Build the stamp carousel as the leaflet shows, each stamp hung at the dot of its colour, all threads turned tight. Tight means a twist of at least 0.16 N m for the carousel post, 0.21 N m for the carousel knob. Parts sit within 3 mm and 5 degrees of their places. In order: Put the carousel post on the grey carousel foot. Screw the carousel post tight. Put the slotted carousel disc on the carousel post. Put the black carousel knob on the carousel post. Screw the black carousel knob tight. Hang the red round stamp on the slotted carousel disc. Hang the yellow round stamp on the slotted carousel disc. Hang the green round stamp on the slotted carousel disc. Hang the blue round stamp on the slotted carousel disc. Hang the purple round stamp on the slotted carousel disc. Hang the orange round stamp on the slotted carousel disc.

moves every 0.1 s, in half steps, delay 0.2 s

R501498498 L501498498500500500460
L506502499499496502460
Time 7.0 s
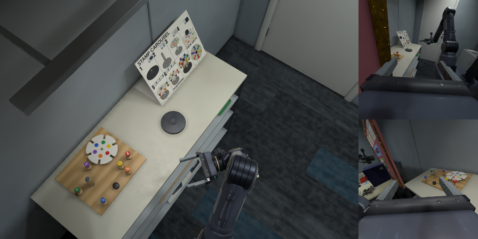C565 R509833345404507474475516596110e555760325 L435815220543507590590494458110e466761144

L511506499493492505460
L516512500487484507500
L518514499481478508500
L520518498477470510460
L518520496471466511466
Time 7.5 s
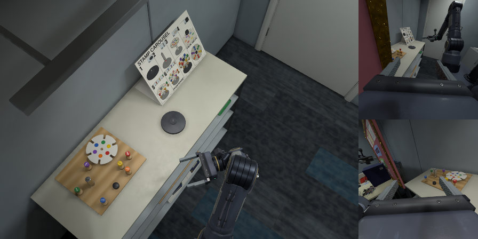C565 R509833345404507474475516596110e555760325 L437817221534514593594494466087e470758144

L518520496467464510500
L518520496467464507500
L518520496468464505500
L518520494468464502500
L519518492469466501500
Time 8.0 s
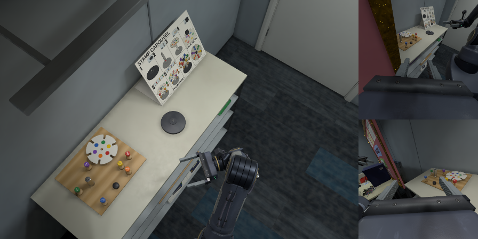C565 R509833345404507474475516596110e555760325 L442823220500544590600497502046e498746148

L519516492473472499500
L518514494478478498500
L515512494484482498500
L509508495491490498500
hold
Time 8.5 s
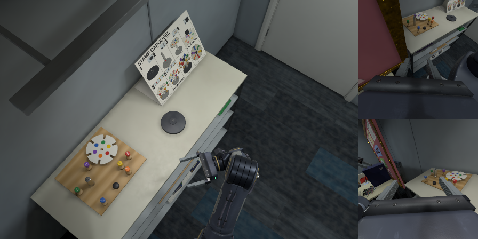C565 R509833345404507474475516596110e555760325 L446827219480563575596500526046e517745150

hold
hold
B500497498
B502491493
B504482487
B505472480
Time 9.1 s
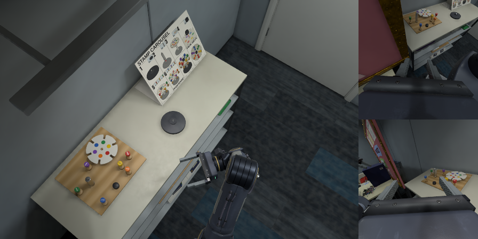C565 R509833345404507474476516596110e555760325 L447827219479564574596500527046e518745150

B506463474
B507455468
B508449464
B509442458
B510437454
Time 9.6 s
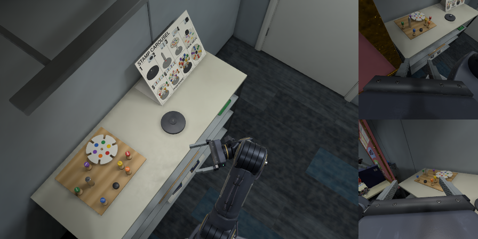C565 R523833366402507483485516598110e569760345 L448827246486564576598500518046e512745175

B510434453
B510431451
B510430450
B510430450
B510430450
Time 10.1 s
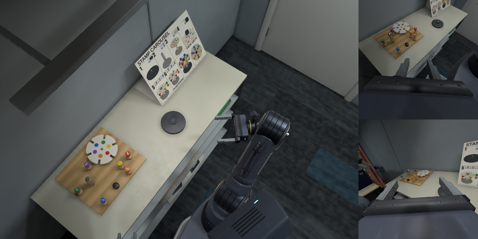C565 R552833402400507500502516599110e594760373 L459827296499564577600500501046e509745215

B510434453
B510440457
B509444460
B508450464
B507459470
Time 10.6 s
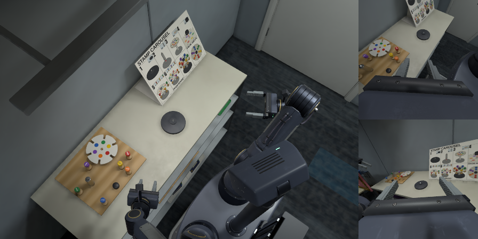C565 R585833429402507516517516597110e618760391 L476827339511564576599500485046e512745247

B506466476
B504476483
B502485489
hold
hold
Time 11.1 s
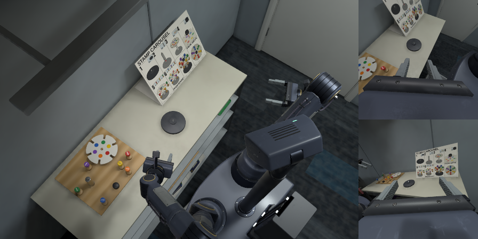C565 R609833444404507527527516595110e639760403 L491827367519564574597500475046e517745272

L500500497
hold
hold
hold
hold
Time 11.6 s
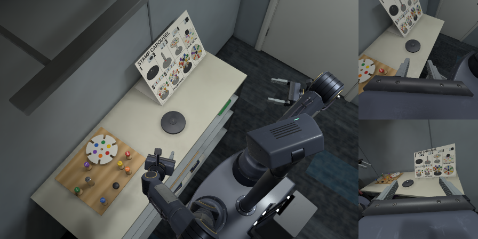C565 R610833444404507527528516595110e639760404 L492827367520564574597500475046e518745272

L481506495497500500500
L458514492493502502500
L433522488488502503500
L413530485482502504500
L395538481475504506500
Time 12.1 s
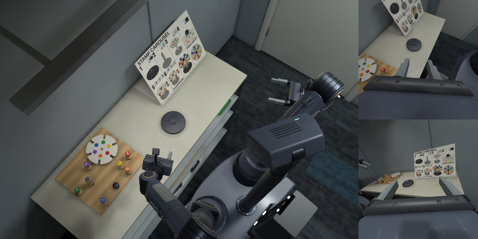C565 R610833444404507527528516595110e639760404 L488829367520566573597500474046e515745274

L382542478469506511500
L375546475464506513500
L375544475462506513500
L376544474460506515500
L373544474458506515500
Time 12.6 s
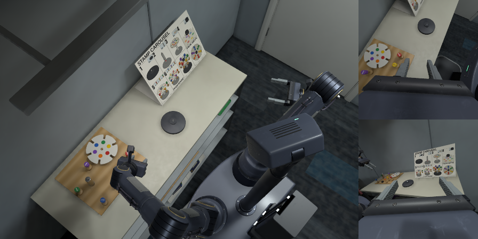C565 R610833444404507527528516595110e639760404 L460839362517582554595500470046e494748282

L375542475460506515500
L372540475462506516500
L373540474465506516500
L379540476469506514500
L398546481476504511500
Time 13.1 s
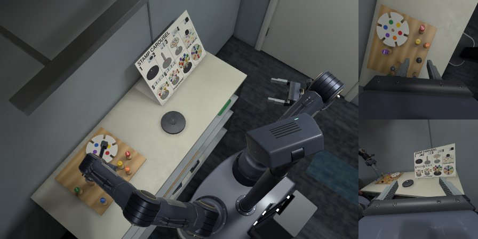C565 R610833444404507527528516595110e639760404 L426851355508598520593499464046e474758298

L419550487483504509500
L453546491491502505500
L481538495
L494522498
L500506500
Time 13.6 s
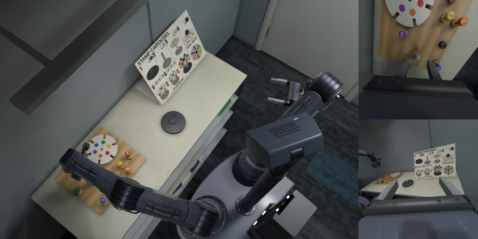C565 R610833444404507527528516595110e639760404 L402863351501600500592499461046e461772311

hold
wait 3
L501498498
L502496497
hold
L501498498
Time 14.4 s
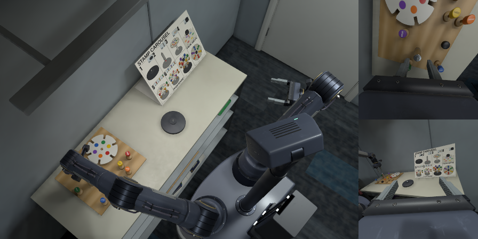C565 R610833444404507527528516595110e639760404 L401866351500600500592500461046e460774311

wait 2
L498510499
L498524499
L497540498
L496546499
L498544499e484524500
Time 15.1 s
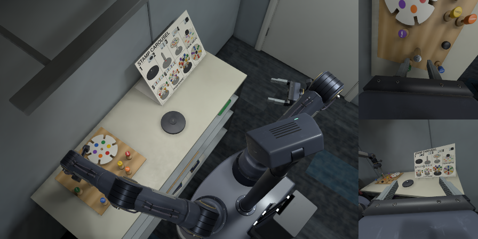C565 R610833444404507527528516595110e639760404 L401869351501600500592499461046e458776312

L500536500
L501528498
L501522498
hold
hold
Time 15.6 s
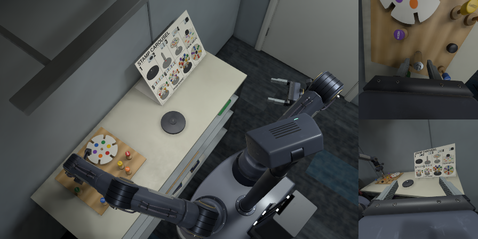C565 R610833444404507527528516595110e639760404 L400879351501600500592500461046e455780313

hold
L501500498500500500474
hold
hold
hold
hold
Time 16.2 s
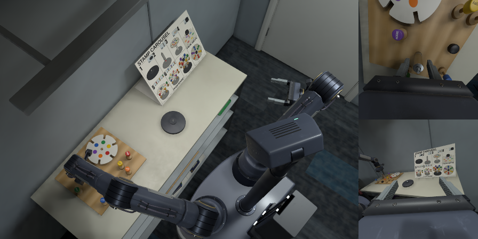C565 R610833444404507527528516595110e639760404 L400880351501600500592499461046e455781313

hold
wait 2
L500498497500500500495
hold
hold
L501498498
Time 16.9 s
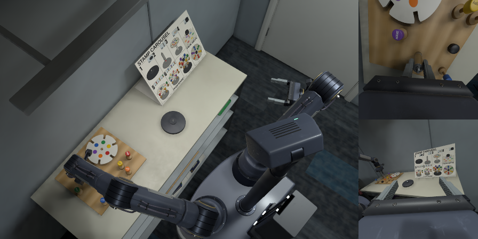C565 R610833444404507527528516595110e639760404 L400880351501600500592499461024e455781313

hold
L501488498
L501468498
L504440501
L508414503
L527404521
L557416545500502500500
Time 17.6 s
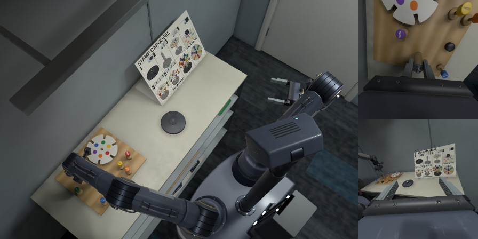C565 R610833444404507527528516595110e639760404 L401872351501600500592499461024e457778312

L583446566
L596480578500504500500
L601502582500504500500e526480528
L606510586500506500500
L607510584501506498500
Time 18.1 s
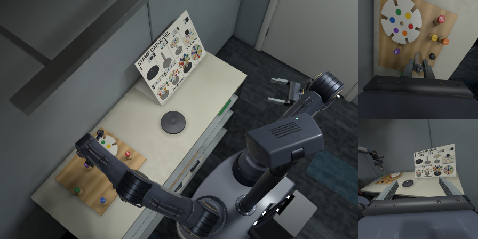C565 R610833444404507527528516595110e639760404 L422858369500600500591500459024e469765316

L604512582501506498500
L602510583501506498500
L605510583500506500500
L605510583500506500500e530508556
L602512583502506501500e528512558
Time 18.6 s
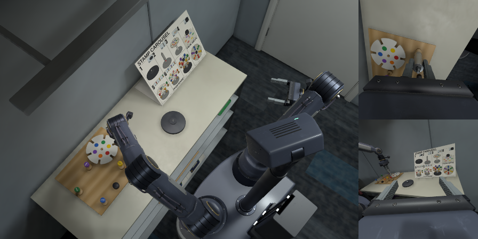C565 R610833444404507527528516595110e639760404 L447861389500600500589499454024e475763326

L601510582503506500500
L602510583501506498500
L605510583500506500500
L602510580500506500500
L599510578
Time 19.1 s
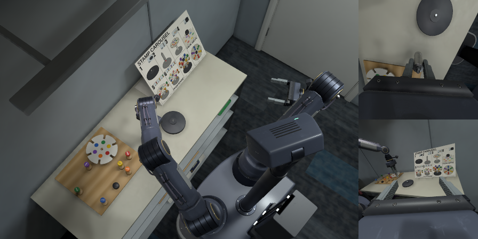C565 R610833445404507527528516595110e639760404 L477865414500600500586500449024e486768347

L585510567503504500500e539534557
L564514551e528532545
L544520535
L522518517
L508508503500500500500
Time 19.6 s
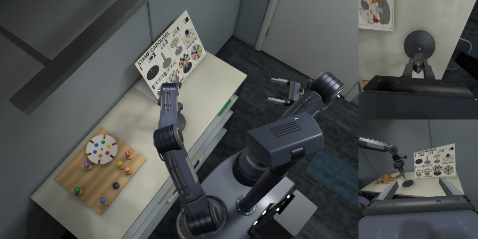C565 R610833444404507527528516595110e639760403 L496868430500600500585500447024e495774359

hold
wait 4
L498498496
hold
hold
hold
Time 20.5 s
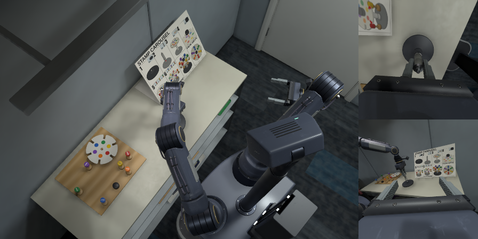C565 R610833444404507527528516595110e639760404 L498870432500600500585500447024e497776361

hold
L502502497
L502506497
L501508498
L500508497
L500508497
L500506497
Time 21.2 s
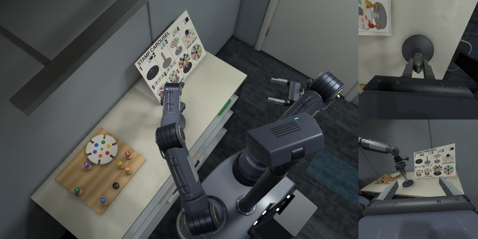C565 R610833444404507527528516595110e639760404 L498872432500600500584500447024e497777362

L500504497
L500504497
L500504497
L500504497
L500504497
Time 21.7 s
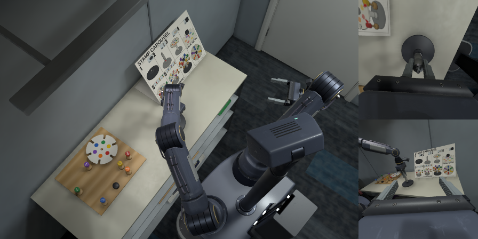C565 R610833444404507527528516595110e639760404 L498874432500600500584500447024e497778362

L500506497
L501506496
L500498497
hold
hold
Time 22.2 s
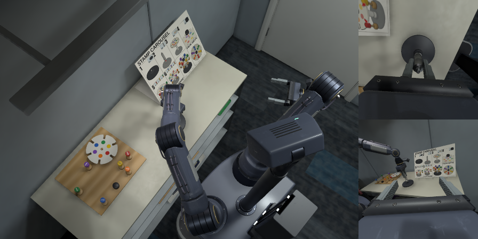C565 R610833444404507527528516595110e639760404 L498875432500600500585500447024e497778363

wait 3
L501498496500548500500
L501498496500596500500
L501498496500616500500
L501498496500618500500
L501498496500618500500e468518495
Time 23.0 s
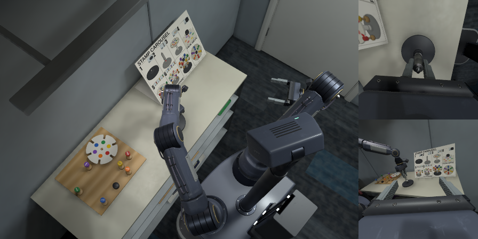C565 R610833445404507527528516595110e639760404 L498875432500600500562500421024e494779362

L501498496500618500500
L500498497500618500500
L500498497500618500500
L500498497500618500500e472522496
L500498497500620500500
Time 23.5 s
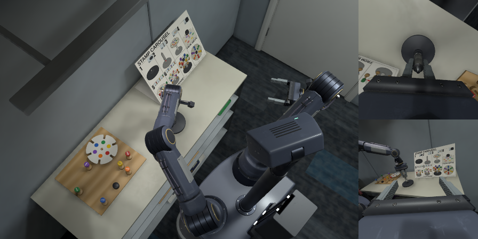C565 R610833444404507527528516595110e639760404 L498875431500600500451500413024e486784360

L500498497500618500500
L498498499500620500500
L500498500500618500500
L500498500500618500500e480526500
L500498500500618500500
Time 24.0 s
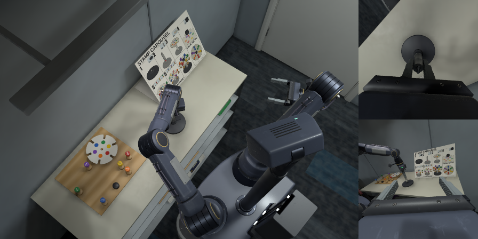C565 R610833444404507527528516595110e639760404 L498875431500600500400500503024e480789360

L500498500500618500500
L502498501500620500500
L503498500500618500500e486524502
L503498500500616500500
L503498500500616500500
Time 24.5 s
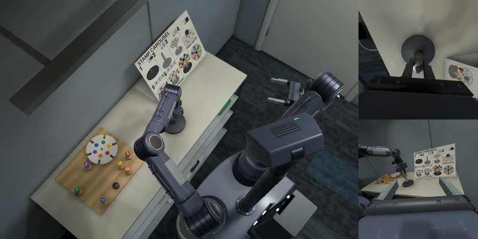C565 R610833444404507527528516595110e639760404 L497875431500600500447500585024e476793359

L503498500500618500500
L503498500500620500500e492522501
L504498498500620500500
L504498498500612500500
L504498498500572500500
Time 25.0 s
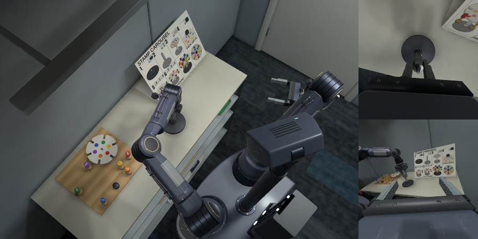C565 R610833444404507527528516595110e639760403 L497875432500600500558500581024e473800359

L504498498500526500500
hold
hold
L500498497
hold
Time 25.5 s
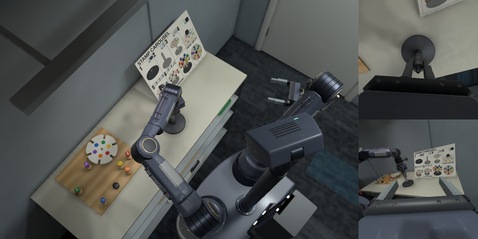C565 R610833444404507527528516595110e639760403 L498875432500600500587500549024e472801359

hold
hold
L500498497500500500510
L500498497500500500508
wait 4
L501498498500496500500
L502500497500460500500
L502500497500416500500
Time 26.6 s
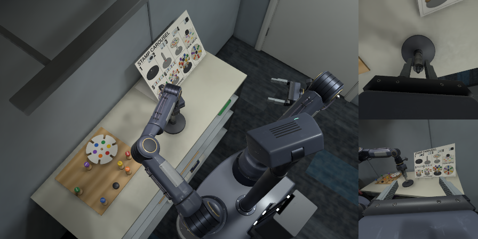C565 R610833444404507527528516595110e639760403 L498875432500600500587500550032e472800359

L502498497500388500500e509486502
L502498497500380500500
L501498496500380500500
L500498497502382501500
L500498497500382500500e512484501
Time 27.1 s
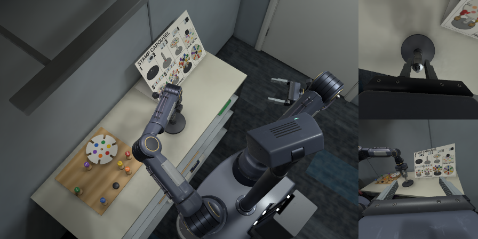C565 R610833444404507527528516595110e639760404 L498875432500600500532500595032e474797359

L500498497501382498500
L500498497500380500500
L502498497500382500500e516484502
L500498497500384500500
L500498497500384500500
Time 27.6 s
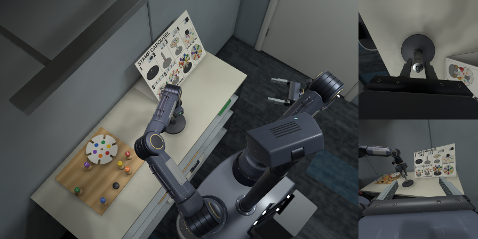C565 R610833444404507527528516595110e639760404 L498875431500600500431500572032e478792360

L501498498500382500500
L500498497500380500500
L500498497500380500500e517484501
L500498497501384498500
L500500497500382500500
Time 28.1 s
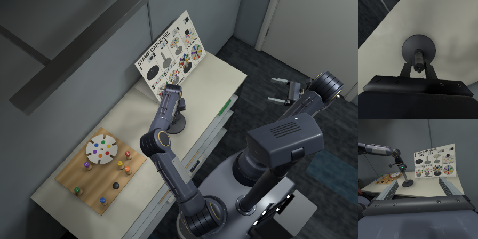C565 R610833444404507527528516595110e639760403 L498875431500600500404500473032e483787360

L500498497500382500500
L501498498500382500500
L500498497500380500500e523486503
L500498497502384501500
L500498497502384501500
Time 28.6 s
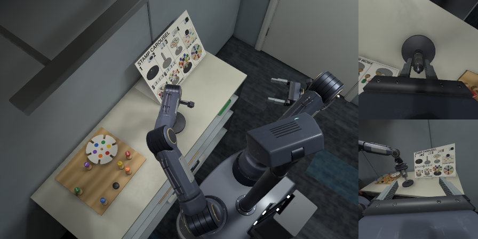C565 R610833444404507527528516595110e639760403 L498875431500600500490500400032e491781362

L501498498500382500500
L500498497501386498500
L500498497500422500500e516494502
L500498497500464500500
hold
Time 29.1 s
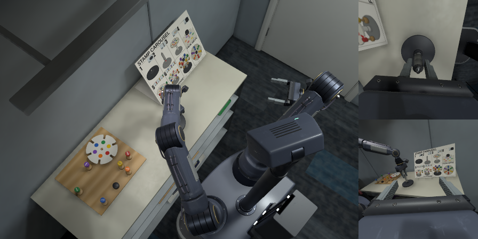C565 R610833445404507527528516595110e639760403 L498875431500600500581500441032e498778363

hold
L501498496500502500489
hold
L500498497
hold
hold
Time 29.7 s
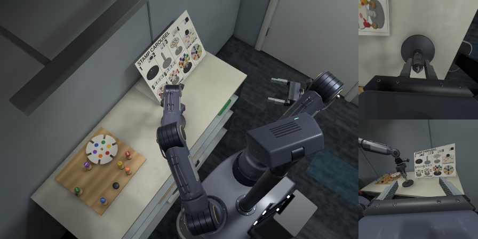C565 R610833444404507527528516595110e639760403 L498875431500600500585500447026e498778363

hold
L502498497500504500500
L502498497500540500500
L501498496500584500500
L501498496500610500500
L500498497500620500500
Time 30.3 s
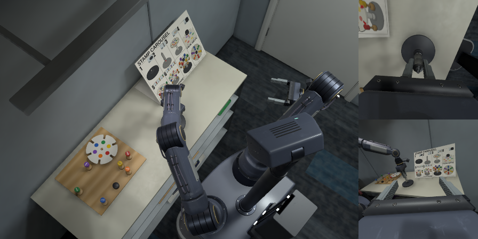C565 R610833444404507527528516595110e639760403 L498875432500600500578500438024e497778363

L500498497500622500500e465520496
L500498497500618500500
L501498498500620500500
L501498498500618500500
L501498498500618500500
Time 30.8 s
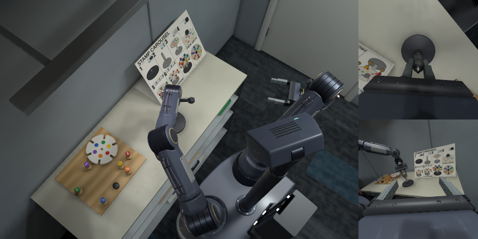C565 R610833444404507527528516595110e639760403 L498875431500600500485500401024e489782361

L501498498500618500500e471524498
L501498498500616500500
L501498498500620500500
L501498498500618500500
L501498498500618500500
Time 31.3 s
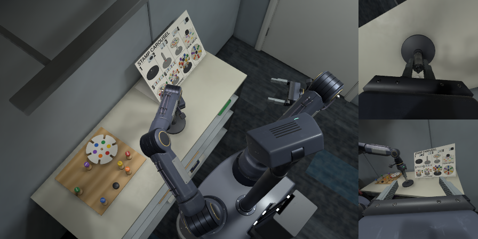C565 R610833444404507527528516595110e639760404 L498875431500600500403500477024e481787360

L503498500500616500500e482526501
L503498500500618500500
L503498500500620500500
L503498500500618500500
L504498498500620500500
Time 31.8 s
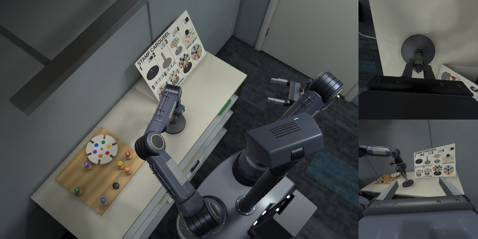C565 R610833444404507527528516595110e639760403 L498875431500600500434500575024e477793359

L504498498500618500500e487524500
L504498498500618500500
L504498498500620500500
L504498498500618500500
L502498497500614500500e489522501
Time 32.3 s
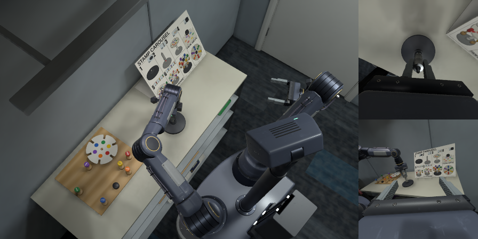C565 R610833444404507527528516595110e639760403 L498875431500600500526500597024e474797359

L502498497500578500500
L502498497500532500500
hold
hold
L502498497500500500510
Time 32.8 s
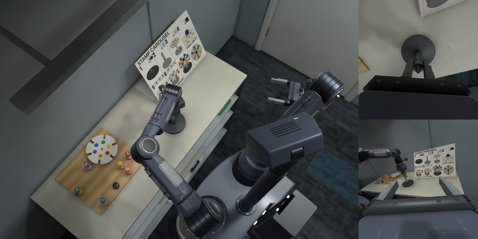C565 R610833444404507527528516595110e639760404 L498875432499600500587500550024e472801359

L502498497500500500508
hold
hold
hold
hold
L500500497500482500500
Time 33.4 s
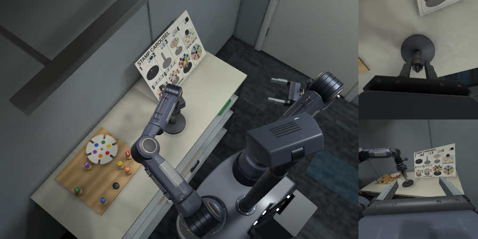C565 R610833444404507527528516595110e639760404 L498875431500600500587500549032e472801359

L500500497501438498500
L500498497501400498500
L500498497500384500500e510486503
L501498498500382500500
L501498498500382500500
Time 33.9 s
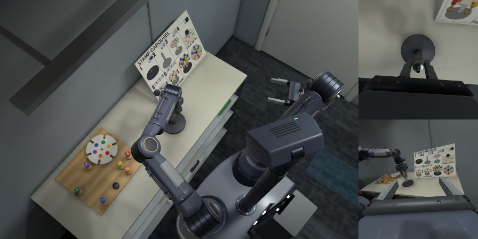C565 R610833444404507527528516595110e639760404 L498875431500600500551500586032e473798359

L500498497500382500500
L500498497500382500500e512486501
L500498497500384500500
L500498497501382498500
L500498497500384500500
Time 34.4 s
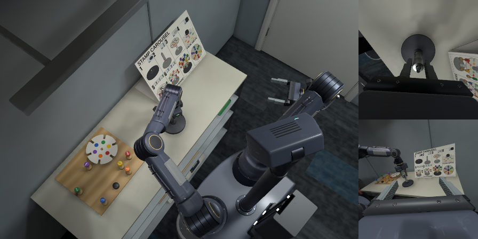C565 R610833444404507527528516595110e639760403 L498875431500600500448500585032e476794359

L500498497500380500500
L501498498500384500500e516484502
L500498497500382500500
L500498497500382500500
L500498497500382500500
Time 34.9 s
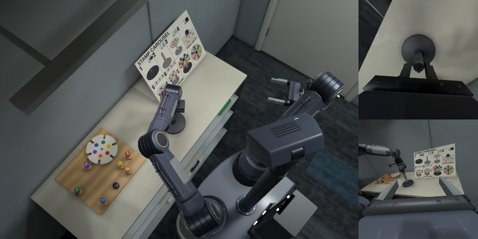C565 R610833444404507527528516595110e639760404 L498875431500600500401500484032e482788360

L500498497501380498500e519484502
L500498497501382498500
L501498496500380500500
L501498498500382500500
L501498498500382500500e525486504
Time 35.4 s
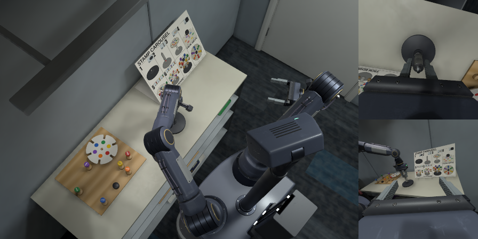C565 R610833444404507527528516595110e639760403 L498875431500600500468500405032e488783361

L500498497500382500500
L500498497500380500500
L500498497502380501500
L500498497502400501500e525492504
L500498497500446500500
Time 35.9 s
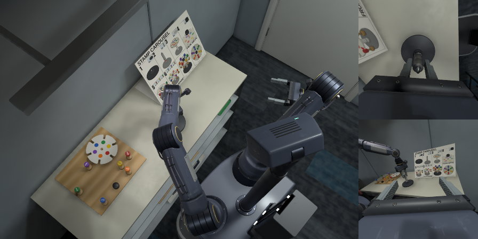C565 R610833444404507527528516595110e639760404 L498875432500600500570500428032e496779363

hold
hold
hold
L502500497500502500489
hold
L500498497500500500500
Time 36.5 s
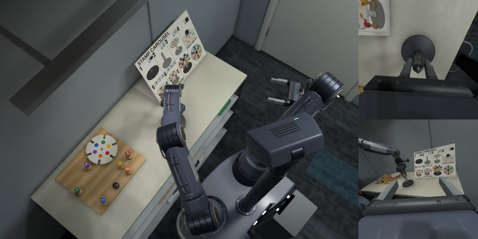C565 R610833444404507527528516595110e639760403 L498875432500600500585500447032e497778363

hold
hold
hold
L501498496500518500500
L501498496500562500500
L501498496500600500500
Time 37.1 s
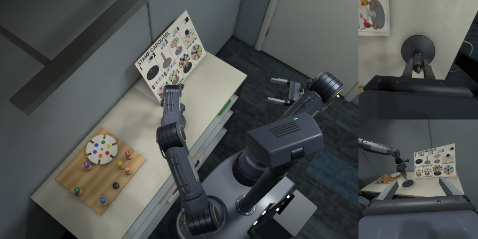C565 R610833444404507527528516595110e639760403 L498875432500600500584500446025e497779363

L501498496500618500500
L500498497500616500500e467516494
L500498497500618500500
L500498497500618500500
L500498497500618500500
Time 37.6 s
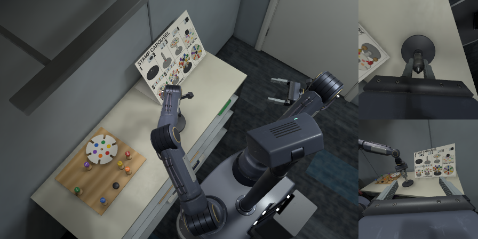C565 R610833444404507527528516595110e639760403 L498875431500600500507500400025e490782361

L501498498500618500500
L501498498500618500500e471524498
L500498500500620500500
L500498500500618500500
L502498501500618500500
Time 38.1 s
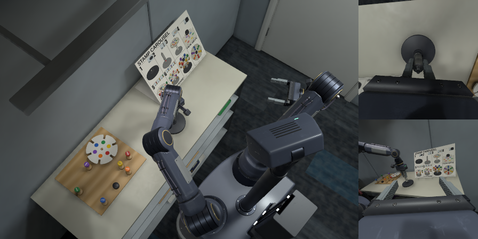C565 R610833444404507527528516595110e639760403 L498875431500600500421500439025e484785360

L503498500500616500500
L503498500500618500500e482524501
L503498500500620500500
L503498500500620500500
L503498500500620500500
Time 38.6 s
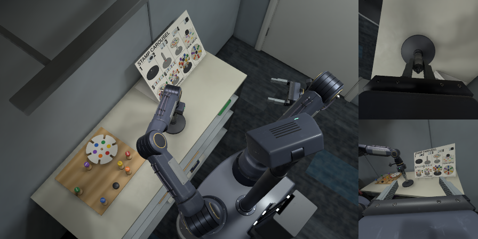C565 R610833444404507527528516595110e639760404 L498875431500600500413500550025e478792359

L504498501500618500500e488526503
L506498499500618500500
L504498498500620500500
L504498498500618500500
L504498498500618500500e490522503
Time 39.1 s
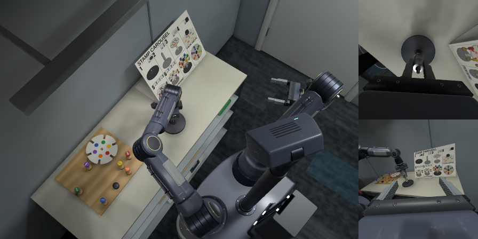C565 R610833444404507527528516595110e639760403 L497876431499600500493500600025e475796359

L505498497500618500500
L505498497500602500500
L505498497498558499500
hold
hold
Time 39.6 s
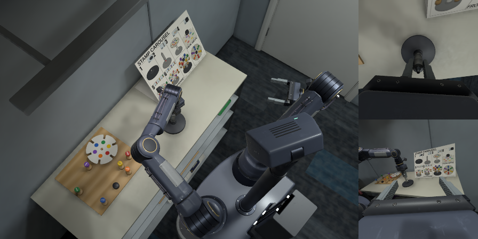C565 R610833445404507527528516595110e639760403 L498876432499600500582500557025e472800359

L500498497500500500500
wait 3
L500498497500500500510
L500498497500500500508
hold
hold
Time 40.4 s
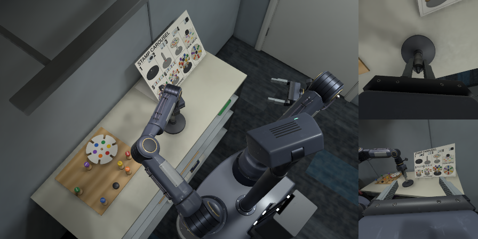C565 R610833444404507527528516595110e639760403 L498876432500600500587500549025e472801359

L500498497500498500500
L502498497500468500500
L504498495500422500500
L502498497500392500500e509486502
L502500497501382498500
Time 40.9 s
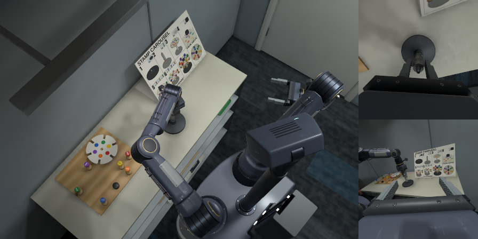C565 R610833444404507527528516595110e639760403 L498876431500600500582500557035e472800359

L501500498501384498500
L500498497500380500500
L500496497500380500500e513484503
L502498497500382500500
L500498497500382500500
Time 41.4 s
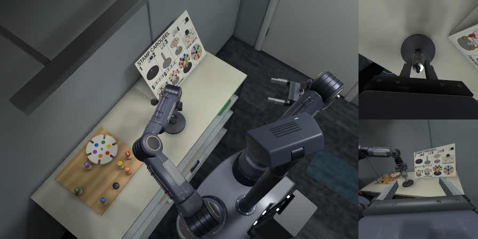C565 R610833444404507527528516595110e639760404 L498876431500600500493500600033e475795359

L500498497500384500500
L500498497500384500500e513486503
L500498497500380500500
L500498497500384500500
L500498497501382498500
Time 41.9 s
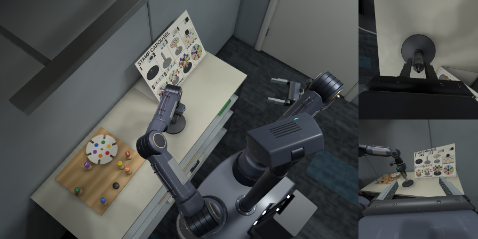C565 R610833444404507527528516595110e639760404 L498875431500600500405500531033e480789360

L501498498501382498500
L500498497500382500500e520486503
L500498497500380500500
L500498497500382500500
L500498497500384500500
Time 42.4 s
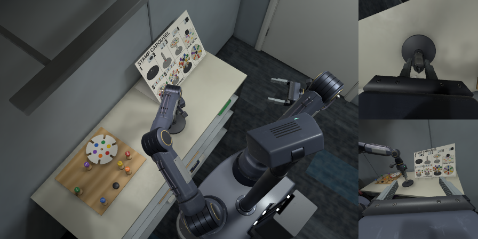C565 R610833444404507527528516595110e639760403 L498876431500600500429500430033e486784361

L501498498500384500500
L500498497500382500500e523488506
L500498497500384500500
L500498497500380500500
L501498498502384501500
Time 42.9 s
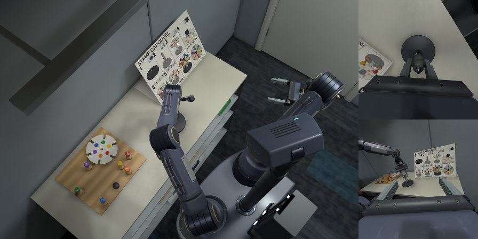C565 R610833444404507527528516595110e639760403 L498875431500600500517500401033e492781362

L500498497502412501500
L500498497500460500500
L500500497
L500500497500500500500
L500498497500500500489
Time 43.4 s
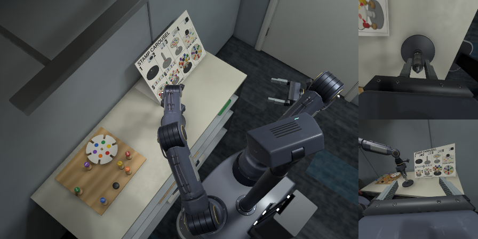C565 R610833444404507527528516595110e639760403 L498875431500600500585500447033e498778363

L500498497
hold
hold
hold
hold
hold
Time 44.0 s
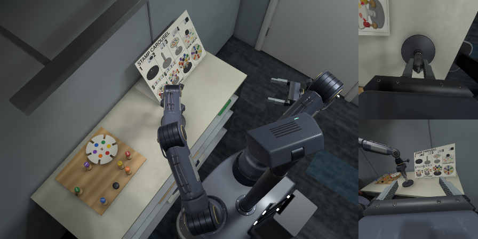C565 R610833444404507527528516595110e639760403 L498876432500600500585500447024e498778363

L502498497500530500500
L502498497500578500500e474510495
L502498497501610498500
L501498496501618498500
L500498497500618500500
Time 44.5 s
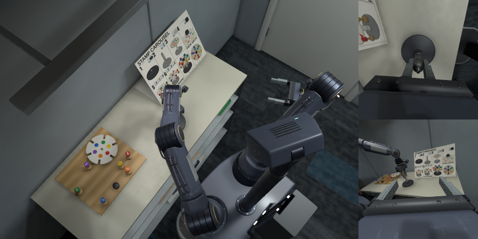C565 R610833444404507527528516595110e639760403 L498876431500600500560500420025e496779363

L500498497500618500500
L500498497500618500500
L501498498500616500500e470522496
L501498498500618500500
L501498498500618500500
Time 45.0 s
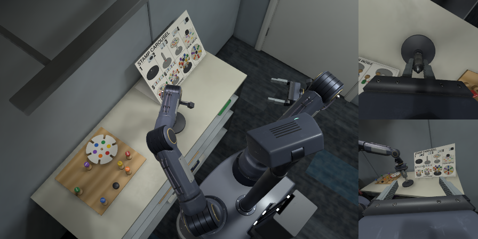C565 R610833444404507527528516595110e639760403 L498876431499600500449500414025e487784361

L501498498500620500500
L501498498498618499500
L501498498498618499500e477526500
L503498500500618500500
L503500500501618498500
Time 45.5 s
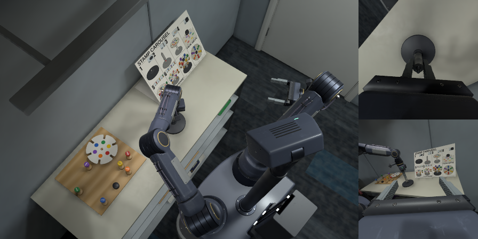C565 R610833444404507527528516595110e639760403 L498876431500600500400500495025e482787360

L503500500501618498500
L503500500500618500500e483526499
L503500500500618500500
L504500498500620500500
L504500498501618498500
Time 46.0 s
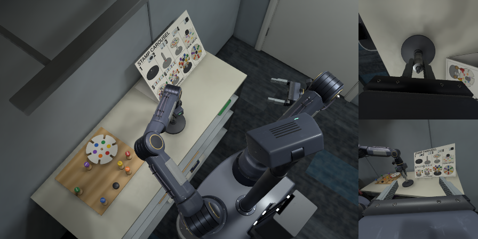C565 R610833444404507527528516595110e639760403 L498876431500600500458500591024e476794359

L504500498501620498500
L504500498500620500500e487524500
L504500498500616500500
L504500498500618500500
L502500497500588500500
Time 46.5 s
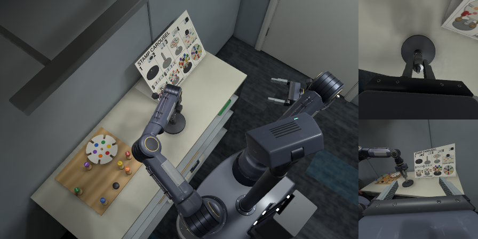C565 R610833444404507527528516595110e639760403 L498876431499600500552500586025e474798359

L502498497501544498500
hold
hold
L502498497500498500508
hold
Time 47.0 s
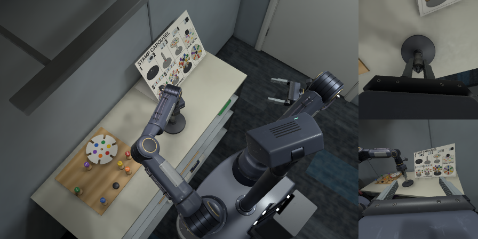C565 R610833444404507527528516595110e639760404 L498876431500600500587500549024e472800359

hold
hold
hold
L500500497500470500500
L500500497500424500500e504496501
L500498497500392500500
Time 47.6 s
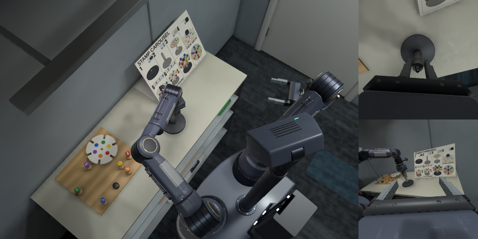C565 R610833444404507527528516595110e639760404 L498876431500600500587500550032e472800359

L500498497500382500500
L501498498500380500500
L500498497501380498500e509486502
L500498497501380498500
L500500497500380500500
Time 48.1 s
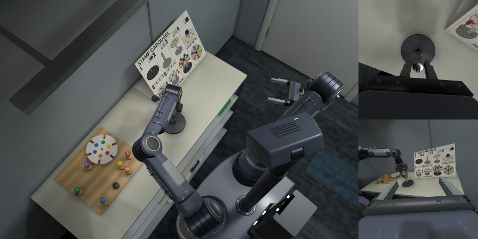C565 R610833444404507527528516595110e639760403 L498876431500600500505500600032e475796359

L501498498500382500500
L501496498500382500500e513484503
L500498497500382500500
L500500497500382500500
L500498497500382500500
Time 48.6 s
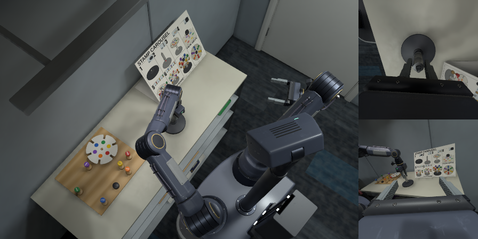C565 R610833444404507527528516595110e639760404 L498876431500600500414500551032e479791360

L500496497501380498500
L500498497501382498500e516486502
L500498497500384500500
L500498497500382500500
L501498498500382500500
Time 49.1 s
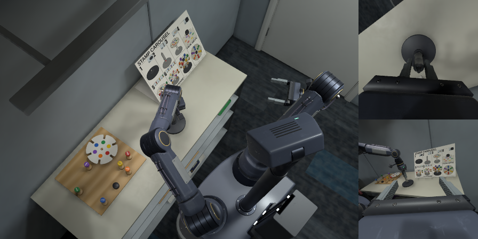C565 R610833444404507527528516595110e639760403 L498876431500600500415500447032e484786361

L501500496500382500500e523486506
L500498497500380500500
L500498497500382500500
L501498498500384500500
L500498497502382501500
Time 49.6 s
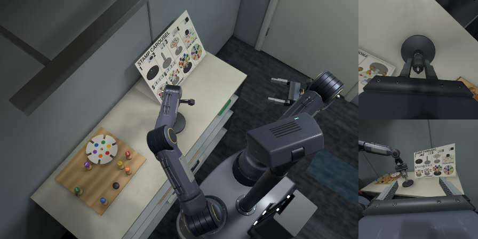C565 R610833444404507527528516595110e639760404 L498876431500600500507500400032e491781362

L500498497502382501500e526488503
L500498497500410500500
L500498497500458500500
hold
hold
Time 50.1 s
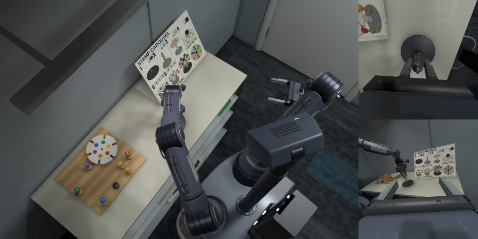C565 R610833444404507527528516595110e639760403 L498876431500600500582500443032e497779363

L500500497501502498485
hold
L500498497
hold
hold
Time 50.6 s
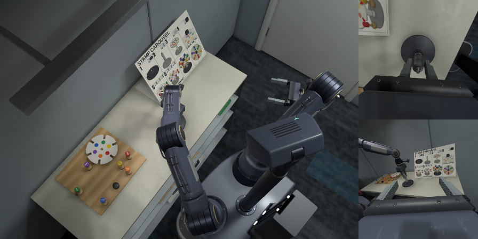C565 R610833444404507527528516595110e639760403 L498876431500600500585500447028e497779363

L502498497500530500500
L502498497500578500492
L502498497500610500500
L501498498500622500500
L501498498500620500500e468518495
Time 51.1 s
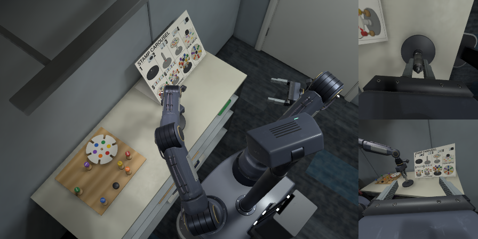C565 R610833444404507527528516595110e639760403 L498876431500600500569500427024e495779362

L501498498500622500500
L501498498500620500500
L501498498500620500500
L501498498500620500500e472522496
L501498498500622500500
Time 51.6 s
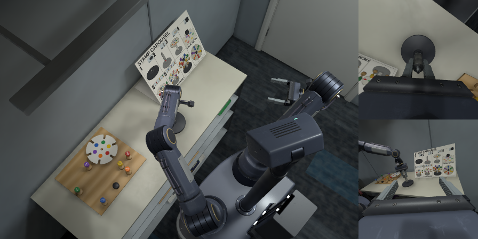C565 R610833444404507527528516595110e639760404 L498876431500600500465500406024e488783361

L501498498500620500500
L501498498500620500500
L501498498500620500500
L503498500500620500500e480524497
L503498500500622500500
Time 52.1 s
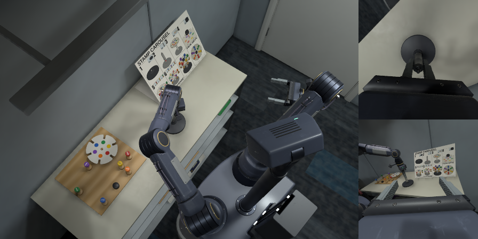C565 R610833444404507527528516595110e639760404 L498876431500600500400500499024e481789360

L503498500501622498500
L503498500501622498500
L503498500500620500500e482524496
L503498500500610500500
L503498500501598498500
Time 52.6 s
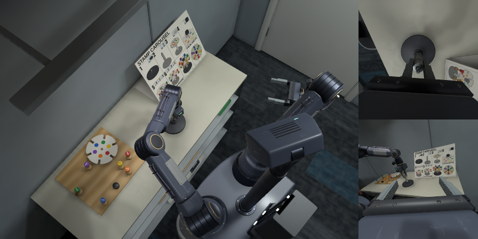C565 R610833444404507527528516595110e639760403 L498876431500600500454500589024e476795359

L504498498500576500500
L504498498500560500500
L504498498500548500500
L502498497500538500500
L501498498501524498500
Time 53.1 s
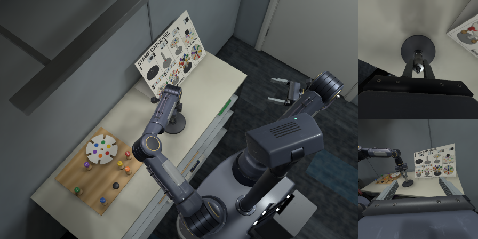C565 R610833444404507527528516595110e639760404 L498876431499600500526500597024e474797359

L501498498500512500500
hold
L500498500500502500500
hold
L500498497500500500500
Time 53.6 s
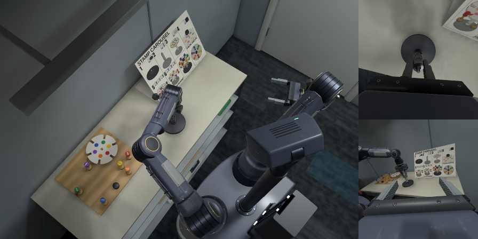C565 R610833444404507527528516595110e639760404 L498876431500600500539500592024e474798359

hold
hold
hold
hold
L500498497500500500522
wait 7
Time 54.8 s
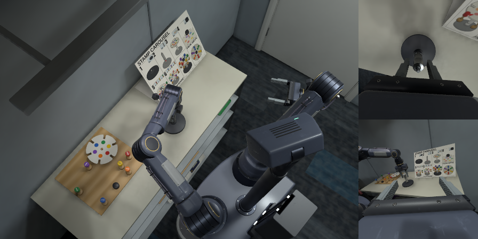C565 R610833444404507527528516595110e639760403 L498876431500600500539500592046e474798359

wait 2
L501478498500502500524
L497454498
L483432489501500498500
L463426476501496498500
L428452456500492500500
L400486439500490500500e447488435
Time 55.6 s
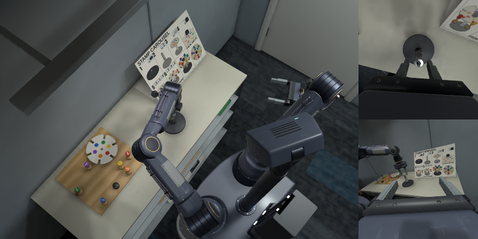C565 R610833445404507527528516595110e639760403 L496866430500600500540500592055e473791355

L387510434500488500500e442500429
L384516431500486500500e449500429
L382518430500484500500e453502430
L386516431500482500500e459504435
L384516431500482500500e465506437
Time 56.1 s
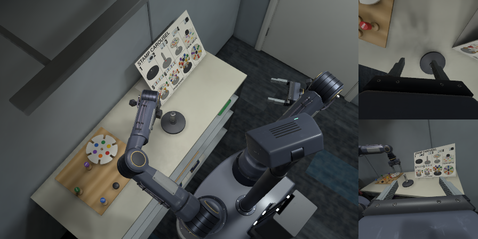C565 R610833444404507527528516595110e639760403 L471864416500600500531500595070e461789340

L387518434500484500500e470510444
L388528432500486500500e471518449
L393540436499486502500e473526456
L417558450499490502500
L443568465500494500500
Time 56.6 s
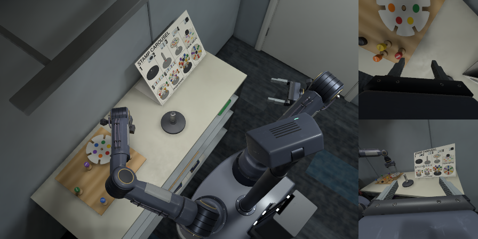C565 R610833444404507527528516595110e639760404 L438871397500600500515500599070e451793321

L471562482
L489548491
L500524497
hold
hold
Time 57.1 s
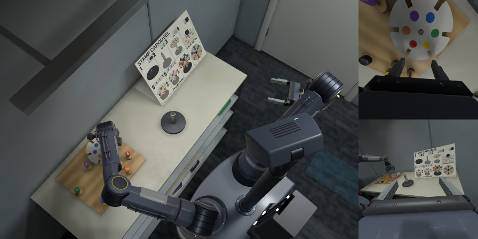C565 R610833444404507527528516595110e639760404 L428886391501600500511500599070e447801320

hold
hold
hold
L503498500
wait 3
L498508499
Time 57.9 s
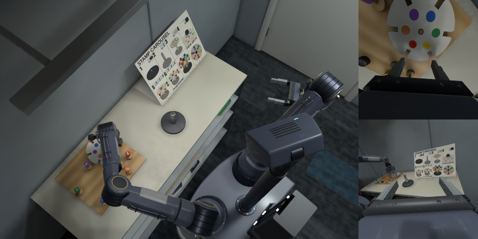C565 R610833444404507527528516595110e639760404 L428886391500600500511500599070e448801320

L497518498
L498522499
L498518499
L500516500
L501514498
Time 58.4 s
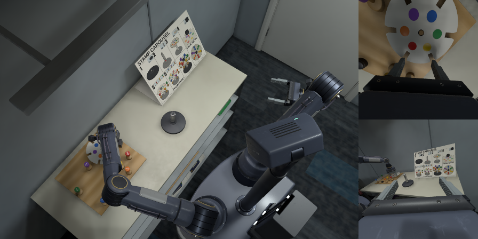C565 R610833444404507527528516595110e639760404 L427890391500600500511500599070e447803321

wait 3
L500500497500500500460
L500500497500500500460
L501498498500500500460
L501498498
L501498498500500500460
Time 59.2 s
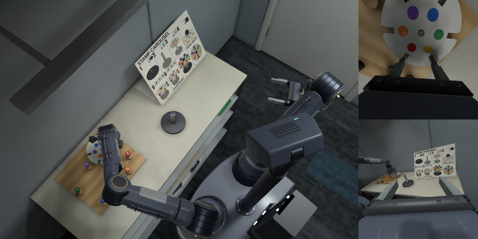C565 R610833444404507527528516595110e639760404 L427892391500600500511500599070e447804321

L500498497500500500490
L500498497500500500490
L501498498502498501490
hold
L500498497500500500500
L498498499
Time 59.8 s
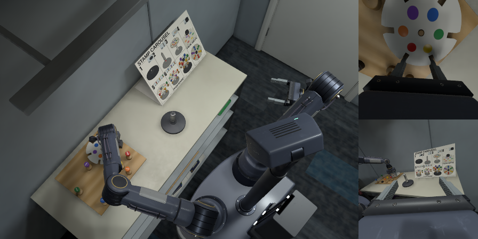C565 R610833444404507527528516595110e639760404 L428892391500600500510500599062e447804321

hold
hold
hold
L501484498
L501466498
L506440499
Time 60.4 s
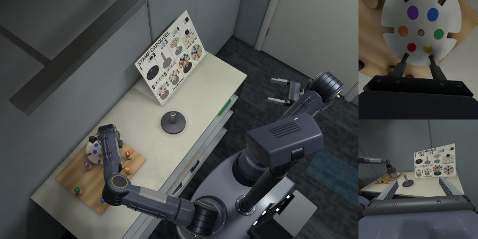C565 R610833444404507527528516595110e639760404 L427892391500600500511500599062e447804321

L516424505e509466492
L548416520
L581424533
L606444543
L618466547
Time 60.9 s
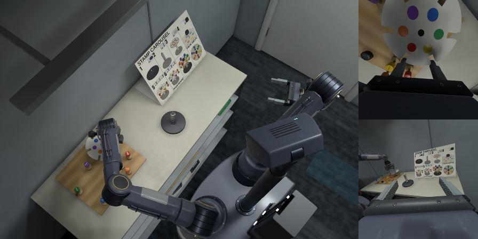C565 R610833444404507527528516595110e639760404 L432877393500600500510500599062e449796320

L621476550500502500500
L623478551e530486552
L623478551e532492556
L621478550
L623476551
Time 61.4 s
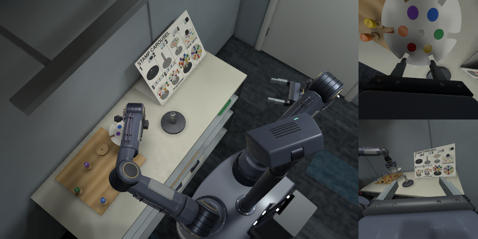C565 R610833444404507527528516595110e639760404 L462867406500600500511500599062e457787331

L620478548
L624476549501502498500
L620478548e558502566
L608488544e557510563
L591500536e554512555
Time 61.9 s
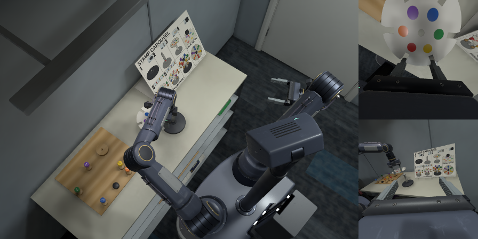C565 R610833445404507527528516595110e639760404 L498861422500600500512500599062e473785352

L561514523e537514540
L530524511502500501500e518516522
L510520503
hold
hold
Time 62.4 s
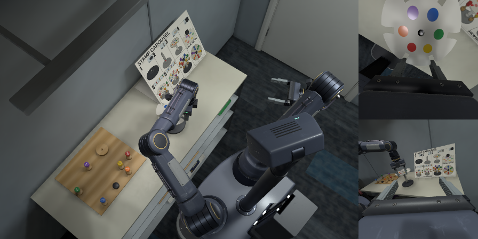C565 R610833444404507527528516595110e639760403 L516864429500600500512500599062e482789360

hold
hold
hold
L498498496
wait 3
L500504497
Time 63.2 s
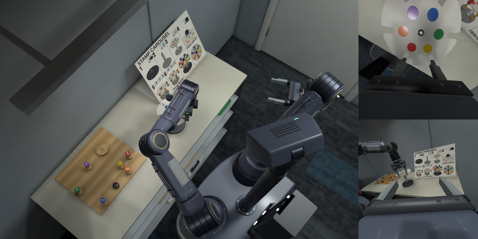C565 R610833444404507527528516595110e639760403 L516864429500600500512500599062e481789360

L500508497
L500512497
L500514497
L500514497
L501512498
L501508498
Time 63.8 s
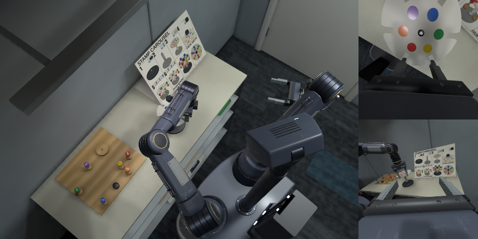C565 R610833444404507527528516595110e639760403 L516868429500600500512500599062e481790361

L500506497500502500500
L500506497
L500506497
hold
hold
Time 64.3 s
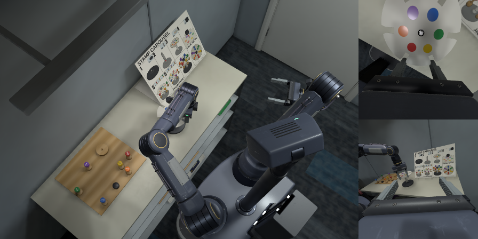C565 R610833444404507527528516595110e639760403 L516870429500600500513500599062e481791361

hold
L500500497500500500510
L500500497500500500507
hold
hold
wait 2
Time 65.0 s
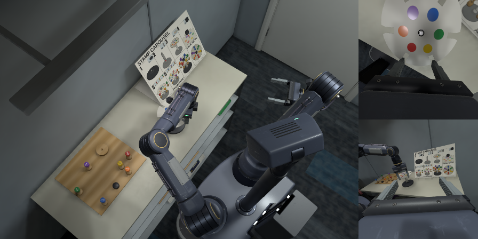C565 R610833444404507527528516595110e639760403 L516871429500600500513500599072e481791362

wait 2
L500476497
L496456492500498500500
L479444475500492500500
L455450454500482500500
L428476430500466500500e448464431
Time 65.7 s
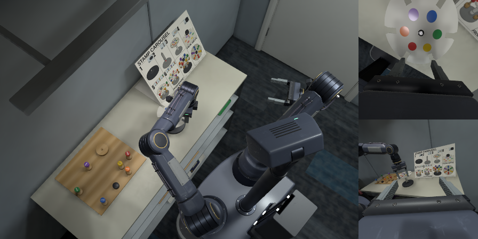C565 R610833445404507527528516595110e639760403 L515865428500600500512500599069e480787358

L408504413500450500500e437468415
L403522406500438500500e444472410
L403522406500432500500
L405522407500426500500
L403522406500420500500
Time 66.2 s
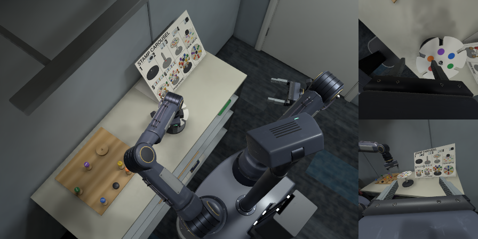C565 R610833444404507527528516595110e639760404 L494863408500600500471500596069e467778336

L402522405498418499500
L402520405498416499500e487478419
L405522407500416500500e491484424
L403522406500418500500
L403522406500422500500
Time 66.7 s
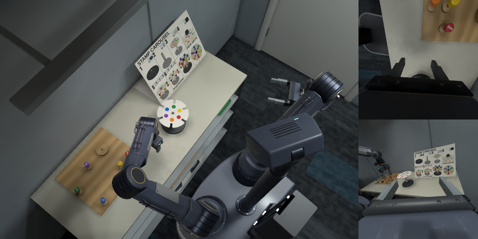C565 R610833444404507527528516595110e639760404 L468869384500600500413500550069e462771314

L403520406500426500500
L403522406500432500500
L406524409500440500500
L418530420499452502500
L434538435499464502500e481522475
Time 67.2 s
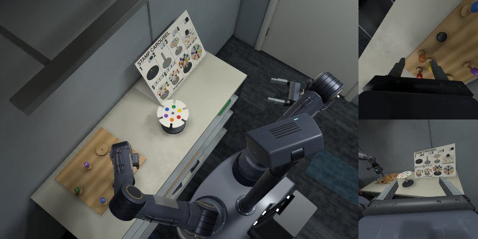C565 R610833444404507527528516595110e639760404 L444875362500600501401500489069e462769302

L458542459500480500500
L480538480500492500500
L497524495
L501508498
hold
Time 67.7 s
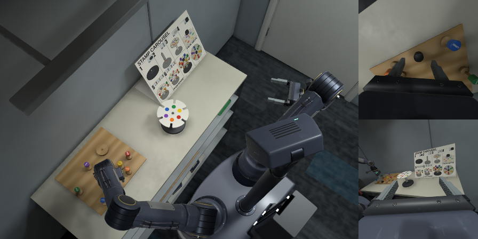C565 R610833444404507527528516595110e639760404 L429886348500600500408500461069e458775296

L501498498
hold
hold
hold
L503498500
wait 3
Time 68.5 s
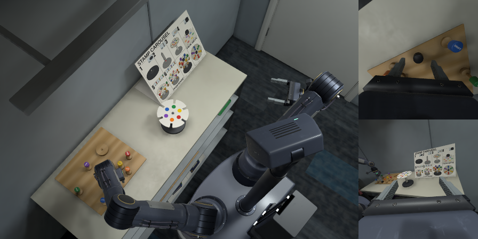C565 R610833444404507527528516595110e639760404 L430886348500600500408500461069e458775297

L500510497500500500479
L500520497
L500526497
L500526497
L501524498
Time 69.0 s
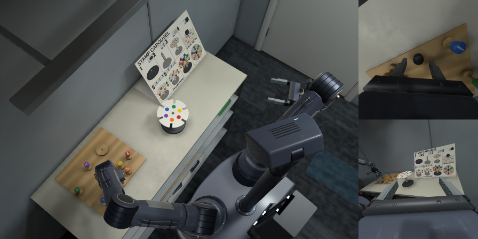C565 R610833444404507527528516595110e639760404 L430889348500600500408500461048e456777298

L500518500
L501510498
hold
hold
hold
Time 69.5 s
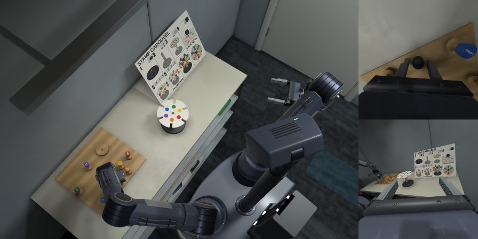C565 R610833444404507527528516595110e639760404 L430894348500600500408500461048e455779299

L501498498500500500479
hold
hold
hold
hold
hold
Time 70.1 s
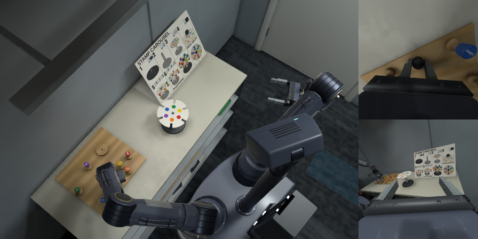C565 R610833444404507527528516595110e639760404 L430894348500600500408500461031e455779299

L500500497500500500495
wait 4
L501480498
L503458500
L507432508
L516418518500496500500
L538422545500480500500
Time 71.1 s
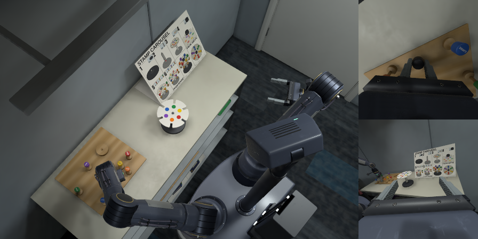C565 R610833444404507527528516595110e639760404 L430886348500600500408500461031e458774297

L560436570500460500500e528466532
L575454589500442500500e523476551
L578474592500432500500
L583480598501420498500
L581480597501414498500
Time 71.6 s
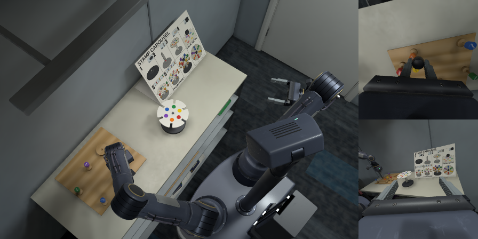C565 R610833444404507527528516595110e639760404 L443872364500600500425500434031e464767303

L580478596500408500500
L581478597502406501500
L581480597503406500500
L580480596501406498500e548502578
L578480595500410500500e551508578
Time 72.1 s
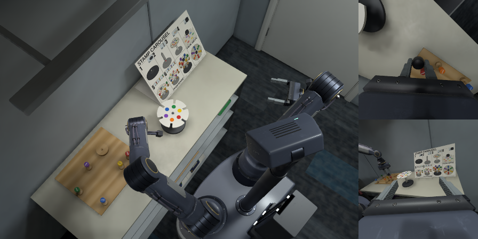C565 R610833444404507527528516595110e639760404 L465866391500600500496500400031e474764325

L581478597502412501500e558510579
L583478596503420500500
L578480592503430500500
L568484582500444500500
L558488569500460500500
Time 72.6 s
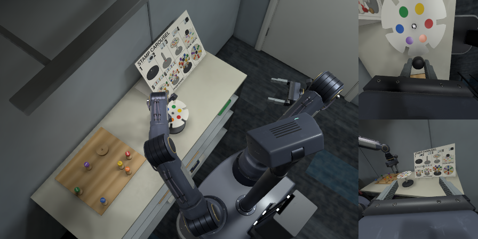C565 R610833444404507527528516595110e639760404 L488861419500600500572500431031e492767349

L543500549501476498500
L526512528
L510510510502498501500
L503502502
hold
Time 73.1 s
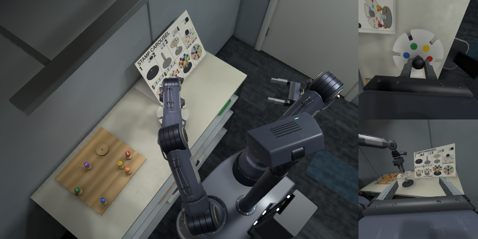C565 R610833444404507527528516595110e639760403 L498861431500600500585500447031e499772358

hold
hold
hold
hold
L498500496
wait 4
L501504496
L501508496
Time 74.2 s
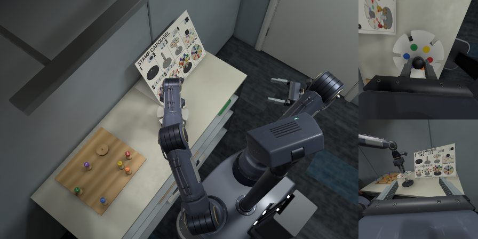C565 R610833444404507527528516595110e639760404 L498861431500600500585500447031e499772359

L500508497
L501508498
L501508498
L500508497
L500506497
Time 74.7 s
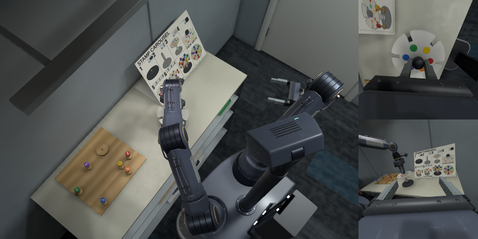C565 R610833444404507527528516595110e639760403 L498864431500600500585500447031e499773360

L500506497
L500506497
L500506497
L500508497
L500498497
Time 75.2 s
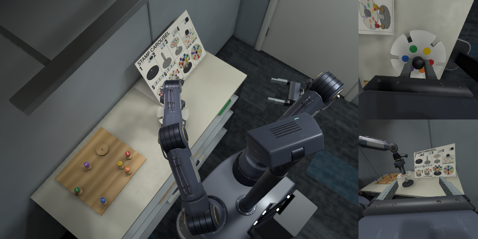C565 R610833444404507527528516595110e639760404 L498865431500600500584500447031e499774360

hold
hold
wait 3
L500498497500548500500
L500498497500596500500
L500498497500616500500
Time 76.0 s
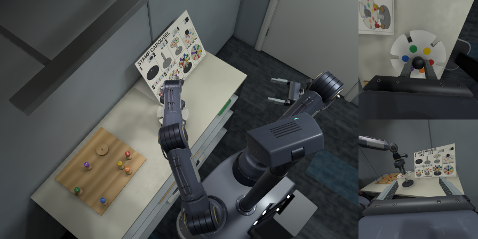C565 R610833444404507527528516595110e639760403 L498865431500600500584500447031e499773360

L500498497500618500500
L500498497500618500500
L500498497500620500500e466520498
L500498497500618500500
L500498497500616500500
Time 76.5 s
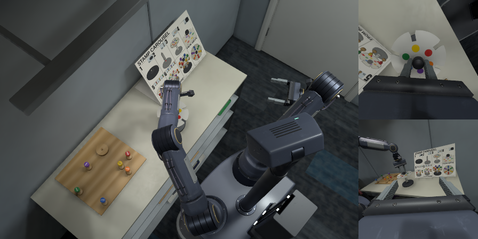C565 R610833444404507527528516595110e639760403 L498865431500600500502500400031e493776359

L500498497500620500500
L500498497500620500500
L500498497500618500500
L500498497500616500500e476524499
L500498497500616500500
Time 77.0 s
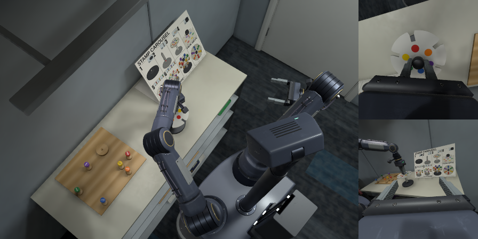C565 R610833444404507527528516595110e639760404 L498865431500600500408500462031e485781358

L500498497500616500500
L500498497500620500500
L500498497500618500500
L500498497500618500500e482524501
L500498497500620500500
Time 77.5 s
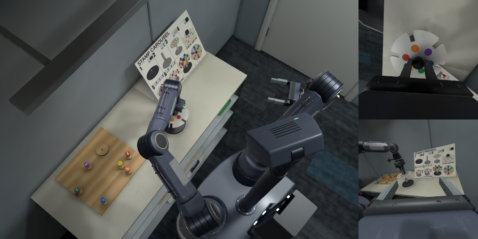C565 R610833444404507527528516595110e639760403 L498866431500600500416500554031e480786358

L500498497501618498500
L500498497501618498500
L500498497500618500500
L500498497502618501500e486522502
L500498497501616498500
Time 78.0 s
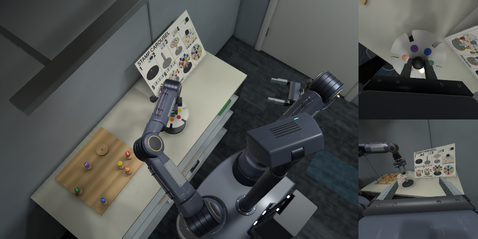C565 R610833444404507527528516595110e639760403 L498866431501600500508500600031e476791358

L500498497500610500500
L500498497500572500500
hold
hold
hold
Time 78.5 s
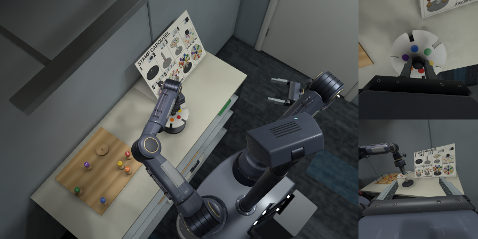C565 R610833444404507527528516595110e639760404 L498866431500600499586500551031e474795358

L500498497501500498510
L500498497501500498508
hold
hold
hold
hold
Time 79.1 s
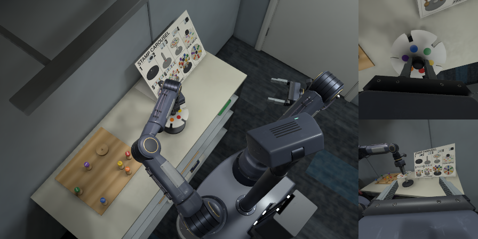C565 R610833444404507527528516595110e639760404 L498866431501600500587500550038e473795358

L501500498502474501500
L501500498500428500500e506494502
L500498497500396500500
L500498497500384500500
L502498497500382500500e513484503
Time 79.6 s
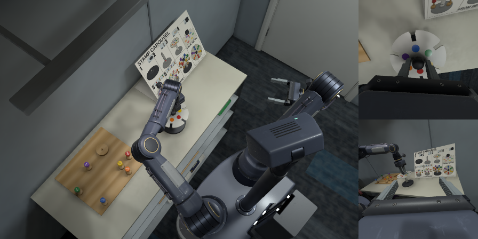C565 R610833444404507527528516595110e639760404 L498866431500600500573500569039e474794358

L502498497500382500500
L500498497500384500500
L500498497500382500500
L500498497498380499500e515484504
L500498497498382499500
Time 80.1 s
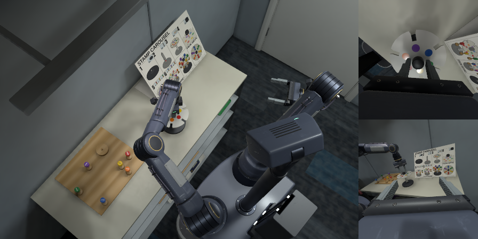C565 R610833444404507527528516595110e639760403 L498866431500600500464500593039e478788358

L500498497500382500500
L500498497500382500500e517484501
L500498497500382500500
L500498497500380500500
L501498498500384500500
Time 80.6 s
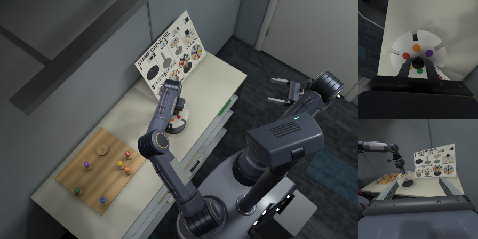C565 R610833444404507527528516595110e639760404 L498866431500600500403500523039e482784358

L500498497500384500500e520486503
L500498497500380500500
L501498496500380500500
L502498497500380500500
L500498497500382500500
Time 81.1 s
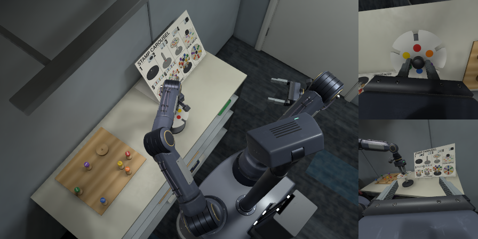C565 R610833444404507527528516595110e639760403 L498866431500600500443500418039e489779359

L500498497500384500500e520490503
L500498497500382500500
L500498497500382500500
L500498497500382500500
L500498497500408500500
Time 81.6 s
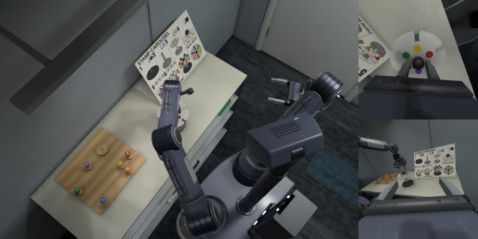C565 R610833444404507527528516595110e639760403 L498866431500600500547499412039e496775360

L500498497502456501500
hold
L501500498500500500500
hold
L500498497
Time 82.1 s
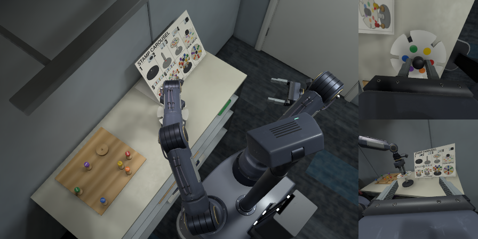C565 R610833444404507527528516595110e639760403 L498866431500600500585500447039e500774360

L500498497500500500490
hold
hold
L500498497
hold
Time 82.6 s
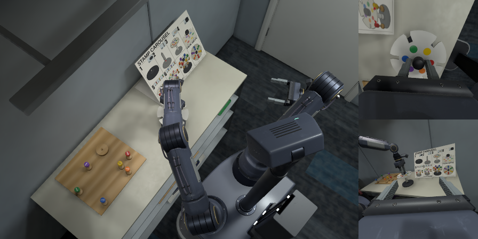C565 R610833444404507527528516595110e639760403 L498866432500600500585500448039e500774360

hold
L500498497500526500500
L500498497500572500497
L500498497501606498500e468512495
L500498497501618498500
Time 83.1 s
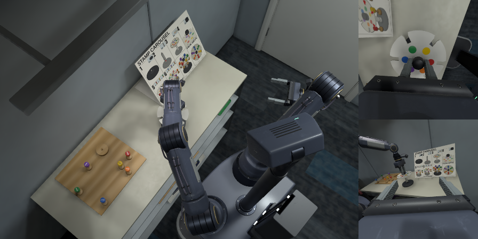C565 R610833444404507527528516595110e639760403 L498866432500600500577500436031e499774360

L500498497502618501500
L500498497502618501500
L500498497500616500500e467520497
L500498497500620500500
L500498497501618498500
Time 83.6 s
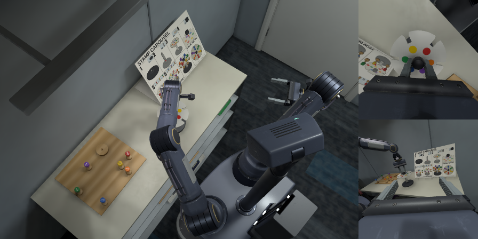C565 R610833444404507527528516595110e639760404 L498866431500600500471500404031e490778359

L498498499501618498500
L498498499500620500500
L498498499500618500500
L498498499501618498500
L501498498501618498500e476524499
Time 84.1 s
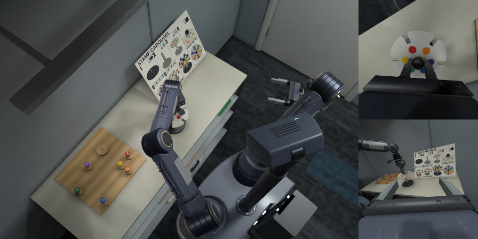C565 R610833444404507527528516595110e639760404 L498866431500600500404500470031e485782358

L501498498502616501500
L501498498502618501500
L501498498501620498500
L501498498501618498500
L501498498501618498500e483524499
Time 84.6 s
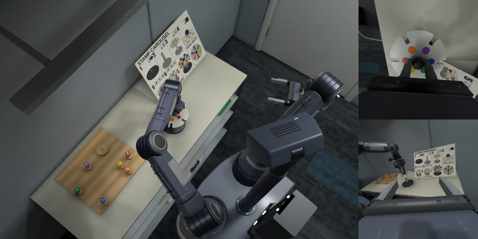C565 R610833444404507527528516595110e639760404 L498866431500600500437500578031e479787358

L501498498500616500500
L501498498502618501500
L501498498503618500500
L500498497501620498500e484524500
L500498497500620500500
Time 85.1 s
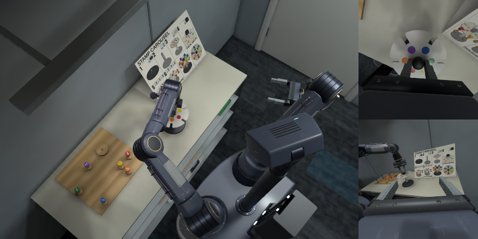C565 R610833444404507527528516595110e639760403 L498866431500600500529500596031e476792358

L500498497500594500500
L500498497501546498500
hold
hold
L500498497500500500508
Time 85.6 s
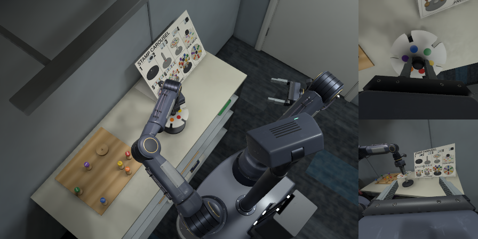C565 R610833444404507527528516595110e639760403 L498866431500600500587500550031e473796358

hold
hold
hold
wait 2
L501498498500492500500
L501498498500452500500
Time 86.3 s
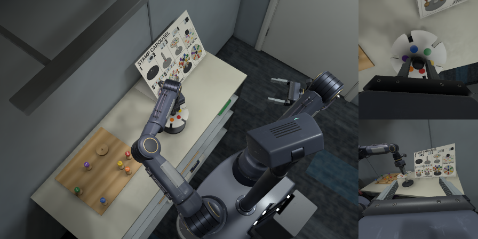C565 R610833444404507527528516595110e639760403 L498866431500600500587500550039e473795358

L501498496500408500500e506488499
L501498496500386500500
L500500497500384500500
L501500498500382500500e512486501
L500498497500380500500
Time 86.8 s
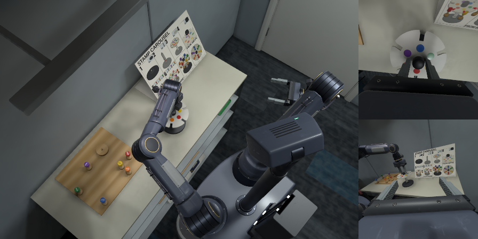C565 R610833444404507527528516595110e639760404 L498866431501600500538500593039e475792358

L500498497500380500500
L500498497500380500500
L500498497500384500500e516482502
L500498497500380500500
L500498497500384500500
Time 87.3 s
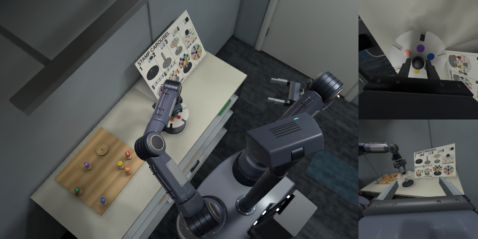C565 R610833444404507527528516595110e639760404 L498866431500600500435500576039e479787358

L500498497498380499500e518486504
L500498497500380500500
L500498497500382500500
L502498497500384500500
L500498497500382500500e520486503
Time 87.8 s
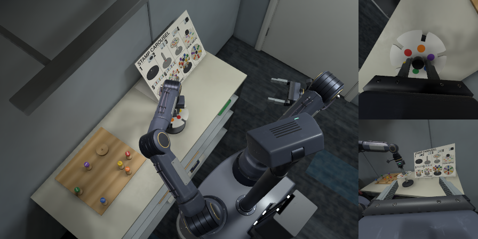C565 R610833444404507527528516595110e639760404 L498866431500600500402500479039e484782358

L500498497500380500500
L500498497500382500500
L501498498500382500500
L500498497500382500500
L500498497500382500500e523488503
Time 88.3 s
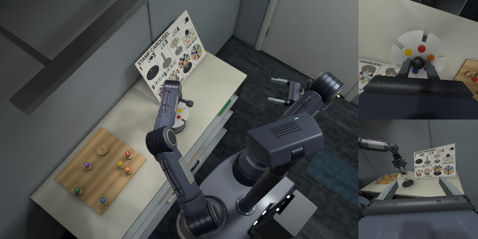C565 R610833444404507527528516595110e639760404 L498866431500600500473500404039e491778359

L500498497500384500500
L500498497500384500500
L500498497500388500500
L500498497500430500500
hold
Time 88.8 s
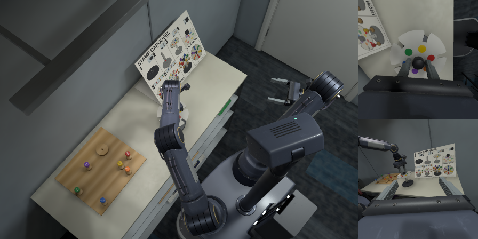C565 R610833444404507527528516595110e639760404 L498866431500600500572499430039e498774360

L500498497502496501500
hold
hold
L500500497500502500489
hold
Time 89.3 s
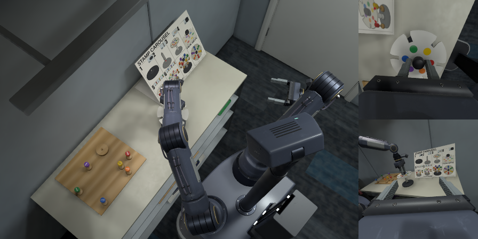C565 R610833444404507527528516595110e639760404 L498866431500600500585500448039e499774360

hold
hold
hold
hold
L500498497500508500500
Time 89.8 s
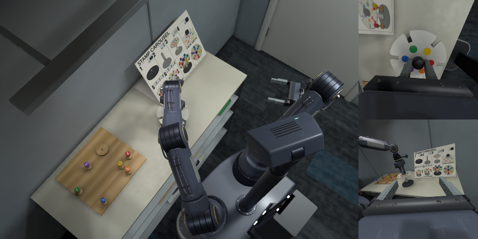C565 R610833444404507527528516595110e639760404 L498866431500600500585500447031e499774360

L500498497500548500500
L500498497500590500500e471512495
L500498497500612500500
L500498497500618500500
L501498498500618500500
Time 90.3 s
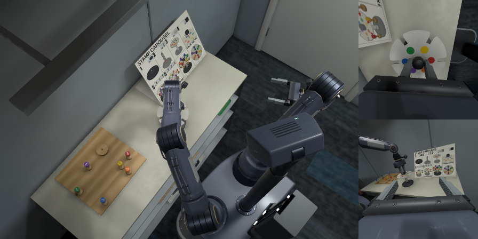C565 R610833444404507527528516595110e639760404 L498866431500600500554500416031e495776360

L501498498501620498500
L500498497501620498500e470518496
L500498497500618500500
L500498497500618500500
L501498498500618500500e474520497
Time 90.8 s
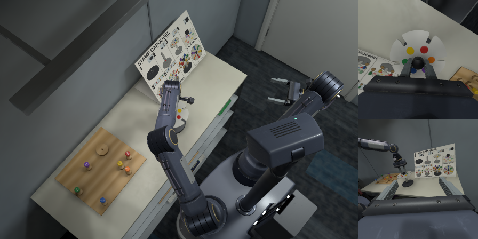C565 R610833444404507527528516595110e639760404 L498866431500600500451500413031e488779359

L501498498500620500500
L500498497501620498500
L500498497501618498500
L500498497500618500500
L500498497500618500500e480524500
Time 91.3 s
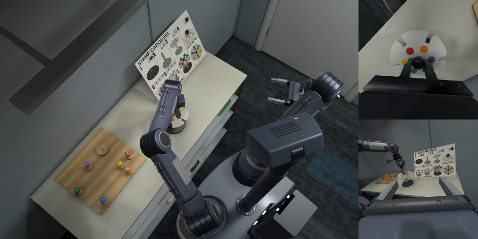C565 R610833444404507527528516595110e639760404 L498866431500600500400500502031e482784358

L500498497501618498500
L501498498501620498500
L501498498502618501500
L500498497502618501500e484522500
L500498497500618500500
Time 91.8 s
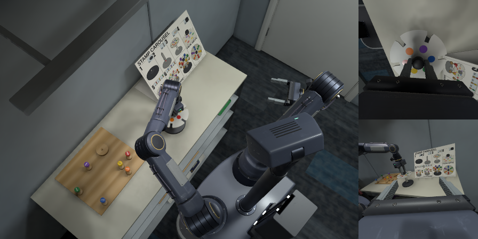C565 R610833444404507527528516595110e639760404 L498866431501600500447501585031e478789358

L500498497501620498500
L500498497501618498500
L501498498500616500500e489524501
L501498498502610501500
L500498497501570498500
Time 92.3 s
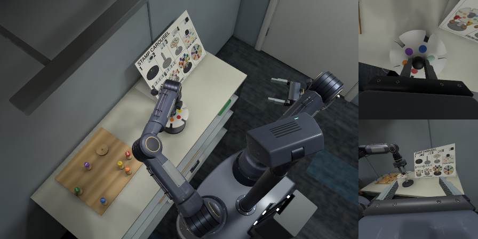C565 R610833444404507527528516595110e639760404 L498866431500600499559500581031e474795358

L500498497501526498500
hold
hold
L501498498500500500510
L501498498500500500508
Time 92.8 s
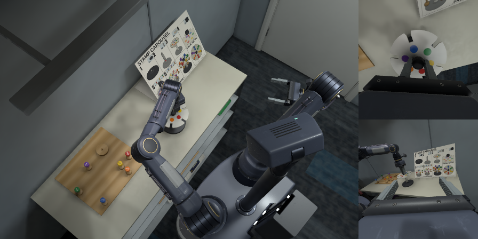C565 R610833444404507527528516595110e639760404 L498866431500600500587500550031e473796358

hold
hold
L500498497500492500500
L500498497500452500500
L500498497500408500500
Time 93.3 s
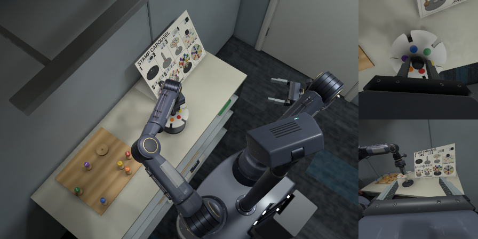C565 R610833444404507527528516595110e639760404 L498866432500600500587500550041e473796358

L501498496500386500500
L501498496500380500500e508484499
L500498497500382500500
L500498497500380500500
L500498497500382500500
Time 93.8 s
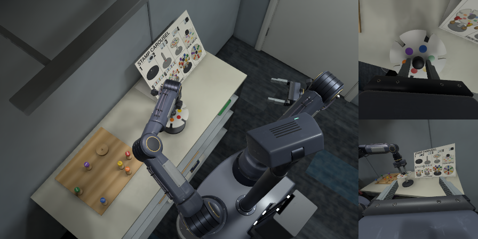C565 R610833444404507527528516595110e639760404 L498866431501600500528500596039e475792358

L500498497500382500500e513486503
L500498497500382500500
L500498497500382500500
L501498498500384500500
L500498497500382500500e518484504
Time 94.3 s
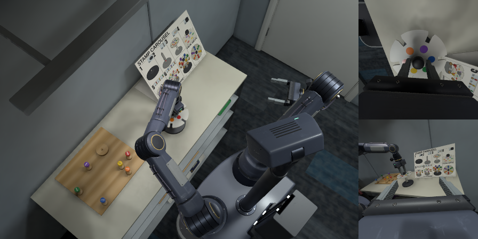C565 R610833444404507527528516595110e639760404 L498866431500600500427500569039e479787358

L500498497500382500500
L500500497498382499500
L501498498498382499500
L500498497500384500500
L500498497500380500500e522484502
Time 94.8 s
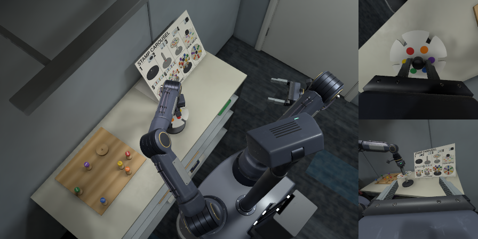C565 R610833444404507527528516595110e639760404 L498866431500600500409500459039e485782359

L501498496500382500500
L500498497500382500500
L500498497500384500500e525488504
L500498497500382500500
L500498497500380500500
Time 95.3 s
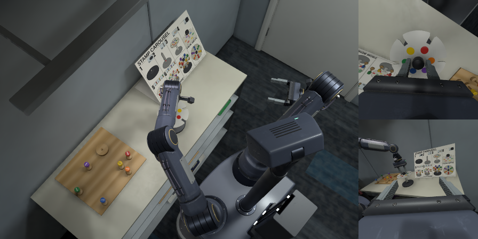C565 R610833444404507527528516595110e639760404 L498866431500600500494500400039e492777359

L501498498500382500500
L500498497500392500500e523492506
L500498497500432500500
L500498497500474500500
hold
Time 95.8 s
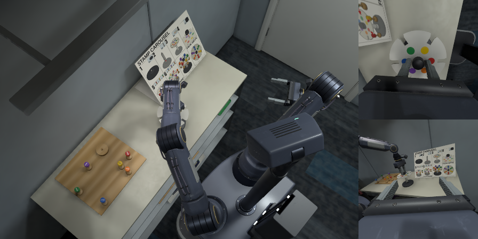C565 R610833444404507527528516595110e639760403 L498866431501600500582499443039e498774360

hold
L500500497500502500489
hold
hold
hold
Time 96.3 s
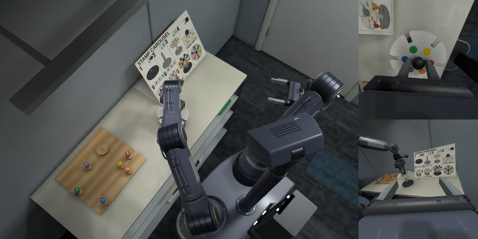C565 R610833444404507527528516595110e639760403 L498866432501600500585499447039e498774360

L500498497502508501500
L500498497502548501500
L500498497500590500500
L500498497500612500500
L500498497500618500500
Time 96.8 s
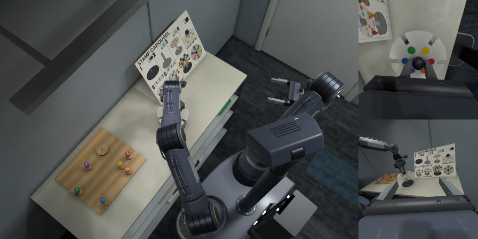C565 R610833444404507527528516595110e639760403 L498866431500600500562500422031e496775360

L500498497500618500500e467518497
L500498497501618498500
L500498497501618498500
L500498497500618500500
L500498497502620501500
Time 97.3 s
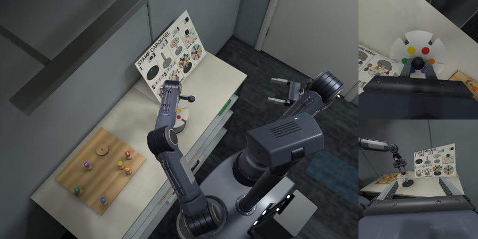C565 R610833444404507527528516595110e639760403 L498866431500600500471500404031e490778359

L500498497501618498500
L501498498500620500500e473524499
L501498498500616500500
L501498498501616498500
L501498498501618498500
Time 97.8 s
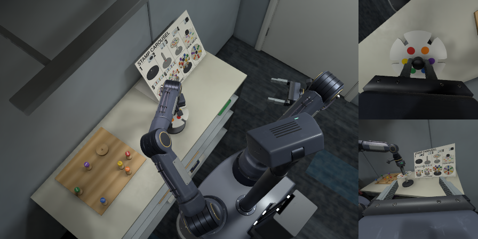C565 R610833444404507527528516595110e639760404 L498867431500600500400500492031e482784358

L501498498501620498500
L501498498501618498500
L501498498501620498500e480526500
L501498498500618500500
L501498498500620500500
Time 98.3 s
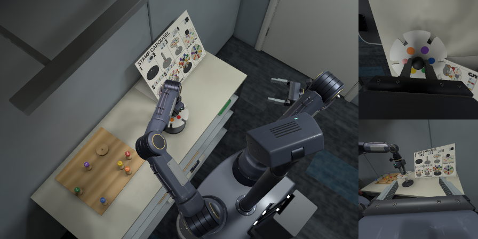C565 R610833444404507527528516595110e639760404 L498867431500600500437500578031e479787358

L501498498501618498500
L502498497501620498500e484522500
L502498497501618498500
L502498497501618498500
L502498497500612500500
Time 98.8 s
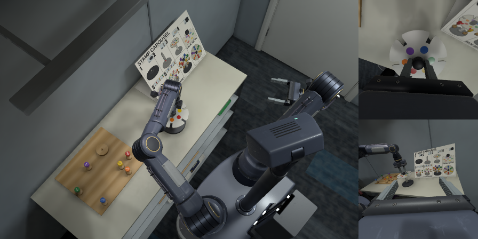C565 R610833445404507527528516595110e639760404 L498867431500600500539500592031e475793358

L502498497500572500500e493516499
L501498496501528498500
hold
hold
L502498497500500500508
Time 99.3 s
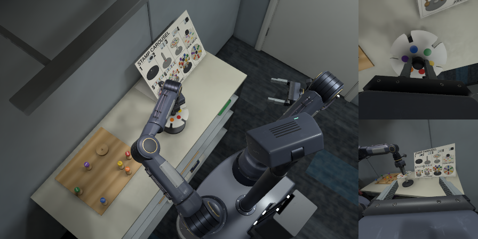C565 R610833444404507527528516595110e639760404 L498867431500600500587500550031e473797358

hold
hold
hold
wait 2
L497500498500492500500
L497500498500452500500
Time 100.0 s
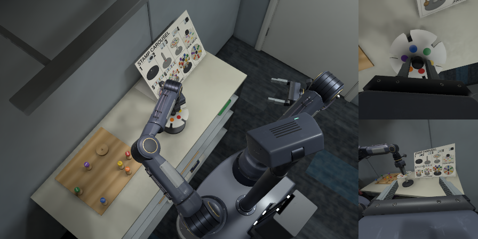C565 R610833444404507527528516595110e639760404 L498866431500600500587500550039e473796358

L500498497500408500500
L501496498500386500500
L500498497500382500500e508486499
L500498497500382500500
L500500497500380500500
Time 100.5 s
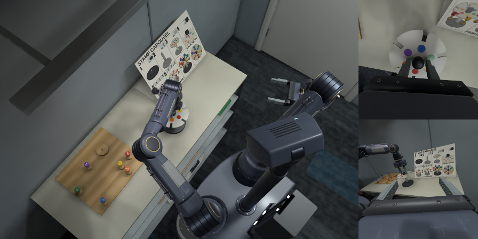C565 R610833444404507527528516595110e639760404 L498867432500600500528500596039e475793358

L500498497500384500500
L501498496500384500500e513484500
L500498497500384500500
L500498497500382500500
L500496497500382500500
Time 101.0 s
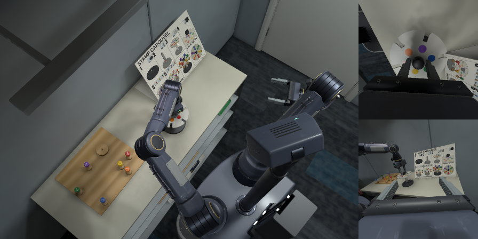C565 R610833444404507527528516595110e639760404 L498867431500600500435500576039e478789358

L501498498500380500500e516484502
L501498498500384500500
L500500497500382500500
L500498497500380500500
L500498497500382500500
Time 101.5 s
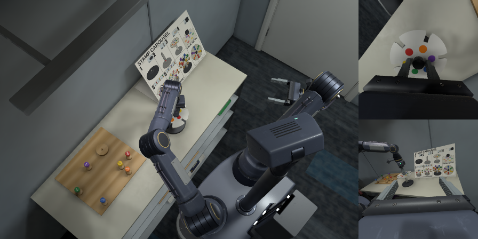C565 R610833444404507527528516595110e639760404 L498867431500600500405500469039e484783358

L500498497500384500500e520486500
L500498497500380500500
L500498497500380500500
L501498498500382500500
L501498496500382500500
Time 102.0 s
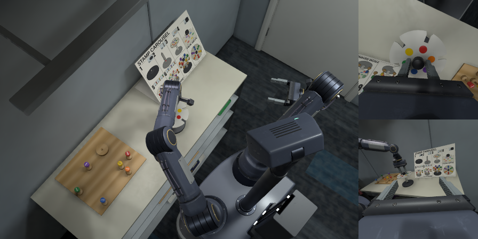C565 R610833444404507527528516595110e639760403 L498867431500600500483500401039e490778359

L500498497500382500500e523488503
L500498497500380500500
L500498497500388500500
L501498498502432501500
L500498497502476501500
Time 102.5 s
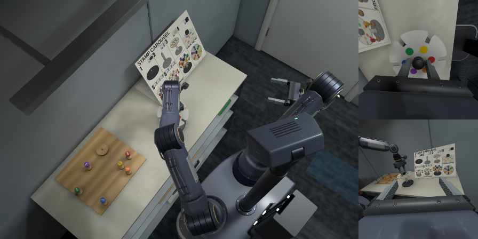C565 R610833444404507527528516595110e639760404 L498867431501600499572499431039e496775360

L498498496500496500500
hold
hold
L502500497500500500485
hold
L500498497
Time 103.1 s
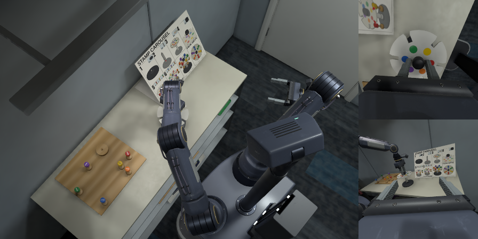C565 R610833444404507527528516595110e639760404 L498866431500600500585500447039e498774360

hold
hold
hold
L500498497500508500492
L500498497500544500500
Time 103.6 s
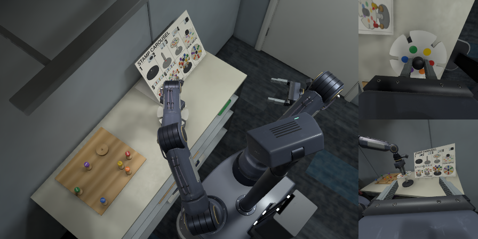C565 R610833444404507527528516595110e639760404 L498867431500600500585500447031e498774360

L500498497500586500500
L500498497500606500500e468514495
L500498497500610500500
L500498497501610498500
L500498497501608498500
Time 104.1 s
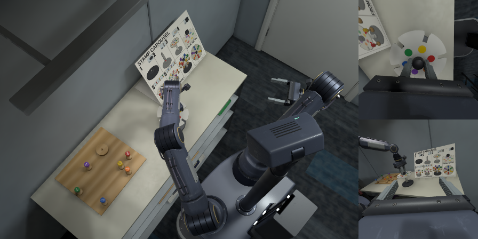C565 R610833444404507527528516595110e639760404 L498867431500600500548500412031e495776360

L500498497501610498500
L500498497501610498500
L500498497501610498500e474520497
L500498497501608498500
L501498498501608498500
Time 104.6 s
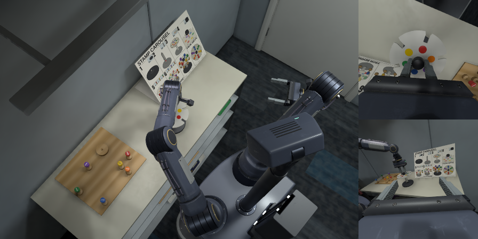C565 R610833444404507527528516595110e639760404 L498867431500600500442500419031e487780359

L501498498501612498500
L501498498501608498500e477520497
L501498498501610498500
L501498498501610498500
L501498498501610498500
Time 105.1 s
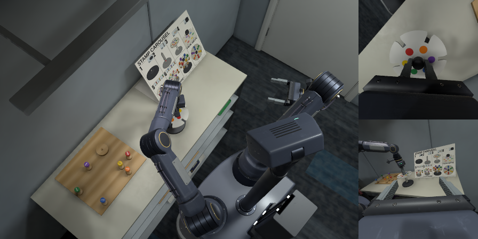C565 R610833444404507527528516595110e639760403 L498867431500600499400500495031e482784358

L501498498501608498500e480522500
L501498498501612498500
L501498498501610498500
L501498498501610498500
L501498498500598497500
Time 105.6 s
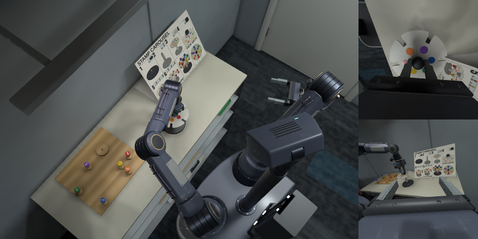C565 R610833444404507527528516595110e639760404 L498867431500600500451500587031e477790358

L502498497500588500500e489520501
L502498497500568500500
L501498498500556500500
L502498497500542500500
L500498497500532500500
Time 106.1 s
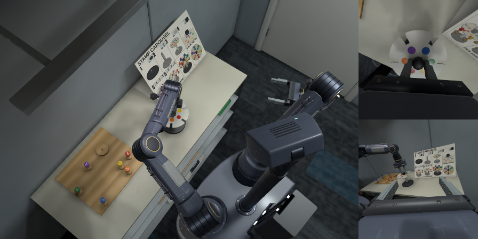C565 R610833444404507527528516595110e639760404 L498867431500600500522500598031e475793358

L500498497501518498500
L500498497501508498500
L500498497500502500500
hold
L500498497500502500504
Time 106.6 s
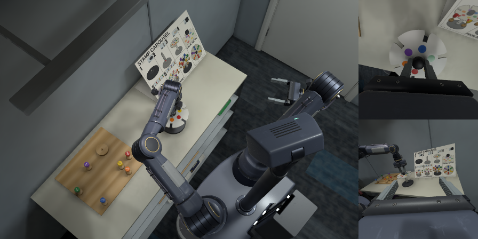C565 R610833444404507527528516595110e639760404 L498867431500600500544500590030e474794358

hold
L500498497500504500500
L500498497500514500500
L500498497500524500500
L501498498500520500500
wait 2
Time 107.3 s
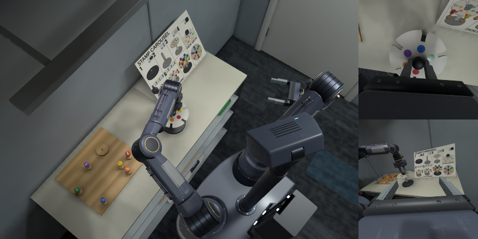C565 R610833444404507527528516595110e639760404 L498867431500600500553500585030e474794358

hold
hold
L500498497500504500512
hold
hold
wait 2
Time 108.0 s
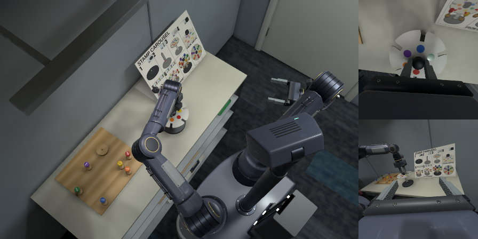C565 R610833444404507527528516595110e639760404 L498867431500600500554500584034e474794358

hold
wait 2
L501478496500500500496
L498458493500496500500
L486448479500476500500
L472456465500452500500e480472464
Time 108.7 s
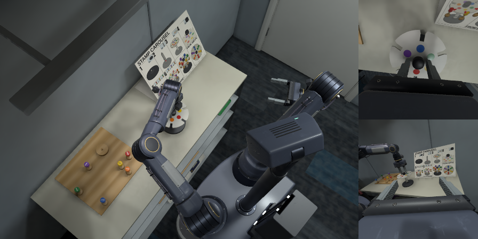C565 R610833445404507527528516595110e639760404 L498864431500600500555500584042e474792357

L463478453500428500500
L460500451500412500500
L463510453500406500500
L466510456500402500500
L469508458499402502500
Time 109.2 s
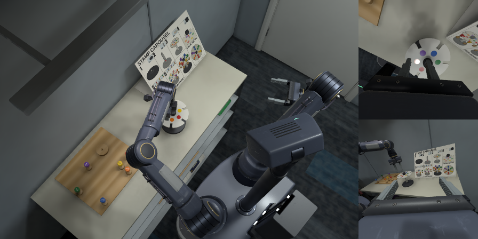C565 R610833444404507527528516595110e639760404 L491858423500600500509500600038e470786348

L471508459499402502500e497476472
L470508461498402503500e497480475
L471506462496402502500
L473506463496404502500
L474506465496404502500
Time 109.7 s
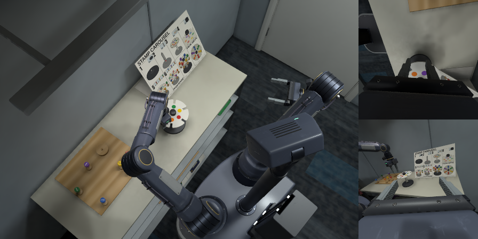C565 R610833444404507527528516595110e639760404 L481861411499600498421500562038e469777338

L476506463494400501500
L477506464493402499500e501488488
L477506464491404498500e499494489
L477508464490402497500
L479506465489404494500
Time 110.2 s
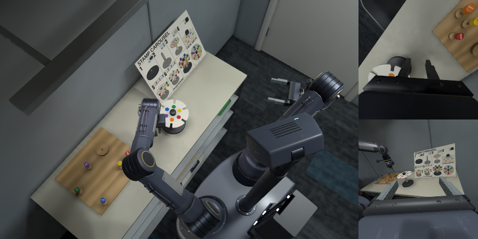C565 R610833444404507527528516595110e639760404 L476863403501600494401500486038e470773335

L479506468492404491500
L479506468493404489500
L479506468493404487500
L481506470494406485500
L479506471496406482500e483496456
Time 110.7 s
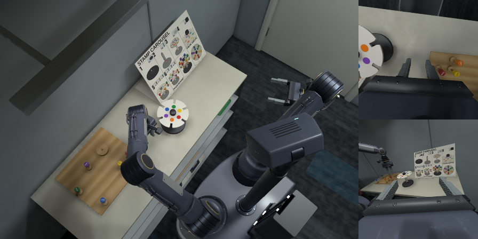C565 R610833444404507527528516595110e639760404 L470865395515599492449501414038e469771331

L478504473500404480500
L478504473505406478500
L475504473509406479500
L471506472513406480500
L467506474519406479500
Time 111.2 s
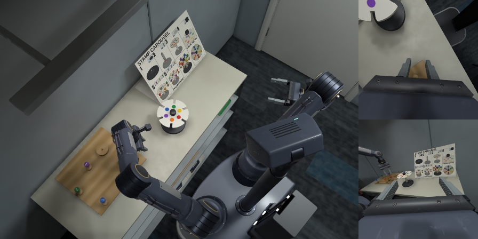C565 R610833444404507527528516595110e639760404 L464867388532593515542500409038e466767316

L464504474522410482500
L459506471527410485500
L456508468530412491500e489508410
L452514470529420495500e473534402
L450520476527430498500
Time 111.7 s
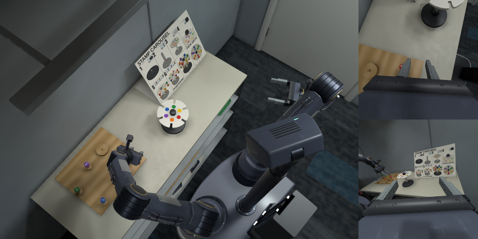C565 R610833444404507527528516595110e639760404 L454869381516581556596500472038e466765295

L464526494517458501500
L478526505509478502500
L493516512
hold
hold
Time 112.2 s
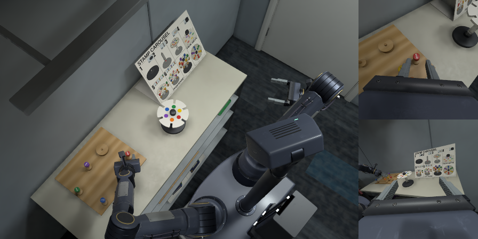C565 R610833444404507527528516595110e639760404 L445875378489571570599499516038e457778283

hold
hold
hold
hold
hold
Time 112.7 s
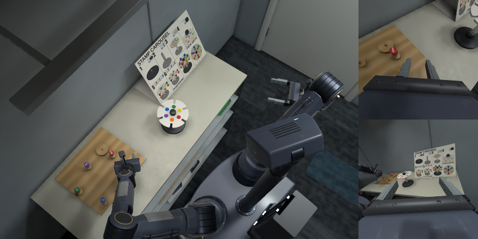C565 R610833444404507527528516595110e639760404 L445875379489571570599500516038e457778283

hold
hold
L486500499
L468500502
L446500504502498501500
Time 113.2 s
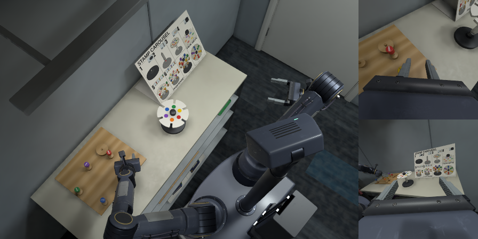C565 R610833444404507527528516595110e639760404 L445875379489571570599500515038e457778283

L432498502
L425498502503498500500
L429498503504496501500
L445500502
L464498500
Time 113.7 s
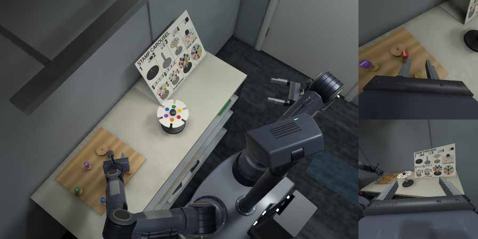C565 R610833444404507527528516595110e639760404 L428875380488570571599499517038e455780286

L480496500
hold
hold
hold
L499508507
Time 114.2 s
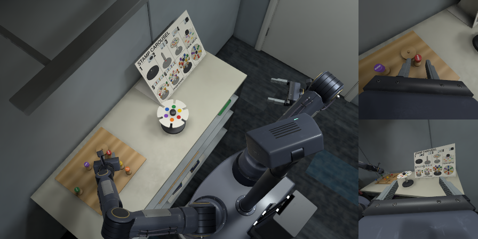C565 R610833444404507527528516595110e639760404 L421875380487569571598500518038e454781287

L498516516
L497522523
L496522525
L498520519
L497514513
L499506507
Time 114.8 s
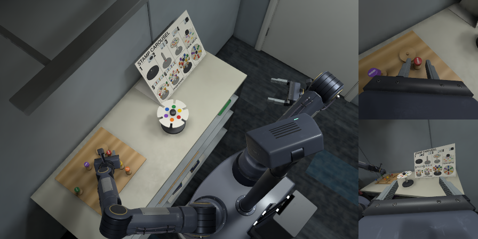C565 R610833444404507527528516595110e639760404 L421879385487569571598500518038e451785291

hold
hold
L501500498500500500462
hold
hold
hold
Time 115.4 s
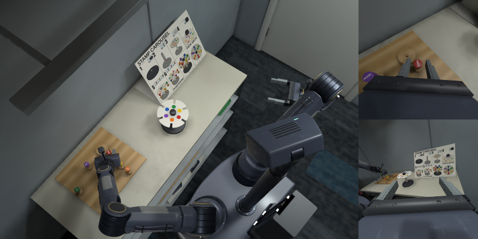C565 R610833444404507527528516595110e639760404 L420882387487569571598500518038e450788293

hold
hold
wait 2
L501476498
L506454499
L529438502500504500500
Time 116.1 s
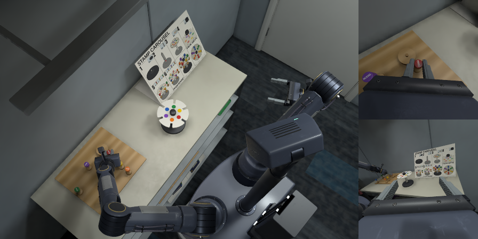C565 R610833444404507527528516595110e639760404 L420882387487569571598500518021e451786293

L558436507500508500500
L593452515500516500500
L624474521500524500500
L637488524500530500500
L642490523500534500500
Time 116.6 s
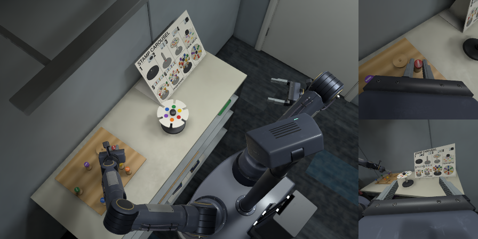C565 R610833444404507527528516595110e639760404 L431868389491569572599500512021e458775293

L639490520501536498500
L644488521501540498500
L638490519500538500500
L638490519500536500500
L638490519500532500500
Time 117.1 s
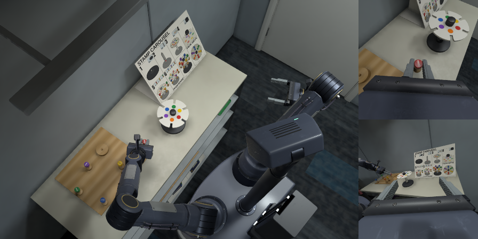C565 R610833444404507527528516595110e639760404 L472866396516569570598500478021e461771299

L638488522498528499500
L631490534498520499500
L618492547501512498500
L592496565
L556498575
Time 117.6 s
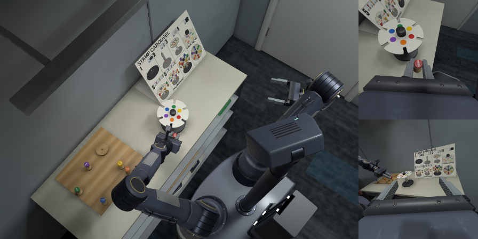C565 R610833444404507527528516595110e639760404 L504863402532570564590500456021e465768312

L521500564
L497500543500500500500
L488500519
hold
hold
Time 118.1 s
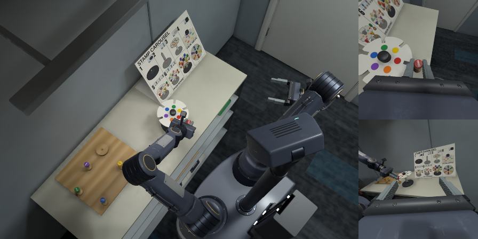C565 R610833445404507527528516595110e639760404 L517864419534569564589499454021e472769331

hold
hold
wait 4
L490500503
L483502509
L479502511
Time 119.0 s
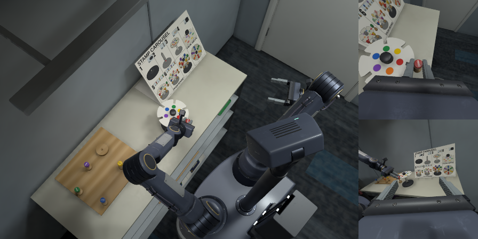C565 R610833445404507527528516595110e639760404 L516864420534569564589499454021e472769331

L479500514
L481502511
L485504509
L490504503
hold
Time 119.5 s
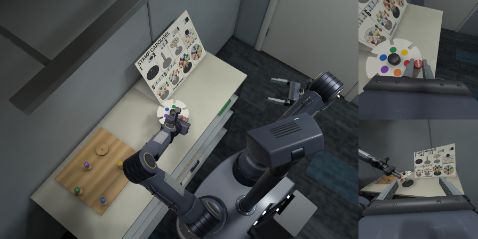C565 R610833445404507527528516595110e639760404 L511864423534569564589499454021e471770333

L500498497
hold
hold
hold
L500498497500500500517
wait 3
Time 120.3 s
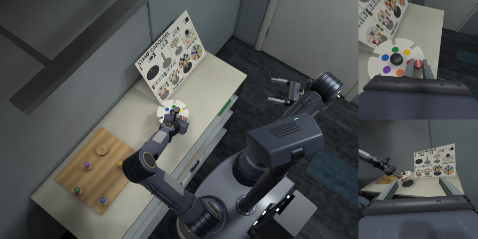C565 R610833445404507527528516595110e639760404 L510865424534569564589499454022e471770333

hold
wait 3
L494486485
L484472469
L466464450502496501500
L448470436500490500500
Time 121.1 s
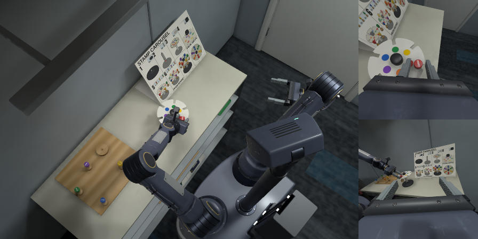C565 R610833445404507527528516595110e639760404 L509863422534569564589499454038e471768329

L426488426500482500500
L406506419500472500500
L396516416500464500500
L396518416500460500500
L396518416497456500500
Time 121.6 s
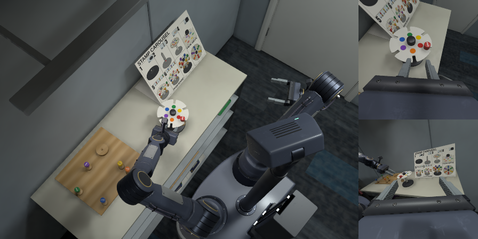C565 R610833444404507527528516595110e639760404 L491860404522569568595500469038e466765306

L398518417497456500500
L394518414499454502500e497514416
L397518414500456500500
L397518414500460500500
L398520417498464499500
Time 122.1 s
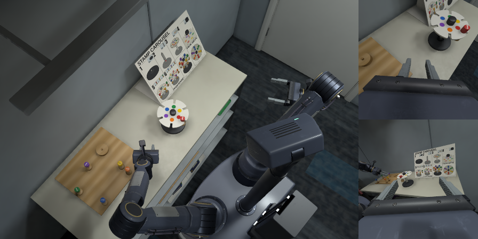C565 R610833444404507527528516595110e639760404 L463865382494570571600500509038e464769283

L410524434498472499500
L422530454499478502500
L447532484499488502500
L471528505
L489516511
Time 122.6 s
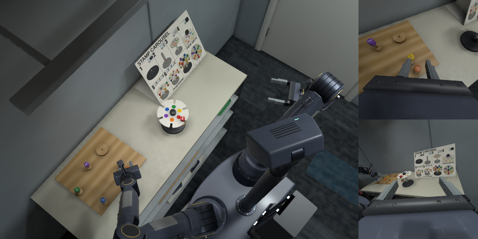C565 R610833444404507527528516595110e639760404 L440872365476571566594500535038e462776272

L498506503
hold
hold
hold
hold
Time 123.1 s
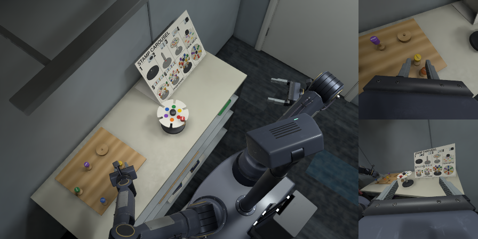C565 R610833444404507527528516595110e639760404 L437875367475571566594500535038e460778273

L502498501
hold
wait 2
L496508505
L492518514500498500500
L490524520
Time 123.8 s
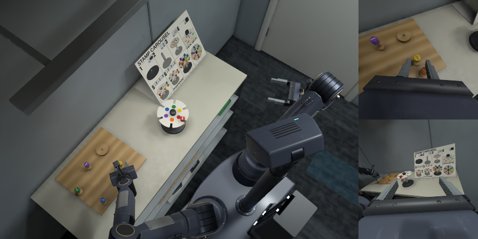C565 R610833444404507527528516595110e639760404 L437875367475571566594500535038e460778274

L488524521
L491522518
L494516513
L498508506
hold
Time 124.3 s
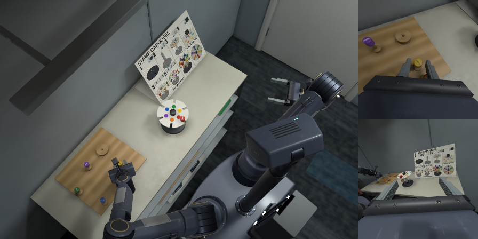C565 R610833444404507527528516595110e639760404 L434881373475571566593500536038e454785278

hold
hold
L501498498500500500462
hold
hold
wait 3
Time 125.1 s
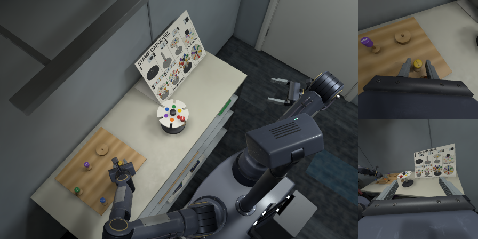C565 R610833444404507527528516595110e639760404 L434882373475571565593500536028e453785279

hold
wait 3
L500478500
L502456501
L517436511502504501500
L539426525500510500500
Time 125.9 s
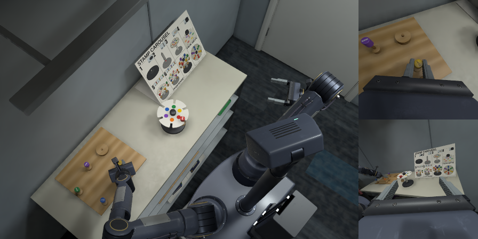C565 R610833444404507527528516595110e639760404 L434880373475571565593500536021e454784279

L570430547500524500500
L592444565500536500500
L604454572501546498500
L610454574501554498500
L608454573500558500500
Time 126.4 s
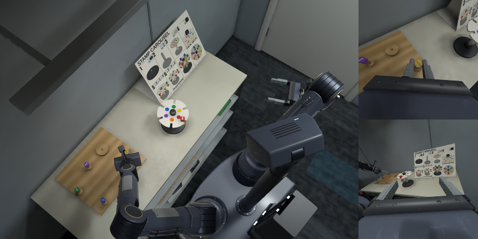C565 R610833444404507527528516595110e639760404 L447864383485571569598500521021e465767288

L608456570500556500500e524478560
L610456571500554500500e517488559
L607460571500548500500e515494562
L606462573500540500500e518496568
L605466577500528500500e523498571
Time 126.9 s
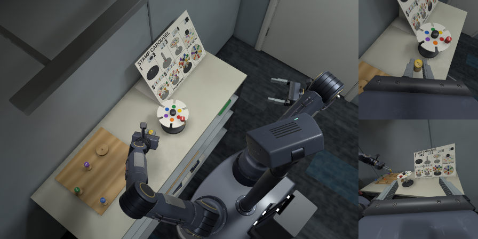C565 R610833444404507527528516595110e639760404 L476852402520571567596500471021e473759304

L599472581500514500500
L595478583
L594486584
L593498586
L581524579
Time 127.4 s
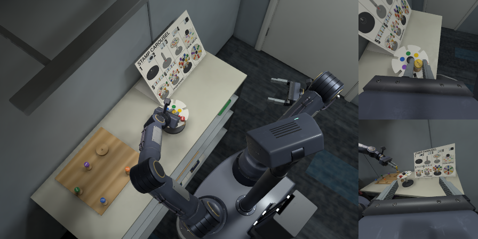C565 R610833444404507527528516595110e639760404 L503844424534572561587500451021e480758324

L566552568
L537576537
L511584511
L488562493
L477538487501500498500
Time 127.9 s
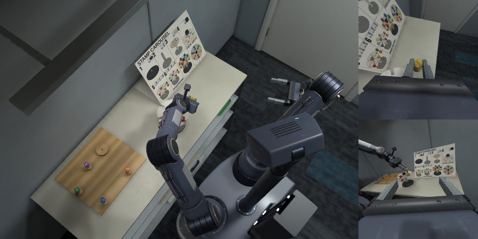C565 R610833445404507527528516595110e639760404 L522854443534572561587500451021e490764346

L483514489
hold
hold
hold
hold
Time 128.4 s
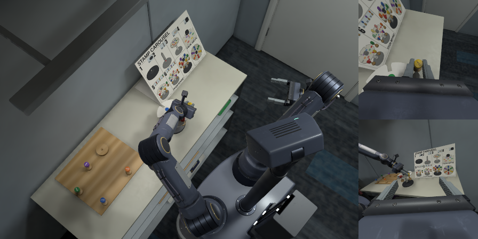C565 R610833444404507527528516595110e639760404 L519863442534571561587500451021e483771348

L498498496
L497498495
L498498496
hold
hold
L491502495
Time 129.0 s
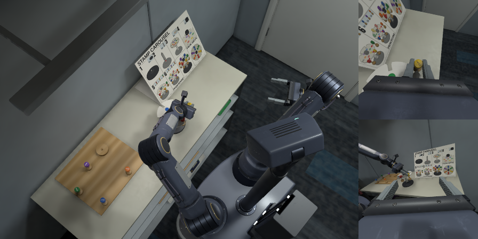C565 R610833444404507527528516595110e639760404 L519863441534571561587500451021e483771348

L482504491
L476502486
L476500486
L479502488
L482504491
hold
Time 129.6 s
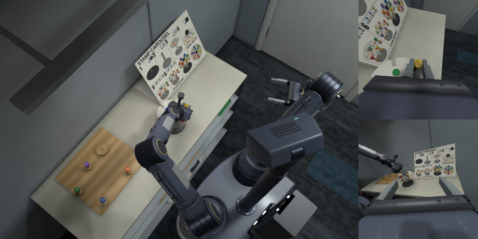C565 R610833444404507527528516595110e639760404 L514864440534571561587500451021e480772345

hold
L500500497
hold
hold
hold
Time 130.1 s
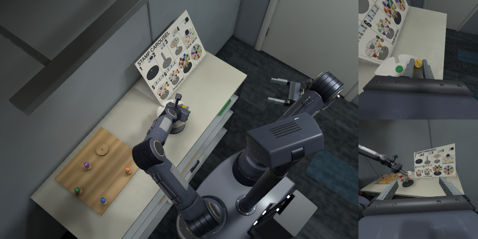C565 R610833444404507527528516595110e639760404 L512865439534571561587500451021e478772345

L500498497500500500517
hold
hold
hold
hold
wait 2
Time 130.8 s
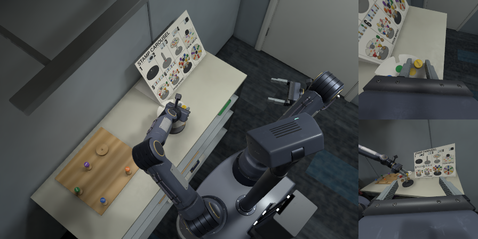C565 R610833444404507527528516595110e639760404 L512865439534571561587500451038e478772345

hold
L494486485
L487470472
L472456455
L459452442500498500500
L437464425500492500500
L420482417500484500500
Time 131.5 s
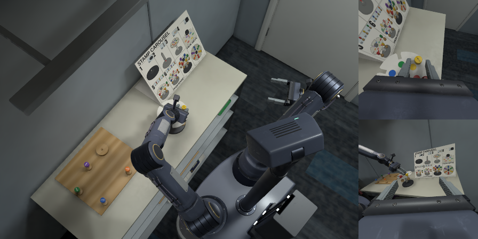C565 R610833444404507527528516595110e639760404 L509860434534571561587500451038e477768338

L407500414501478498500e462494406
L404510415501476498500e462504409
L402514415500474500500e470504412
L403512416502470501500e478504414
L402514415502468501500
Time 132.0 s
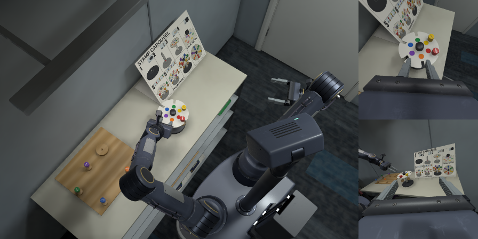C565 R610833444404507527528516595110e639760404 L488856413525571566594499465038e470764314

L400514414501466498500
L400512416501466498500
L402514415502466501500
L402514415502464501500
L400514414500462500500
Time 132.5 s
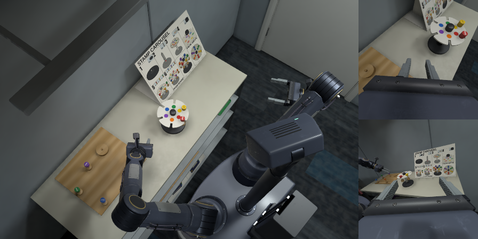C565 R610833444404507527528516595110e639760404 L461860391505570571600499494038e466765292

L398514412500464500500
L402512415502466501500
L400514411502464501500
L400514411502466501500
L401514412502468501500
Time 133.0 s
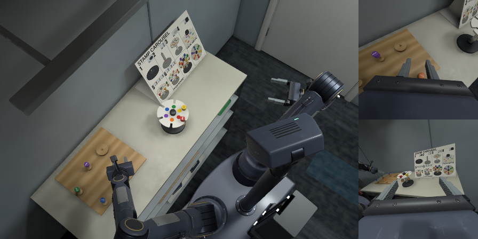C565 R610833444404507527528516595110e639760404 L435864368481569569596500526038e467769275

L403514413502470501500
L403514413500472500500
L405514417500476500500
L414520435500482500500
L426526455500486500500
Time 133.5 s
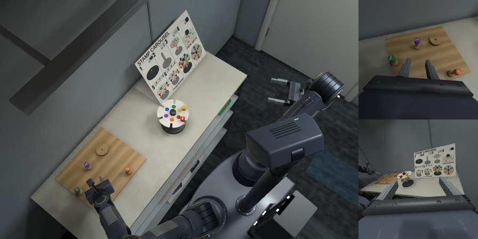C565 R610833444404507527528516595110e639760404 L408868345462569562585500553038e467774264

L448528485
L468524505500496503500
L485514509
hold
hold
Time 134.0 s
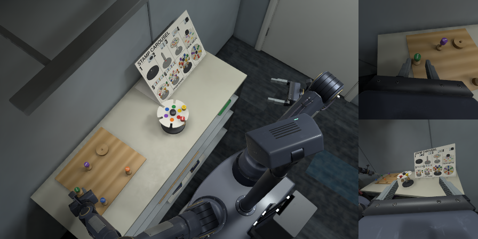C565 R610833444404507527528516595110e639760404 L391875336455568558579500562038e461782265

L503498500
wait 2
L502498501
hold
L503498500
hold
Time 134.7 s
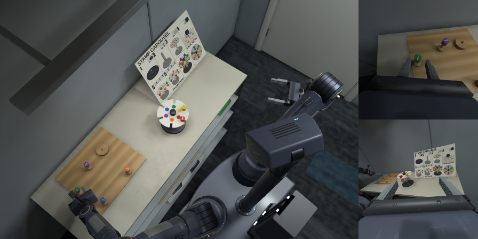C565 R610833444404507527528516595110e639760404 L391875337455568558579500562038e461782265

hold
hold
L495508506
L487518513
L484524518
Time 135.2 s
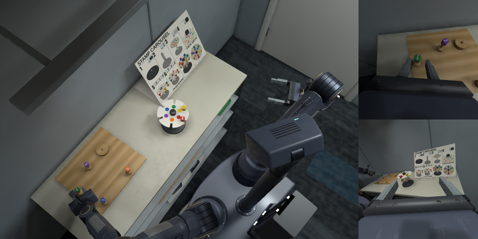C565 R610833444404507527528516595110e639760404 L391875337455568558579500562038e461782265

L484524518
L486520517
L490514513
L495508506
hold
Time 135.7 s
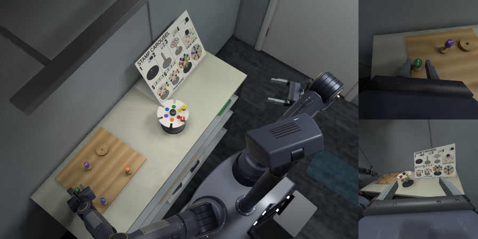C565 R610833444404507527528516595110e639760404 L386881342455568558579500562038e455788269

hold
hold
L501498498500500500462
hold
hold
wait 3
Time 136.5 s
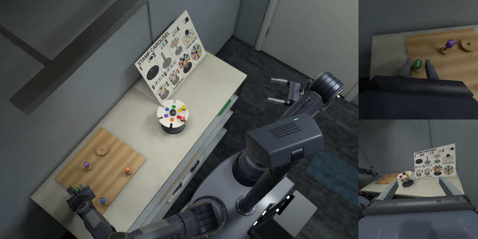C565 R610833444404507527528516595110e639760404 L386882342455568558579500562029e455789269

hold
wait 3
L501476498
L505454504e517464508
L520434520500504500500
L537430540500510500500
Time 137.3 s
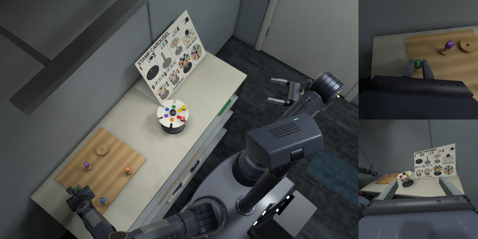C565 R610833444404507527528516595110e639760404 L386879342455568558579500562021e456787269

L562442567500518500500
L583460588500526500500
L596468601500532500500
L596470601501536498500
L596472601501540498500
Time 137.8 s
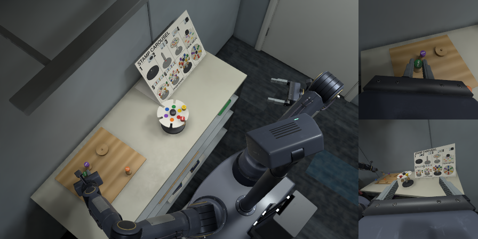C565 R610833444404507527528516595110e639760404 L401865358464568564587500549021e462774276

L597472599500544500500
L597472597500544500500e498492544
L599470598500546500500
L597470597500546500500
L595470595501544498500
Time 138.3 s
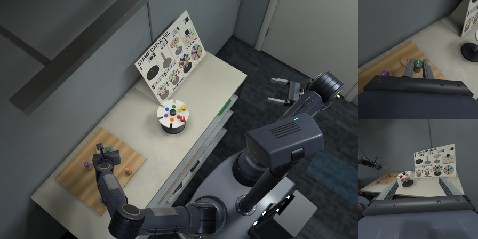C565 R610833444404507527528516595110e639760404 L429857388494568573600500509021e463769290

L597472597501542498500
L595472595500540500500
L595472593500536500500e500510571
L595472593502532501500
L597474594503526500500
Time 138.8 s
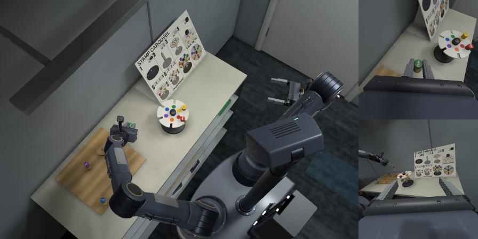C565 R610833444404507527528516595110e639760404 L452850411519569570597500474021e462769305

L597476594501518498500
L596480591500510500500
L598484592
L599488591
L598498585
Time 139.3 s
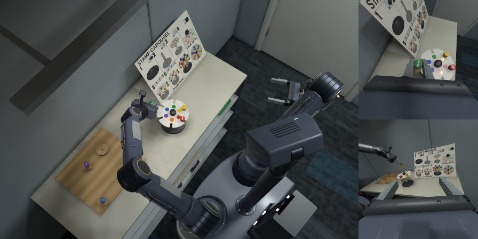C565 R610833444404507527528516595110e639760404 L478844437532568566590500457021e467770326

L590520576e542520576
L577546563
L549574538
L517586511
L497568488
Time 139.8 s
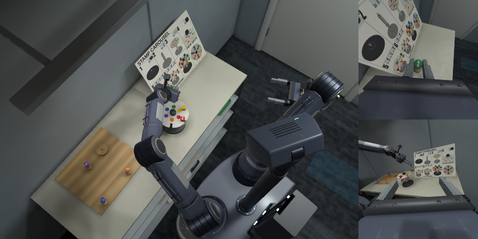C565 R610833445404507527528516595110e639760404 L501851458531569566590500457021e479774347

L494536475
L496514479
hold
hold
hold
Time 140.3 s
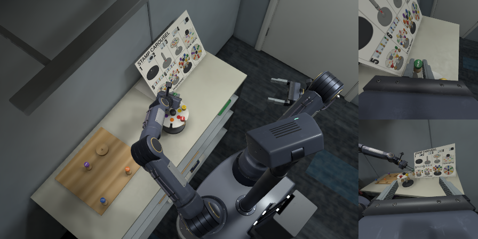C565 R610833444404507527528516595110e639760404 L501863455531568566591500457021e476781351

hold
hold
L499498494
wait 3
L497502488
L496504476
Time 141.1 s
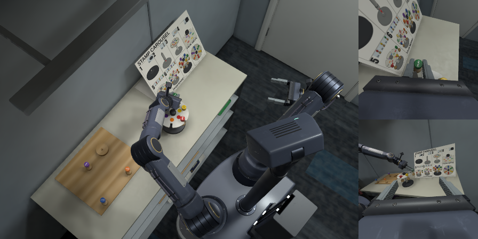C565 R610833444404507527528516595110e639760404 L501863455531568566590500457021e476781350

L495502471
L497500472
L497502475
L497504478
hold
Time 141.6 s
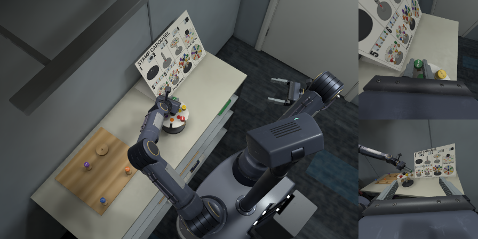C565 R610833444404507527528516595110e639760404 L500864450531568566591500458021e473780347

L499500494
hold
hold
L500500497500500500517
hold
L500498497
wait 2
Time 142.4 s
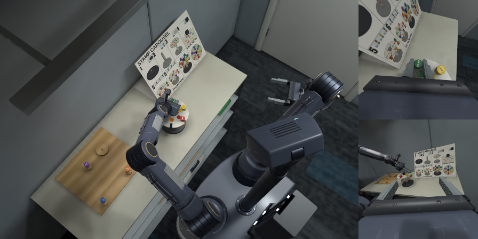C565 R610833444404507527528516595110e639760404 L500865448531568566590500457027e472780345

hold
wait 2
L494486485
L486472469
L477458449
L468454431500496500500
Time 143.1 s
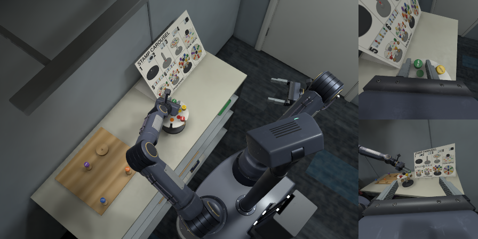C565 R610833445404507527528516595110e639760404 L499863446531568566591500458038e471777342

L451466410500490500500
L440484395500484500500
L436500391500478500500
L433510388500474500500
L433514391498470499500
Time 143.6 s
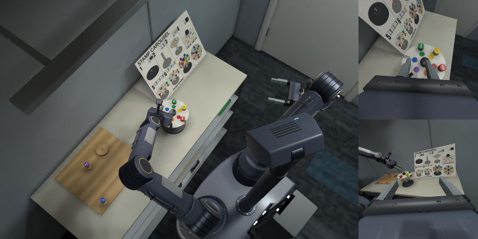C565 R610833444404507527528516595110e639760404 L489856427526568568593500464038e468769324

L431516387497466500500
L432514386497464500500
L431514387500464500500
L429514386500464500500
L431514387497464500500
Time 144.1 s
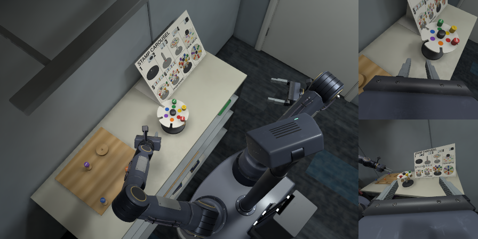C565 R610833444404507527528516595110e639760404 L471859398506569572600500492038e466765299

L431514387497462500500
L431516387498462499500e527502420
L429516383498462499500
L431514387500464500500
L431514384499464502500
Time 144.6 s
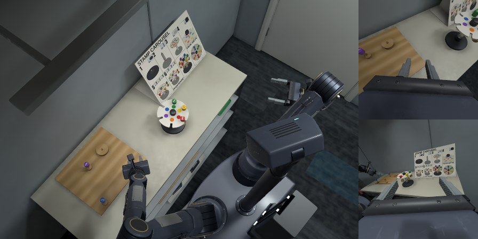C565 R610833444404507527528516595110e639760404 L453863368481570569597500526038e470766274

L431516384498468499500
L434516387498472499500
L434516390500474500500
L438522408500478500500
L444526433499484502500
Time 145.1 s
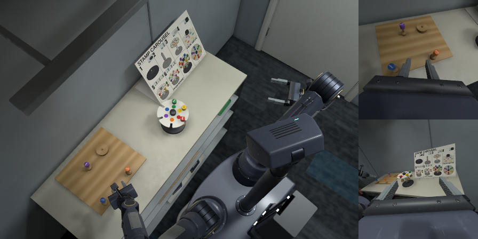C565 R610833444404507527528516595110e639760404 L435867338462571560585500553038e480769255

L455530467
L470528496
L487518507
L498506503498498499500
hold
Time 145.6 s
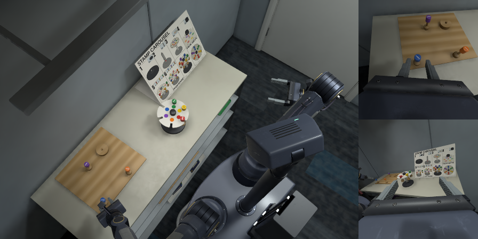C565 R610833444404507527528516595110e639760404 L421874324455571555578500563038e478777247

L501498498500500500500
hold
hold
hold
hold
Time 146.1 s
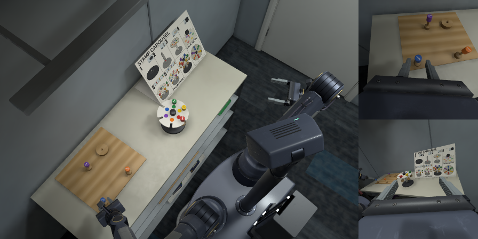C565 R610833444404507527528516595110e639760404 L421875324455571555577500563038e478777248

L502500501
hold
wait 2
L495508506
L490518513
L484524518
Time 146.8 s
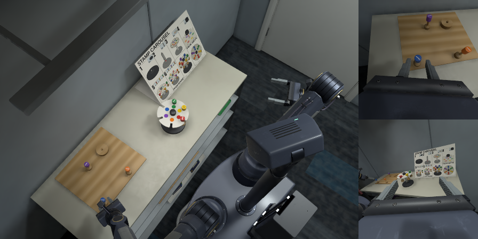C565 R610833444404507527528516595110e639760404 L421875325455571554577500563038e477777248

L485524516
L488522516
L491514511
L495508506
hold
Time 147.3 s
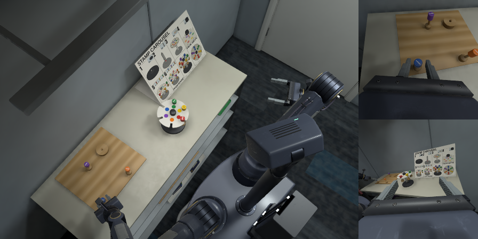C565 R610833444404507527528516595110e639760404 L417881329455571555577500563038e470782251

hold
hold
L501498498500500500462
hold
hold
L500500500
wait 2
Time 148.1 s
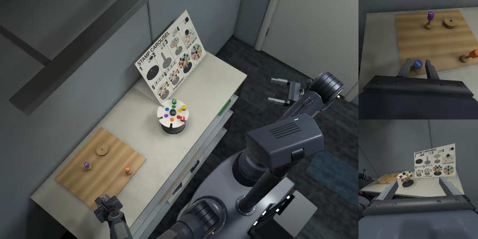C565 R610833444404507527528516595110e639760404 L417881330455571555577500563036e469783251

hold
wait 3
L500478500
L502456504
L511440524500504500500
L523436551500510500500
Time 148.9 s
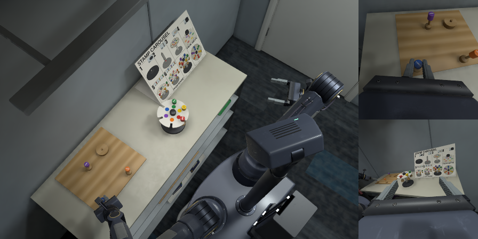C565 R610833444404507527528516595110e639760404 L417879330455571554577500563021e472779253

L537454585500518500500
L547478611500526500500
L554490629500536500500
L557492629500540500500
L556492623501542498500
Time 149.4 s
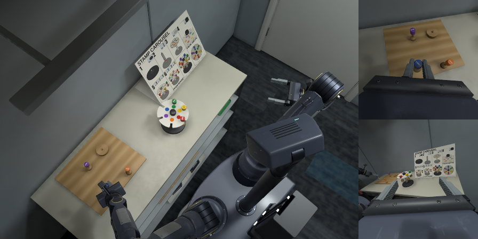C565 R610833444404507527528516595110e639760404 L425868350464571561586500550021e469770268

L559490625501546498500
L558492624500548500500e465516577
L559492623500548500500e467522578
L560492621500548500500
L560490621502546501500
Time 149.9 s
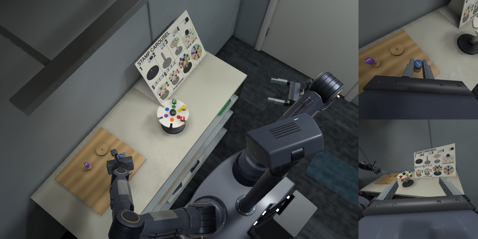C565 R610833444404507527528516595110e639760404 L440866384492571570599500511021e460773289

L557490619502542501500
L557490621501542498500
L556490620500536500500
L557490619502530501500
L562492615502520501500e513532600
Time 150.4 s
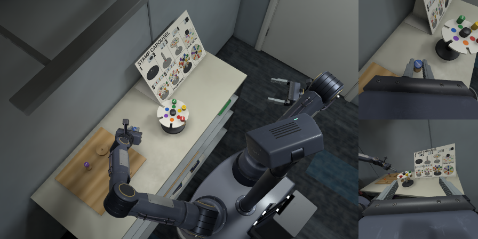C565 R610833444404507527528516595110e639760403 L454864413518571568597500475021e455779309

L569494610500512500500
L571496591
L569498564
L559498531
L543500503
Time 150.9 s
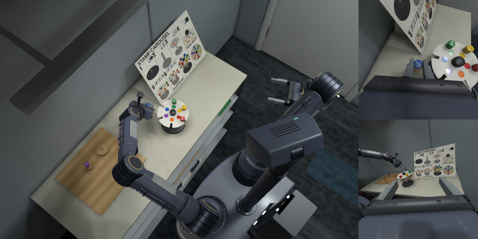C565 R610833445404507527528516595110e639760404 L471863443529572563591499458021e461786336

L522500495
hold
L500498497
hold
hold
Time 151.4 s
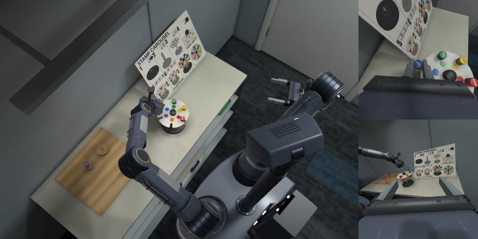C565 R610833444404507527528516595110e639760404 L481864447529571564591500459021e465784341

hold
hold
L499496494
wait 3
L509502492
L517502485
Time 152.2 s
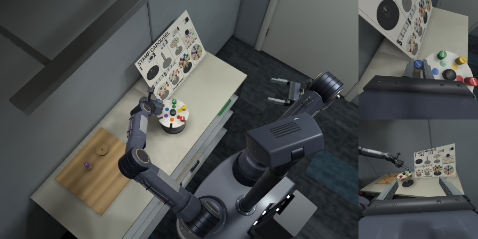C565 R610833444404507527528516595110e639760404 L481863447529571564591500459021e465784340

L520502480
L520500480
L518504484
L516504487
L510504490
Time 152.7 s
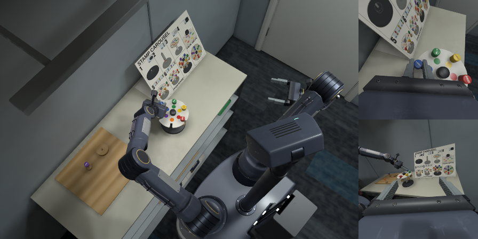C565 R610833444404507527528516595110e639760404 L485864443529571564591500459021e465782339

hold
hold
L500498497501500498517
hold
hold
hold
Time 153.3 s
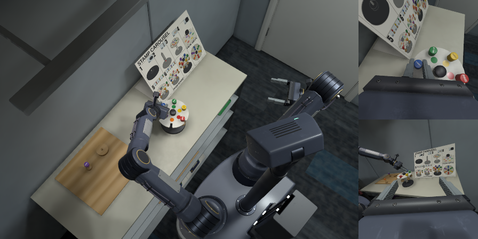C565 R610833444404507527528516595110e639760404 L487865442529571564591499459021e465781338

hold
hold
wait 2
L494486485
L485472470
L470464451502498501500
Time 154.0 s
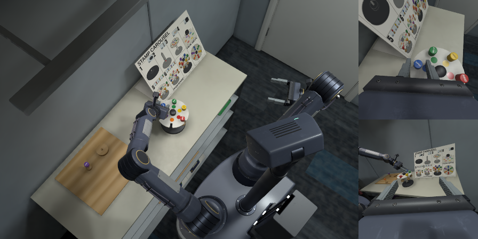C565 R610833444404507527528516595110e639760404 L487865442529571564591499459038e465781338

L454466436500494500500e485474432
L431482423500486500500e478482421
L412500415500480500500
L406512413501474498500
L404514415501472498500
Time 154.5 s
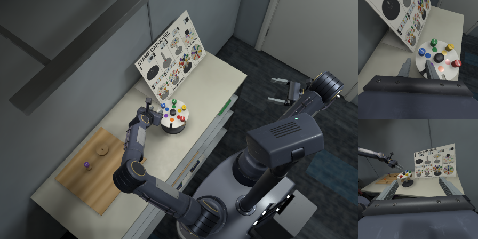C565 R610833444404507527528516595110e639760404 L477858429526571566593500464038e462775324

L404514415503470500500
L403514413502466501500
L401514412502464501500
L401514412503464500500
L400514411503464500500
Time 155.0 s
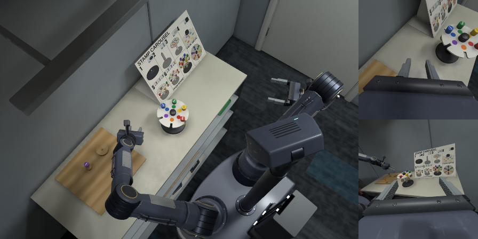C565 R610833444404507527528516595110e639760404 L448862404505570572600500493038e458774299

L401516412500464500500
L403514413500466500500
L403514413502468501500
L402514411502470501500e497522442
L407514414502474501500
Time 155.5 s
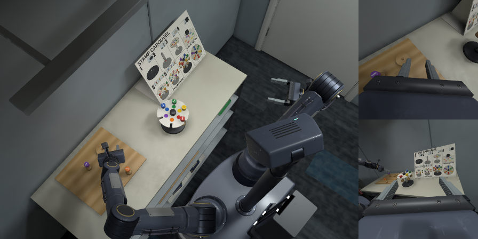C565 R610833444404507527528516595110e639760404 L422866381482569570597500525038e458776284

L415520433502480501500
L426526455502484501500
L448530485
L473526505
L490514510
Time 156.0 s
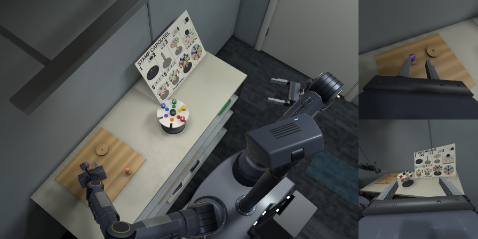C565 R610833444404507527528516595110e639760404 L400872364468568566590500543038e454785276

L498502503500498500500
hold
hold
hold
hold
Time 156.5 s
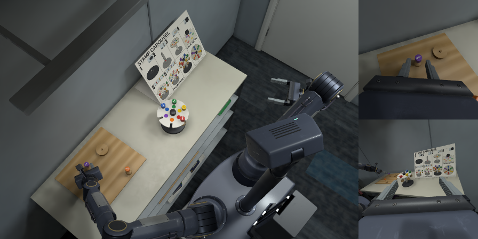C565 R610833444404507527528516595110e639760404 L397875366468568566590500544038e453787278

L503498500
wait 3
L498508506
L493518515
L491522521
L491522521
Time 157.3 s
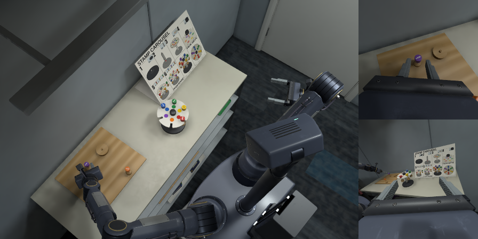C565 R610833444404507527528516595110e639760404 L397876367468568566590500544038e452788279

L491520518
L494514513
L497506508
hold
hold
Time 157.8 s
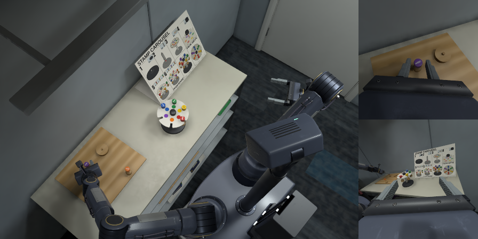C565 R610833444404507527528516595110e639760404 L394881372468568566590500544038e449793284

hold
hold
L501498498500500500462
hold
hold
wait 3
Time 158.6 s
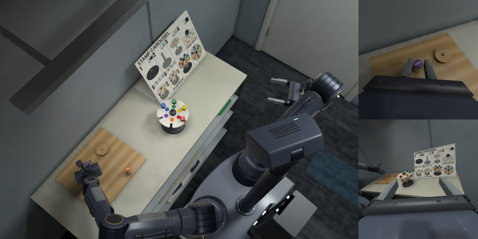C565 R610833444404507527528516595110e639760404 L394882372468568566590500544022e449793284

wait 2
L501478498
L504454501
L527438514500504500500
L554434532500510500500
L582452552500520500500
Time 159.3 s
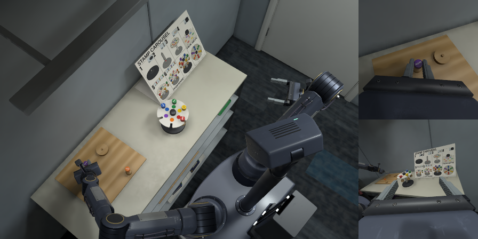C565 R610833444404507527528516595110e639760404 L395876373468568566590500544021e452786285

L606474568500530500500
L620488574500538500500
L624488575500542500500
L623488574500544500500e495504529
L623490574500544500500
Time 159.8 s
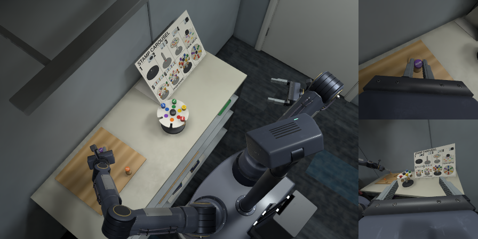C565 R610833444404507527528516595110e639760404 L420867389485568572598500521021e455779291

L621490572501542498500
L624488572501542498500
L621488570500536500500
L616488569500530500500
L604492562500518500500
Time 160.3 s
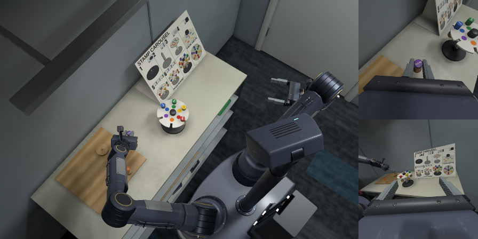C565 R610833444404507527528516595110e639760404 L449865407511568573599500486021e454780301

L589496552500508500500
L566498539
L546500526
L521500512
hold
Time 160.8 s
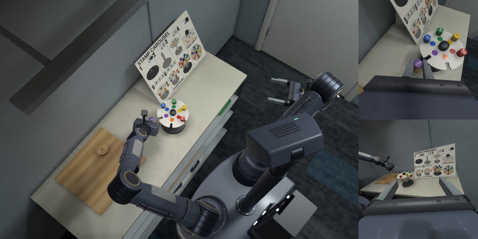C565 R610833444404507527528516595110e639760404 L475863423522568570596500471021e459777318

hold
hold
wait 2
L498498496
hold
hold
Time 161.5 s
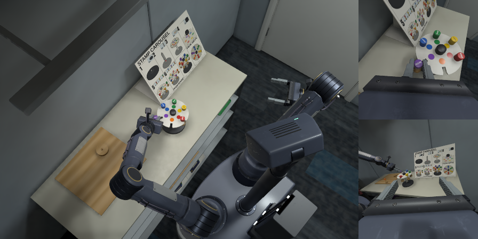C565 R610833444404507527528516595110e639760404 L478864424521568570596500471021e460776321

hold
L509500502
L519502505
L525504507
L527502508
L522504507
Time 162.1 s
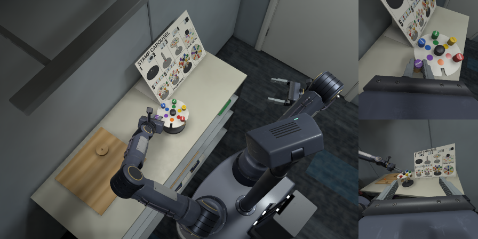C565 R610833444404507527528516595110e639760404 L481864426521568570596500471021e461776323

L519504505
L512502501
hold
hold
hold
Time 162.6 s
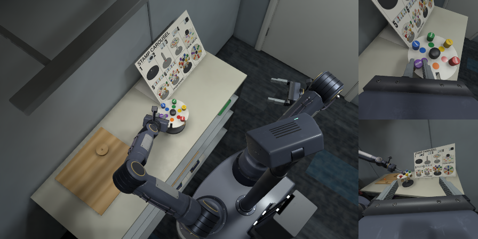C565 R610833444404507527528516595110e639760404 L485865427521568570596500471021e463776326

L500500497500500500517
hold
hold
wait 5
L495484483
L489472466
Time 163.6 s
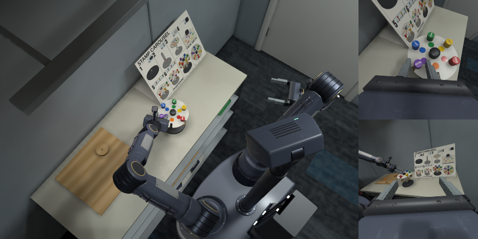C565 R610833444404507527528516595110e639760404 L485865427521568570596500471038e463776326

L477466441500496500500
L466472420500492500500
L453490402500484500500
L441508390500476500500
L436518384497470500500
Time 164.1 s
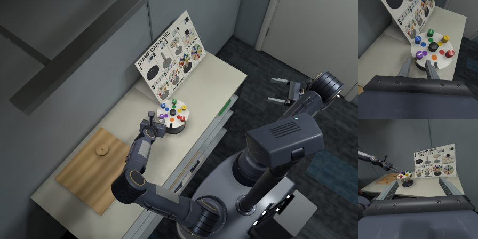C565 R610833444404507527528516595110e639760404 L479859414518568571597500475038e463769309

L436520381497466500500
L436520381497464500500
L435522382497464500500
L435522382497466500500
L435522385498468499500
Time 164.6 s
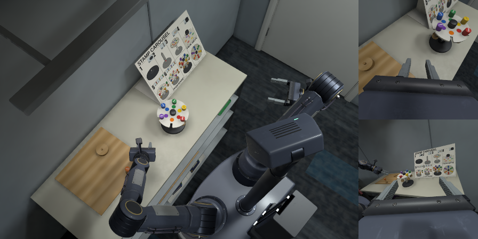C565 R610833444404507527528516595110e639760404 L462864383497570572600500505038e465768283

L441526400498474499500
L448532426498482499500
L463534463e486524482
L477532494499496502500e475522509
L491520508e480512515
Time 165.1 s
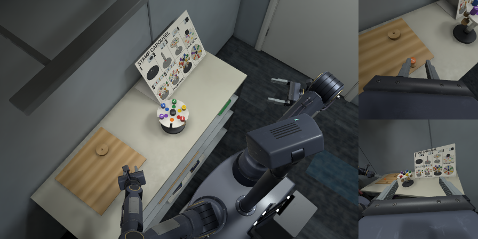C565 R610833444404507527528516595110e639760404 L447871359481571568596499527038e467774266

hold
hold
hold
hold
hold
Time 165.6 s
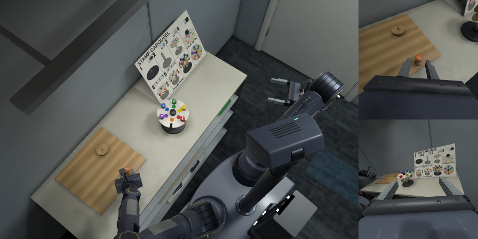C565 R610833444404507527528516595110e639760404 L445875359480571568596500528038e464775267

L502498501
hold
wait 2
L499508507
L498518516
L495524522
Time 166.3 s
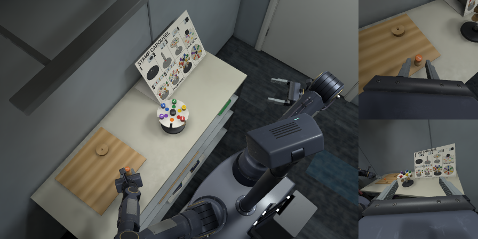C565 R610833444404507527528516595110e639760404 L445875360480571568596500528038e463776268

L494526523
L494522521
L496516515
L499508507
hold
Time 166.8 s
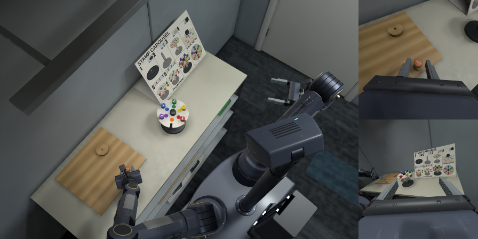C565 R610833444404507527528516595110e639760404 L443881366480571568596500528038e458780274

hold
hold
L501498498500500500462
hold
hold
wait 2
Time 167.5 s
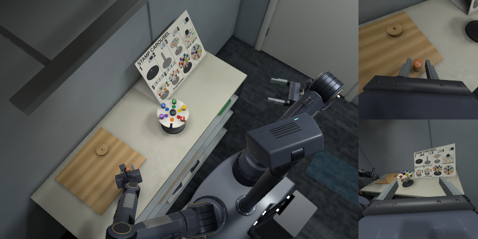C565 R610833444404507527528516595110e639760404 L443882366480571568596500528023e457781275

hold
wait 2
L500482500
L502462501
L513444510500504500500
L528436522501508498500
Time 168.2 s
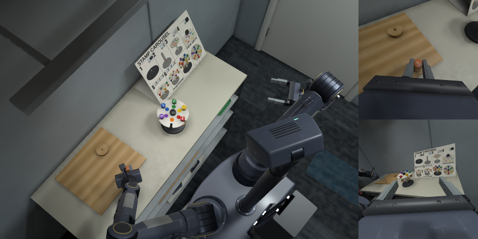C565 R610833444404507527528516595110e639760404 L443878366480571568596500528021e459778275

L557450545501520498500
L582468564500532500500
L594480574500544500500
L597484574500550500500
L600486576500552500500
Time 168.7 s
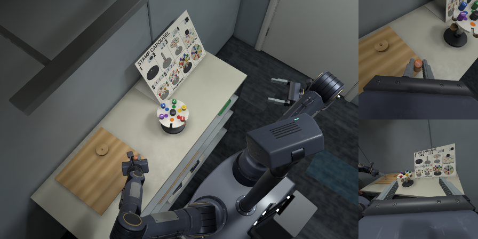C565 R610833444404507527528516595110e639760404 L459867379496571570600500506021e464769284

L600486576500548500500
L597486574501540498500
L590488570501530498500
L576492565500518500500
L561496558
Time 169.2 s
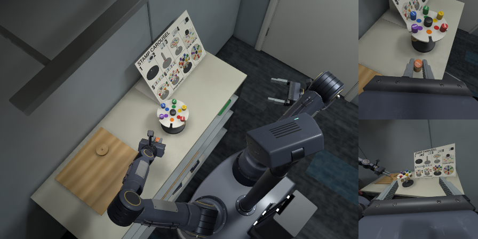C565 R610833444404507527528516595110e639760404 L485864400523571566594500467021e461770303

L541498545
L528500529
L512498514
L503498502
hold
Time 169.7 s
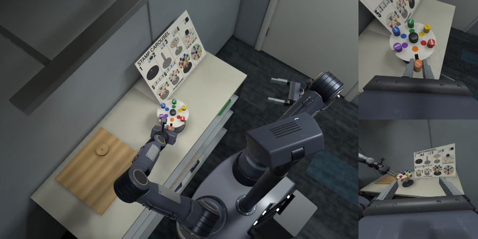C565 R610833445404507527528516595110e639760404 L495864411525571565593500464021e466768317

hold
hold
hold
L499498494
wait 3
L501500508
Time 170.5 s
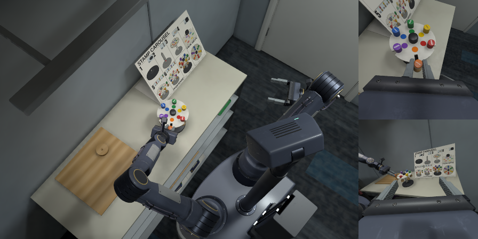C565 R610833444404507527528516595110e639760404 L495863411525571566593500464021e466768317

L504502518
L506502525
L504502524
L504502521
L502504517
hold
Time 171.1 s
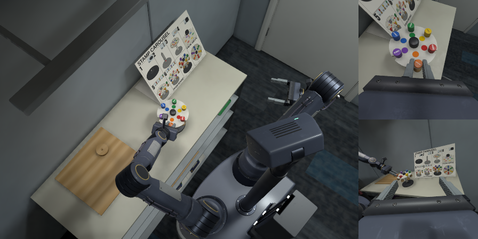C565 R610833444404507527528516595110e639760404 L496864416525571565593500464021e466769322

L500500500
L500498497
hold
L501498498500500500517
hold
hold
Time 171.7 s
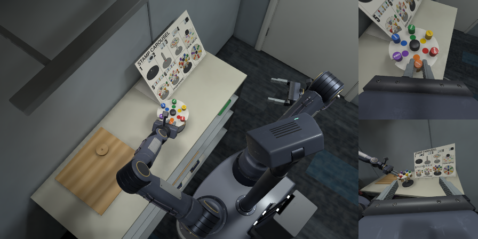C565 R610833444404507527528516595110e639760404 L496865418525571565593500464021e467770324

hold
hold
hold
hold
hold
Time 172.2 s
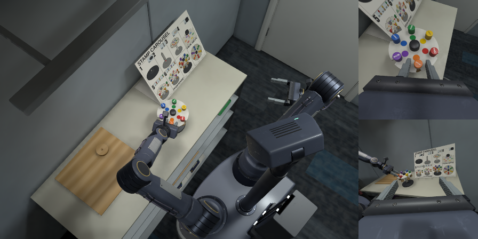C565 R610833444404507527528516595110e639760404 L497865418525571565593500464038e467770324

L494486485
L489470471
L483448454e503474431
L480434441e509466411
L474418433e524458399
L475408432e540454394
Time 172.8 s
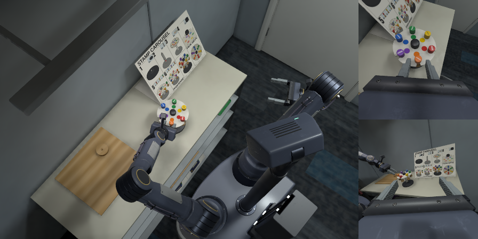C565 R610833444404507527528516595110e639760404 L493855410525571566594500465038e468764311

L477410436
L484424446
L487442462
L491460473
L496480486
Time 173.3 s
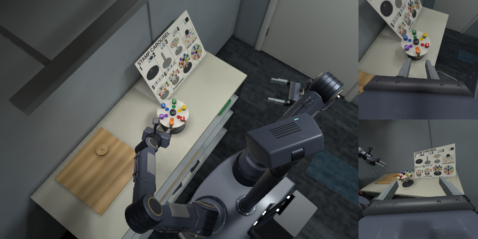C565 R610833444404507527528516595110e639760404 L488835395525571565594500465038e480754289

hold
hold
hold
L500498497
hold
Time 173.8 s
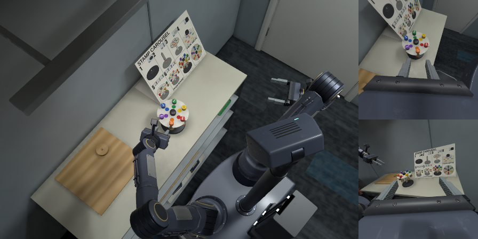C565 R610833444404507527528516595110e639760404 L487832394525571565593500464038e482753287

hold
hold
hold
hold
hold
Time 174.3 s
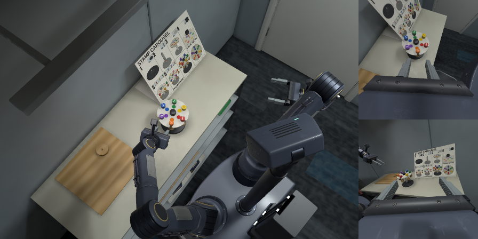C565 R610833444404507527528516595110e639760404 L487832393525571565593500464038e482753287

hold
hold
hold
hold
hold
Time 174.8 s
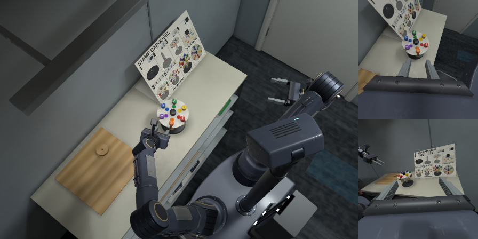C565 R610833444404507527528516595110e639760404 L487832393525571565593500464038e482753287

done
